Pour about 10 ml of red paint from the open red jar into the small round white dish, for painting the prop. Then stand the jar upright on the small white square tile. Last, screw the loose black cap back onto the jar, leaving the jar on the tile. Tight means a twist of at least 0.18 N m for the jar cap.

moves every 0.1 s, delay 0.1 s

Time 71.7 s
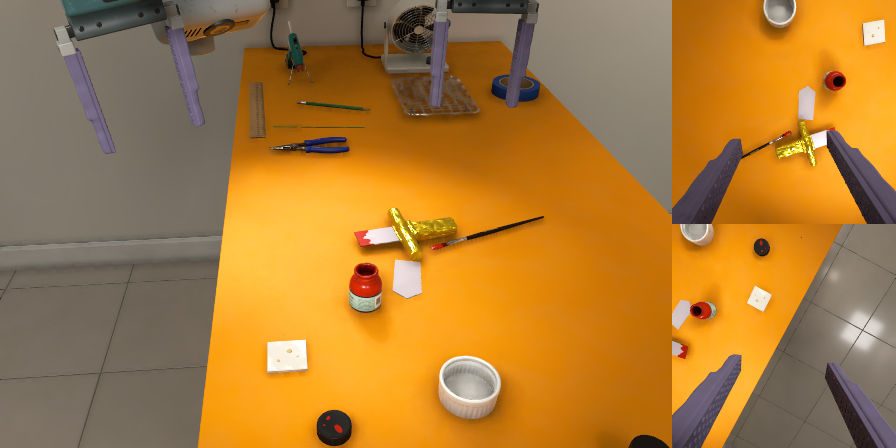C534 R453569388514599496412510454080e392517405 L540574420498600493400498499080e560527475

hold
R500503500 L500503500
R500510500e500509500 L500510500e500509500
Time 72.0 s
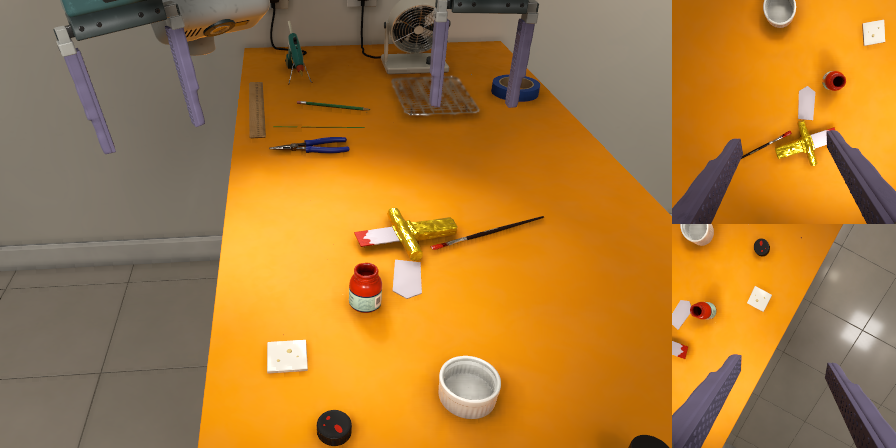C534 R453569388514599495412510454080e392517405 L540574420499600493400498499080e560527475

R500518500e500518500 L500518500e500518500
R500524500e500524500 L500524500e500524500
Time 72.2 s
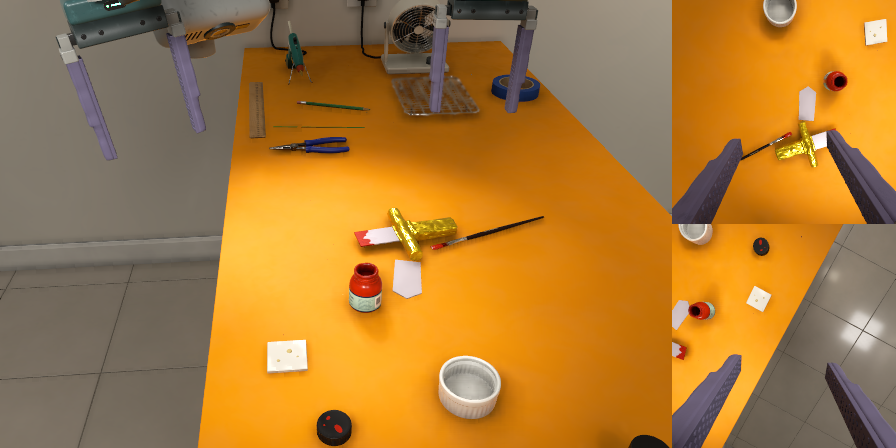C534 R453573388514599496412510454080e392521405 L540578420499600493400498499080e560531475

R500526500e500525500 L500526500e500525501
R500525500e500524500 L500525500e500524500
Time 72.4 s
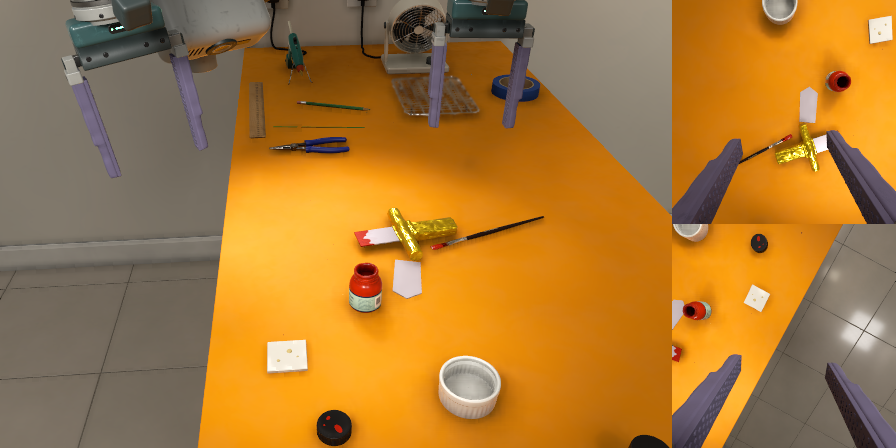C534 R453577388514599496412510454080e392523405 L540582420499600493400498499080e560533475

R500520500e500522500 L500520500e500522499
R500511500e500514500 L500511500e500515499
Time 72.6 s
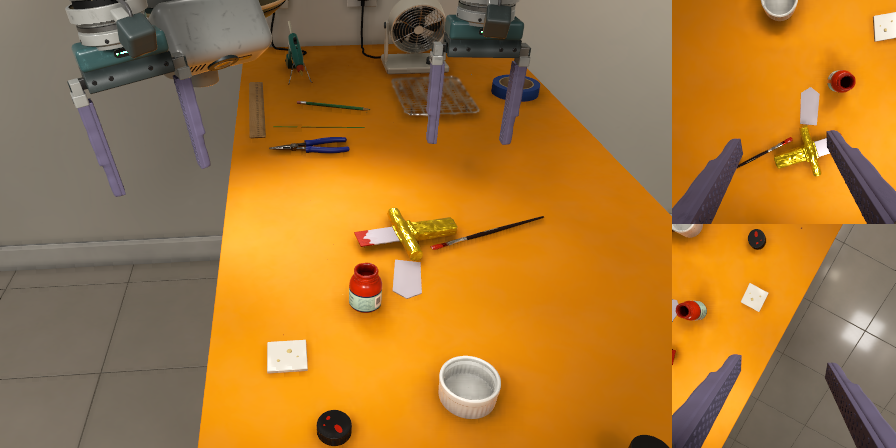C534 R453583388514599496412510454080e392531405 L540588420498600493400498499080e560541475

hold
hold
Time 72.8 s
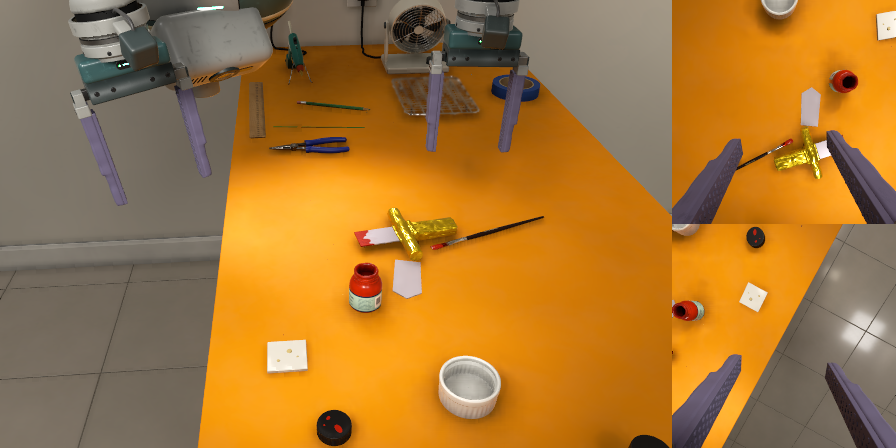C534 R453584388514599496412510454080e392532405 L540589420498600493400498499080e560542475

hold
hold
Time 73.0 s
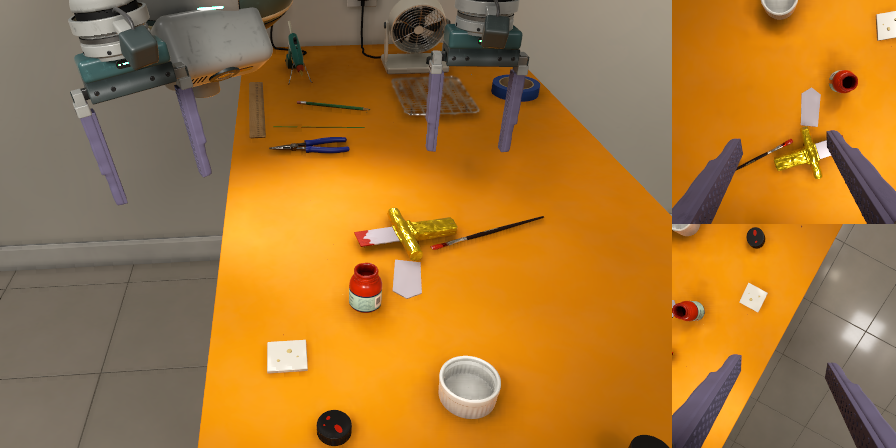C534 R453583388514599496412510454080e392532405 L540589420499600493400498499080e560542475

hold
L494509500497501500500
L489520498492501500496
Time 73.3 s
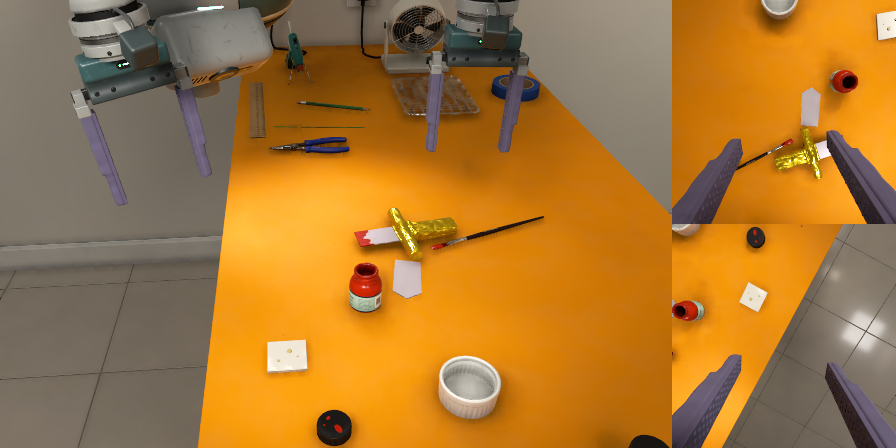C534 R453583388514599496412510454080e392532405 L540589420499600493400498499080e560542475

L489535488485502501500
L493546478478503502494
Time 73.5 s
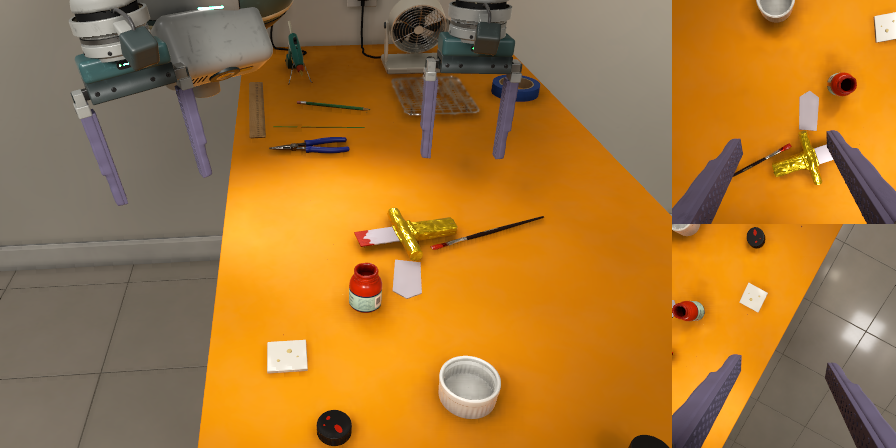C534 R453583388514599496412510454080e392532405 L538592420498599488400498500080e559547476

L493556479474504502500e468552544
L490559488473504501500
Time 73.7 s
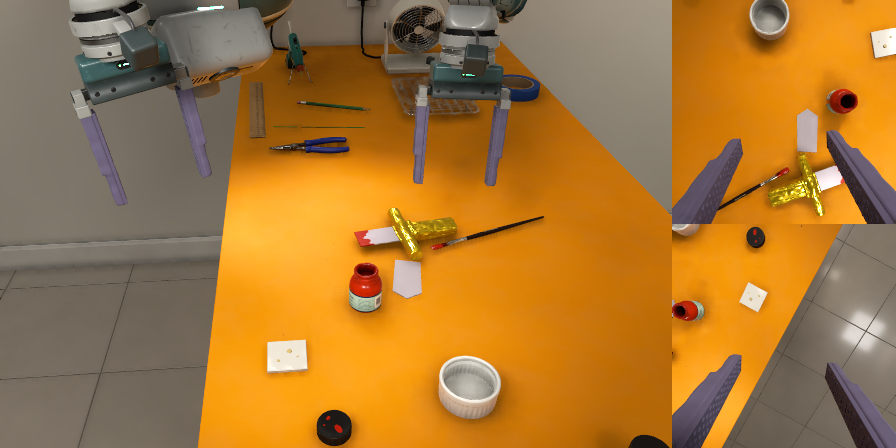C534 R453583388514599496412510454080e392532405 L536604414496595470400496503077e552563487

L478555502473504500500
L466545514474503500495
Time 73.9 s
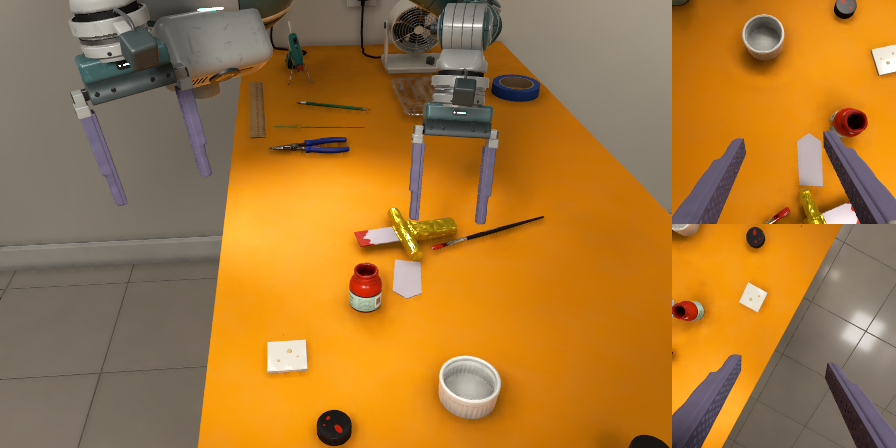C534 R453584388514599496412510454080e392532405 L534614412494590457400496506074e547568493

L454528520474503500500
L451512520477503500500e433497548
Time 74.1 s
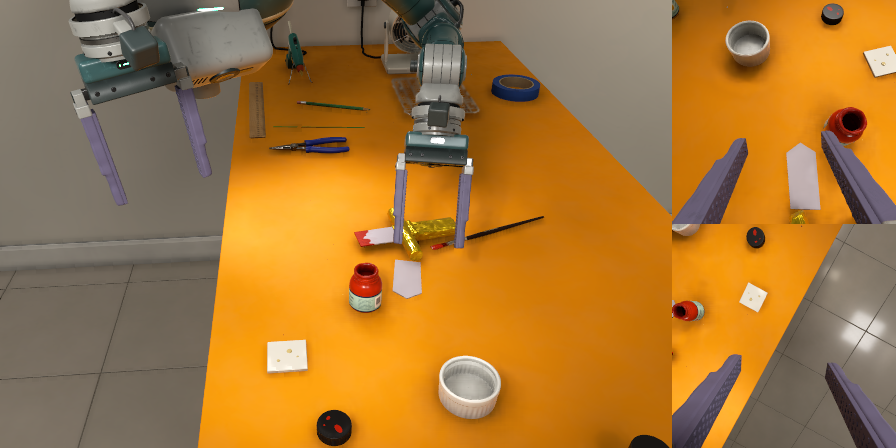C534 R453583388514599496412510454080e392532405 L528624415492581441400497509069e535573505

L461505513482502500500e447496530
L473507506487501501500e467498514
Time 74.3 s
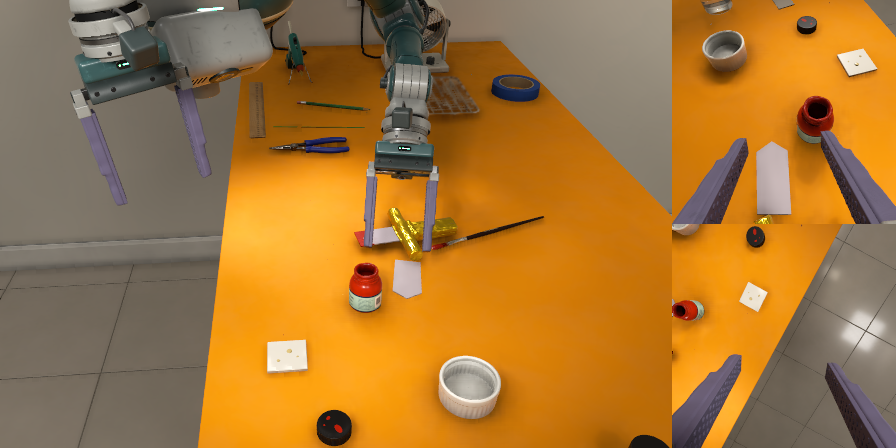C534 R453583388514599496412510454080e392532405 L518627419491570429401499512069e521572516

L487506501e488500504
L496503500498501500500e498501500
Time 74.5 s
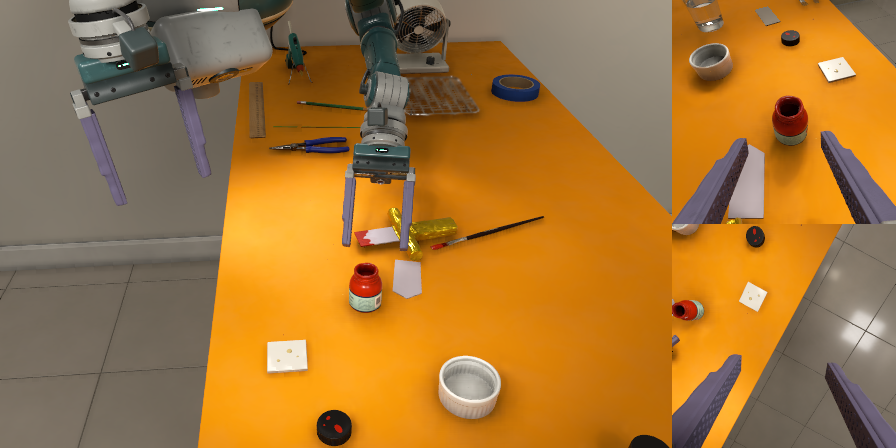C534 R453584388514599496412510454080e392532405 L511628421491562422401500512069e513572519

hold
hold
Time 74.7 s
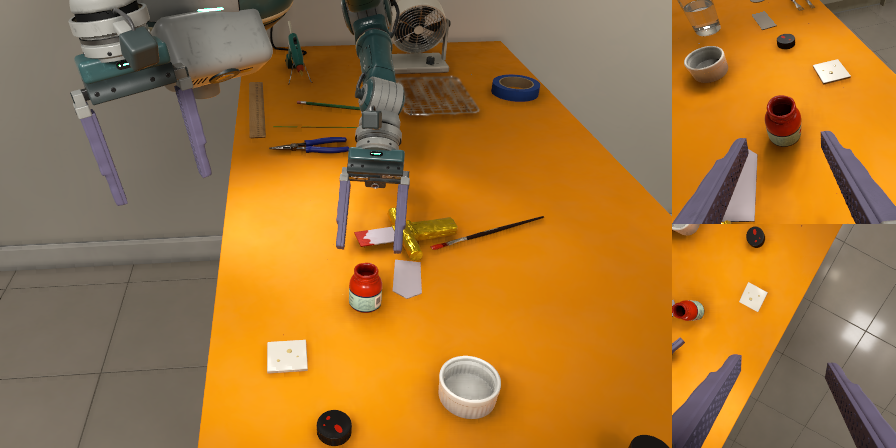C534 R453584388514599496412510454080e392532405 L510629421490561421401500513069e512572519

hold
L499506491
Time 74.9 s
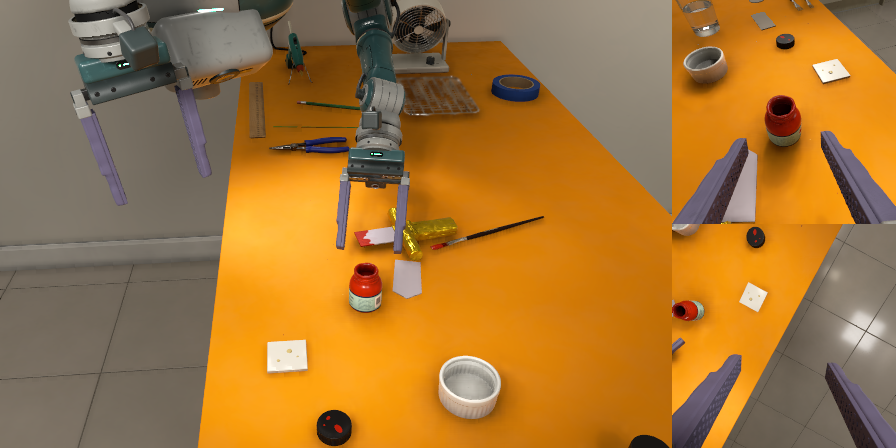C534 R453583388514599496412510454080e392532405 L510629421490561421401500513069e512572519

L498513482500500501496e490520484
L497519475
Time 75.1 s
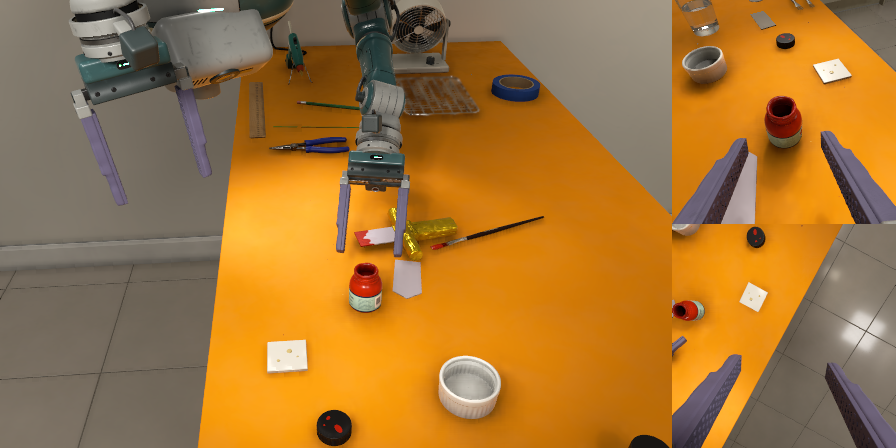C534 R453583388514599495412510454080e392532405 L510631417490561421401500513069e511576516

L497522473500500500494
L497521474
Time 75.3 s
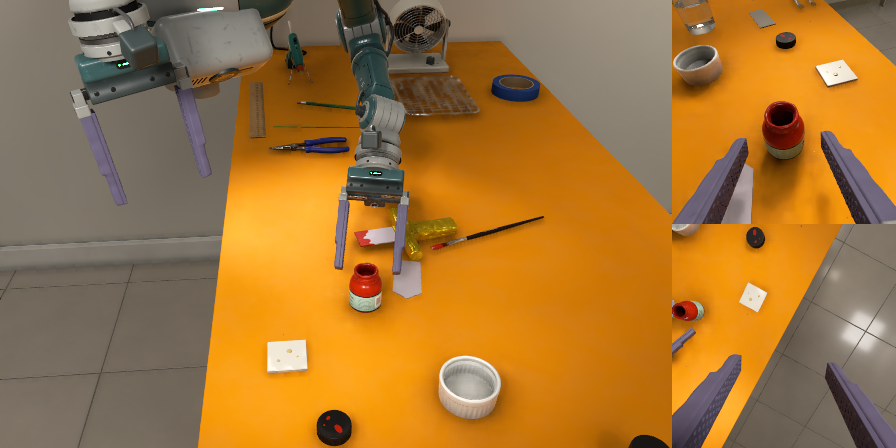C534 R453584388514599495412510454080e392532405 L509636412489561421401500513064e509581511

L497516478501500500495
L498509488
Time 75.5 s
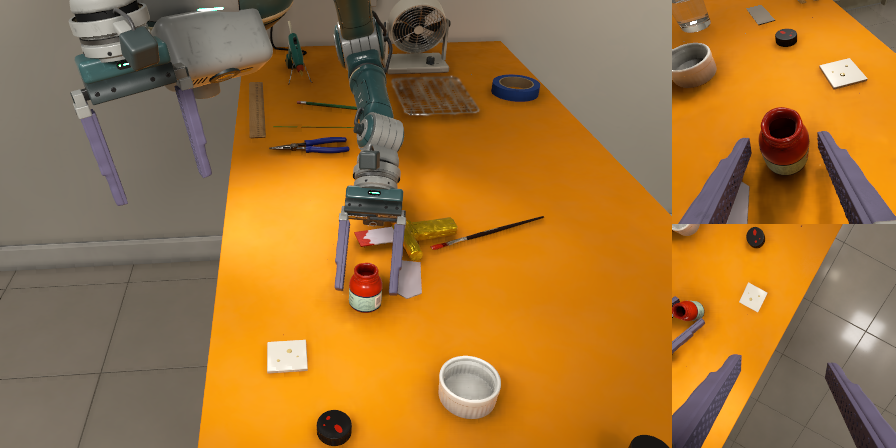C534 R453583388514599495412510454080e392532405 L509639408489561421401500513060e509583508

hold
hold
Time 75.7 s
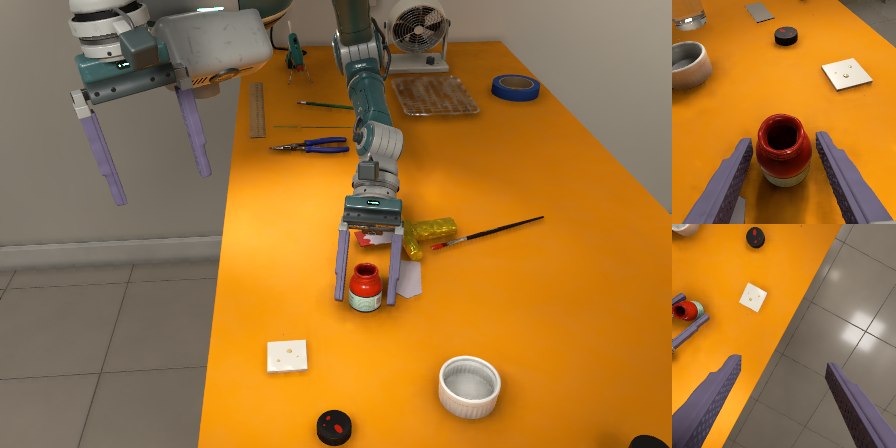C534 R453583388514599495412510454080e392532405 L509640406489561422401500513059e508586505

L500500500500500500494
L500500500
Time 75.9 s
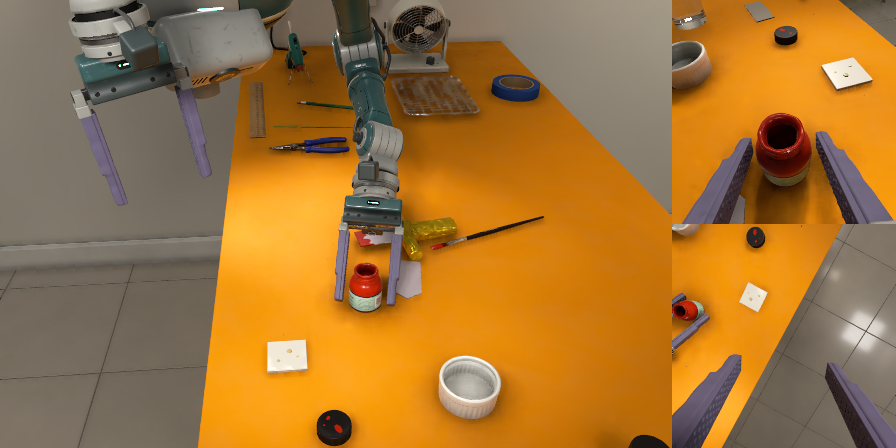C534 R453584388514599496412510454080e392532405 L509640406489561422401500513053e508586505

L500500500500500500494
hold
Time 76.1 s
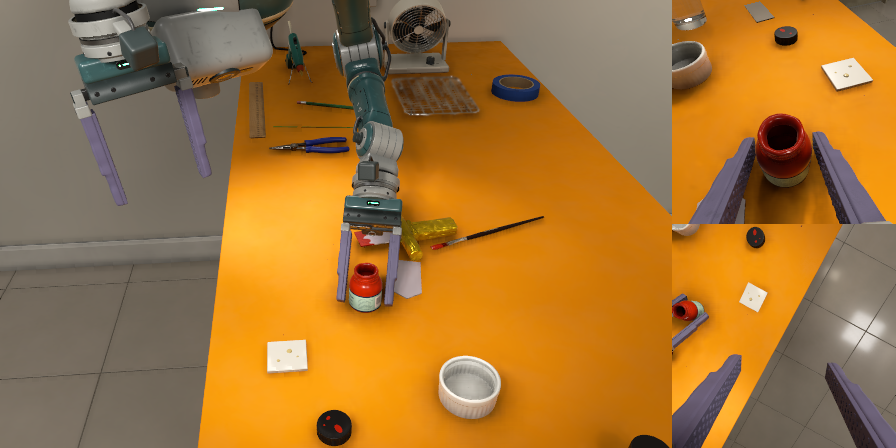C534 R453584388514599496412510454080e392532405 L509640406489561422401500513049e508586505

L500500500500500500494
hold
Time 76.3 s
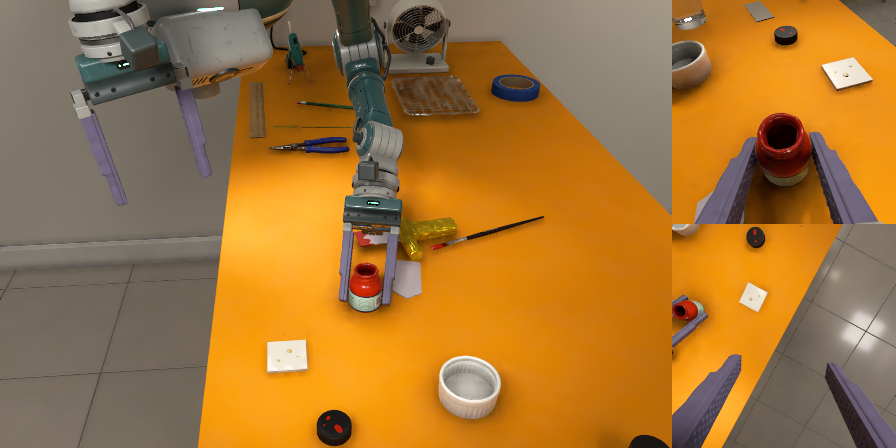C534 R453584388514599496412510454080e392532405 L509640406489561422401500513044e508586505

L500500500500500500494
hold
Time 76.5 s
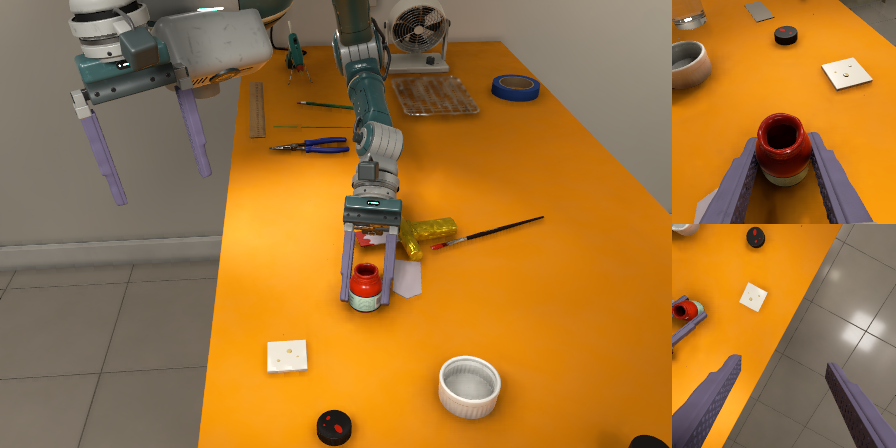C534 R453584388514599496412510454080e392532405 L509640406489561422401500513043e508586505

L500499500500500500494
L500494500
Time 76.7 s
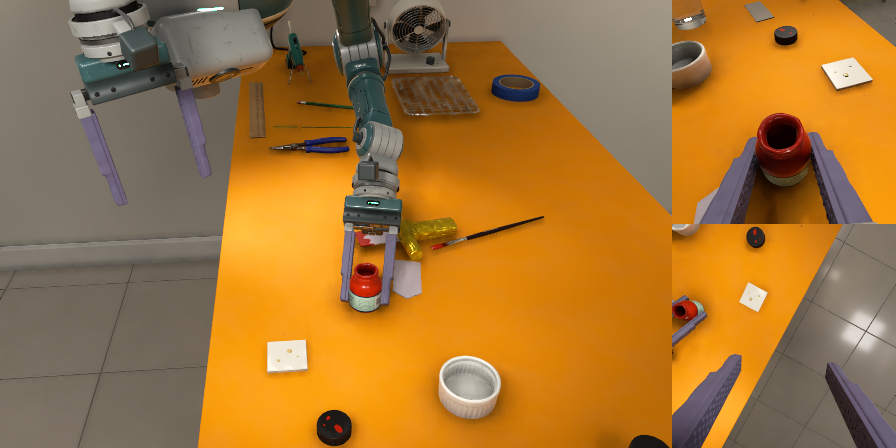C534 R453584388514599496412510454080e392532405 L509640406489561422401500513043e508586505

L501488500
L501481500
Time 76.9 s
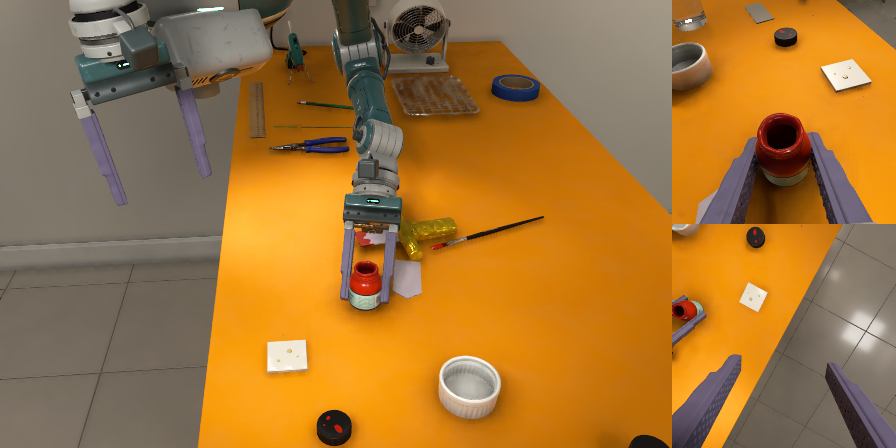C534 R453584388514599496412510454080e392532405 L509638406489561422401499513043e508585505

L500478500
L500479500
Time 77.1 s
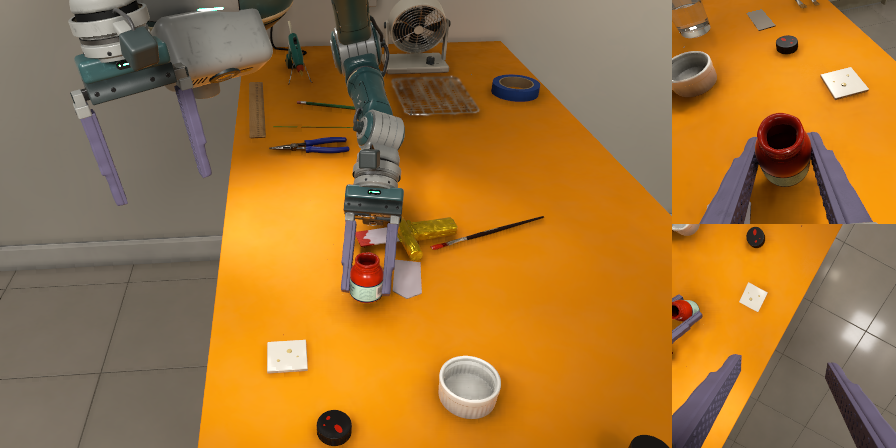C534 R453584388514599496412510454080e392532405 L509633406489561422401500513043e507585506

L500484500
L500491500
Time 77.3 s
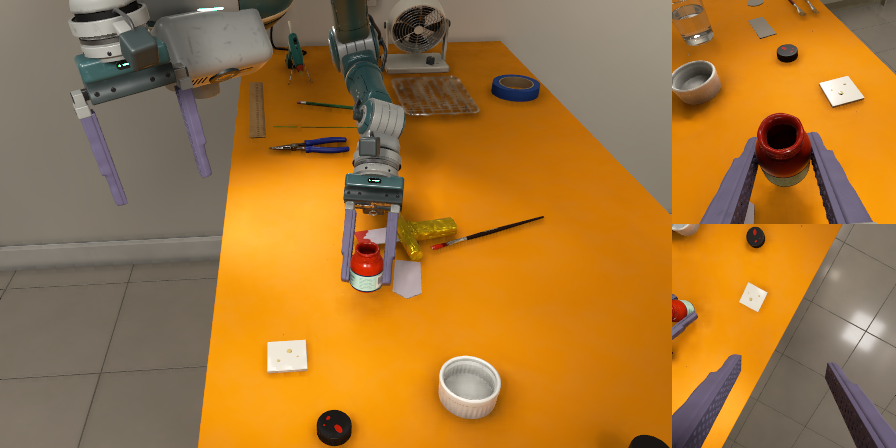C534 R453584388514599496412510454080e392532405 L509630406489562422401500513043e506584507

hold
hold
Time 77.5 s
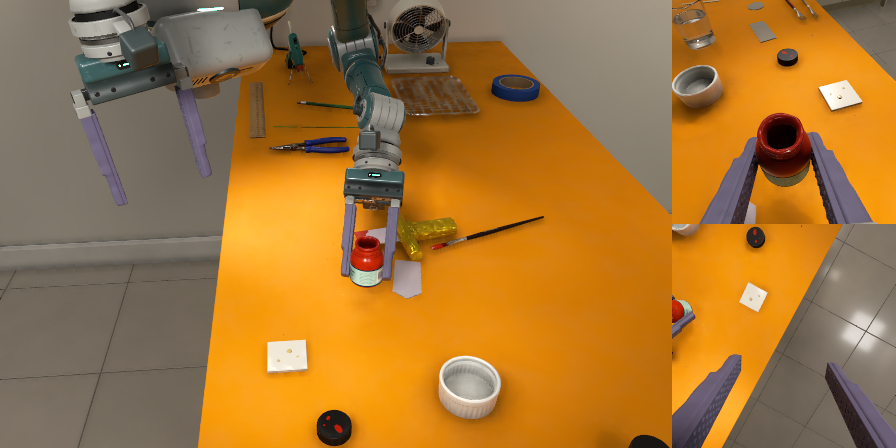C534 R453584388514599496412510454080e392532405 L509629406489561422401500513043e506584507

hold
L504498490500498505500
L509497480501495511500
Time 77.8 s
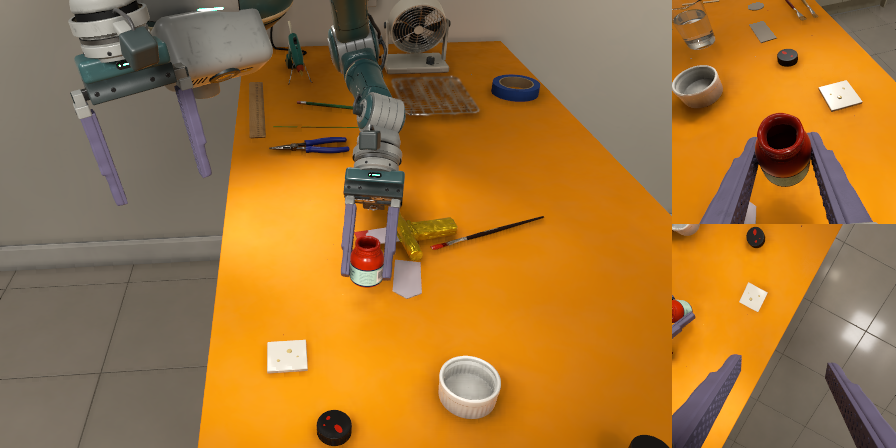C534 R453584388514599496412510454080e392532405 L509629406489561422401500513043e506584507

L516496466503492517500
L521495458504489523500
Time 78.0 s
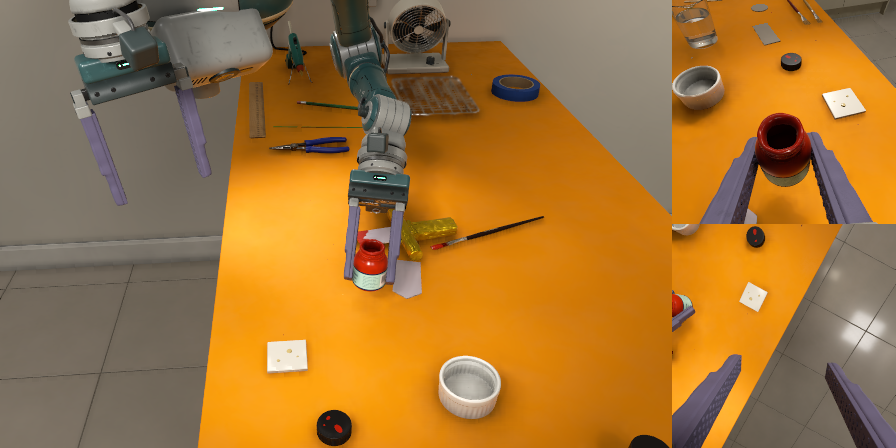C534 R453584388514599496412510454080e392532405 L510628402487561422401492510043e508586503

L524495451504488526500
L525496448504487527500
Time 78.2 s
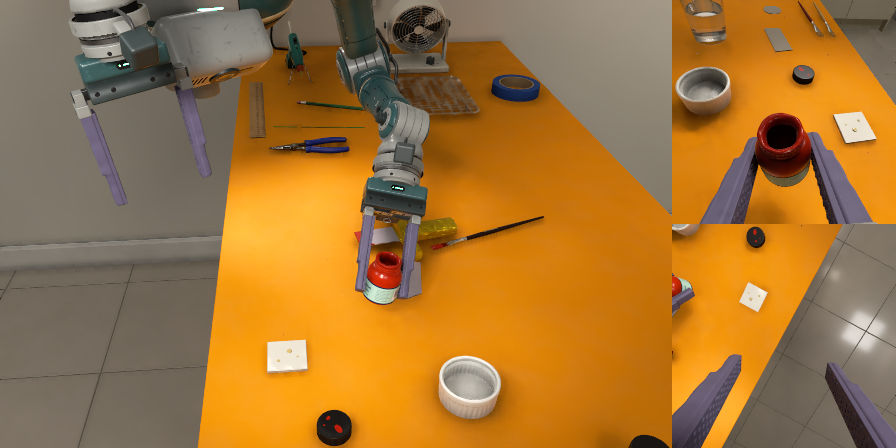C534 R453584388514599495412510454080e392532405 L516627391482560422404472500043e513592488

L525498448504487527500
L525499449504487528500
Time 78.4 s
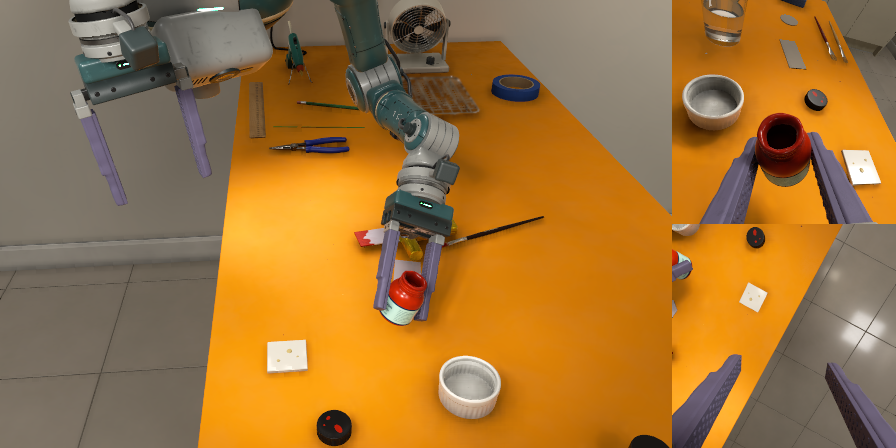C534 R453584388514599495412510454080e392532405 L521627380477559422412454491043e517593476

L520499458505486528500
L514499469507484527500
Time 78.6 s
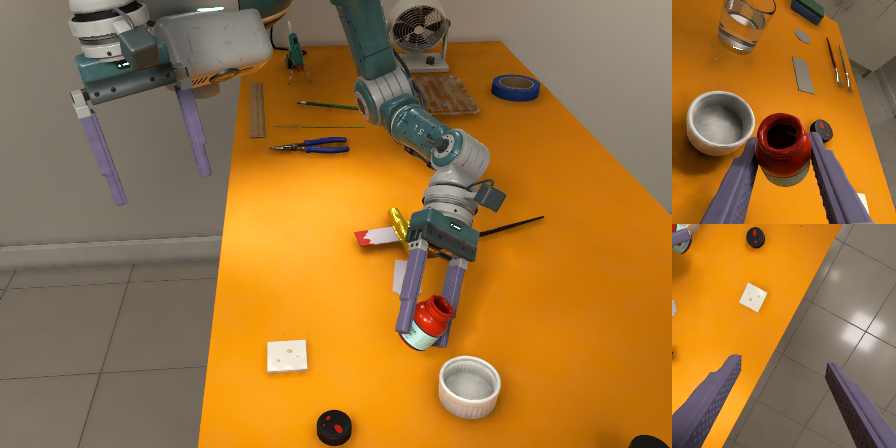C534 R453583388514599495412510454080e392532405 L525627372473557422421441484043e518592470

L506500483509482526500
L501500493509482525500
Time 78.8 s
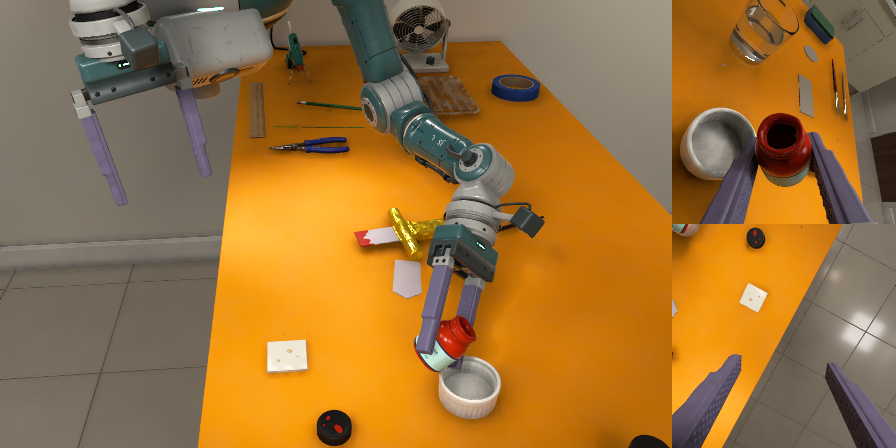C534 R453583388514599495412510454080e392532405 L528626365471554421436428474043e520591462

L500500497509483525500
L500501498509484523500
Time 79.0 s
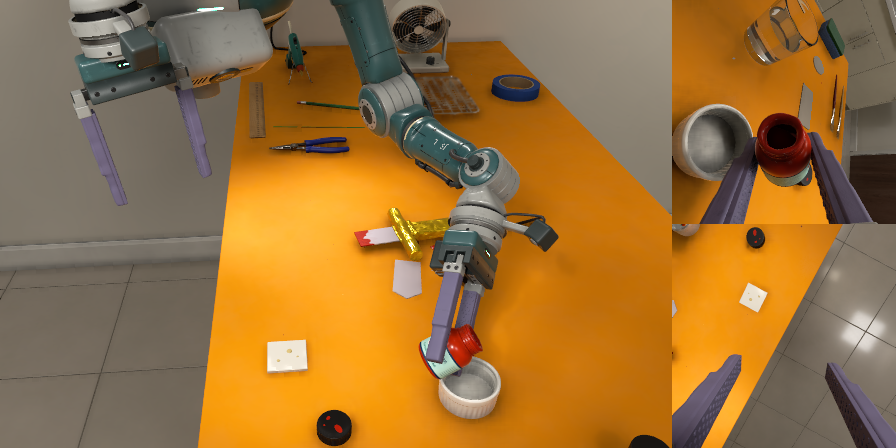C534 R453583388514599495412510454080e392532405 L528626363471554421455420461043e519591459

L501500498508487519500
L500500498505490513500
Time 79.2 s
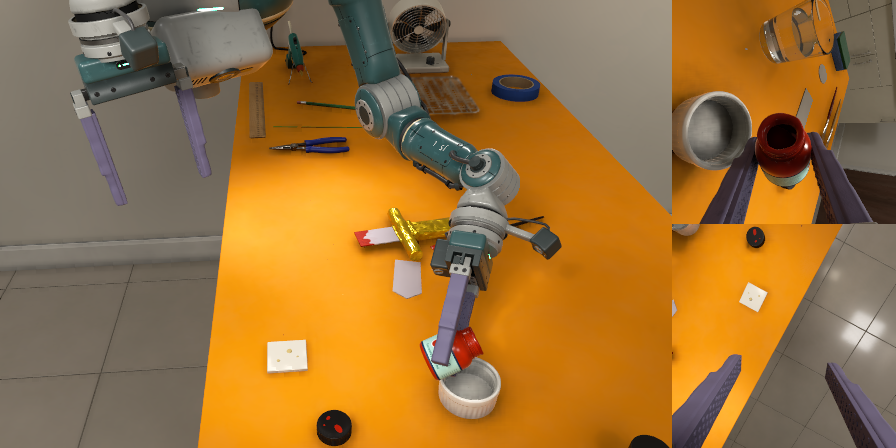C534 R453584388514599496412510454080e392532405 L528626363471554421478416450043e517591457

L500500499503495507500
hold
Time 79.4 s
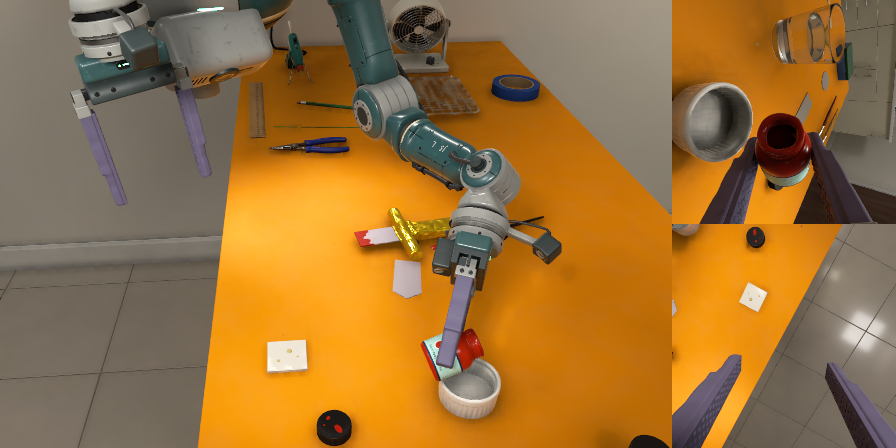C534 R453584388514599496412510454080e392532405 L528626363471555421485416447043e517591457

hold
hold
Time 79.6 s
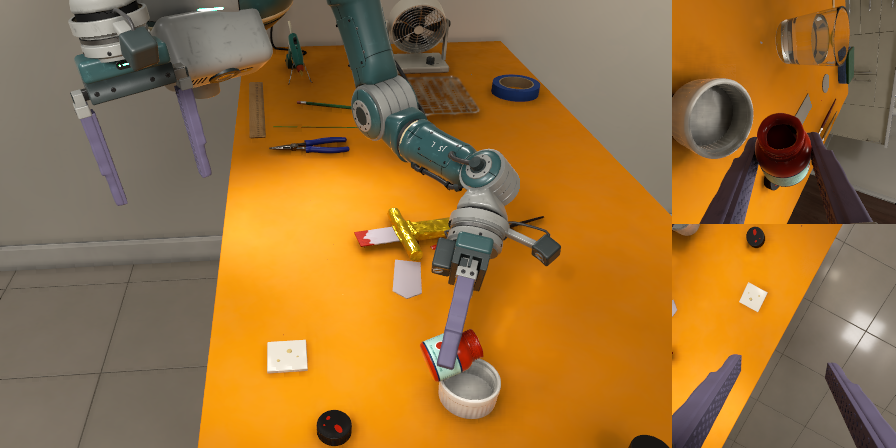C534 R453584388514599496412510454080e392532405 L528626363471555422488417446043e517591457

hold
hold
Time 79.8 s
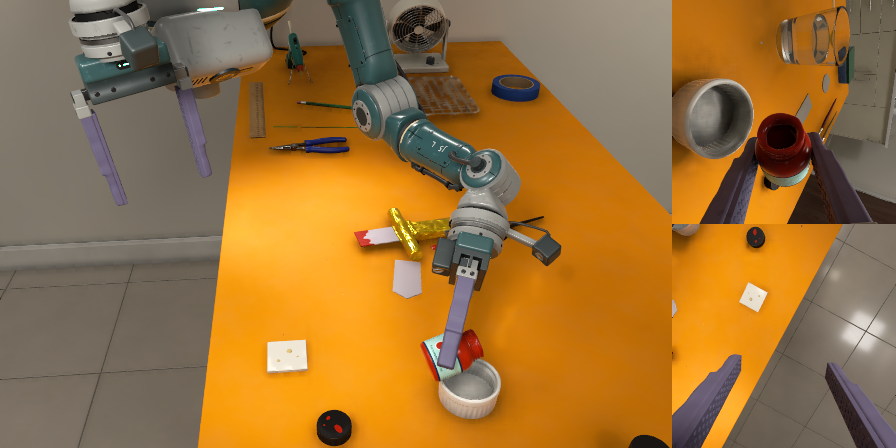C534 R453584388514599496412510454080e392532405 L528626363471555422488417446043e517591457

hold
hold
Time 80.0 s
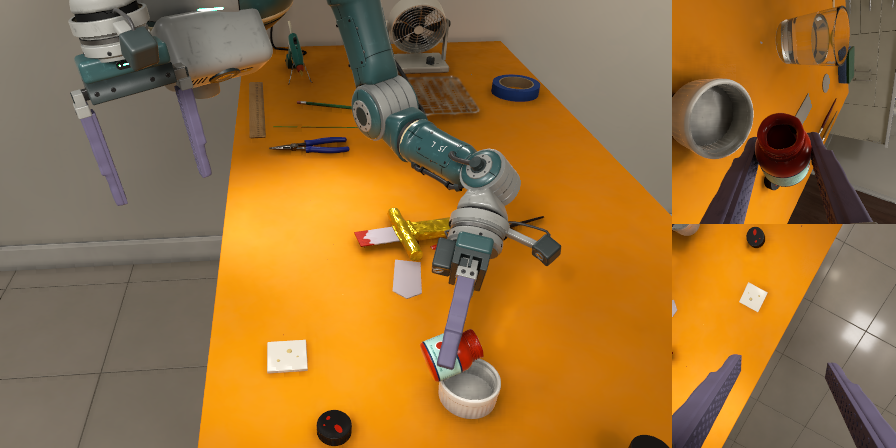C534 R453584388514599496412510454080e392532405 L528626363471555422488417446043e517591457

hold
hold
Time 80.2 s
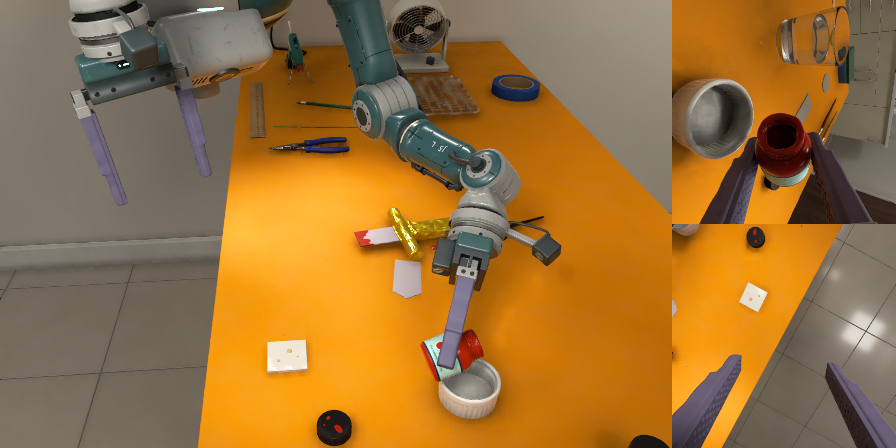C534 R453584388514599496412510454080e392532405 L528626363471555422488417446043e517591457

L501500500501496506500
L502500499503492511500
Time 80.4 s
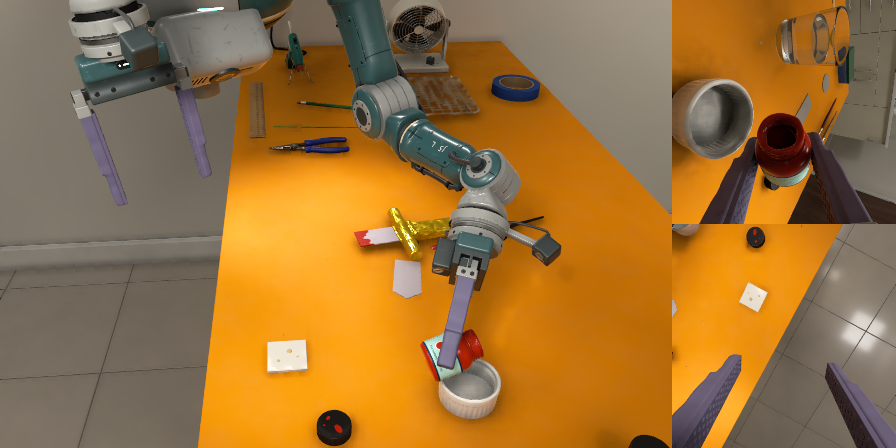C534 R453584388514599496412510454080e392532405 L528626363471555422488417446043e517591457

L502500498505490514500
L502500498506490514500
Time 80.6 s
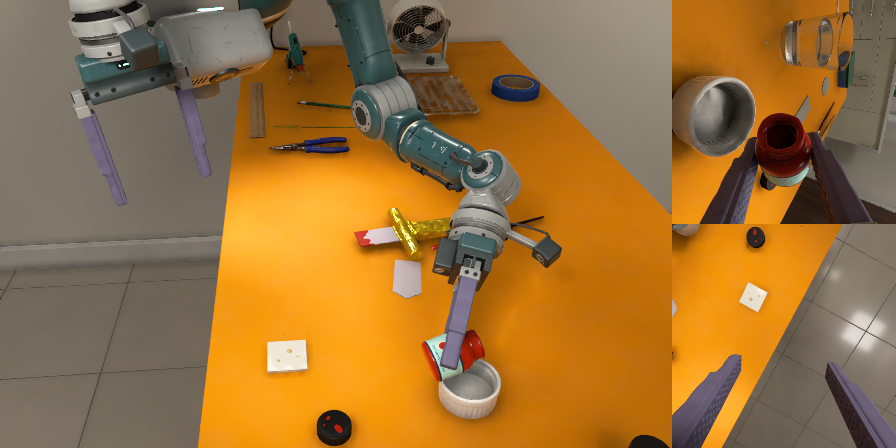C534 R453584388514599496412510454080e392532405 L529626363471554421497417444043e516591457

L502500498505491513500
L502500499504493511500
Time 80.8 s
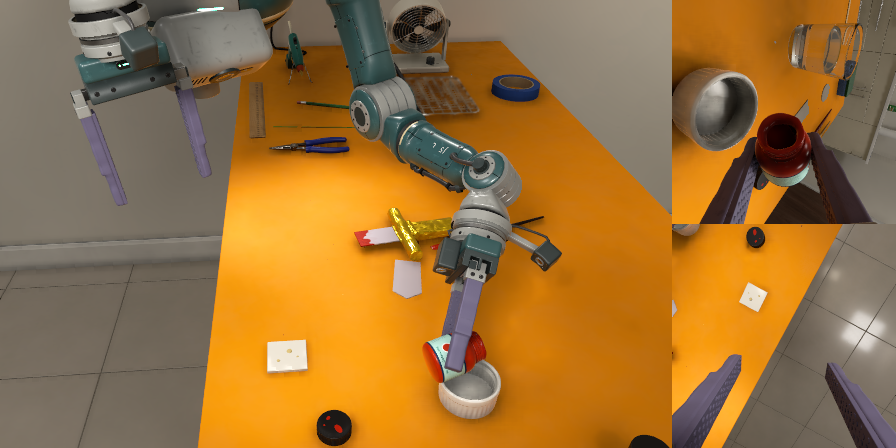C534 R453584388514599496412510454080e392532405 L529626362471554421510420441043e516590455

L501500499503494508500
L501500499502496506500
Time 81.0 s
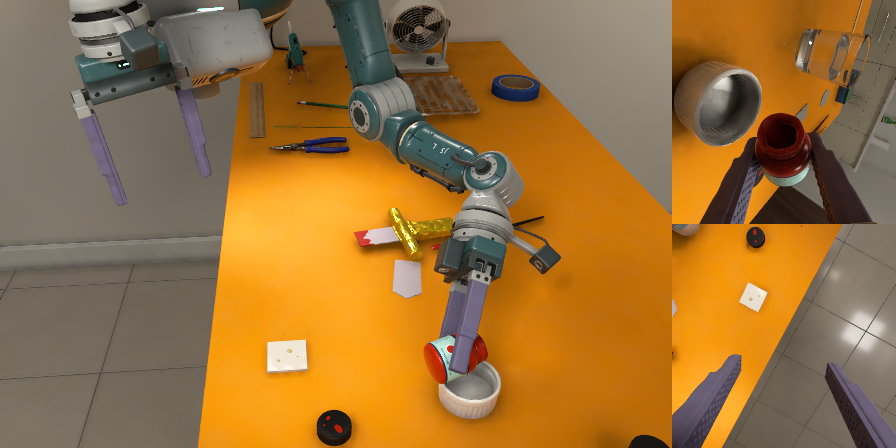C534 R453584388514599496412510454080e392532405 L529626362471554421519423440043e515590455

hold
hold
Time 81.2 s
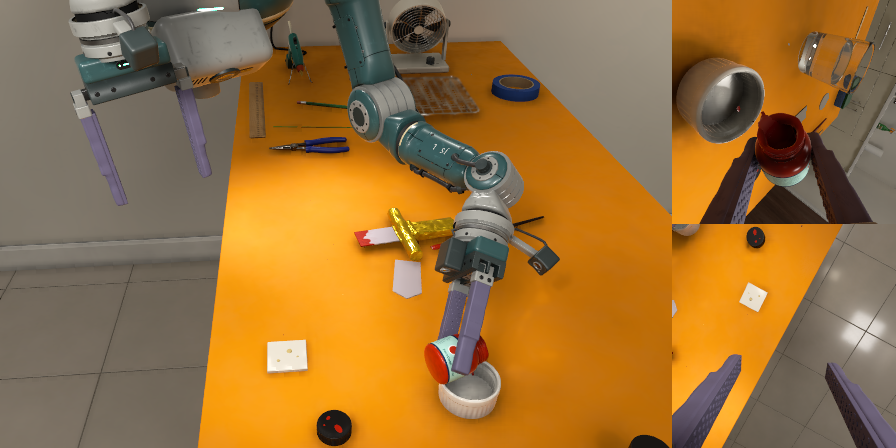C534 R453584388514599496412510454080e392532405 L529626362471554421526425439043e515590454

hold
hold
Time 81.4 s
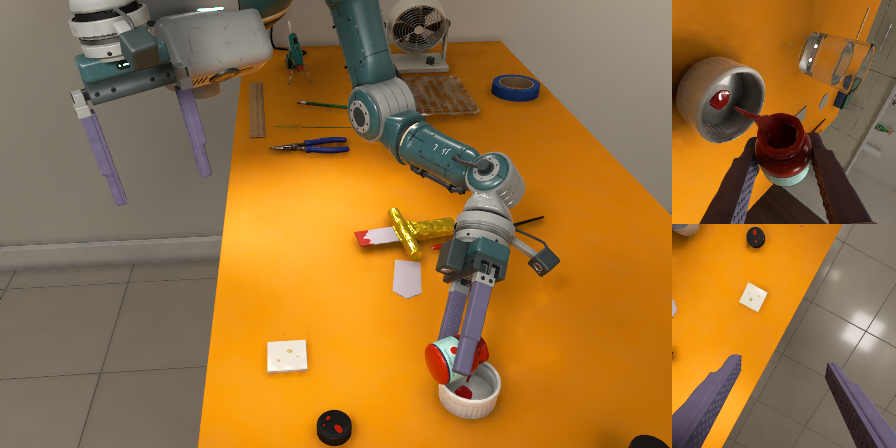C534 R453584388514599496412510454080e392532405 L530626362471554421526425439043e515590454

hold
hold
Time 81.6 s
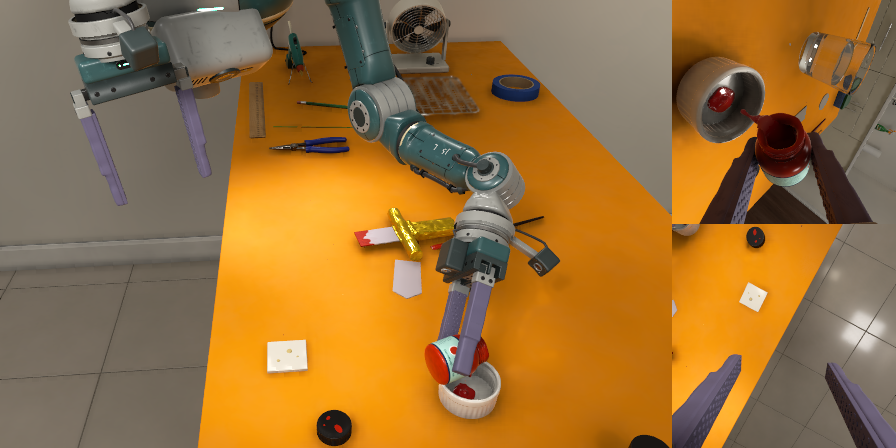C534 R453584388514599496412510454080e392532405 L530626362471554421526425439043e515590454

hold
hold
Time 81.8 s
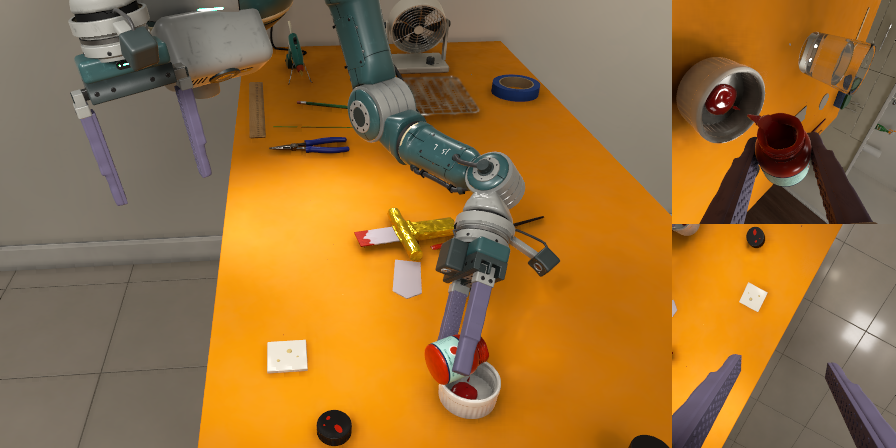C534 R453584388514599496412510454080e392532405 L530626362471554421526425439043e515590454

hold
hold
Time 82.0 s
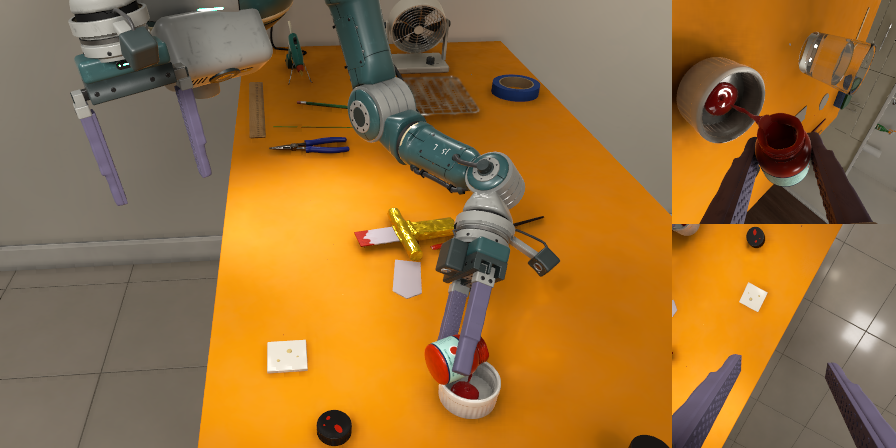C534 R453584388514599496412510454080e392532405 L530626362471554421526425439043e515590454

hold
L500500500502497504500
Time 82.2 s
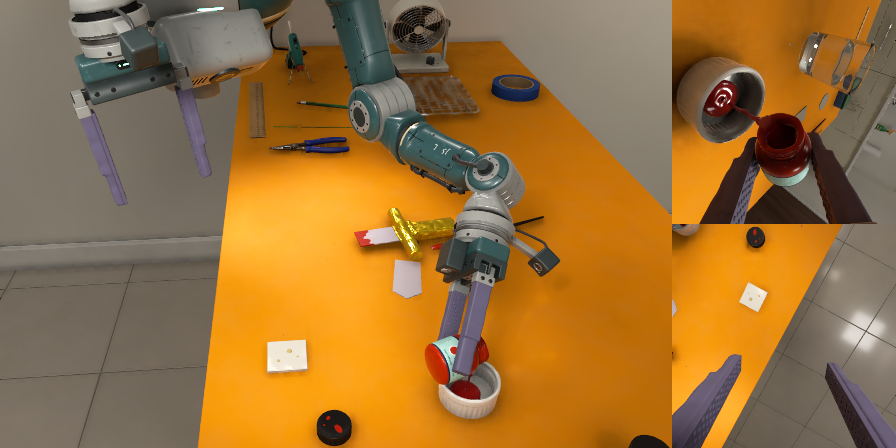C534 R453584388514599496412510454080e392532405 L530626362471554421526425439043e515590454

L501501500504495508500
L501501499503495508500
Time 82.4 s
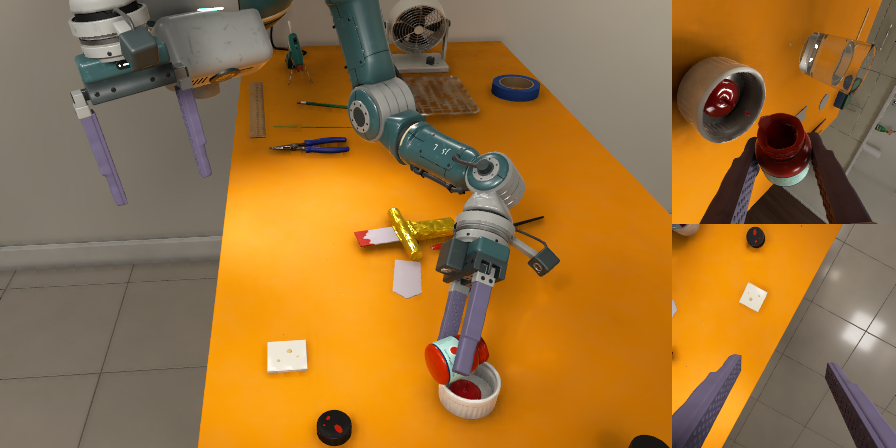C534 R453584388514599496412510454080e392532405 L530626362471554421530427438043e515590454

L501501499502496505500
hold
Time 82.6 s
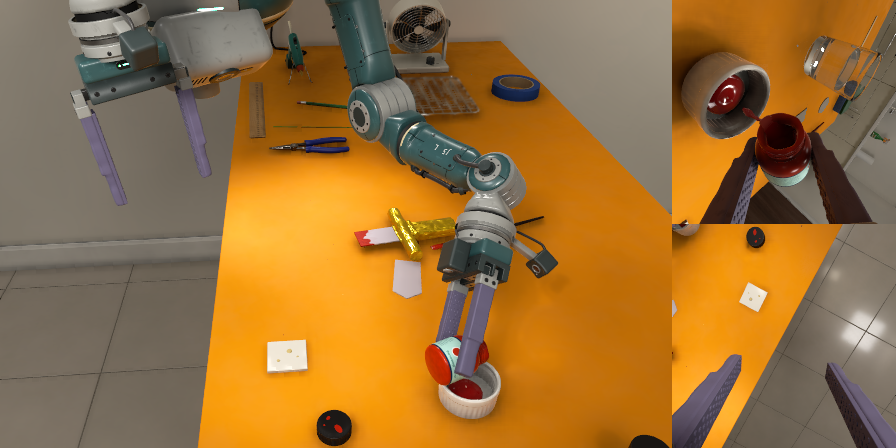C534 R453584388514599496412510454080e392532405 L530627361470554422534430438043e515590453

hold
hold
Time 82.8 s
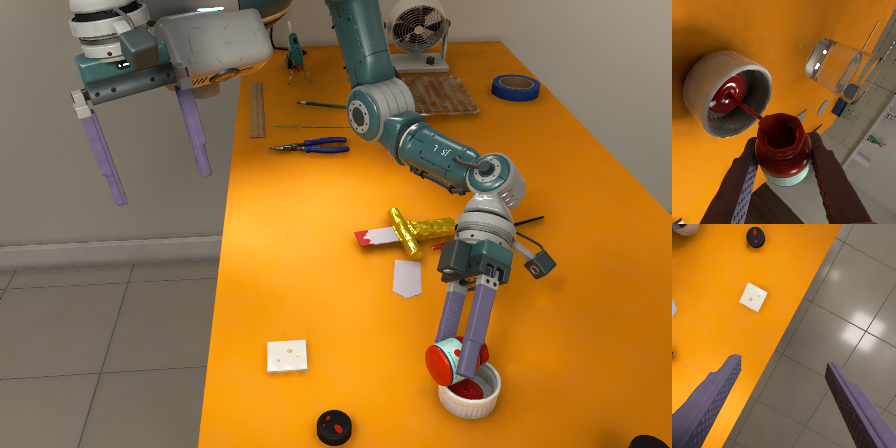C534 R453584388514599496412510454080e392532405 L530627361471555421537431438043e515590453

hold
L500499500500499502500e497500497
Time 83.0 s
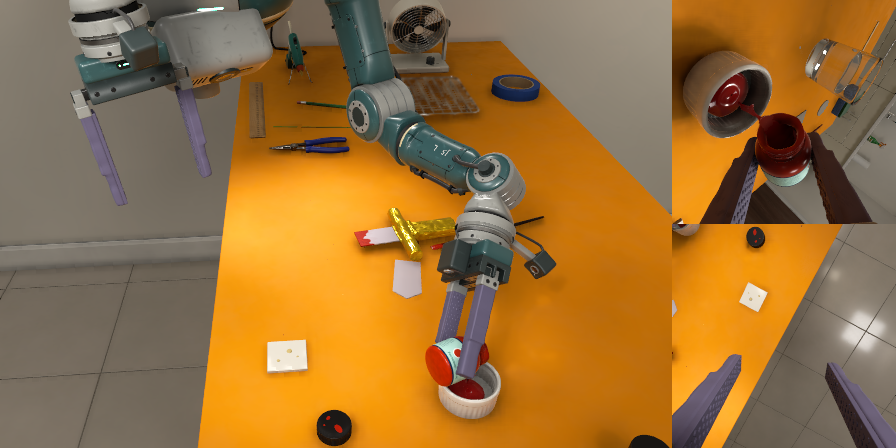C534 R453584388514599496412510454080e392532405 L530627361471555421537431438043e515590453

L501499500501499503500
L500499499501499502500
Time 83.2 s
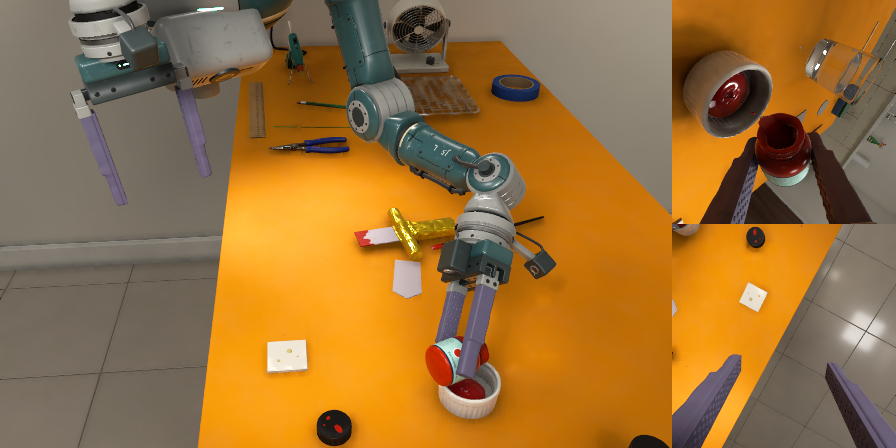C534 R453584388514599496412510454080e392532405 L530626361470554421539431438043e514590453

L501500499
hold
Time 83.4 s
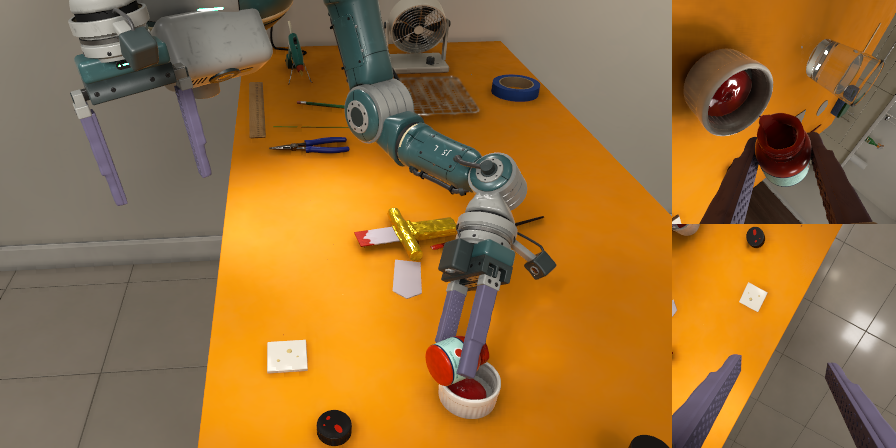C534 R453584388514599496412510454080e392532405 L530626361470554422539432438043e514590452

hold
hold
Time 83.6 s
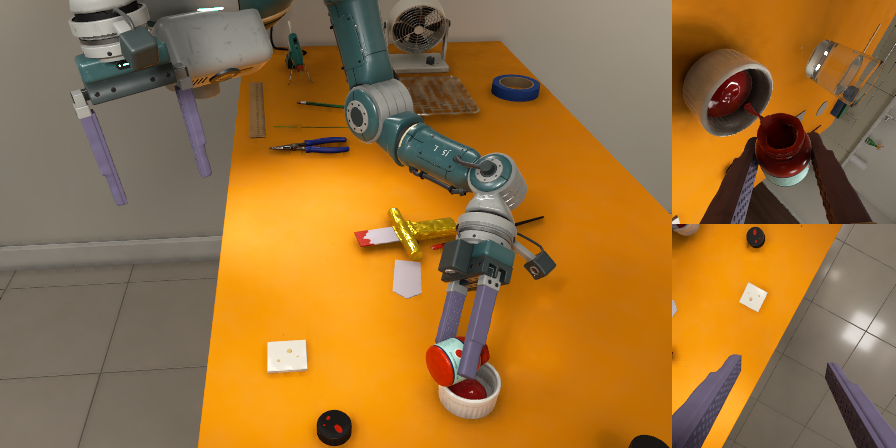C534 R453584388514599496412510454080e392532405 L530626361470554422540432438043e514590452

L501500501500500501500
hold
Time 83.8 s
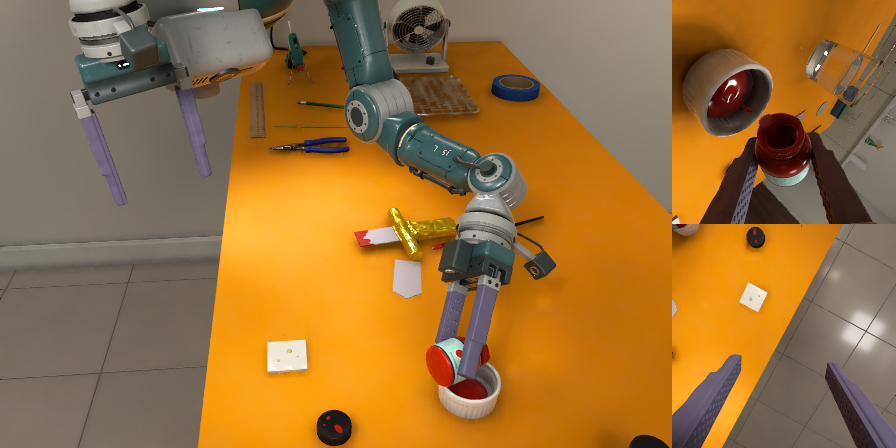C534 R453584388514599496412510454080e392532405 L530626361470554421540432438043e514590452

hold
L500500500500500499500
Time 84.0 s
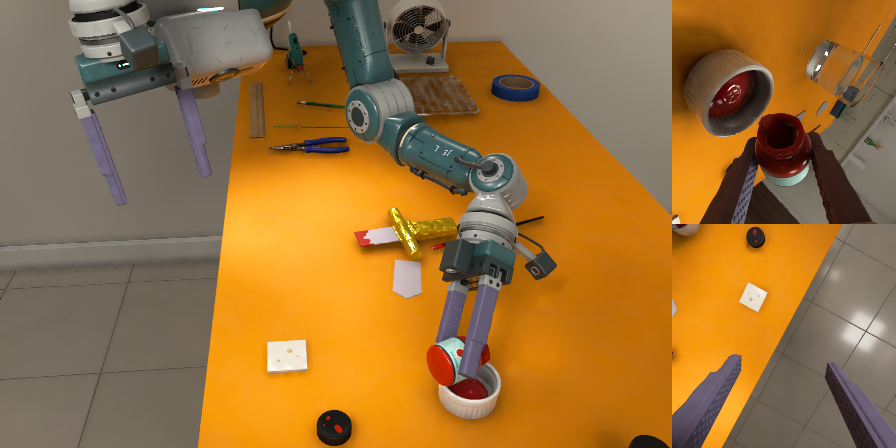C534 R453584388514599496412510454080e392532405 L530626361470554422540433438043e514590452

L499499501497504493500
L497499502494510485500
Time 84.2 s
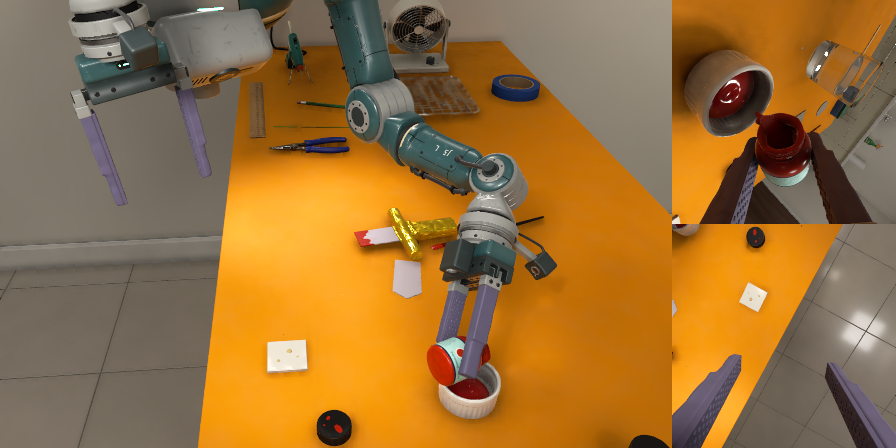C534 R453584388514599496412510454080e392532405 L530626361470554421540432438043e514590452

L497499503491515477500
L496499503489520472500
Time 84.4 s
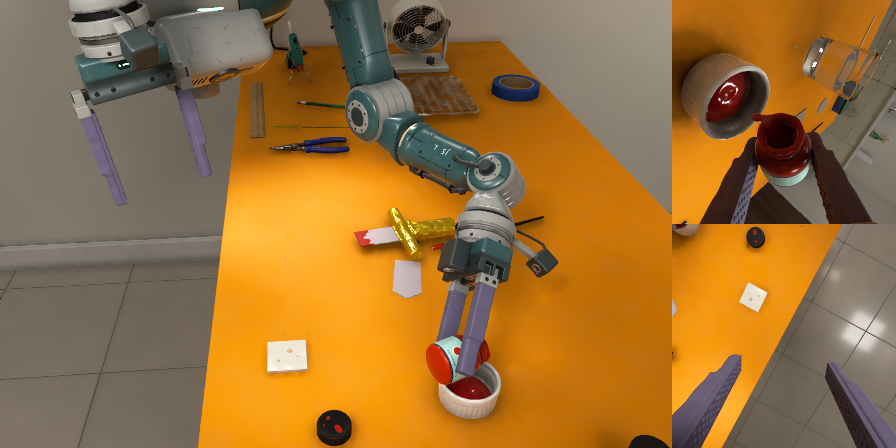C534 R453584388514599496412510454080e392532405 L530626362471554421529427439043e515590454

L496499504488522469500
L498499504488522468500
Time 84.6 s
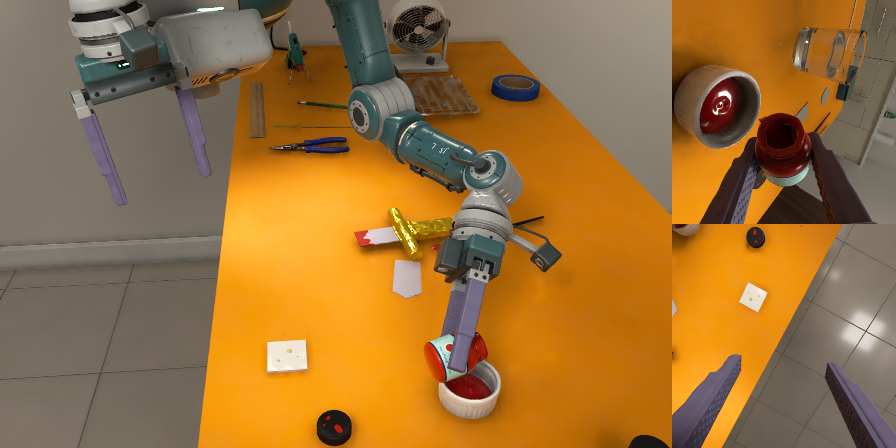C534 R453584388514599496412510454080e392532405 L529626363470554421498417444043e517591457

L499500504488522468500
L500501504488523467500e507500508
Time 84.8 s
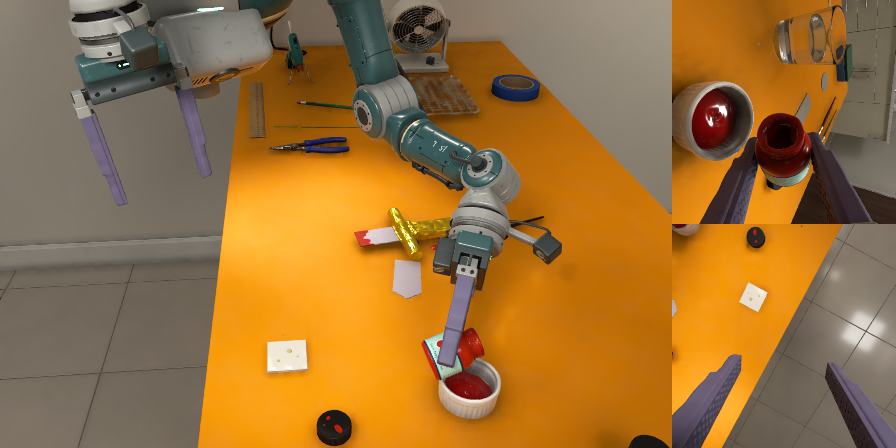C534 R453584388514599496412510454080e392532405 L528626363471554421478416450043e517591458

L492501506488523467500
L481501509490522467500
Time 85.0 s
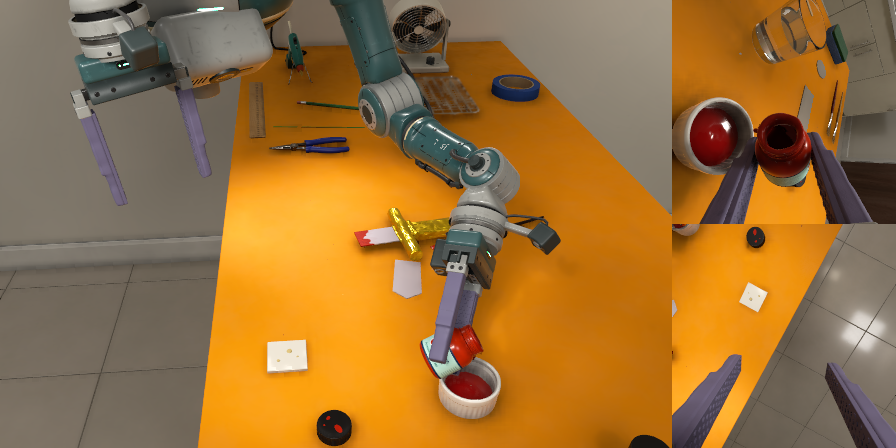C534 R453584388514599496412510454080e392532405 L528626364471555421446423467043e519591461

L465503514492520466500
L452503518493519466500
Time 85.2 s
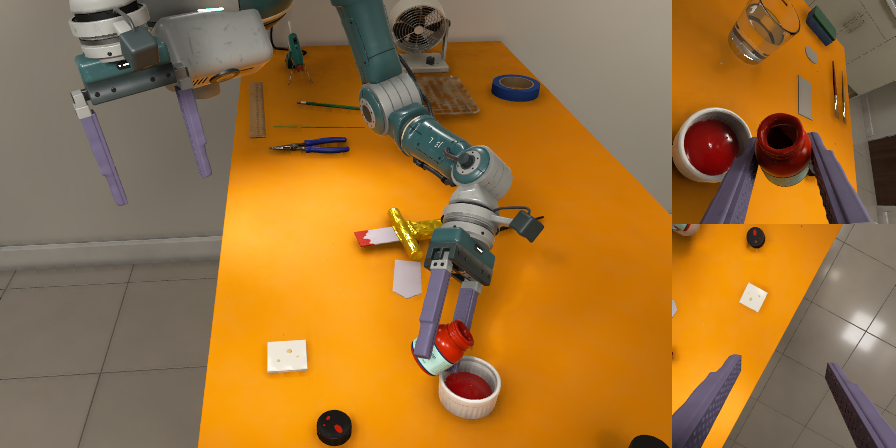C534 R453584388514599496412510454080e392532405 L525626366472556422429433478043e519592463

L443503520493519466500
L442503520493518466500
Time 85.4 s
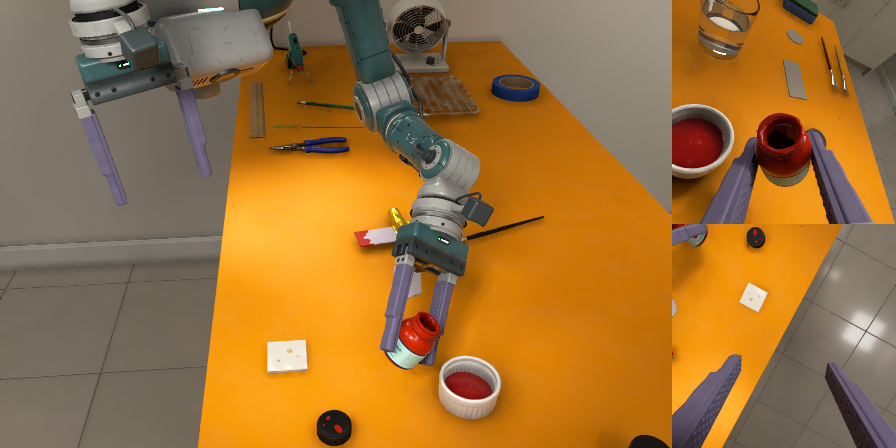C534 R453583388514599496412510454080e392532405 L516627369475559423413452491043e516593469

L453503515495514474500
L468503510497509484500e476502512
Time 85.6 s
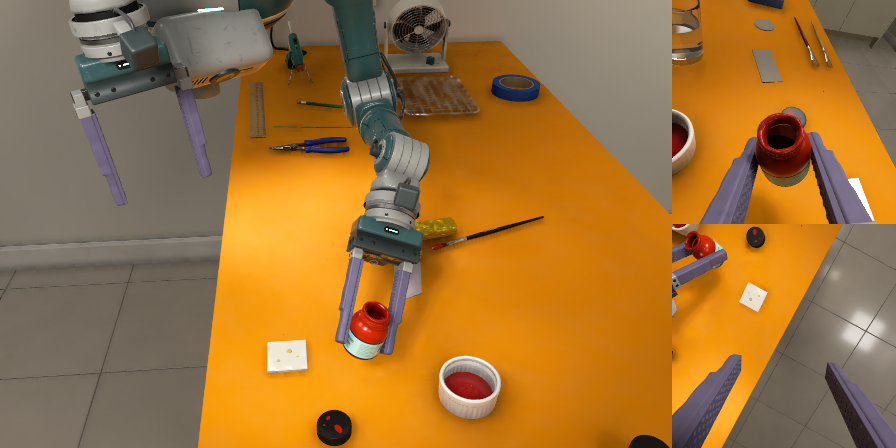C534 R453584388514599496412510454080e392532405 L501628374481560423402480508043e507595477

L479502506498505490500e468501506
L484502505499504493500e450498502
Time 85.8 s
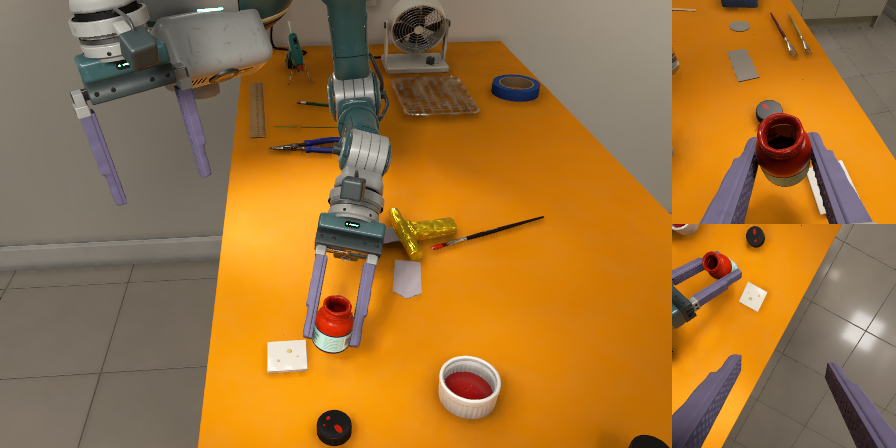C534 R453584388514599496412510454080e392532405 L495628376483561423401489513043e501595478

L491503504e459497499
hold
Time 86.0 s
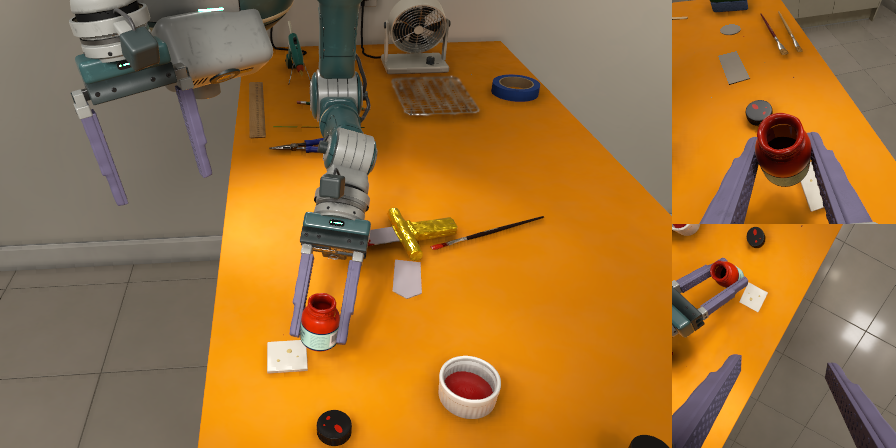C534 R453584388514599496412510454080e392532405 L493628377484561422401493515043e495595478

hold
hold
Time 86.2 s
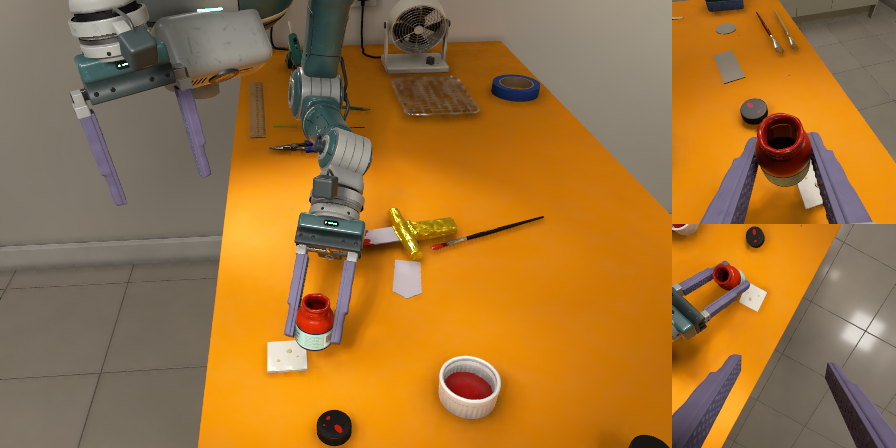C534 R453584388514599496412510454080e392532405 L492629377484561423401494516043e491594478

hold
hold
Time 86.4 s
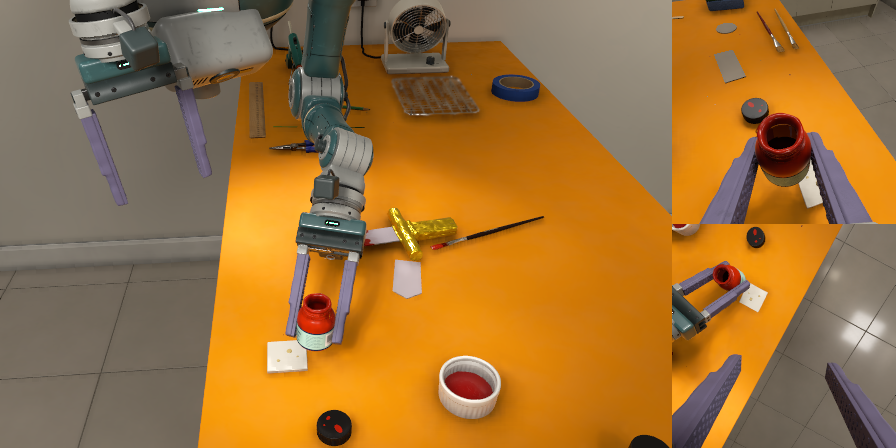C534 R453584388514599496412510454080e392532405 L492629377484561423401494516043e491594478

hold
hold
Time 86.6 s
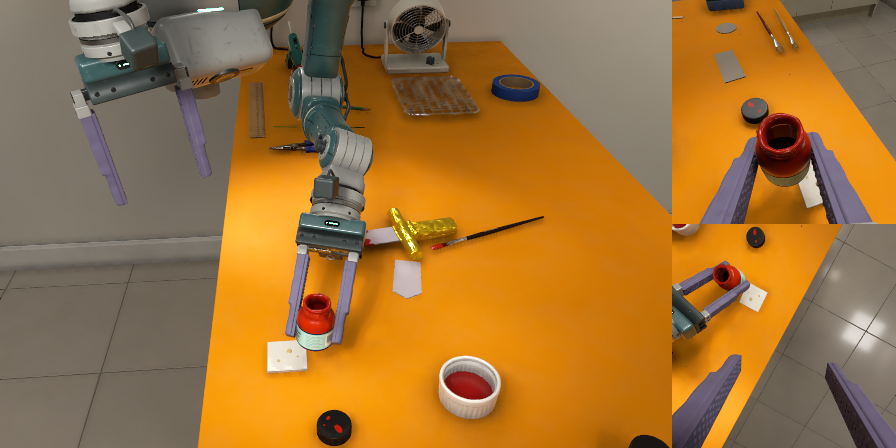C534 R453584388514599496412510454080e392532405 L492629377484561423401494516043e491594478

hold
hold
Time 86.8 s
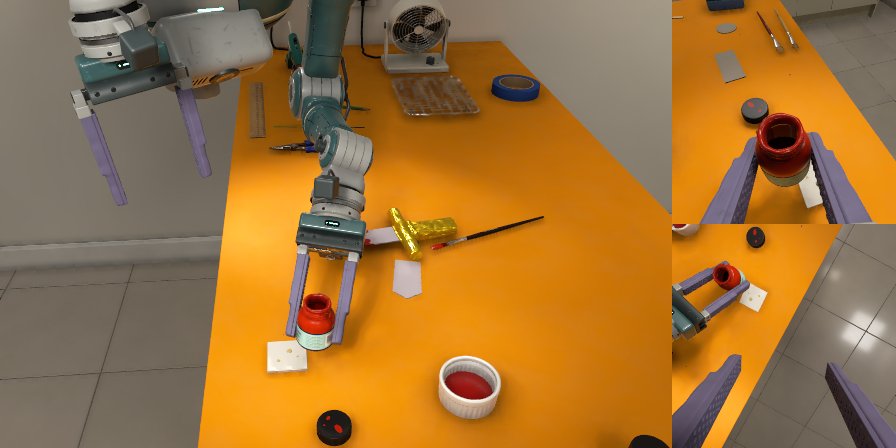C534 R453584388514599496412510454080e392532405 L492629377484561423401493516043e491594478

hold
hold
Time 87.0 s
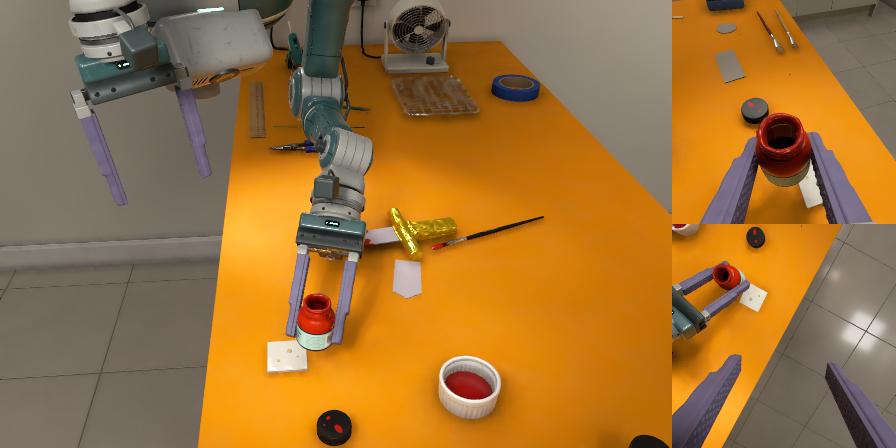C534 R453584388514599496412510454080e392532405 L492629377484561423401493516043e491594478

hold
hold
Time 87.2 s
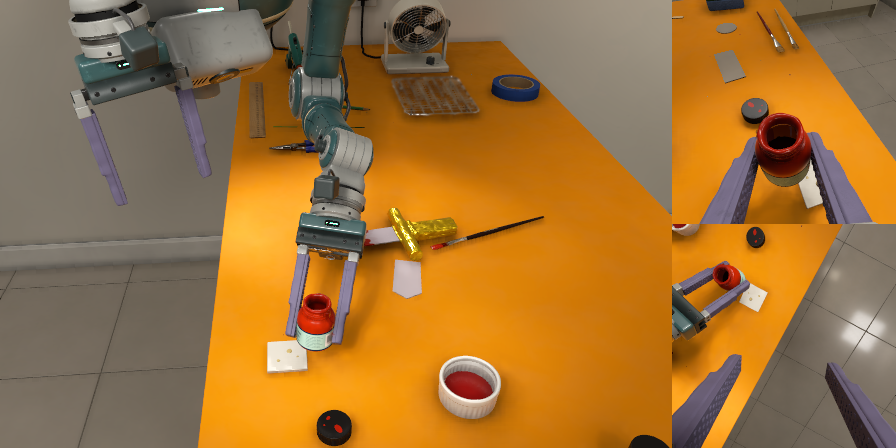C534 R453584388514599496412510454080e392532405 L492629377484561423401493516043e491594478

hold
hold
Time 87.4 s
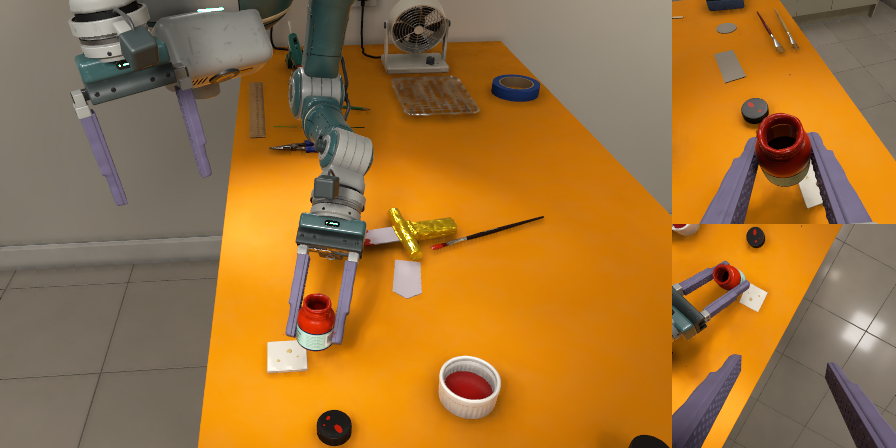C534 R453584388514599496412510454080e392532405 L492629377484561423401493516043e491594478

L495502501499505499500
L489505503499510498500
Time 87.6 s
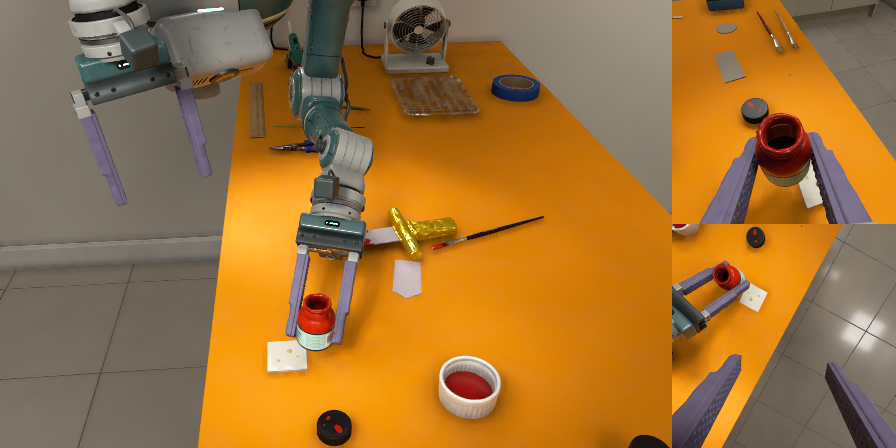C534 R453584388514599496412510454080e392532405 L492629377483561423402494516043e492594478

L487506504499514497500
L487505504499516497500
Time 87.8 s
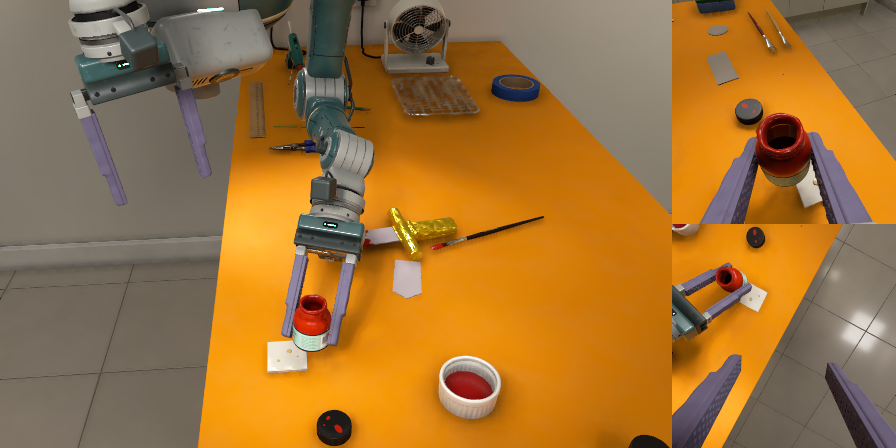C534 R453584388514599496412510454080e392532405 L490630378479561423403495522043e493595478

L487506504499517498500
L487507504499516498500
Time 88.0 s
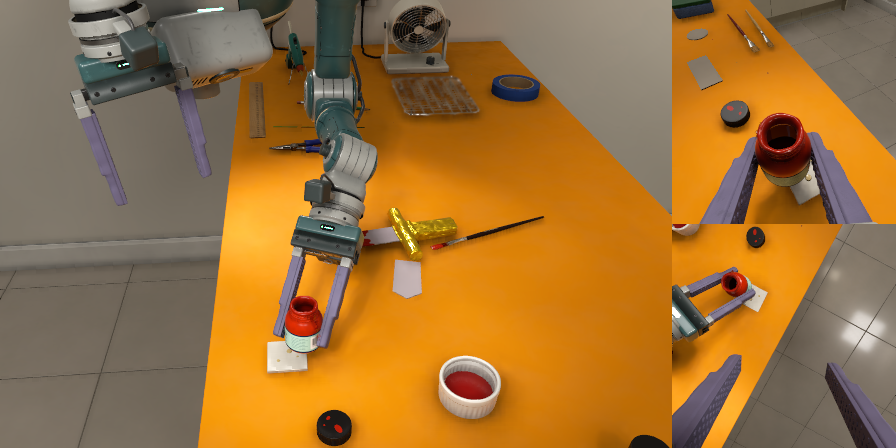C534 R453584388514599496412510454080e392532405 L487632379471561426407498536043e500595478

L487511504499511498500
L489515504500506499500
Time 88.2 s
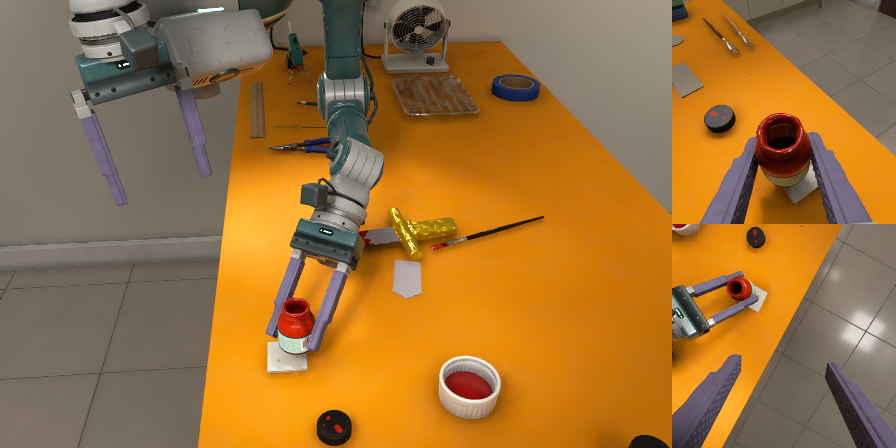C534 R453584388514599496412510454080e392532405 L484633380464561429411500546043e503595477

L493515503
L498510501500500500521
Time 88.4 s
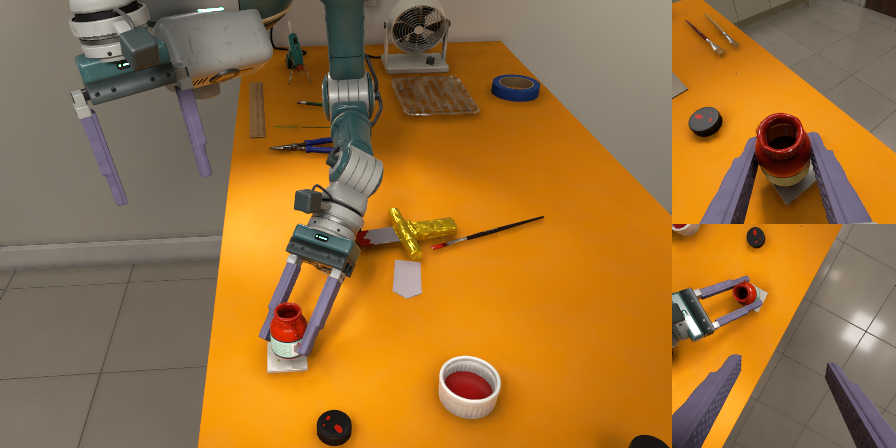C534 R453584388514599496412510454080e392532405 L482637380462561431412500548043e504595477

L500505500
hold
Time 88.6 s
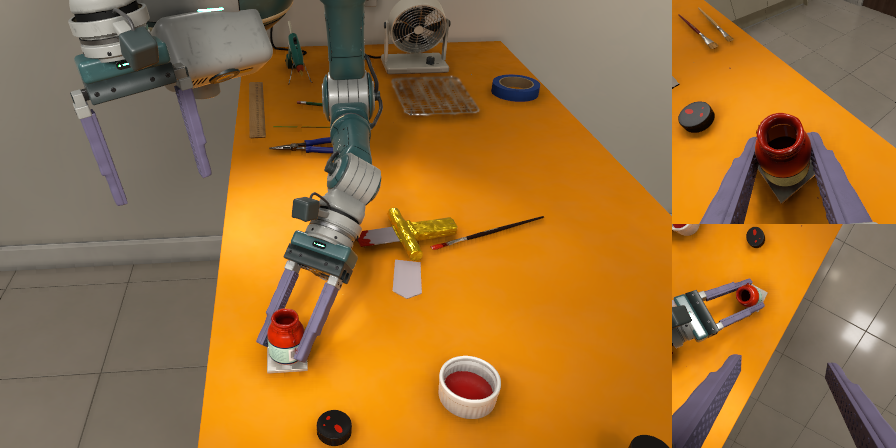C534 R453584388514599496412510454080e392532405 L482638380462561431412500548043e504595477

hold
hold
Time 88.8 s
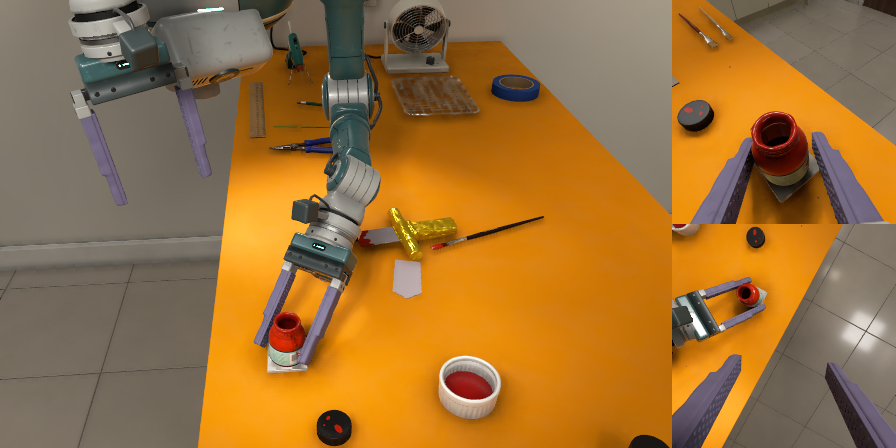C534 R453584388514599496412510454080e392532405 L482639380462561431412500548061e504595477

hold
hold
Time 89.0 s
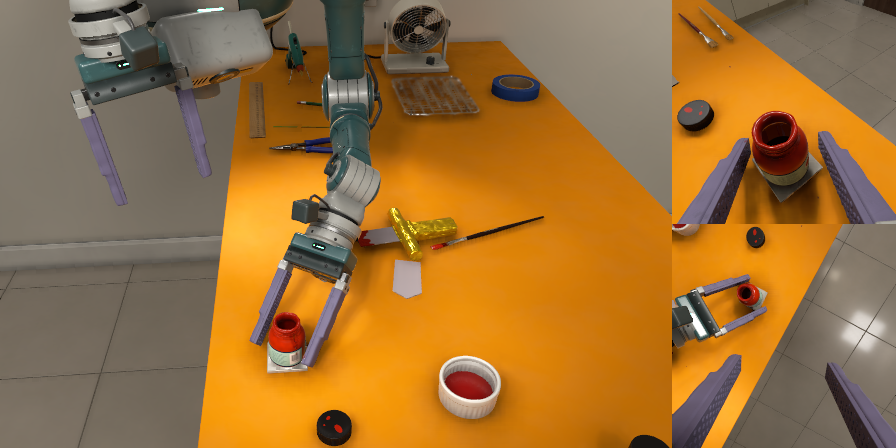C534 R453584388514599496412510454080e392532405 L482638380462561431412500548064e504595477

hold
R503509500497499498500 L498497498507501496500
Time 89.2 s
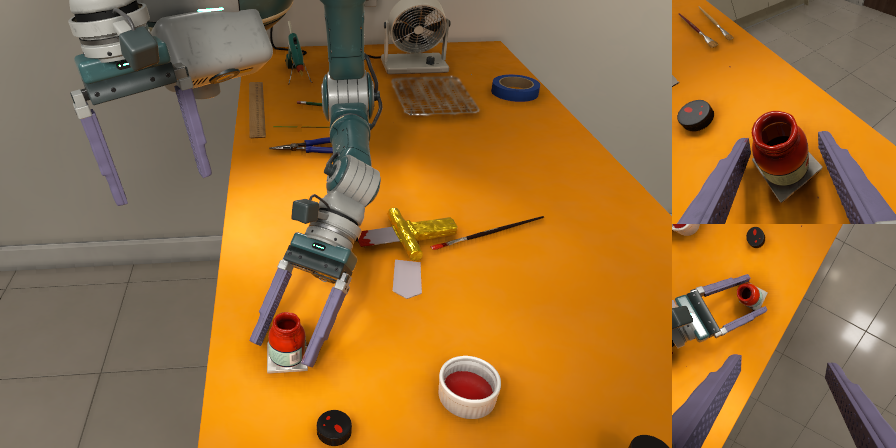C534 R453584388514599496412510454080e392532405 L482638380462561431412500548064e503595477

R507519500494497496496 L497494496514501493500
R512531499488495491500 L496491493520501489500
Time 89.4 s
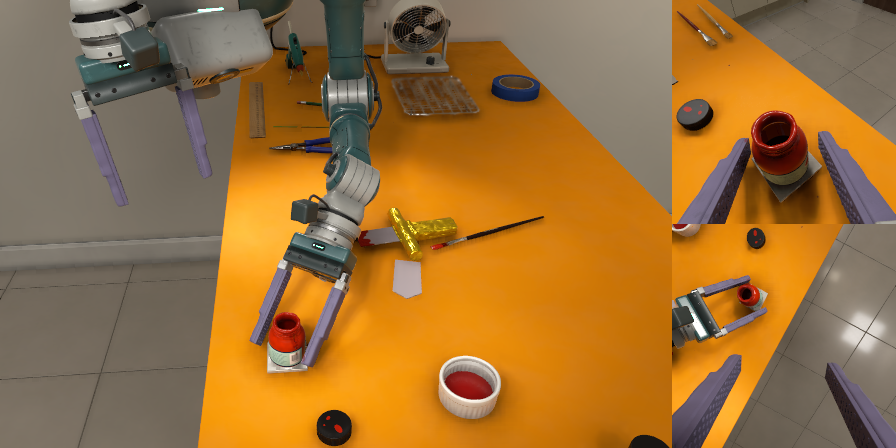C534 R454586388516599493413510452080e391534405 L481638380464567435413500549064e502595473

R517538499483493487494 L495490492524500487500e510493448
R518540500480491485500 L494491489528500485500e519483430
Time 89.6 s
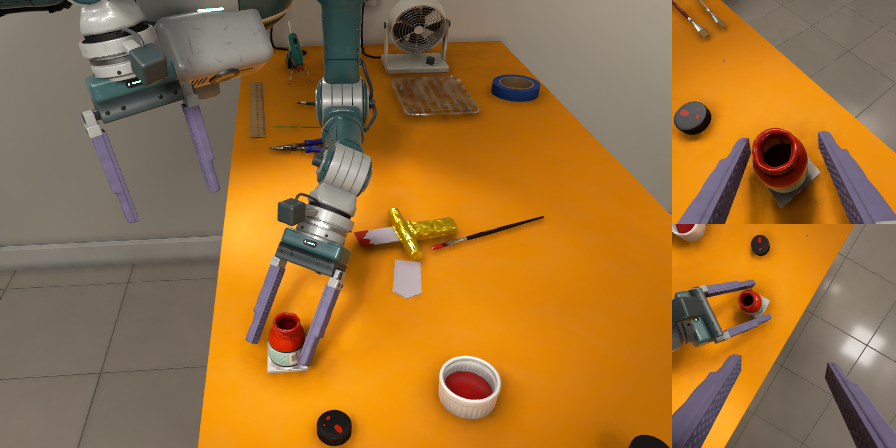C534 R457593388523596485415511448080e388540406 L480636379469578446413500549064e502594463

R518538500478490483500 L500493486531498482496e510471420
R517536500477490482500 L513493477524489488500e503466431
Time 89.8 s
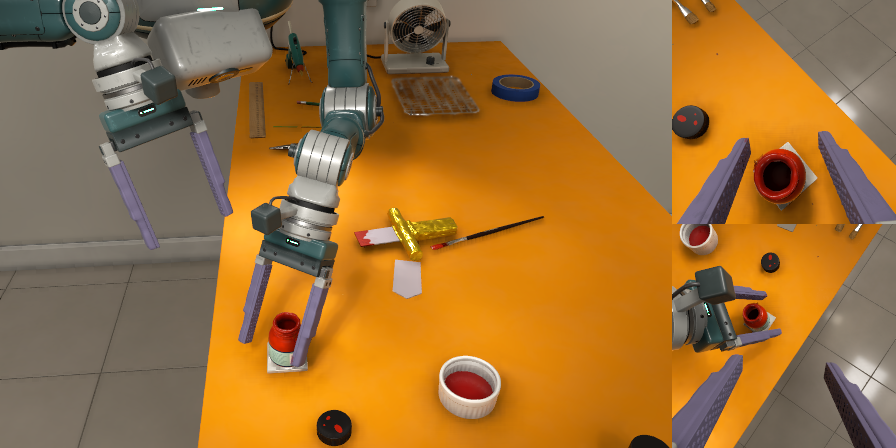C534 R461601388534590473420512441074e384547408 L479634376479590463413499549064e505589447

R516533501478491483496 L526493470512480494493e507468453
R513524502484493488500 L527496475504482498500e509478474
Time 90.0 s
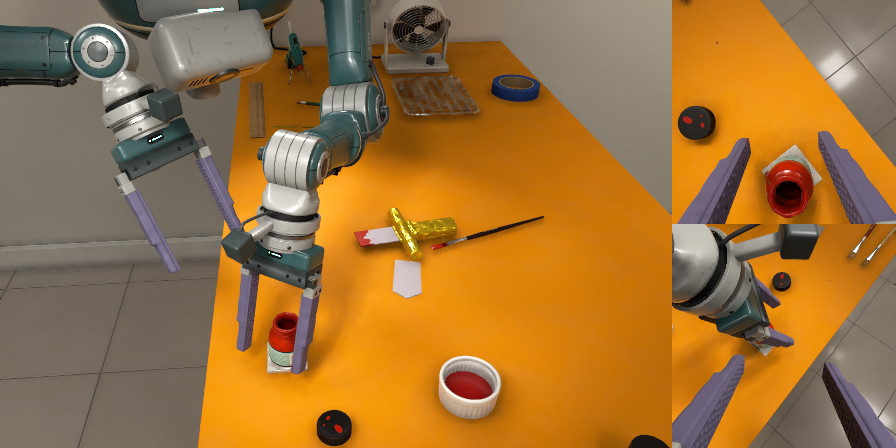C534 R463607388544582464425512435074e382551410 L481633372487596474410500544064e505585440

R507513501490496493500 L516498485500489500500e506489488
R504506500494497496500 L507500492499494500500e504496496
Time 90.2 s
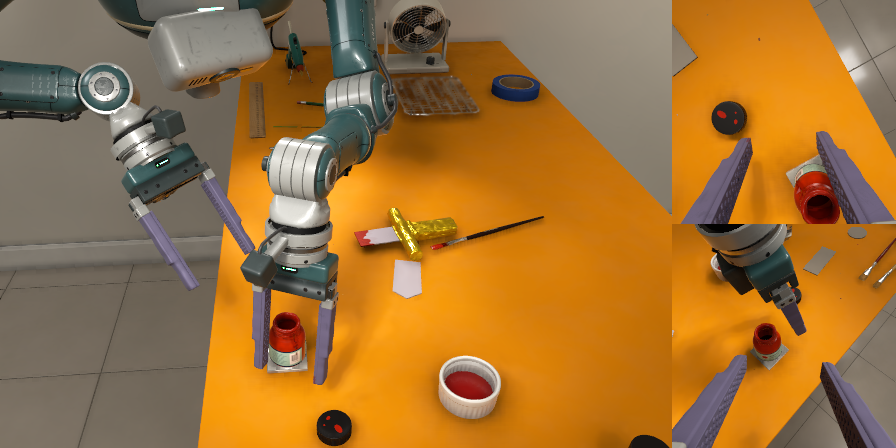C534 R466612389554573457430511430070e379559414 L487632367493597477405500530057e507580434

R511503504496496495500e499531519 L506500494499495500500e503497497
R512502502496497495500e500550537 L507500494499495500500e503496496
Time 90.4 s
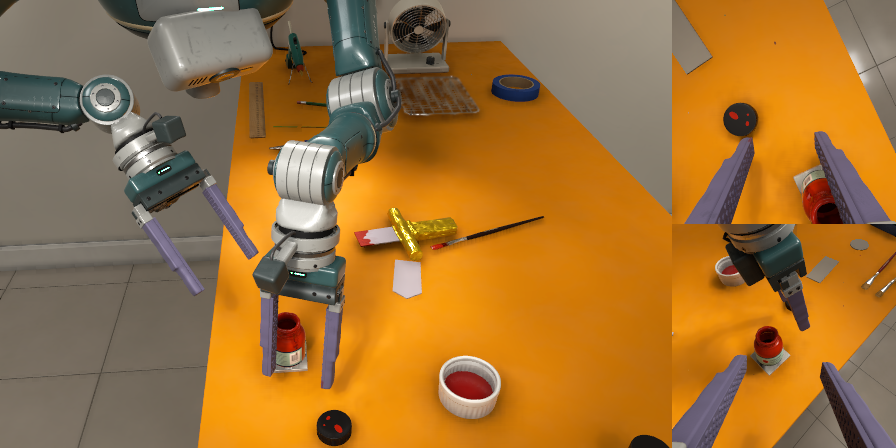C534 R468614389558568455432510427070e378565418 L489632365494597476403500525057e508579432

R502507499496499497500e501557551 L507499494500495500500e503496496
R500507498495499498500e509550554 L506500494500496500500e502496496
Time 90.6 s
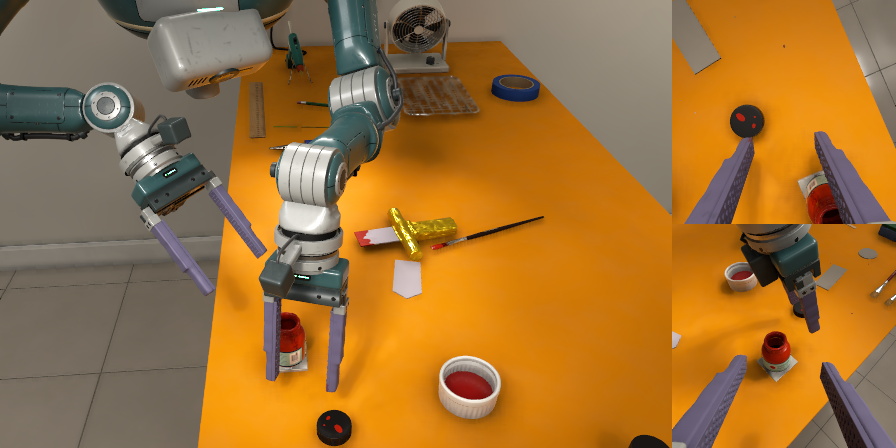C534 R470614389561565455434510425070e379577427 L490632364495597476402500521057e508578431

R502506499495498498500e518544556 L506499493499496500500e502496496
R499509498496500498500e522535556 L507500494500495500500e502495497
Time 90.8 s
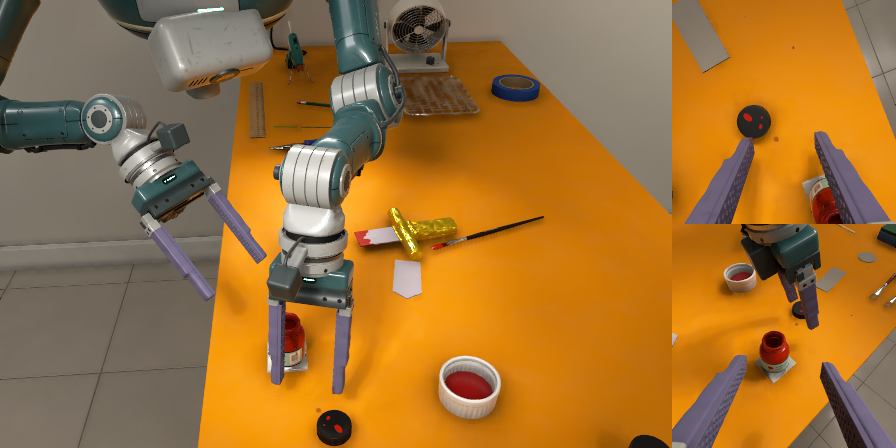C534 R470616389562564454435509425070e380581433 L491632362495597475402500519057e509577431

R495512498497501498500e514521541 L507500495500495500500e502495496
R497510499496500498500e506509524 L506499494500495500500e502495496
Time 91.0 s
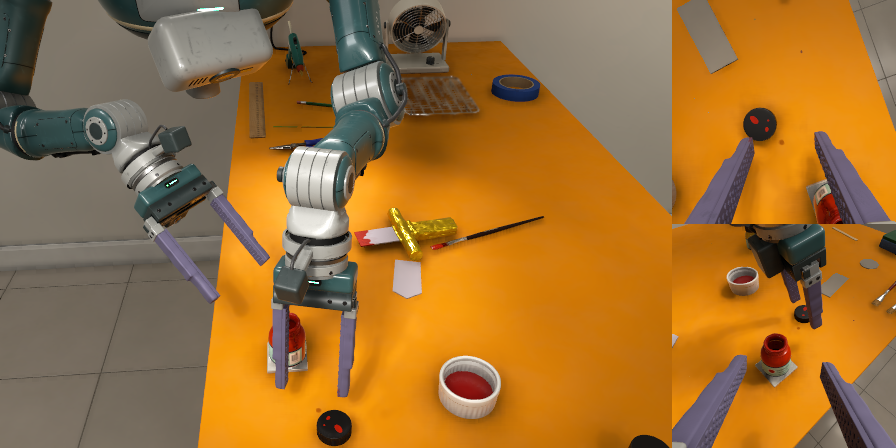C534 R470617389564561453436508424070e384589444 L493632361496597475401500516057e509576430

R503509500494498496497e501504515 L507499493499495500500e502494495
R510521501489495492500e502504518 L511499489499492500500e502490492
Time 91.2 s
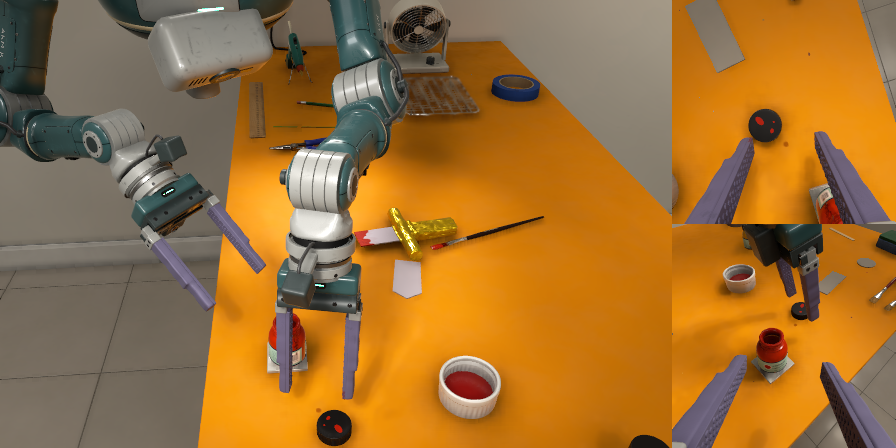C534 R469619389564559451436507424070e386591449 L494632360497597475401500512057e509575429

R515532502485493488500e504505516 L514500488500491500500e502488490
R513531503486494490500e506504508 L511499491500494500500e501491492
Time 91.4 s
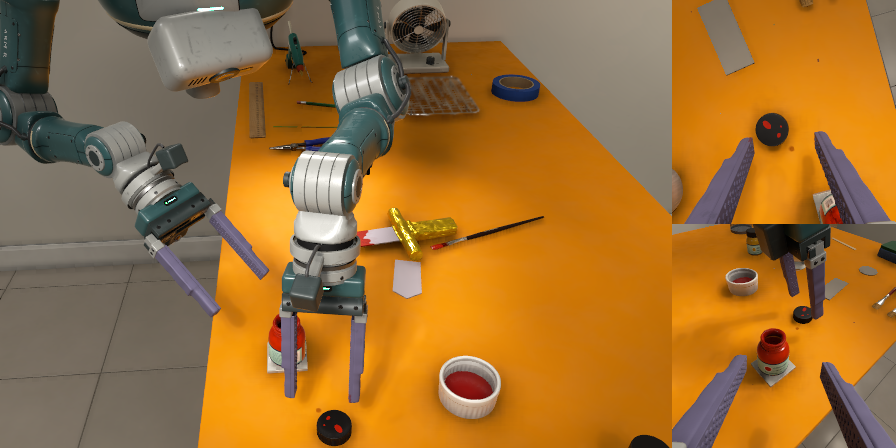C534 R472625389570550449440504420067e387592454 L497632358499597474400500505057e510572426

R509522501491497493500e506501499
R504512500496499497500e504500497
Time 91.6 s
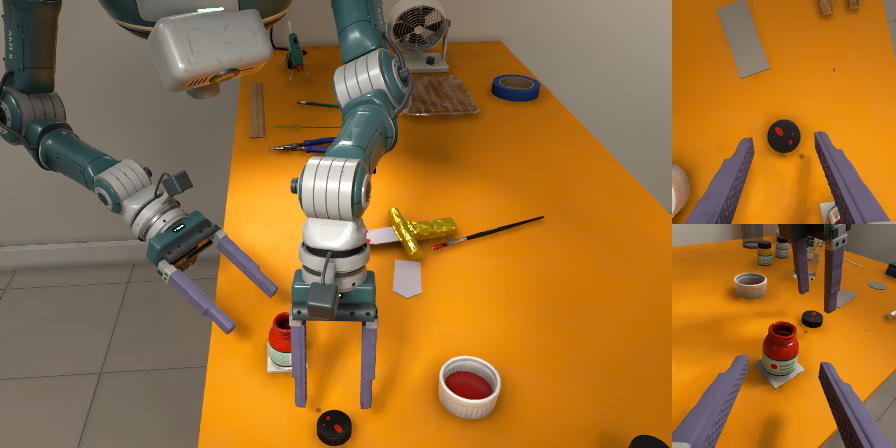C534 R474630389575542448442502418067e387593455 L498632356499597475400500502057e510571426

hold
hold
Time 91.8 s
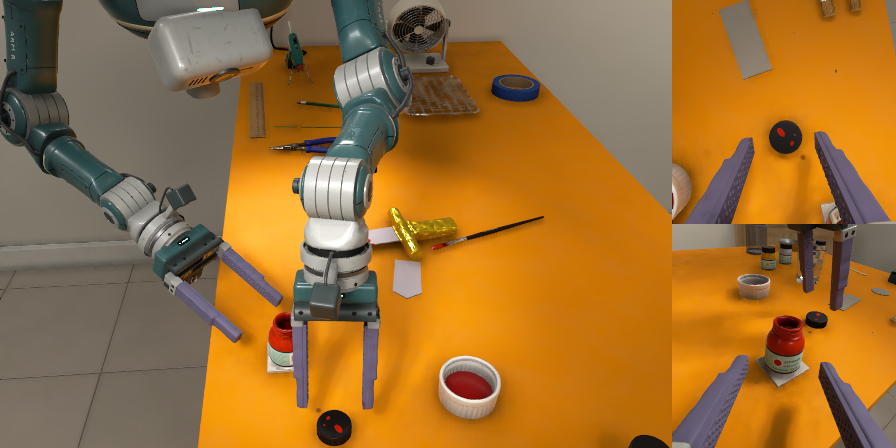C534 R475633389576538447443500418067e388593454 L499632356499597474400500502057e510571426

R501500500500500500500 L500502500
R507503496 L500510500
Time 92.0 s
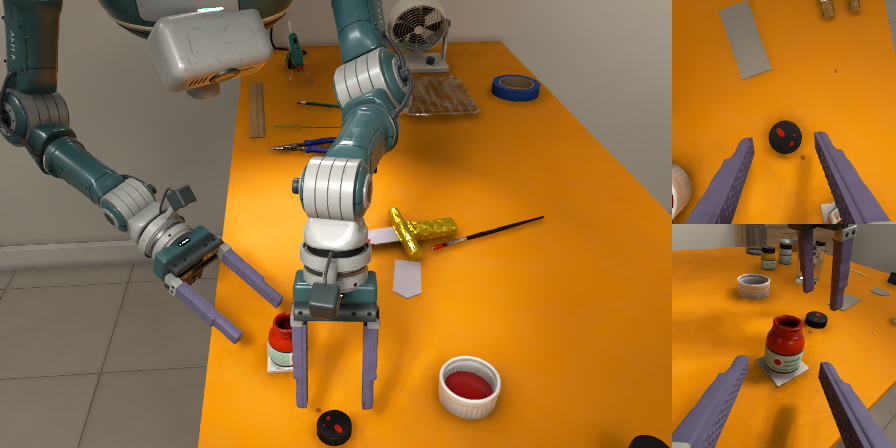C534 R475633389576538447443500418067e388593454 L498632356499597474400500502057e510571426

R514506491501500499495 L499520500500499500493e498498498
R520509486502499499500 L500525500e496496497
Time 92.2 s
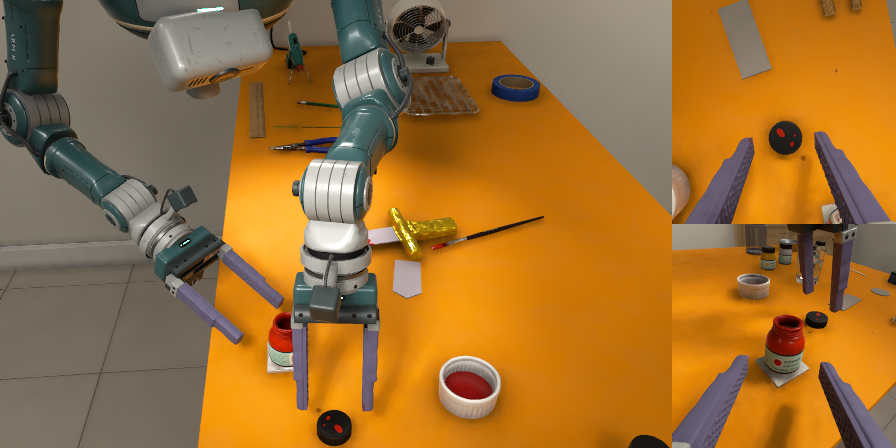C534 R476633389576538447443500418067e389593453 L498633356499597474400500502057e510571426

R523511483502499499492 L501523499e494495496
R522510484 L500514499e494496497
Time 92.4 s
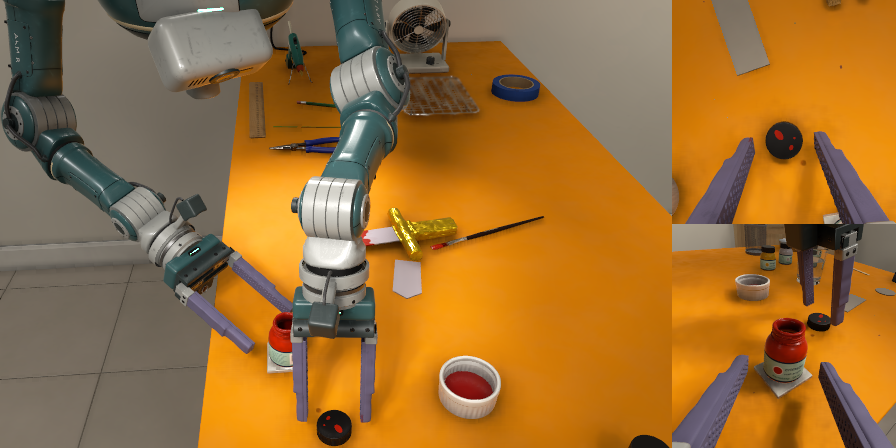C534 R480635386577537448444502417067e393593449 L498638356500597474400500501052e509570425

R517509488500500500494
R510505493 L500501500
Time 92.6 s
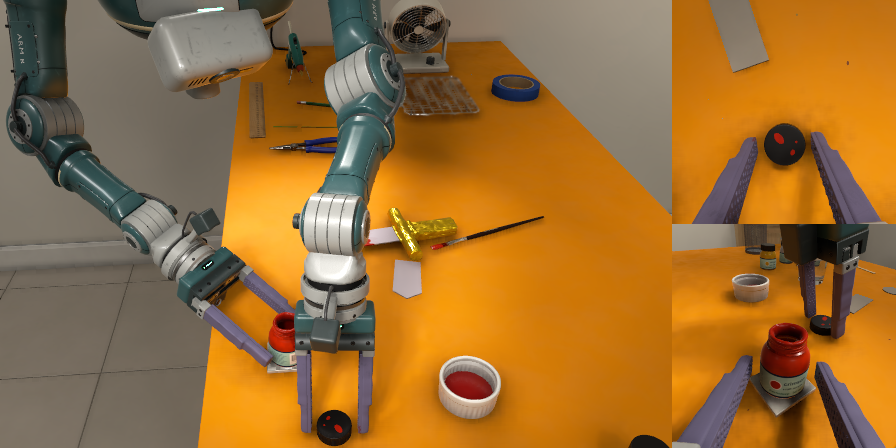C534 R485637383577537449444503417059e398591444 L498642356500597474400500501050e507569424

hold
hold
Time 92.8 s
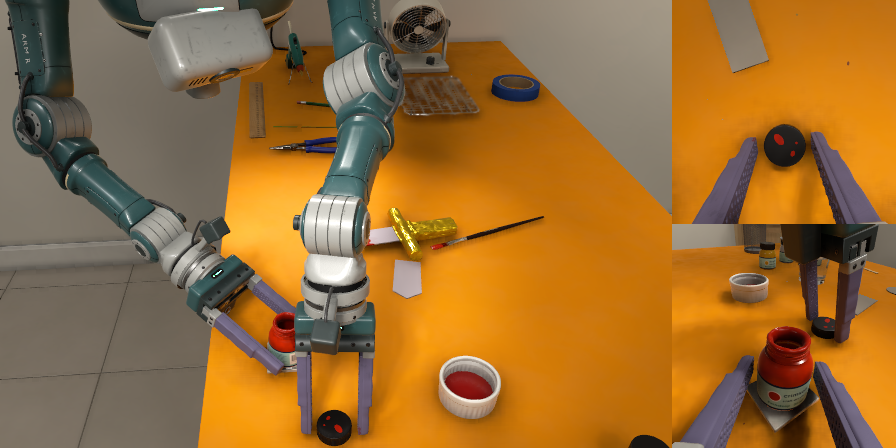C534 R487638381577537449444502417057e401590441 L498642356500597474400500501050e507569424

R499500501501501500492 L499500500500500500492
L500500500
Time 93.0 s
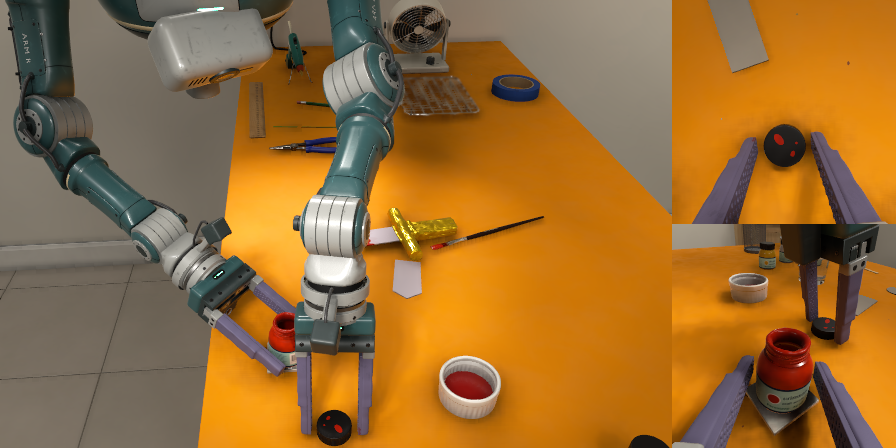C534 R487638381577537449444502417057e402590441 L498642356500597474400500501050e507569424

R500500500500500500492
L500500500500500500492
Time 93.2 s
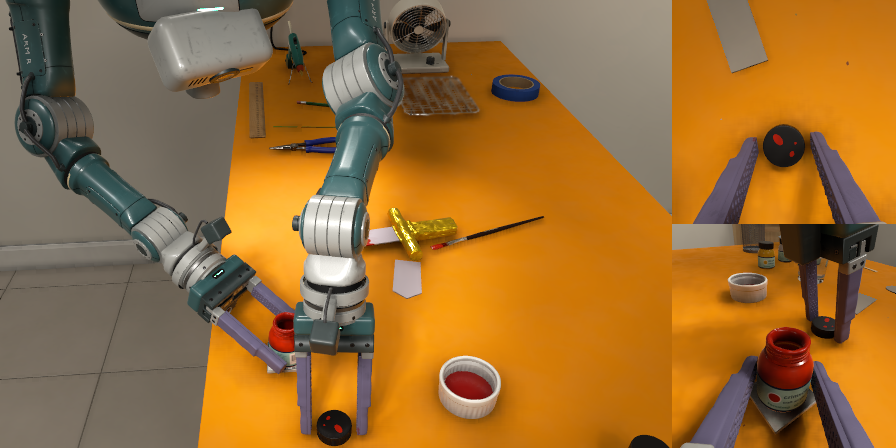C534 R487639381577538448443503418045e402591442 L498642356500597474400500501042e507569424

R500500499500500500492 L500500500
L500500500500500500492
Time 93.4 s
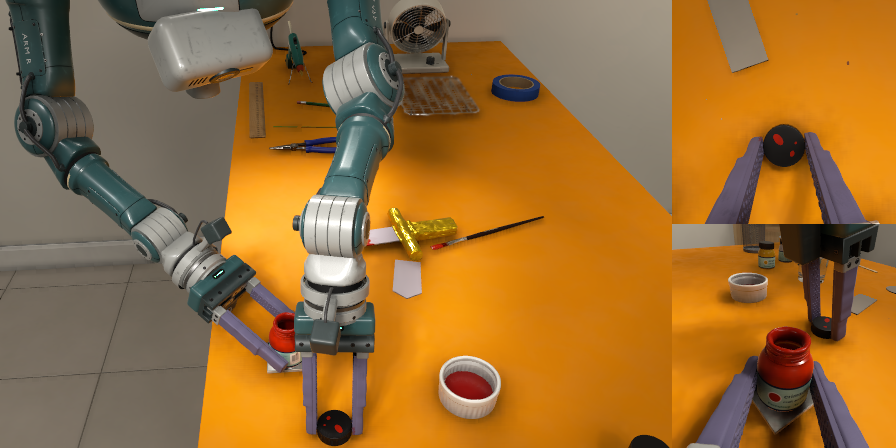C534 R487638381577537448443503418044e402591441 L498642356500597474400500501038e507569424

hold
hold
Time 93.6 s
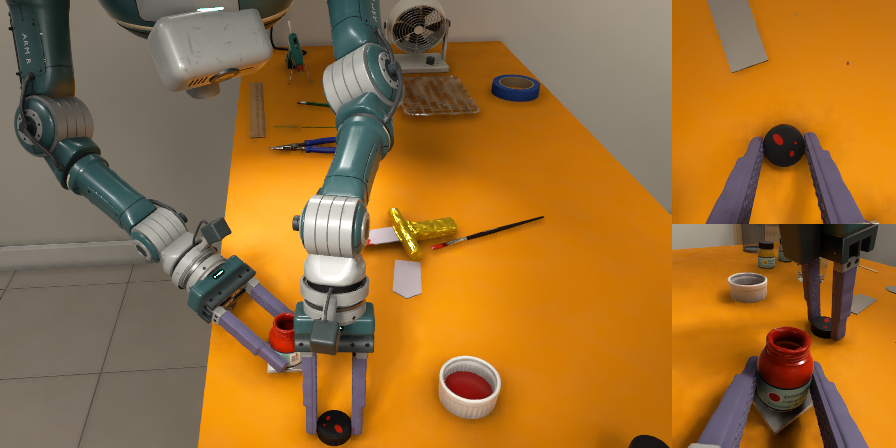C534 R487639381577538448443503418043e402591441 L498642356500597474400500501037e507569424

L500499500
L500491500
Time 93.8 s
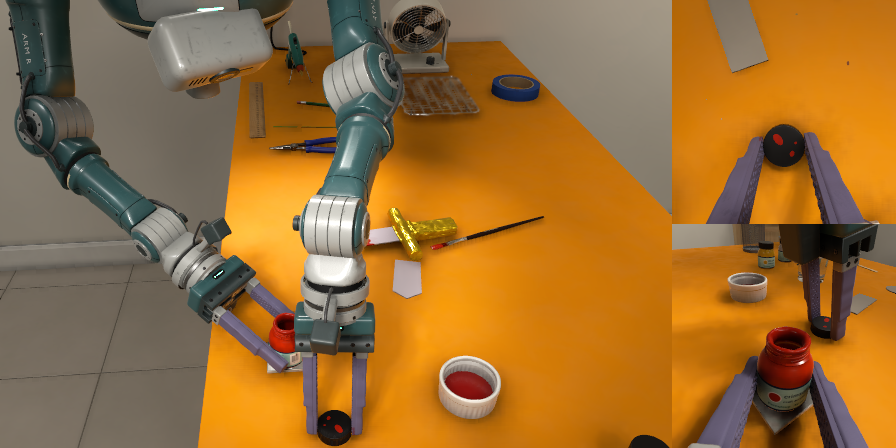C534 R487639381577538448443503418043e402591441 L498642356500597474400500501037e507569424

L500484500e513499503
L500480500
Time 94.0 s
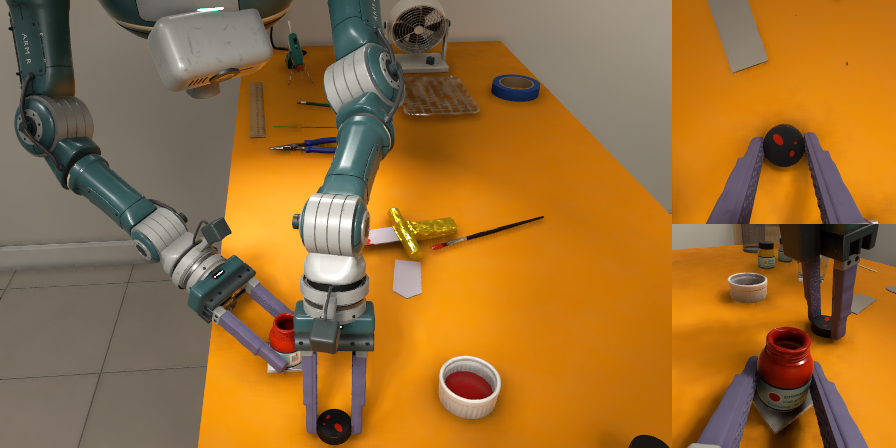C534 R487639381577538448443503418043e402591441 L498641356500597474400500501037e508569424

L500480501
L500487501
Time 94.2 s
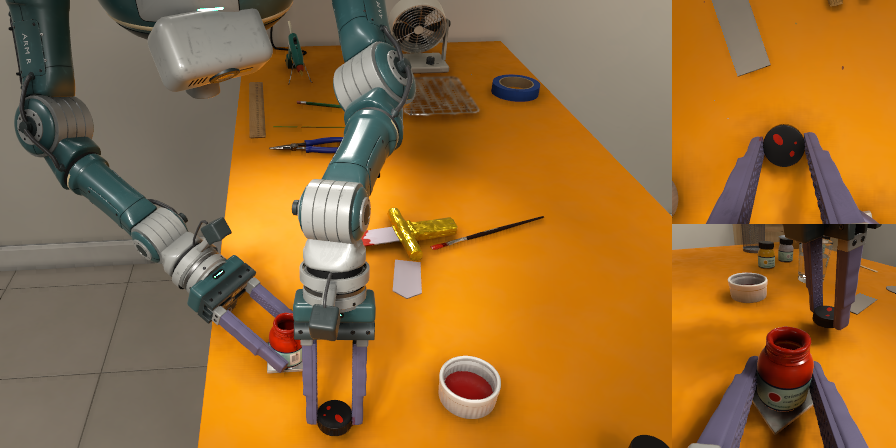C534 R487639381577538448443503418043e402591441 L498637356500597474400500501037e511569425

L500495500
hold
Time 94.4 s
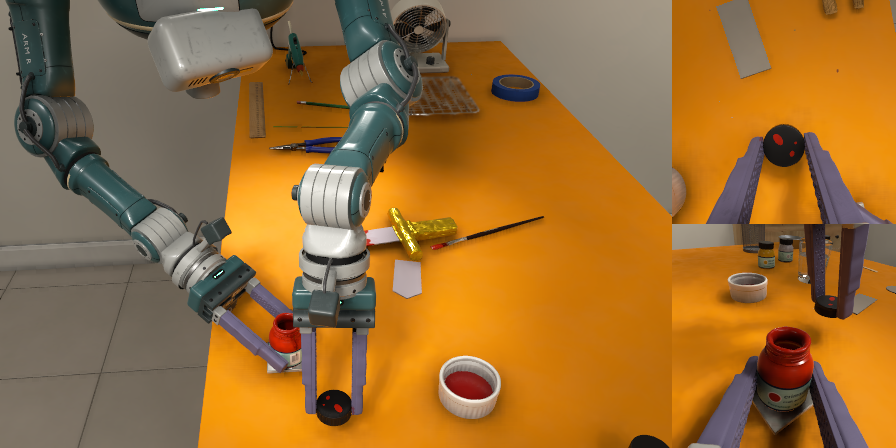C534 R487639381577538448443503418043e402591441 L498633356500597474400500501037e513569425

hold
hold
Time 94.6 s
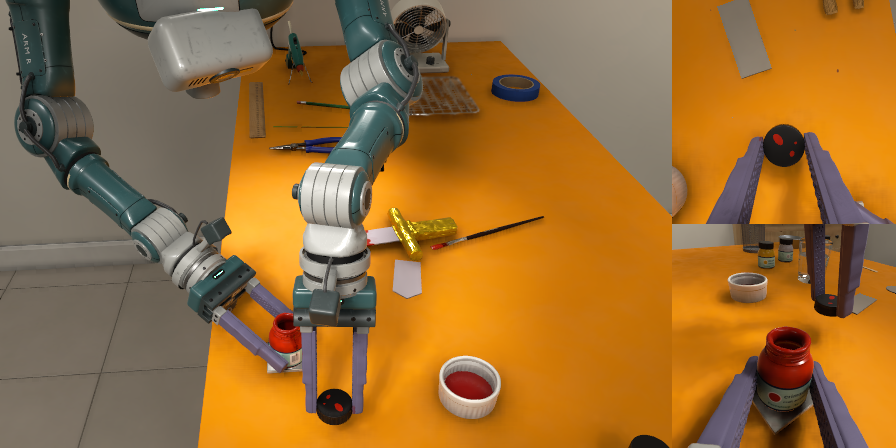C534 R487639381577538448443503418043e402591441 L498633356500597474400500501037e512569425

hold
hold
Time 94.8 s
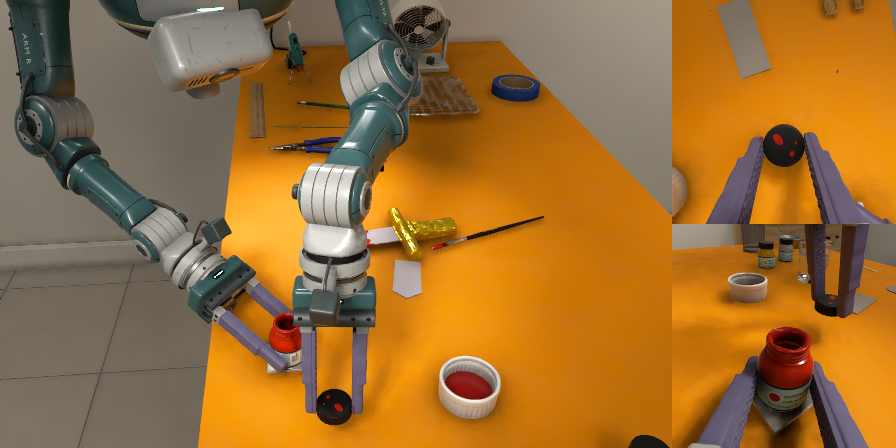C534 R487639381577538448443503418043e402591441 L498633356500597474400500501037e512569425

hold
L500499501500498500500
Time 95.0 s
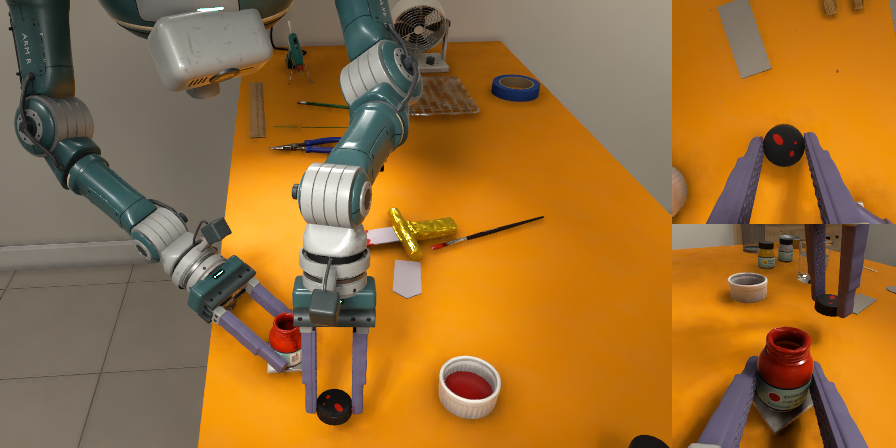C534 R487639381577538448443503418043e402591441 L498633356500597474400500501037e512569425

L498495504502489502500
L496490508504478503500e500496497
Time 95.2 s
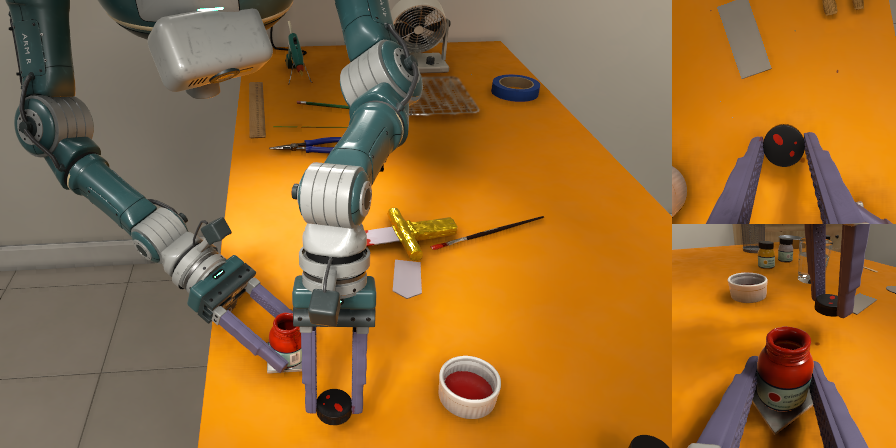C534 R487639381577538448443503418043e402591441 L498633356500597474400500501037e513569425

L494484512507465504500e498491493
L493481515509455503500e493488491
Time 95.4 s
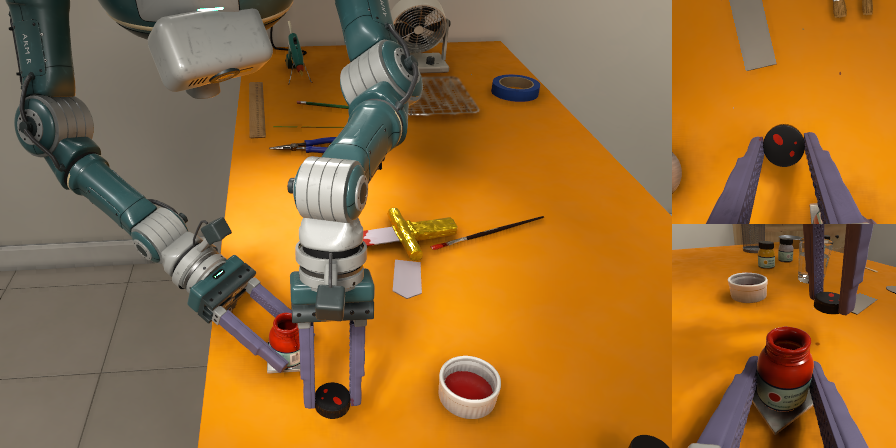C534 R487639381577538448443503418043e402591441 L497631358502598478402497480037e513567424

L491481517509449502500e489487490
L490483519508446500500e488486490
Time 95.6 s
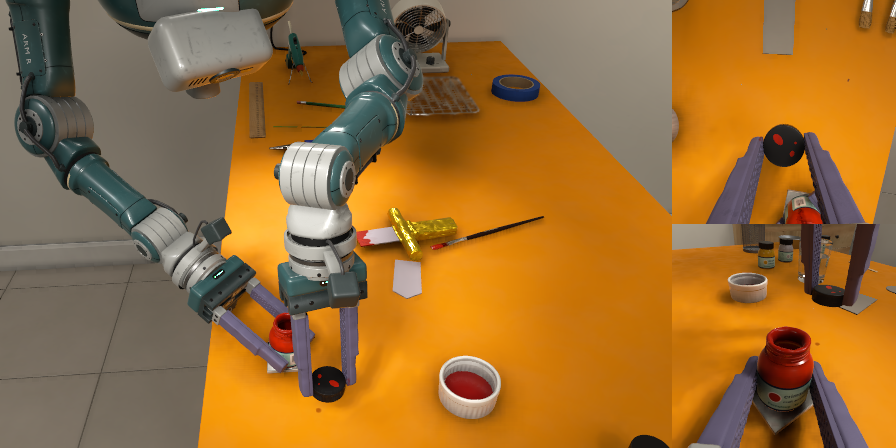C534 R487639381577538448443503418043e402591441 L496628360505599483410497457037e512566423

L490485520507445498500e487486491
L489489521506447496500e485488493
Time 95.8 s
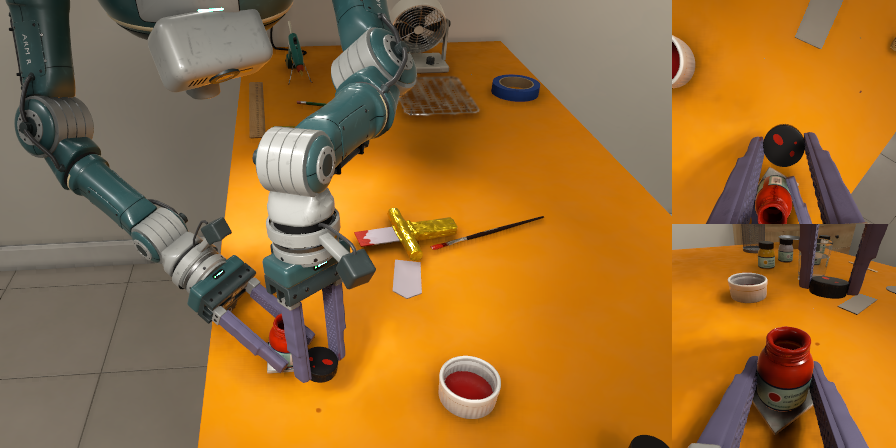C534 R487639381577538448443503418043e402591442 L494623365510599494439501420037e508562420

L488492523505446494500e485489494
L487496524504447492500e485491496
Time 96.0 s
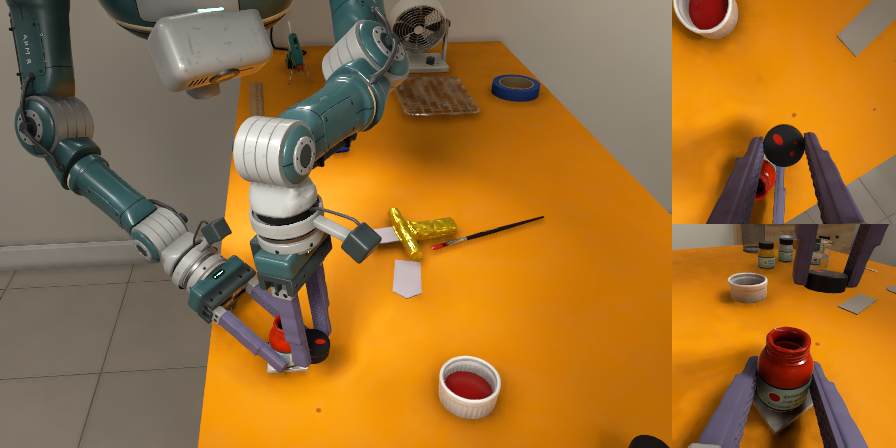C534 R487639381577538448443503418043e402591442 L492621368513599500464505407037e506561419

L487500525503447490500e482495498
L487504525502451489500e481500500
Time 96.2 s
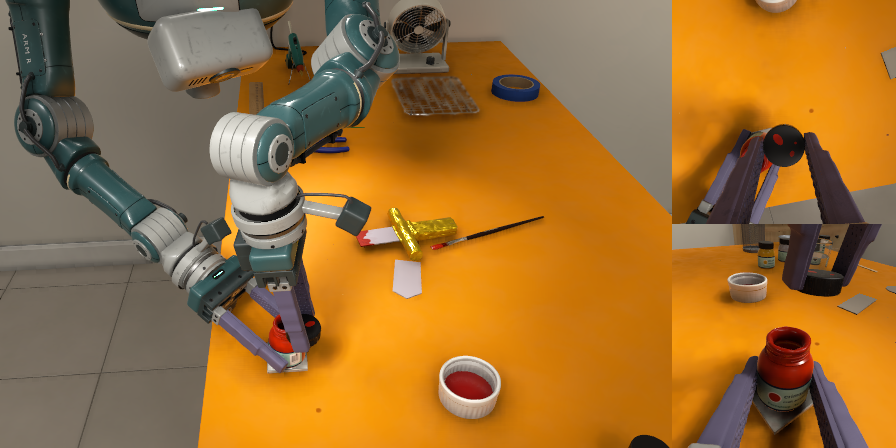C534 R487639381577538448443503418043e402591441 L489620374518598511511509401037e502559418

L490509521501467491500
L493512515501483495500
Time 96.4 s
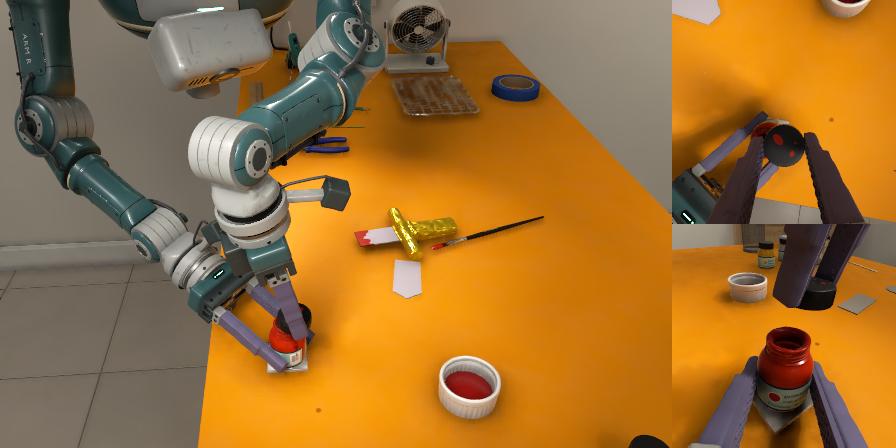C534 R487639381577538448443503418043e402591441 L487621378520597517537508407037e500559418

L496508508
L498503502500498500500
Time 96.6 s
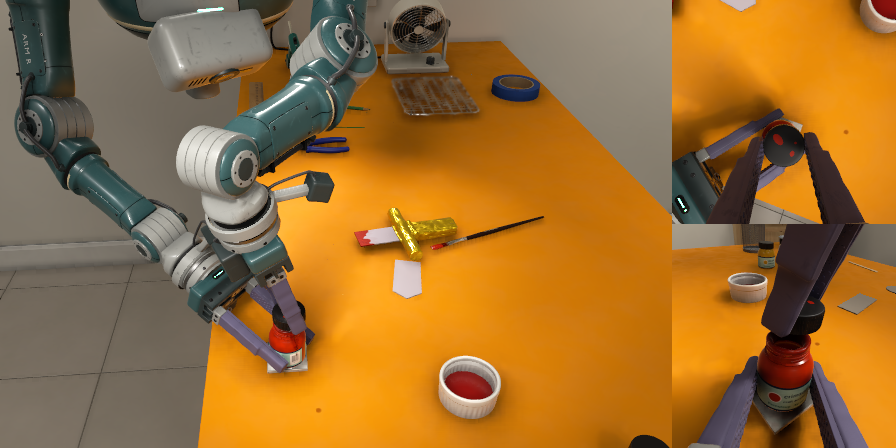C534 R487639381577538448443503418043e402591441 L485624382521595521550507414037e498561419

hold
hold
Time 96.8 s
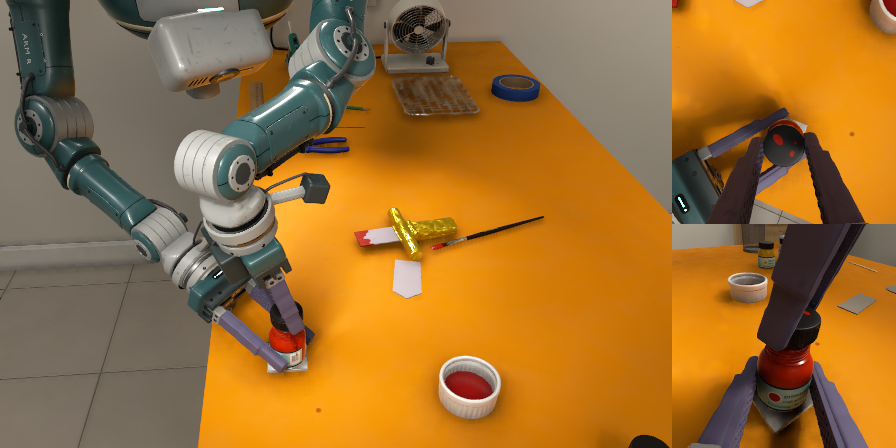C534 R487639381577538448443503418043e402591441 L485624382521595521551507414037e498561419

L500500500
hold
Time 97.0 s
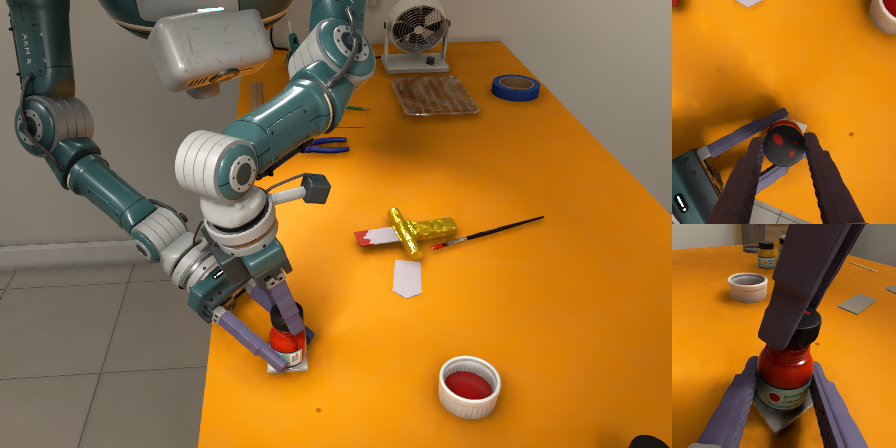C534 R487639381577538448443503418043e402591441 L485624382521596521551507414037e498561419

hold
L500501500
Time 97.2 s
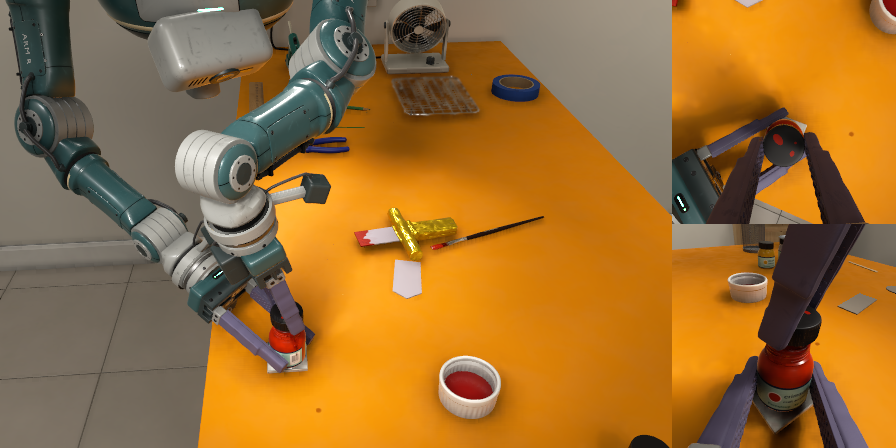C534 R487639381577538448443503418043e402591441 L485624382521596521551507414037e498561419

L500502501
L500503501
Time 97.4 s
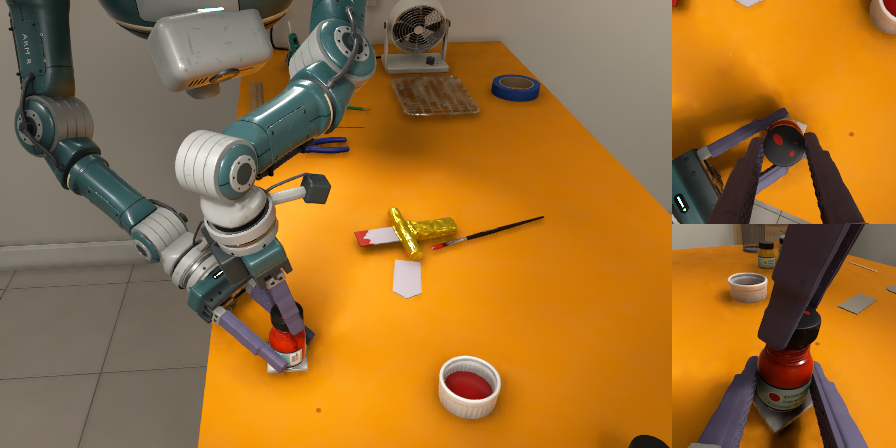C534 R487639381577538448443503418043e402591441 L485624382521596521551507414037e498561419

L500504501
L500505500
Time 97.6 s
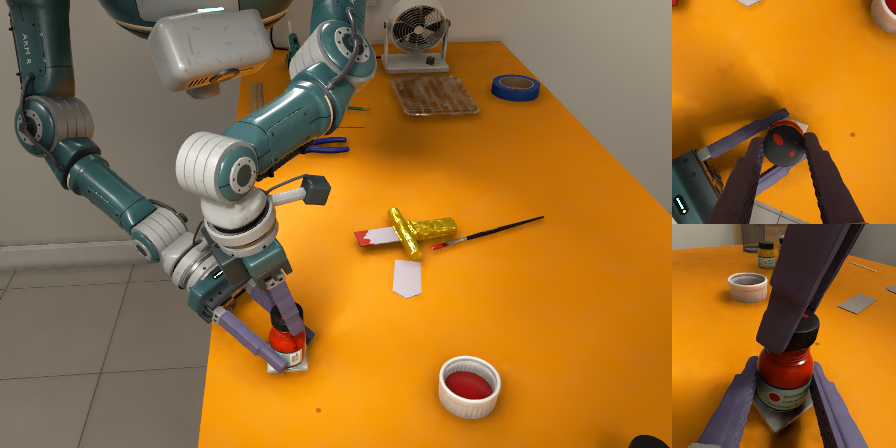C534 R487639381577538448443503418043e402591441 L485625383521596521551507414037e498561419

L500505500
L500505500
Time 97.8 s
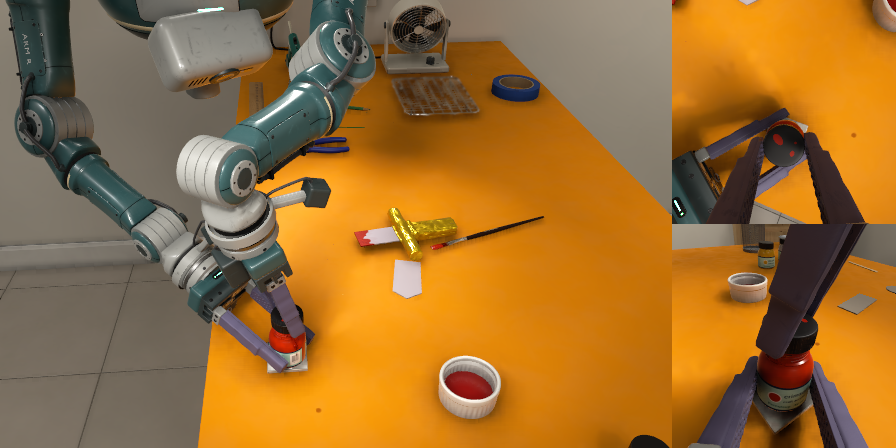C534 R487639381577538448443503418043e402591441 L485626383521596521551507414037e498562419

L500505500
L500506500
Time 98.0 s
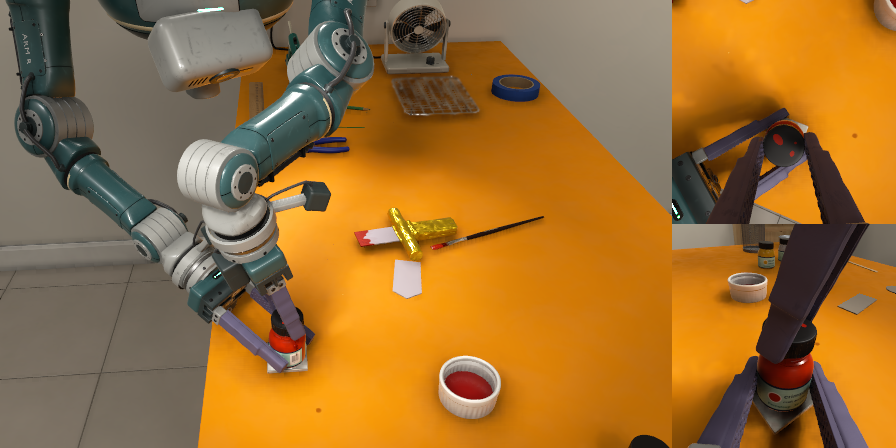C534 R487639381577538448443503418043e402591441 L485627383521596521551507414037e497562419

hold
L500500500
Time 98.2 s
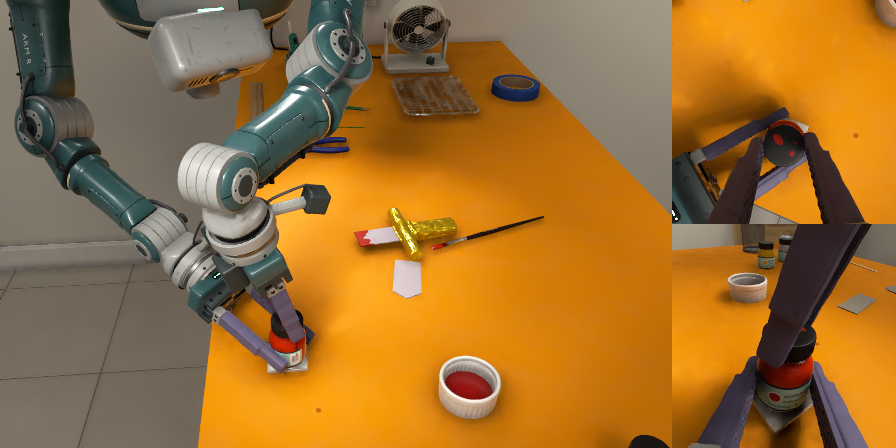C534 R487639381577537448443503418043e402591441 L484628383521596521551508414037e497562419

hold
hold
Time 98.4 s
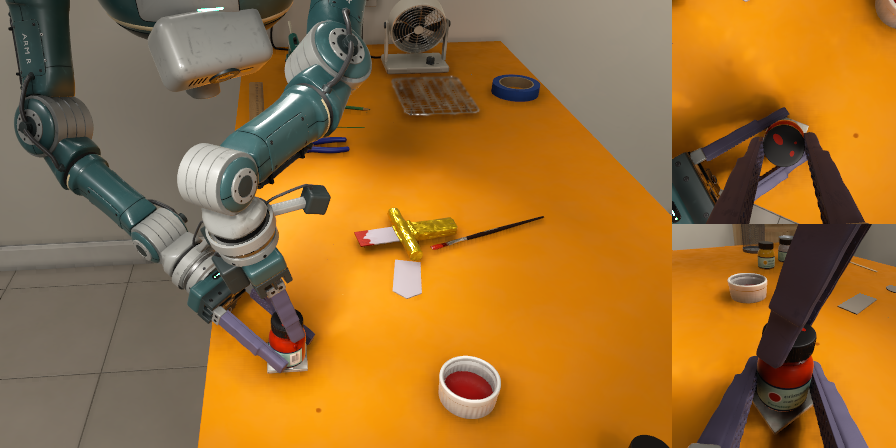C534 R487639381577537448443503418043e402591441 L484628383521596521551507414037e497562419

hold
hold
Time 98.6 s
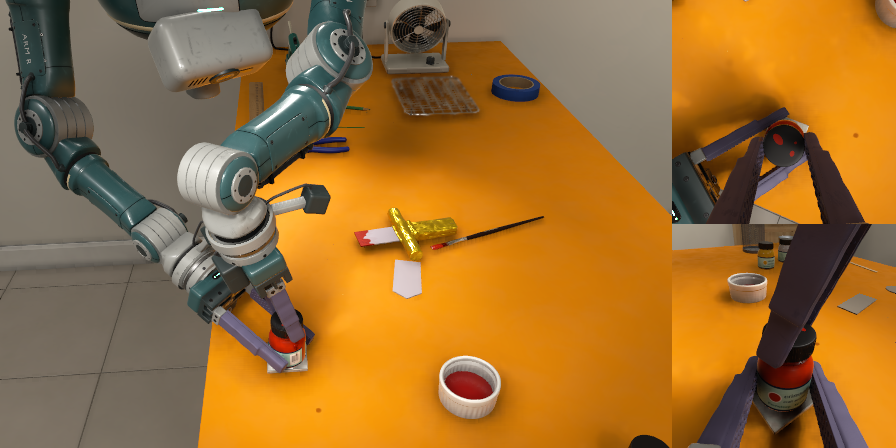C534 R487639381577537448443503418043e402591441 L484628383521596521551507414037e497562419

hold
L501500500499515501504
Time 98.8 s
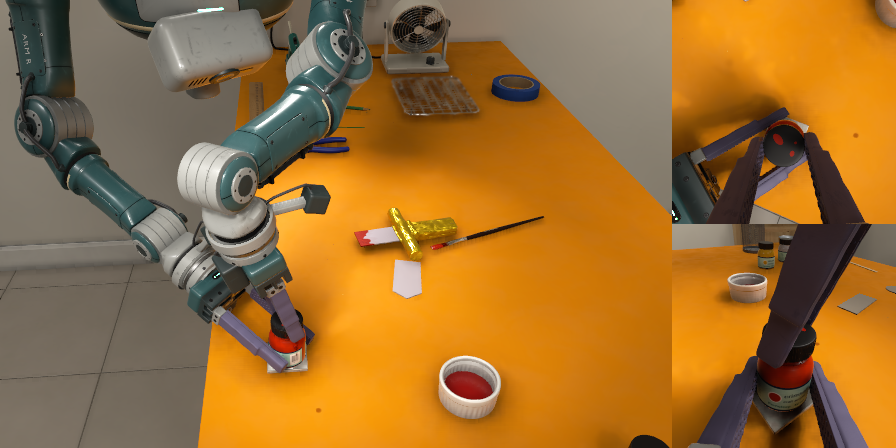C534 R487639381577537448443503418043e402591441 L484628383521596521551507414037e497562419

L501500500499531502500
L501500499499544503500e524507504
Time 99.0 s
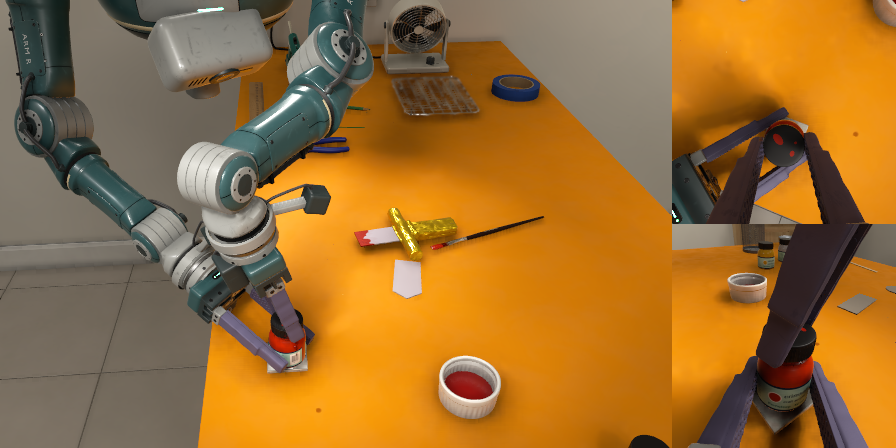C534 R487638381577537448443503418043e402591441 L485627383522596517539507408037e500564420

L500501499499551503500
L500501499499554504500
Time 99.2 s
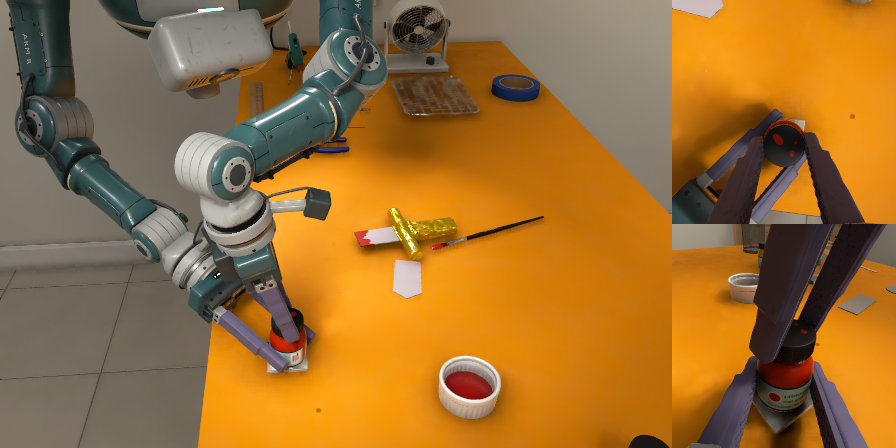C534 R487638381577538448443503418043e402591441 L485628383524596511516507402037e503565421

L500501500499555504500
L500501500499555504500
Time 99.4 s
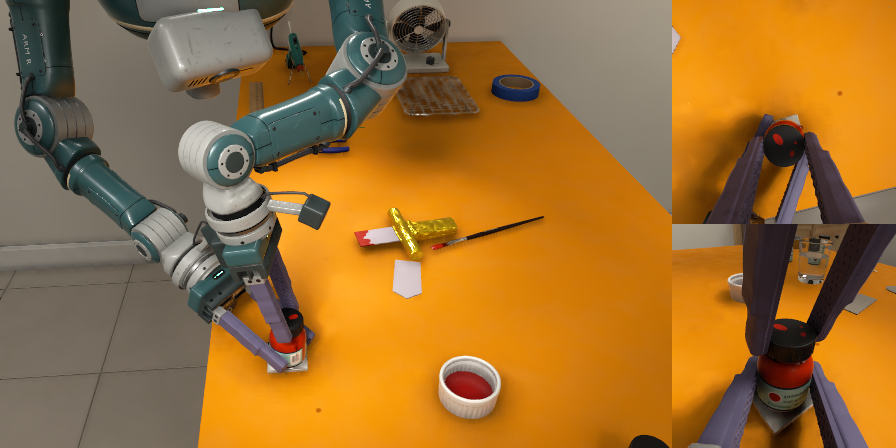C534 R487639381577538448443503418043e402591441 L485628382523597498469505405037e512566423

L500501500499555503500
L500501500499554503500
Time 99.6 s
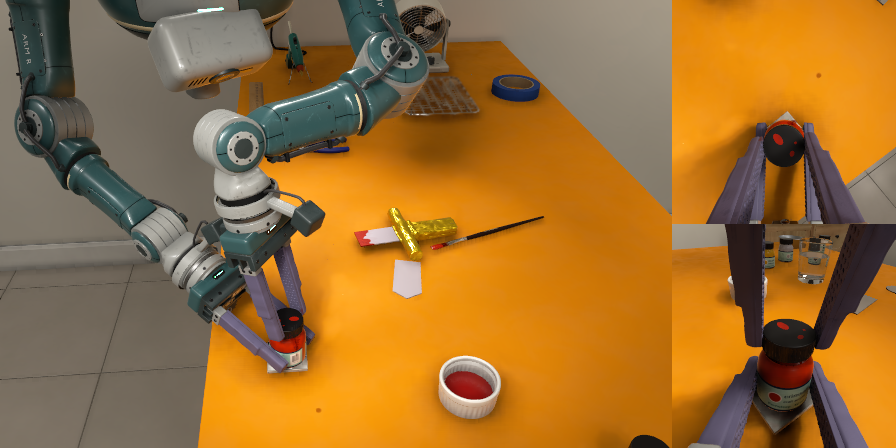C534 R487639381577538449443503418043e402591441 L485628382519598490442503418037e516566424

L500501500500555503500
L500501500500555503500
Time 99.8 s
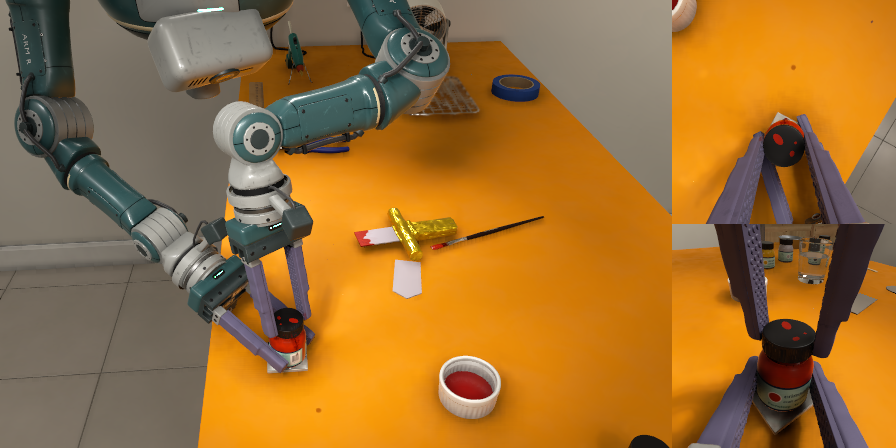C534 R487639381577537448443503418043e402591441 L484628382512598483416500446037e522565425

L500501501499555503500
L500501501499555503500
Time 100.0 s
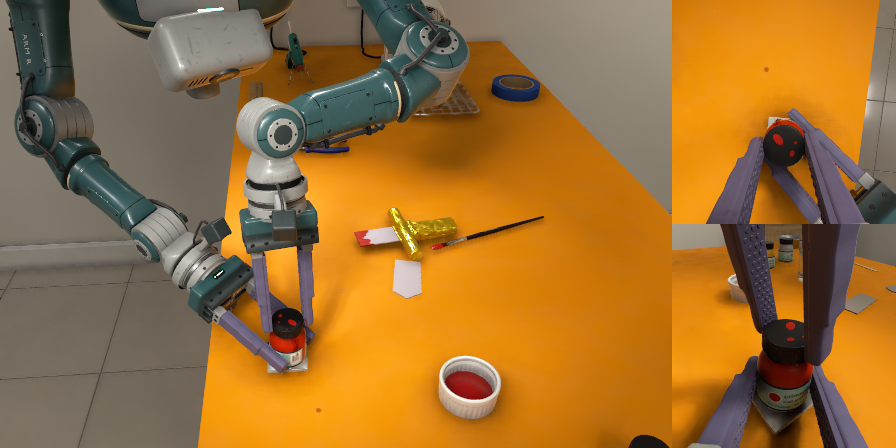C534 R487639381577538449443503418043e402591441 L484628382502598479402498482037e528563427

L500501501499555503500
L500501501499555503500
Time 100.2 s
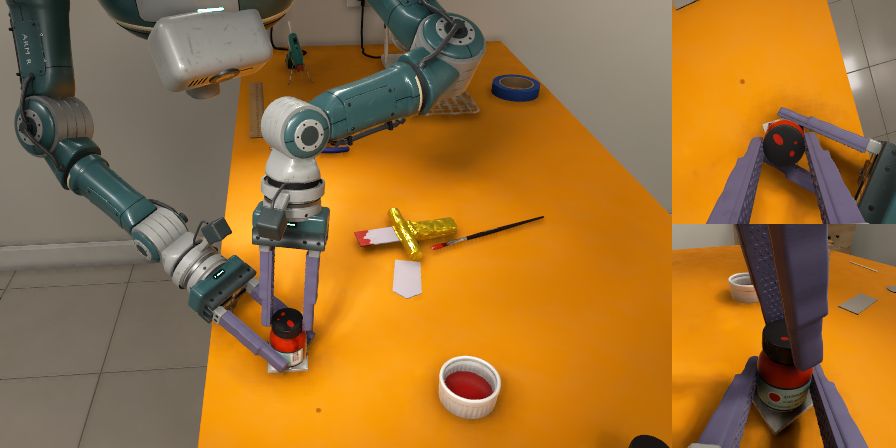C534 R488639381577538449444503418043e402591441 L484628382491597479402495521037e532561429

L500501501499555502500
L500501501499555502500
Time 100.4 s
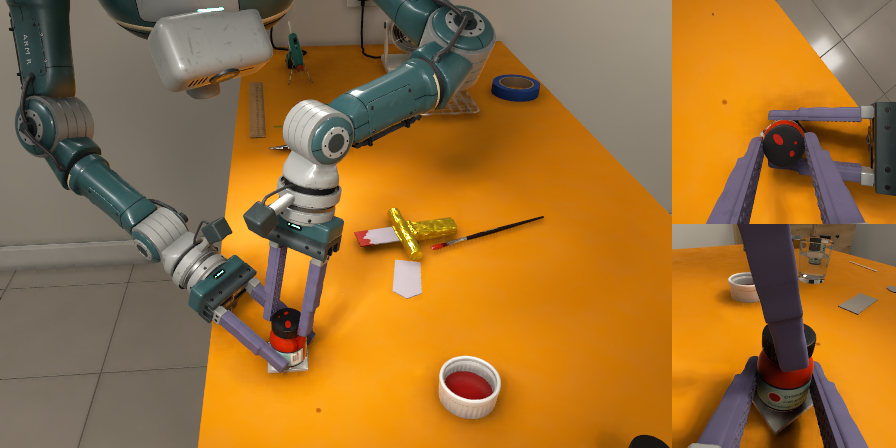C534 R488639381577538449443503418043e402591442 L484628382481597484418493557037e535559430

L500501501499555502500
L500501501499555503500
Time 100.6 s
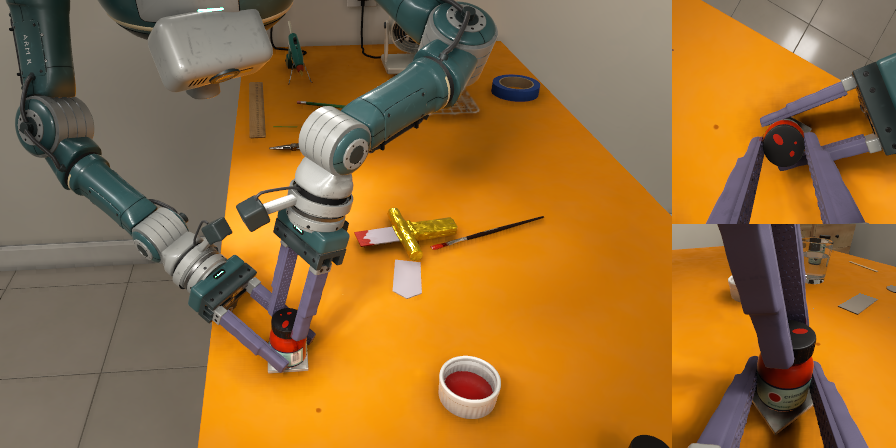C534 R488639381577538449443503418043e402591442 L484628382474596491445493583037e534558429

L500501501499555503500
L501501501498556503500
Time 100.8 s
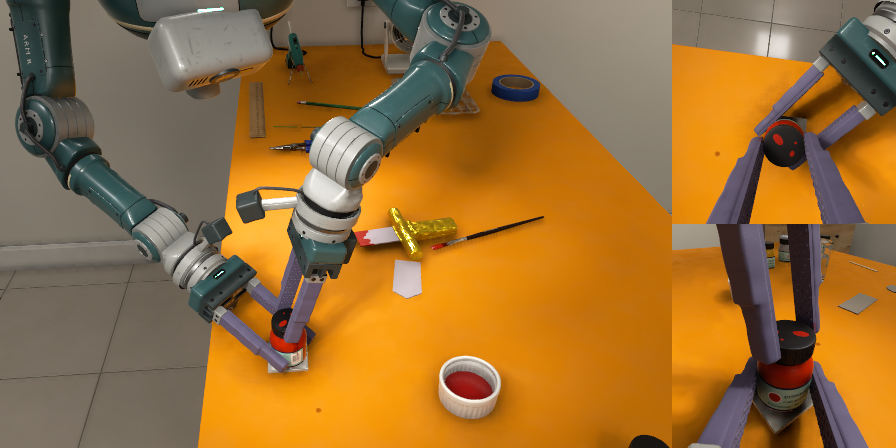C534 R488639381577538449443503418043e402591442 L484628383470595504490493599037e529558425

L501501501498555503500
L501501501498555503500
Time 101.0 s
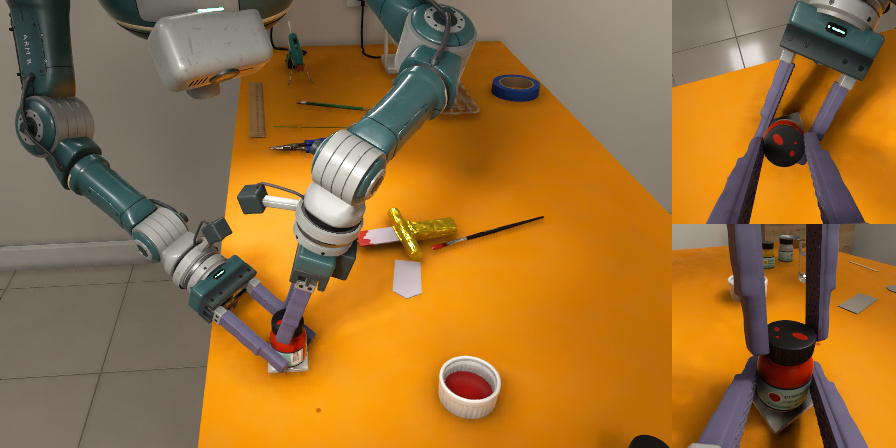C534 R488639381577538448443503418043e402591442 L484628383470595512520494598037e526558424

L501501500498554503500
L501500500499547502500
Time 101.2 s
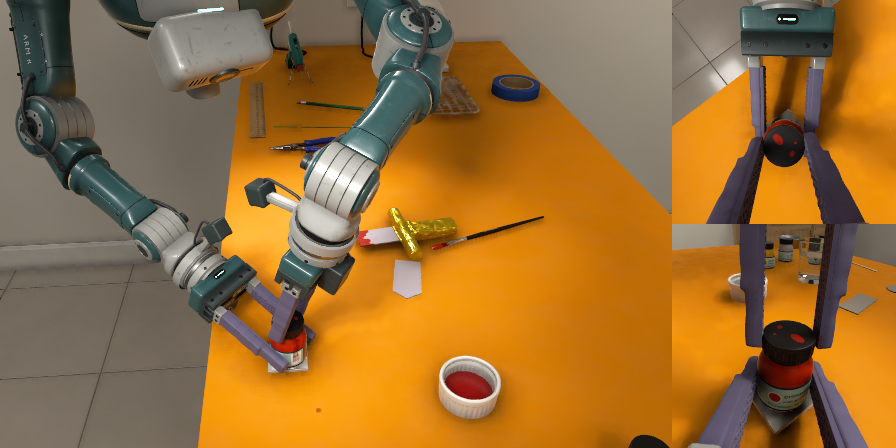C534 R488639381577538448443503418043e402591442 L484628383476594524563497578037e514556418

L501500500499538502510
L501500501499521501500
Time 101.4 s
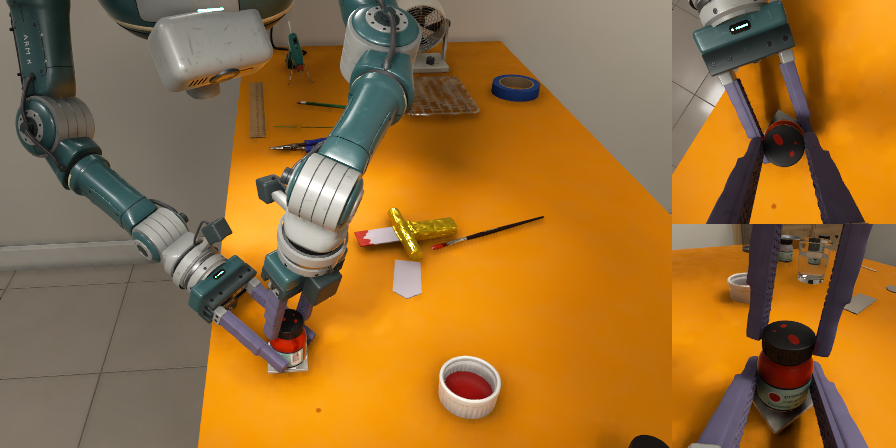C534 R487639381577538448443503418043e402591442 L484628383483594530584498554037e505555417

hold
L501500500500502499500
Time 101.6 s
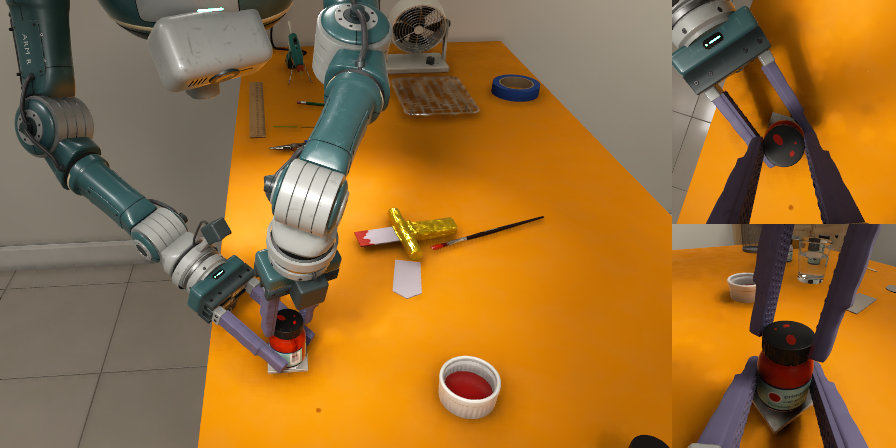C534 R487639381577538448443503418043e402591442 L484628383485594531590500544037e503555416

hold
L499500500500500500500
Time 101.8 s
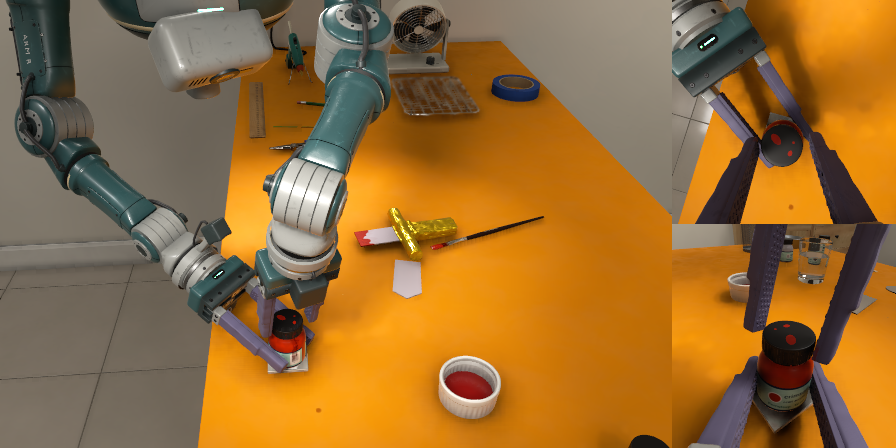C534 R487639381577538448443503418043e402591442 L484628383486594531591499542047e502555416

L501501500500497500500
L501501500499485498500
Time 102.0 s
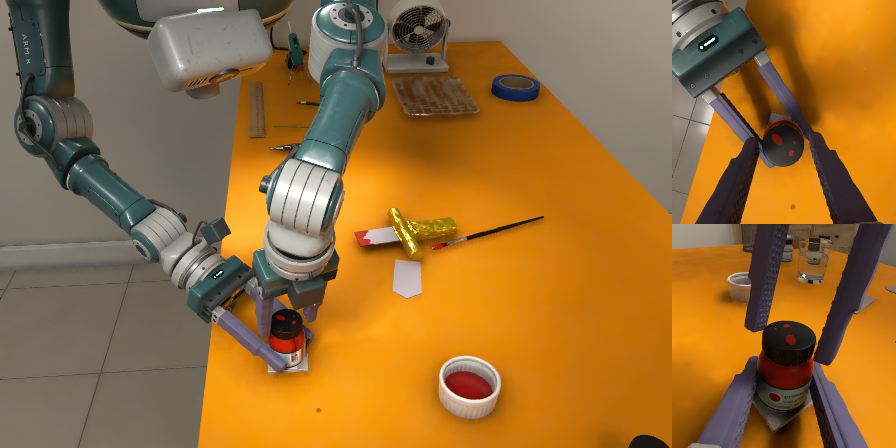C534 R487639381577538448443503418043e402591441 L484628383486594531590499543047e503555416

L499500499498473497500
L500500500498461495500
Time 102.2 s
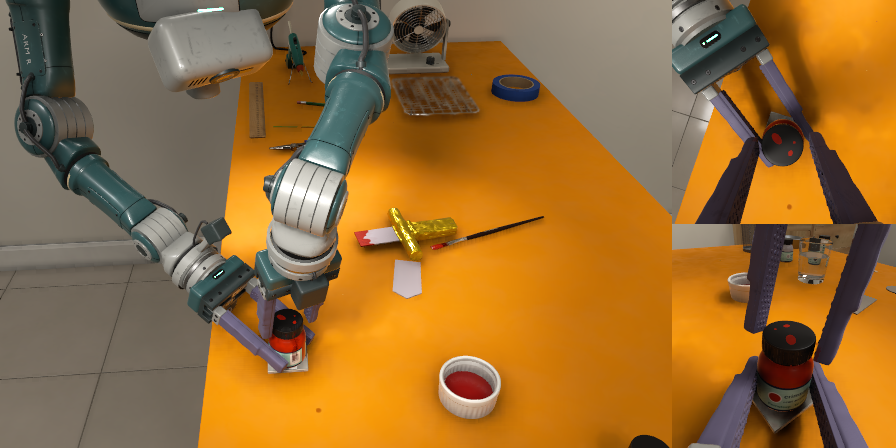C534 R487639381577538448443503418043e402591441 L484628383485594530587498549047e506555417

L500500500499452494500
L500501500499445492500
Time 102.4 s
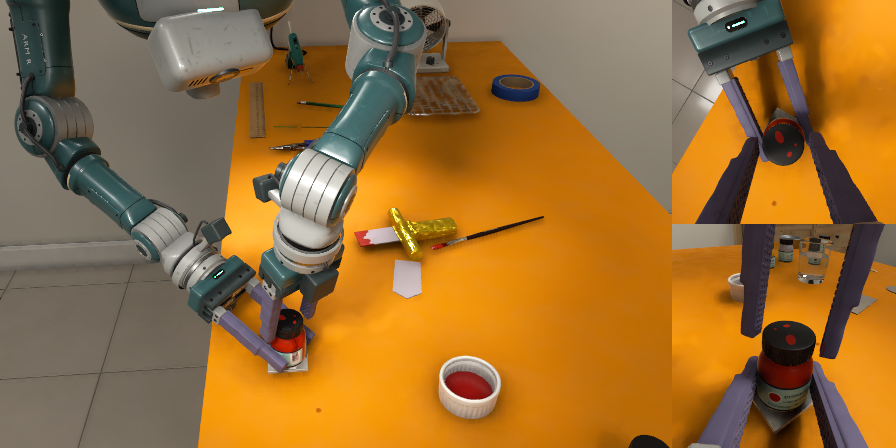C534 R487639381577538448443503418043e402591441 L484628383481596522565496576047e518556420

L499501500500443492500
L499500500501443491500
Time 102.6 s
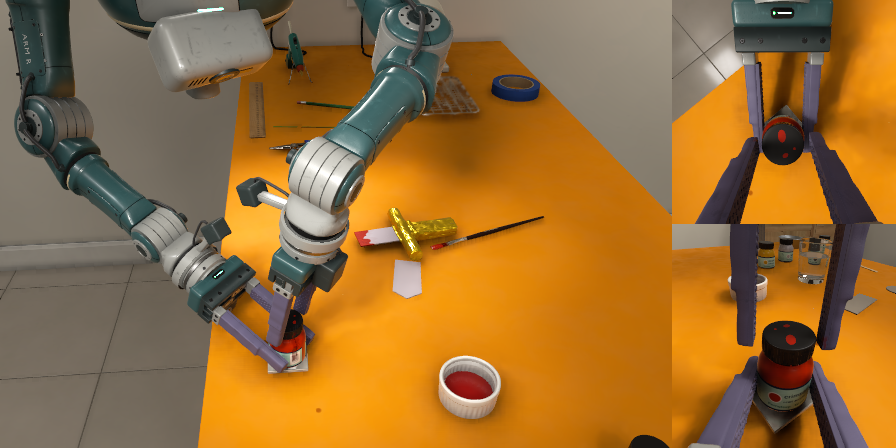C534 R487639381577538449443503418043e402591441 L484628383479597515540494591047e522556421

L499500500502444491500
L500500499502445491500
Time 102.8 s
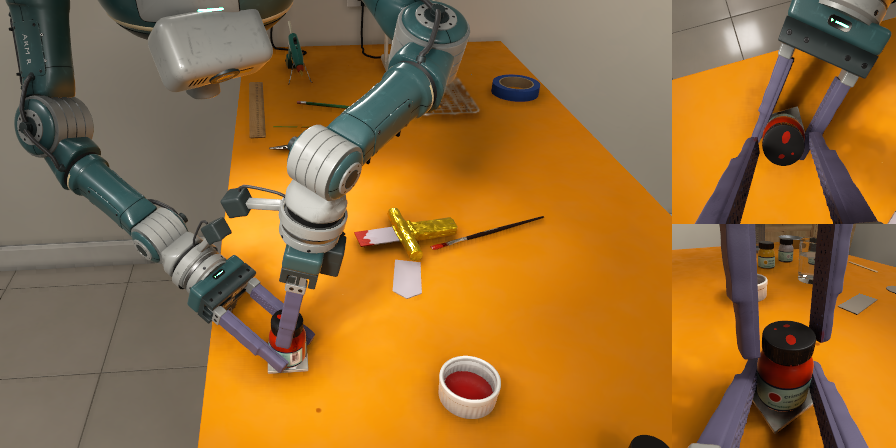C534 R487639381577538448443503418043e402591441 L484628383481598507501493600047e526557423

L500501499503445492500
L501501500505443492500
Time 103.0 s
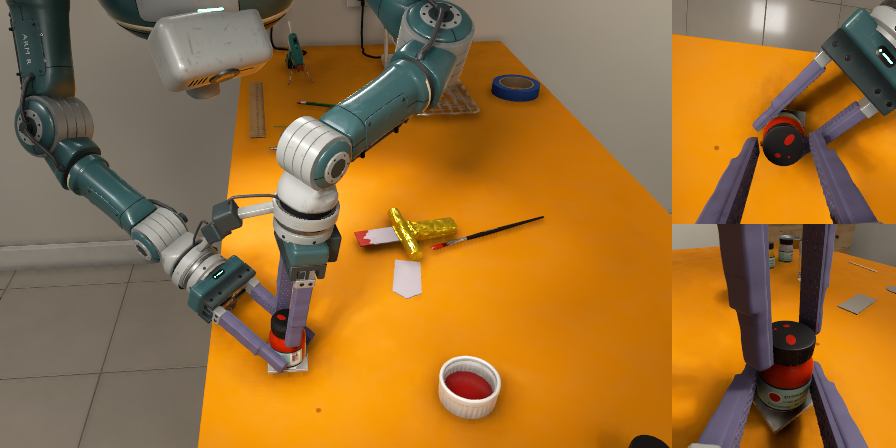C534 R487639381577538448443503418043e402591441 L484628383487599501454493588047e527556423

L500500500506443493500
L500500500506443494500
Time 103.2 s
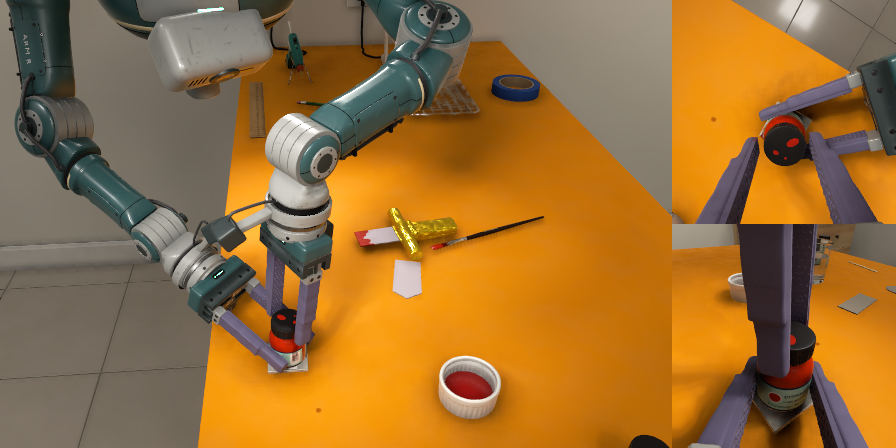C534 R487639381577538448443503418043e402591442 L484629383490600500430493571047e526557423

L500500500506444494500
L500501501506447495500
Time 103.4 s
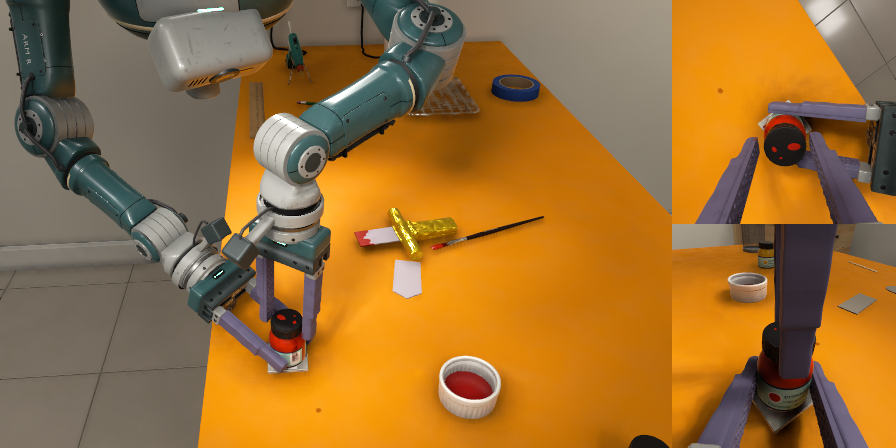C534 R487639381577538448443503418043e402591442 L484629383495600502404495528047e522557422

L500500500505453497494
L500500500504467498500
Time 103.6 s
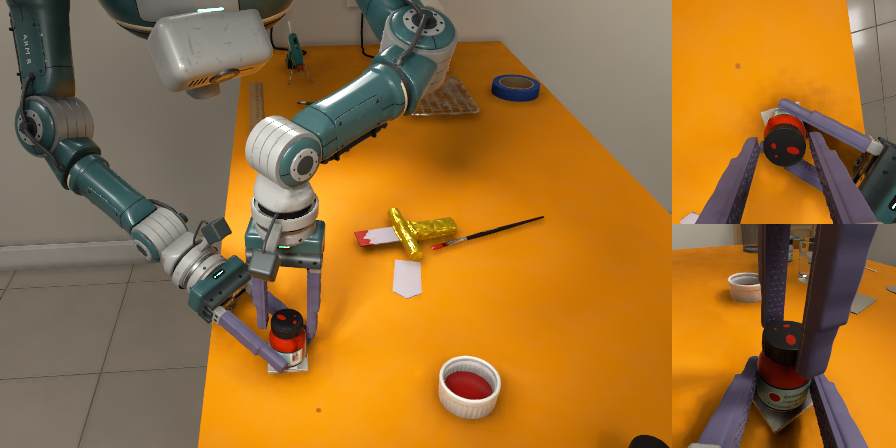C534 R487639381577538448443503418043e402591442 L484629383497600505400498492047e521558421

L500500500502484499500
hold
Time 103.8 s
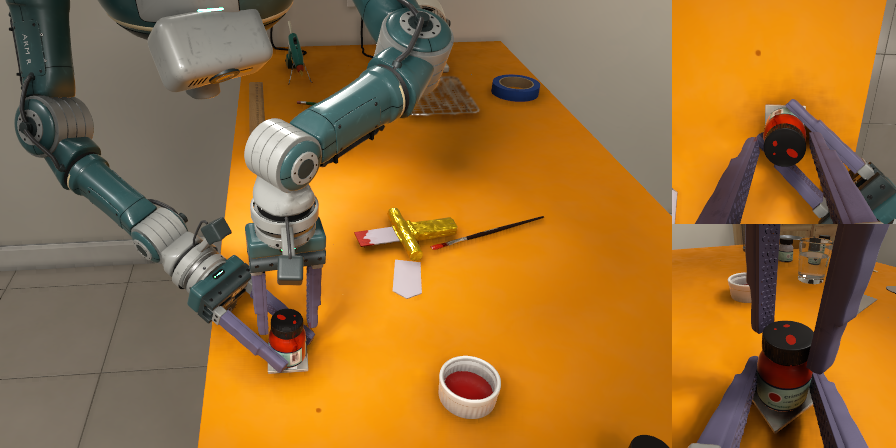C534 R487639381577538448443503418043e402591442 L484629383497600507403499474046e520558421

L501500500500500500494
hold
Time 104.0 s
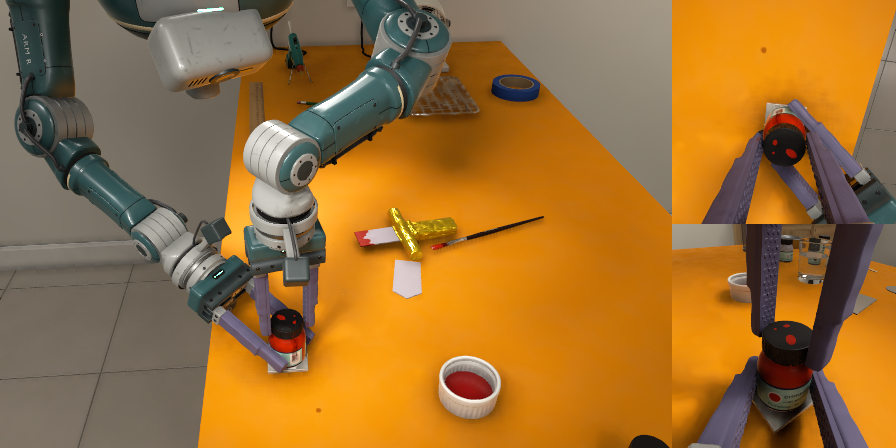C534 R487639381577538448443503418043e402591442 L484629383497600507405499470041e520558421

L500500500500500500494
L500500500
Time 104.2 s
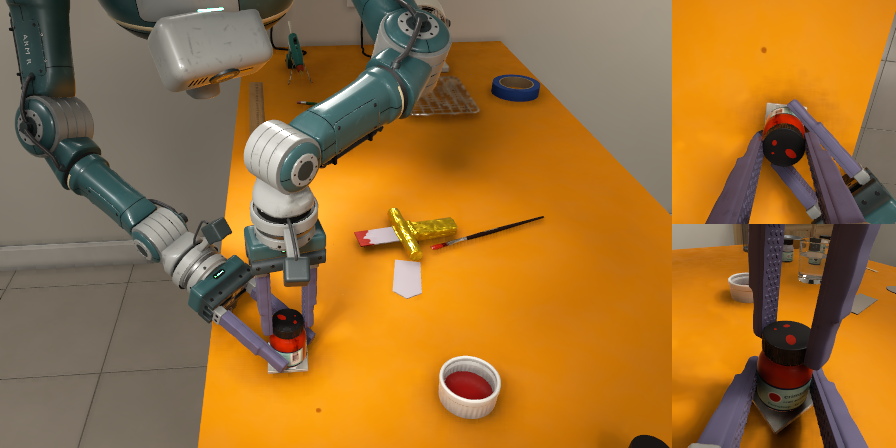C534 R488639381577538449443503418043e402591441 L484629383497600507404499470038e520558421

hold
hold
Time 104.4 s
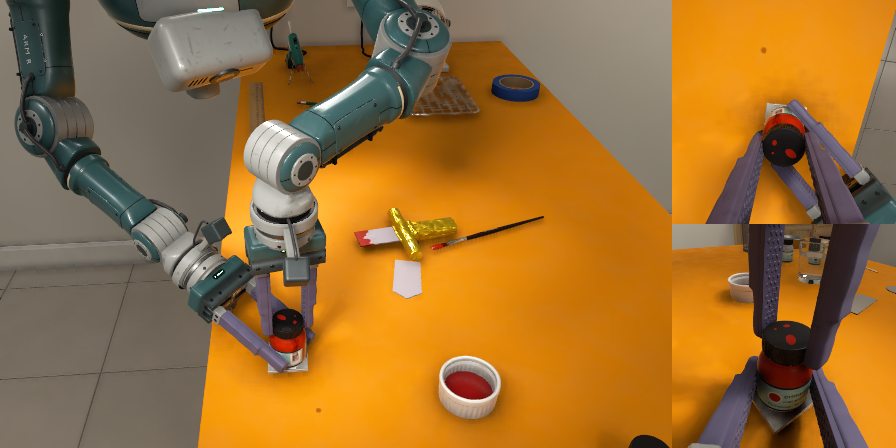C534 R487639381577538449443503418043e402591441 L484629383497600507405499470037e520558421

hold
L501500500500514501500
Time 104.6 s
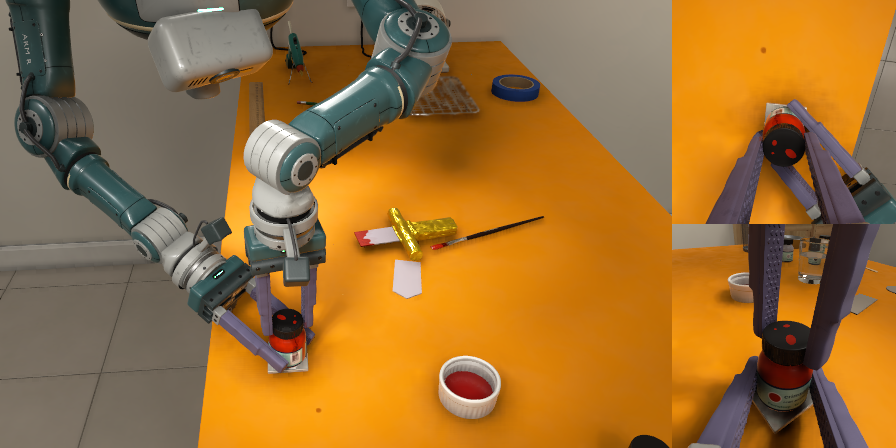C534 R487639381577538448443503418043e402591441 L484629383497600507404499470037e520558421

L500500500499529502500
L500500500499541503500
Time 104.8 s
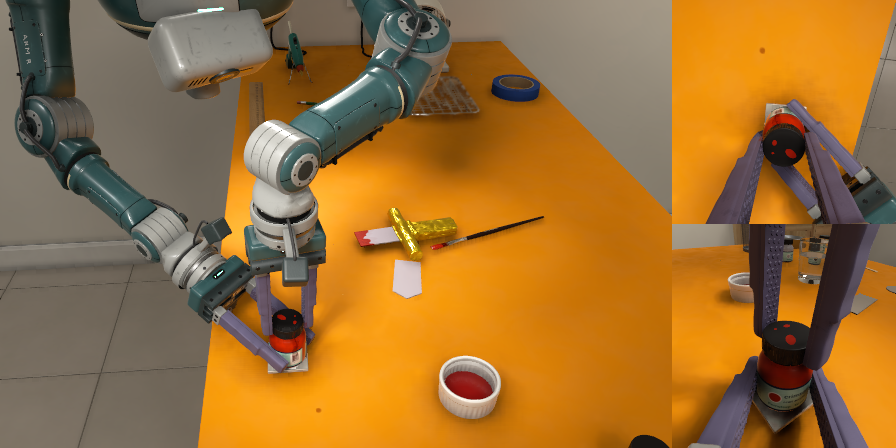C534 R487639381577538448443503418043e402591442 L484629383497600507403498477037e520558421

L500500500499548503500
L500500500499551503500
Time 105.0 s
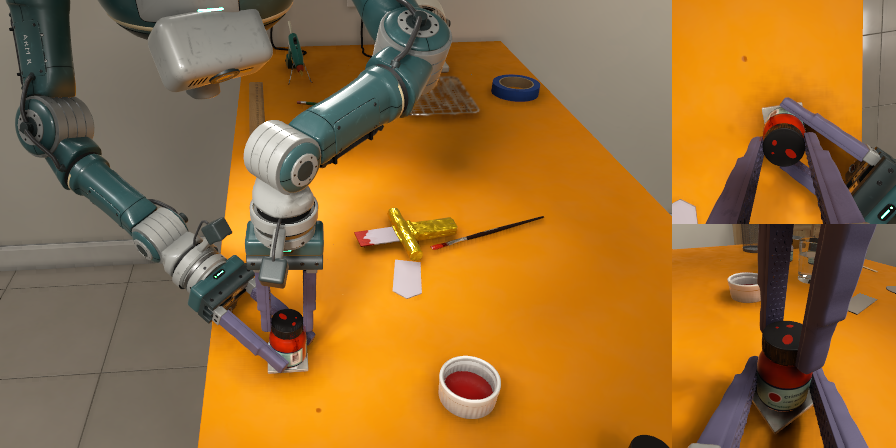C534 R487639381577538448443503418043e402591442 L484629383497600507400497505037e520558421

L500500500499552504500
L500500500499552504500
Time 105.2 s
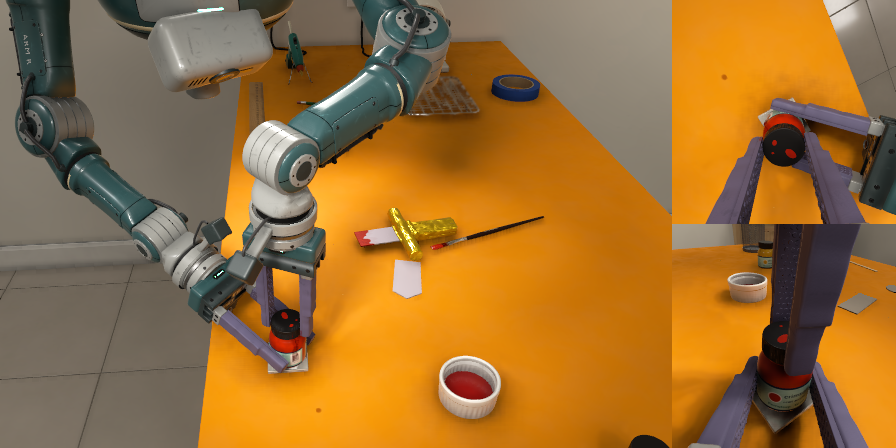C534 R487639381577538448443503418043e402591442 L484629383497600507408495540037e520557421

L500500500499553504500
L500500500499554504500
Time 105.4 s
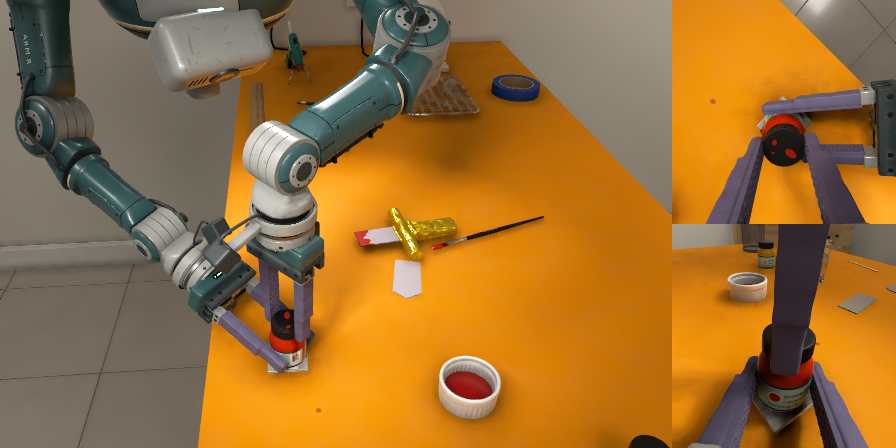C534 R487639381577538449443503418043e402591442 L484629383497600507429493570037e520556420

L500500500499552504500
L500500501499552504500
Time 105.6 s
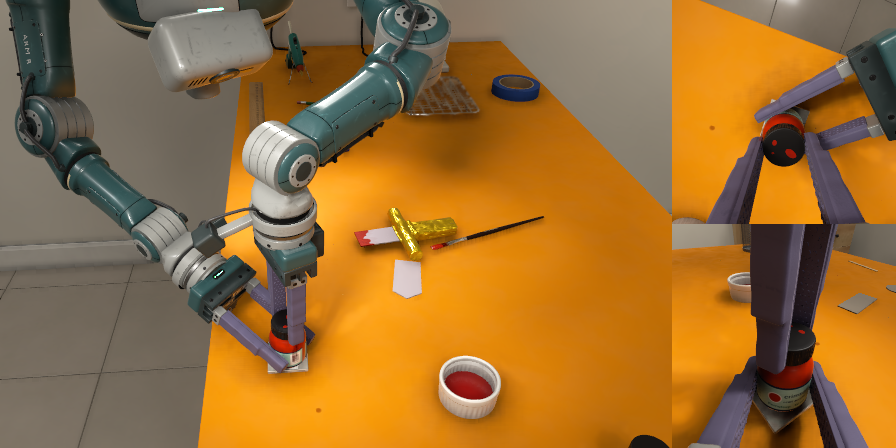C534 R487639381577538449443503418043e402591441 L484629383497600507460493591037e520556420

L500500501499552503500
L500500501499553503500
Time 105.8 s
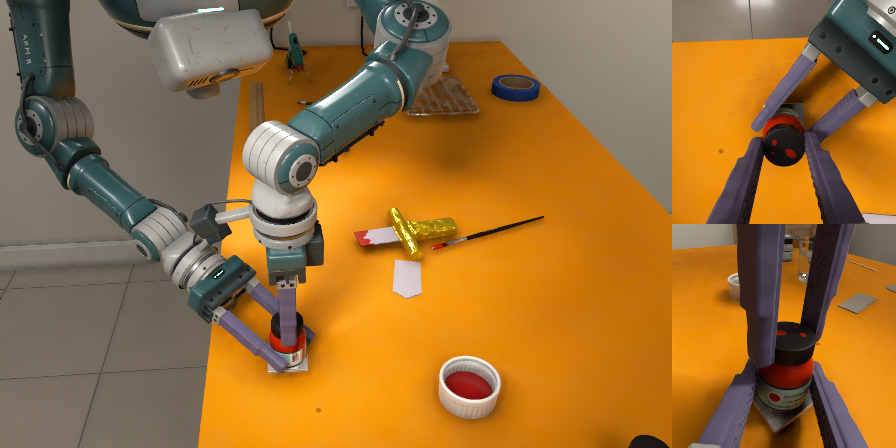C534 R487639381577538449443503418043e402591442 L484629383497600507496493600037e520555420

L500500500499552503500
L501500500500547503500
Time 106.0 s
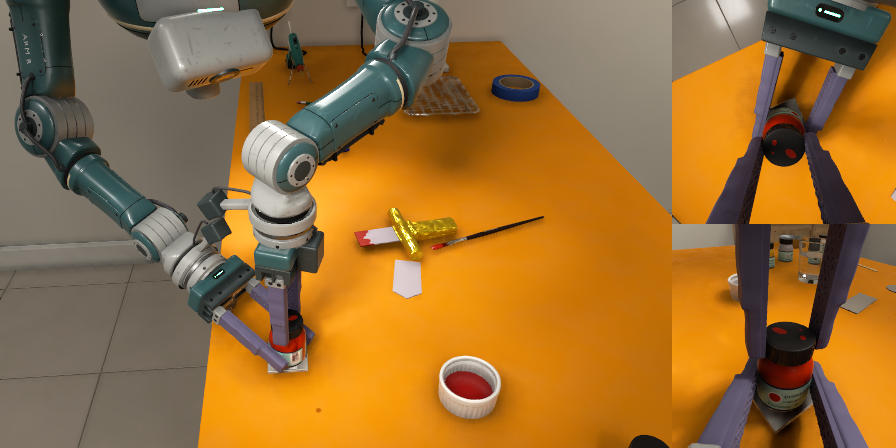C534 R487639381577538449443504418043e402591442 L484629383498600506533495594037e520555420

L501500500500540502500
L501500501500530502500
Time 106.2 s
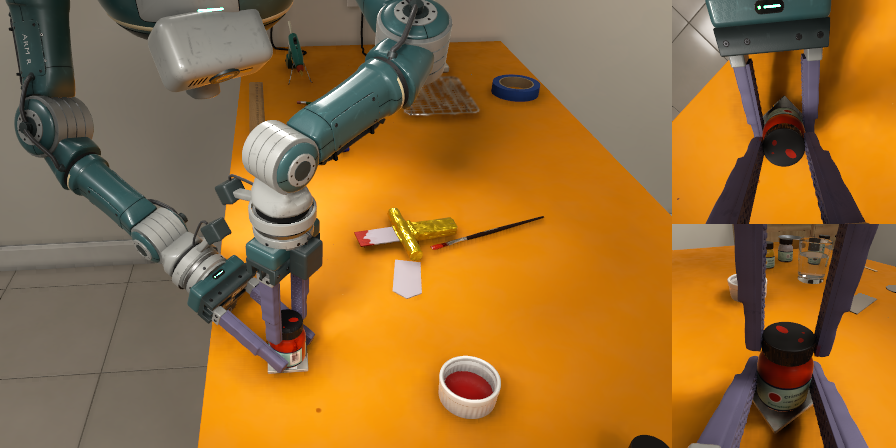C534 R487639381577538449443504418043e402591441 L484629383497600506563497578037e520555420

L500500501500521501500
L501500501500517500500
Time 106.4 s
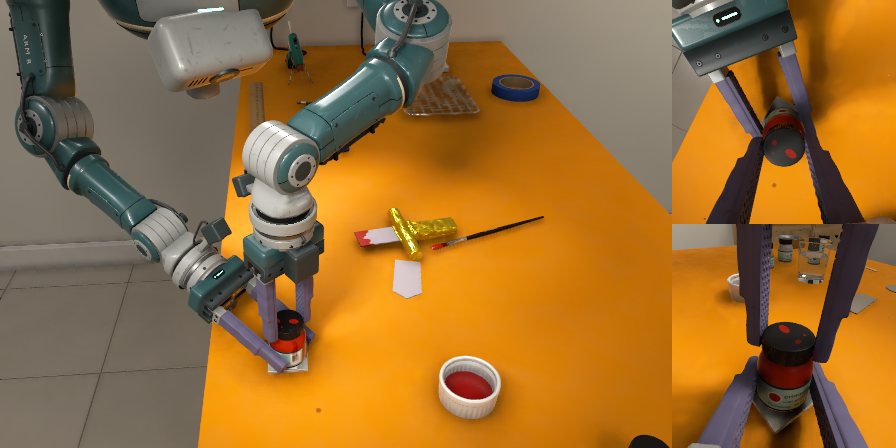C534 R487639381577538448443504418043e402591442 L484629383497600506578498562037e520554420

L500500500500514500500
L501500500501509500500
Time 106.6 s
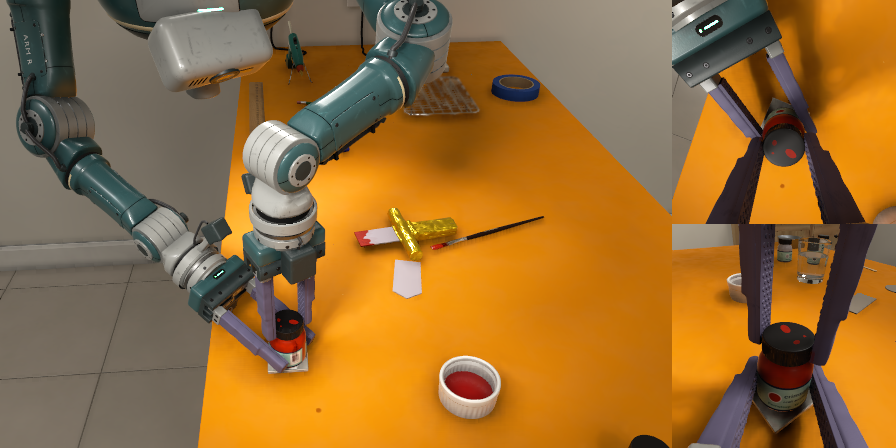C534 R487639381577538448443504418043e402591442 L484629383497600506586499550037e520554420

hold
hold
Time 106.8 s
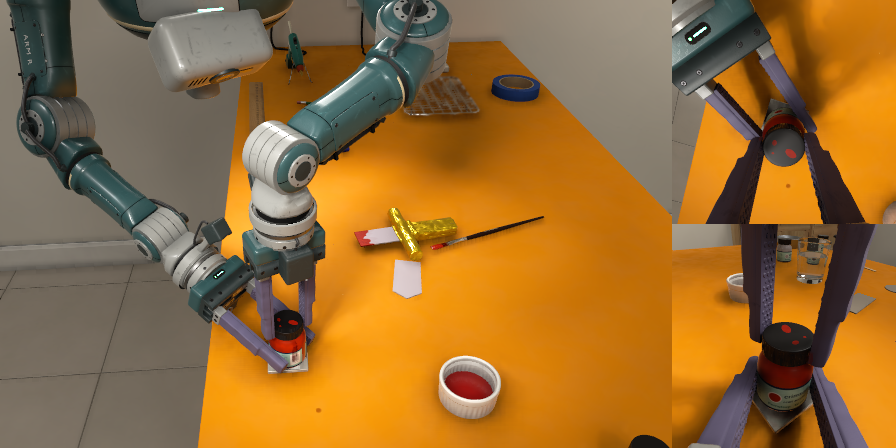C534 R487639381577538448443504418043e402591442 L484629382497600507589499546037e520554420

hold
hold
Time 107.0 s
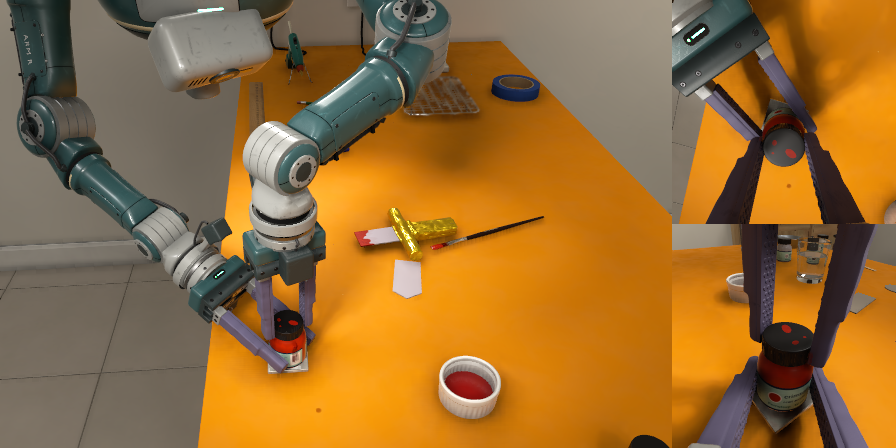C534 R487639381577538448443504418043e402591442 L484629382497600507589499546037e520554420

hold
hold
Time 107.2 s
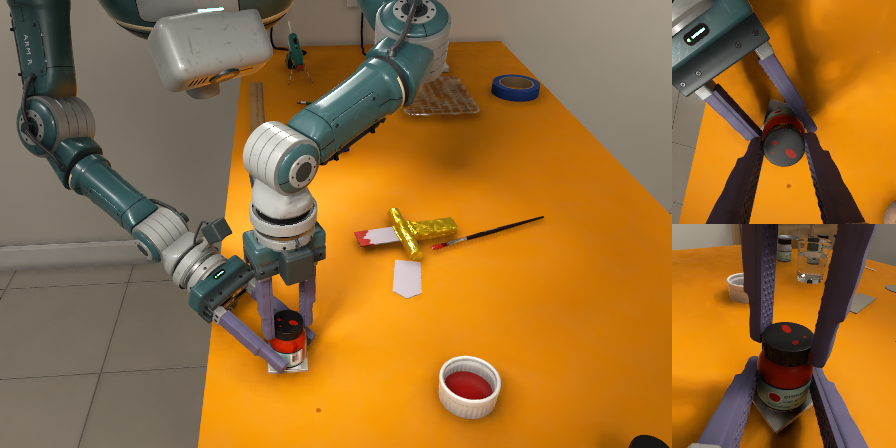C534 R487639381577538448443504418043e402591442 L484629382497600507589499546037e520554420

hold
R500500500500499500519 L500500501500501499518
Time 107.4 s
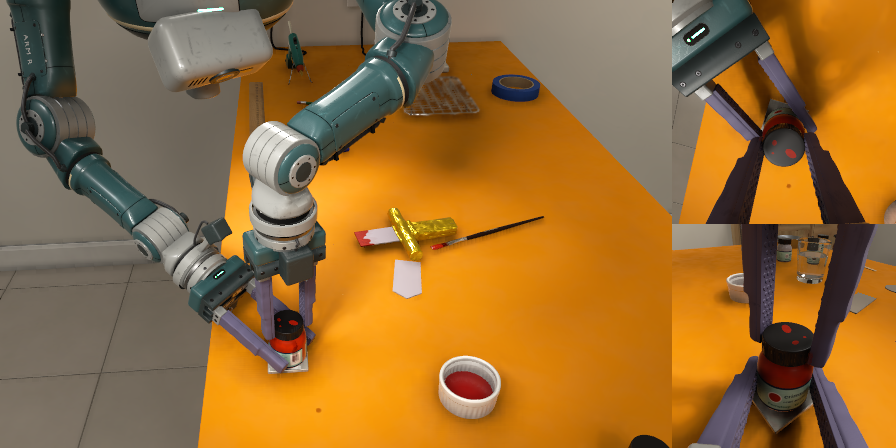C534 R487639381577538448443504418043e402591442 L484629382497600507589499546037e520554420

hold
hold
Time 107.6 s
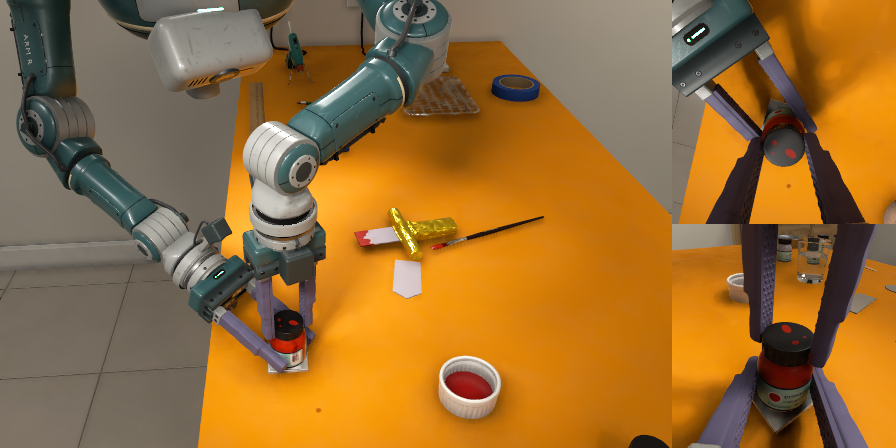C534 R487639381577538448443504418043e402591442 L484629382497600506589499546037e520554420

R500499501 L500500500
hold
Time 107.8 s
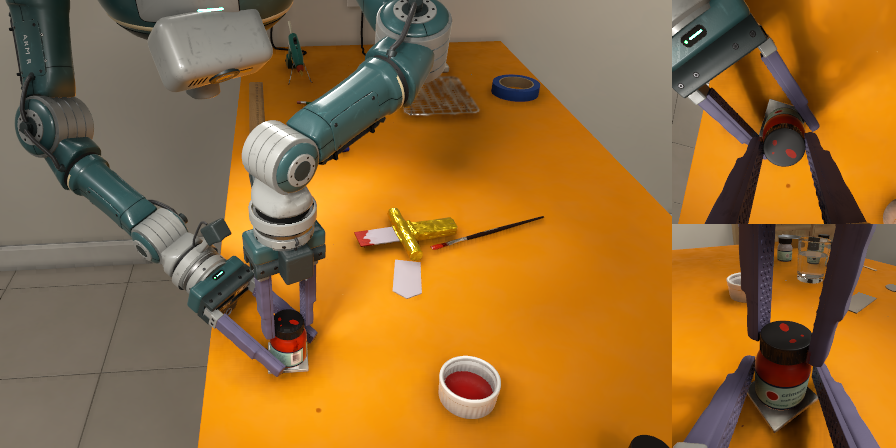C534 R487639381577538448443504418062e402591441 L484629383498600506589499546047e520554419

hold
L500499500500500500507
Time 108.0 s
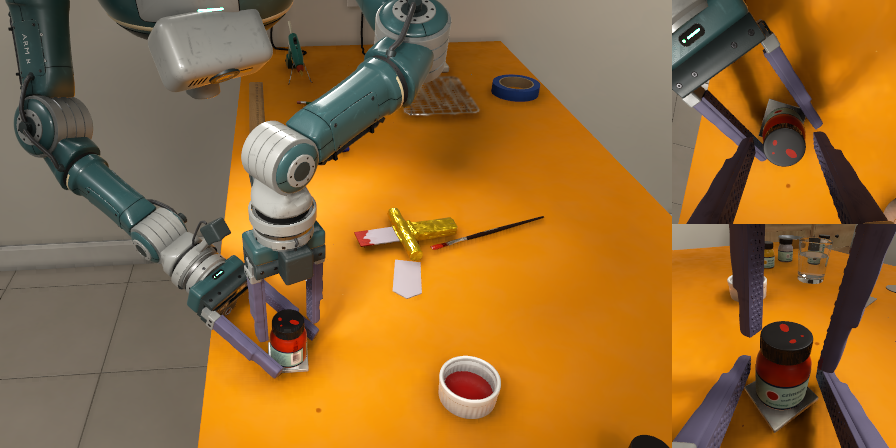C534 R487639381577538449443504418062e401591441 L484629383498600507589499546055e520554419

R497498502 L500493500
R491495506499500500509 L500483499500500500511
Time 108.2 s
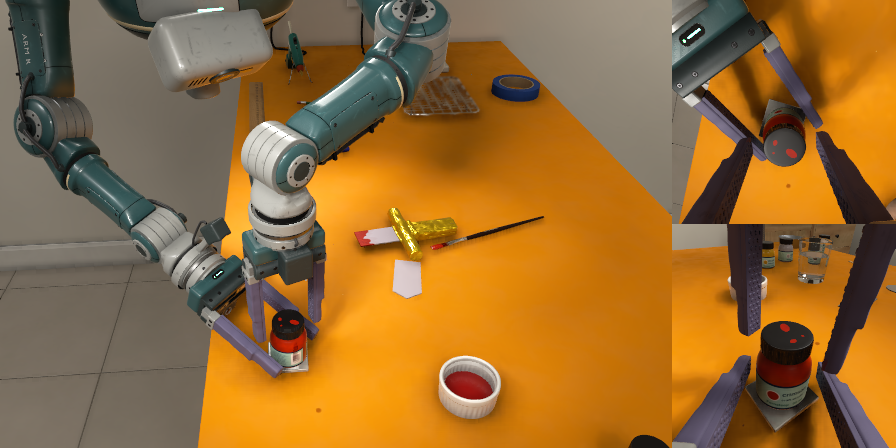C534 R487639381577538449443504418062e401591441 L484629383498600507589499546062e520554419

R483492512 L501472501
R476489516500500500515e476506527 L502464504500500500509
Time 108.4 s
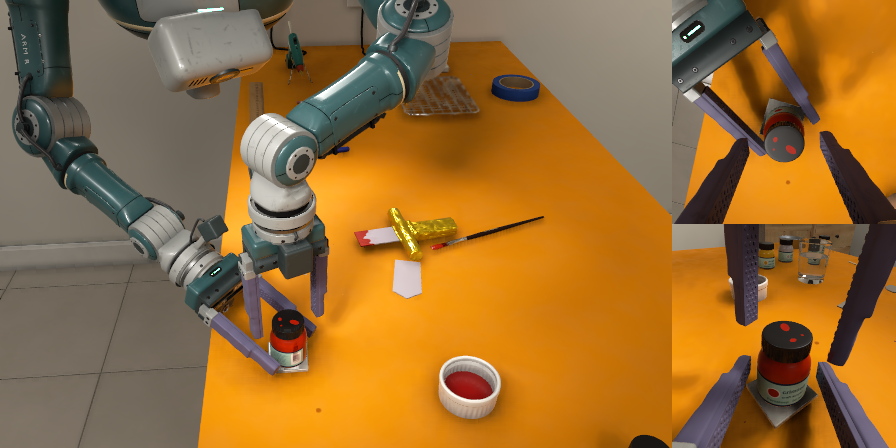C534 R486638382577537448443503418062e399591443 L484626382498600506589499546071e521552419

R473487519e473504529 L503464506
R472486520500500500512 L502470507
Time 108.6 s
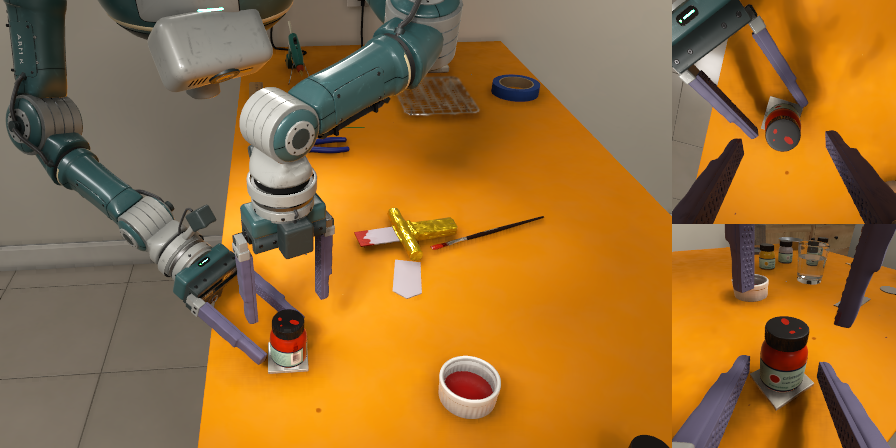C534 R479635386577538448443503418073e392593452 L485617383498600506589499546080e525547419

R477488516 L501483506
R482491512 L500493502
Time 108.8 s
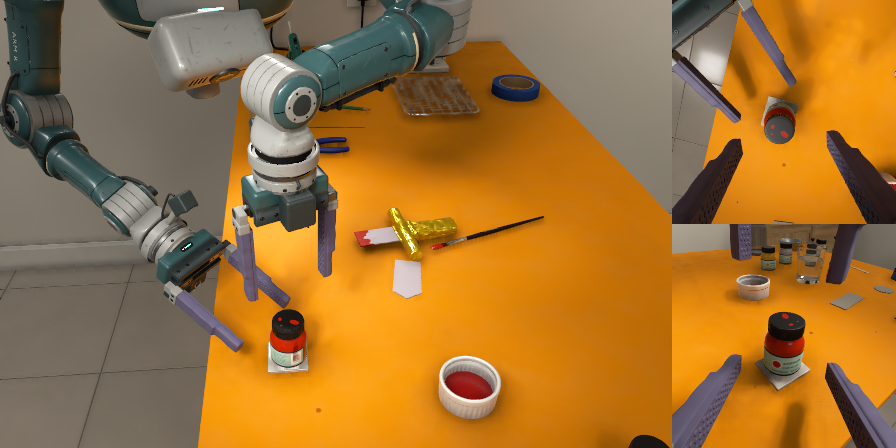C534 R474632390577538448443503418080e386593456 L485611385498600506589499546080e526545420

R490494507
L500500500
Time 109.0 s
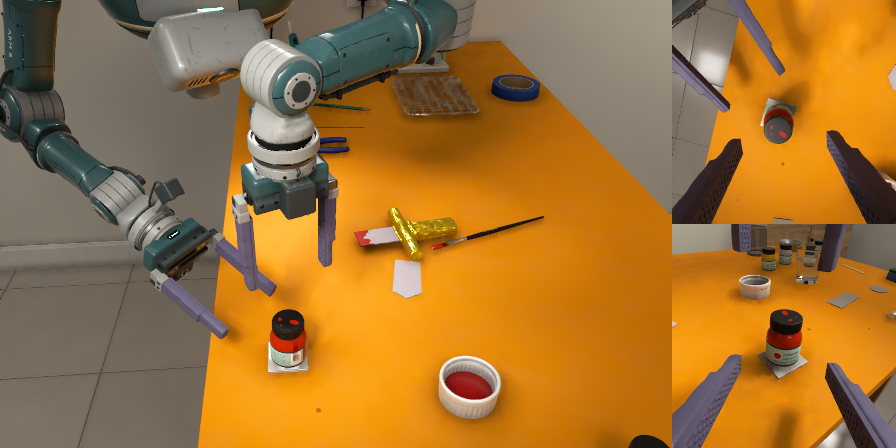C534 R471631392577538448443503418080e385593458 L485610385498600506589499546080e526545420

hold
hold
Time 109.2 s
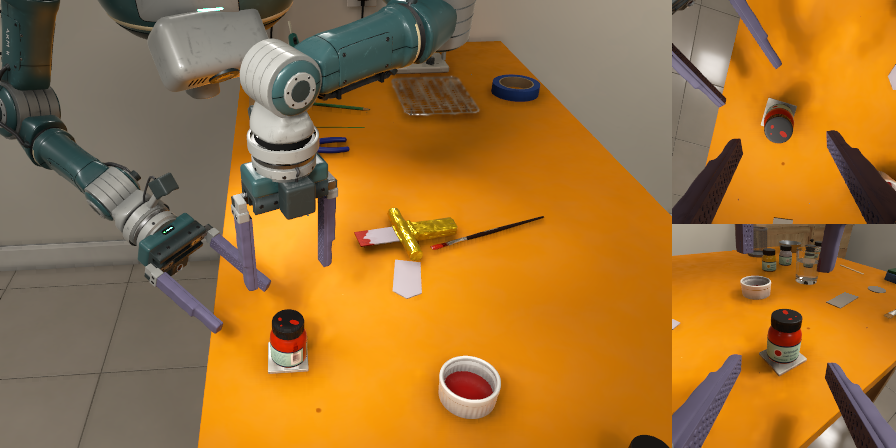C534 R470630393577538448443503418080e384592459 L485610385498600506589499546080e526545420

hold
hold
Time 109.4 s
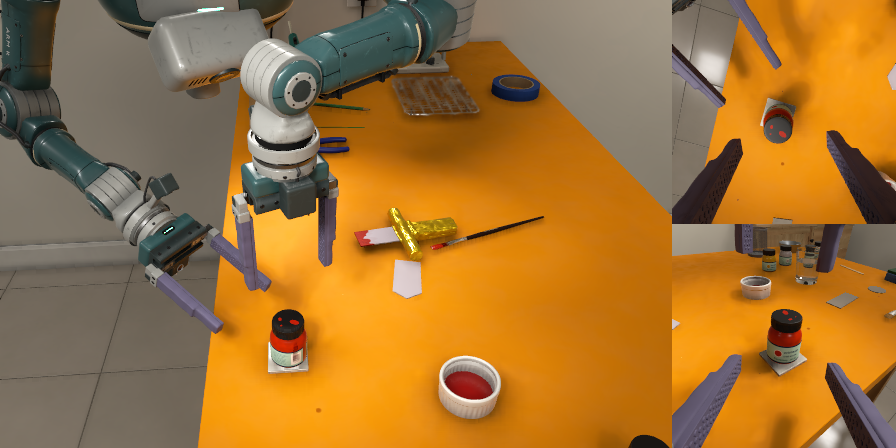C534 R470630393577538448443503418080e384592459 L485610385498600506589499546080e526545420

hold
hold
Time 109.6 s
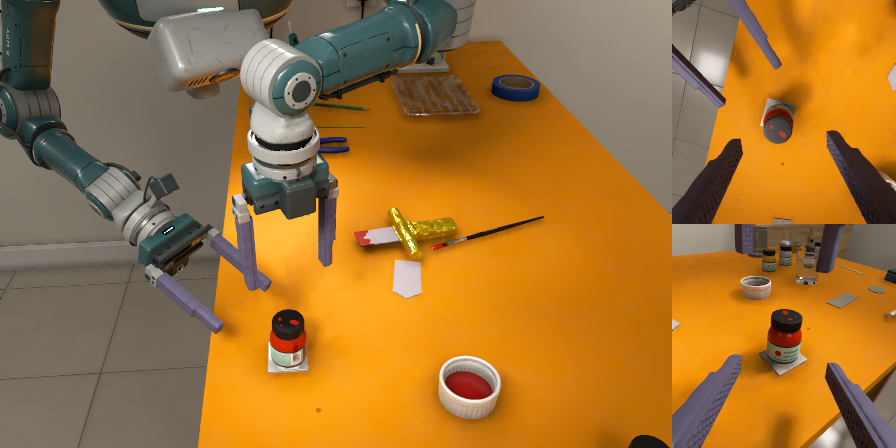C534 R470630393577538448443503418080e384592459 L485610385498600506589499546080e526545420

hold
hold
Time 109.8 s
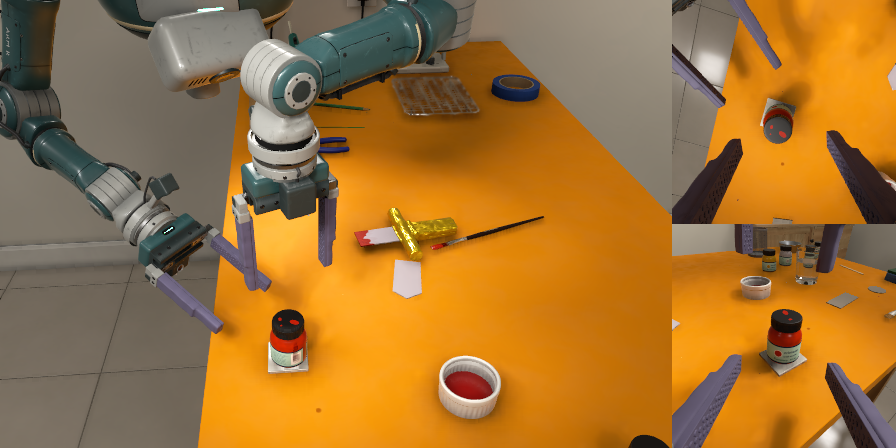C534 R470630393577538448443503418080e384592459 L485610385498600506589499546080e526545420

hold
hold
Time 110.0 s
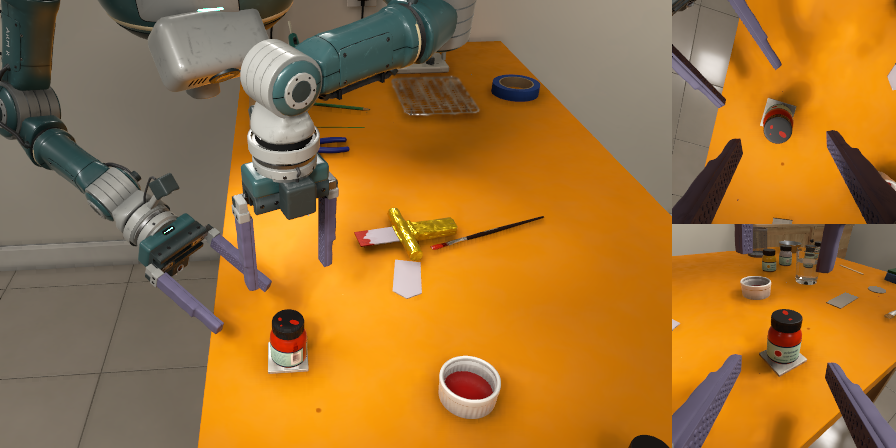C534 R470630393577538448443503418080e384592459 L485610385498600506589499546080e526545420

hold
hold
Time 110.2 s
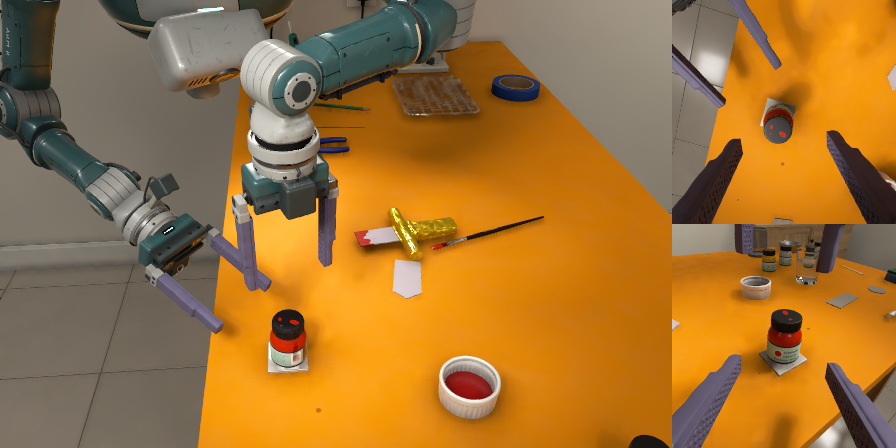C534 R470630393577538448443503418080e384592459 L485610385498600506589499546080e526545420

hold
hold
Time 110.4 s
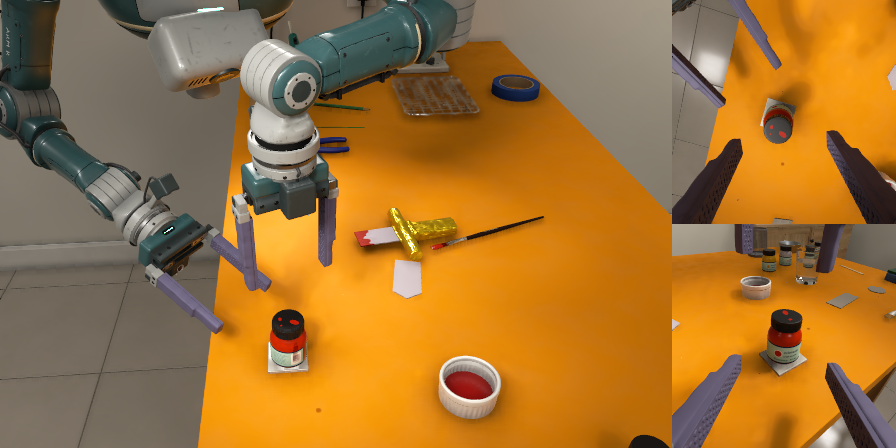C534 R470630393577538448443503418080e384592459 L485610385498600506589499546080e526545420

hold
hold
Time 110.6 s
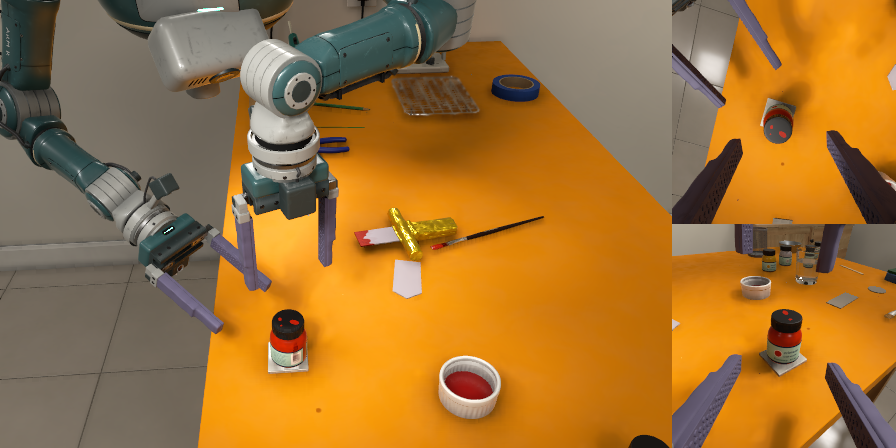C534 R470630393577538448443503418080e384592459 L485610385498600506589499546080e526545420

done
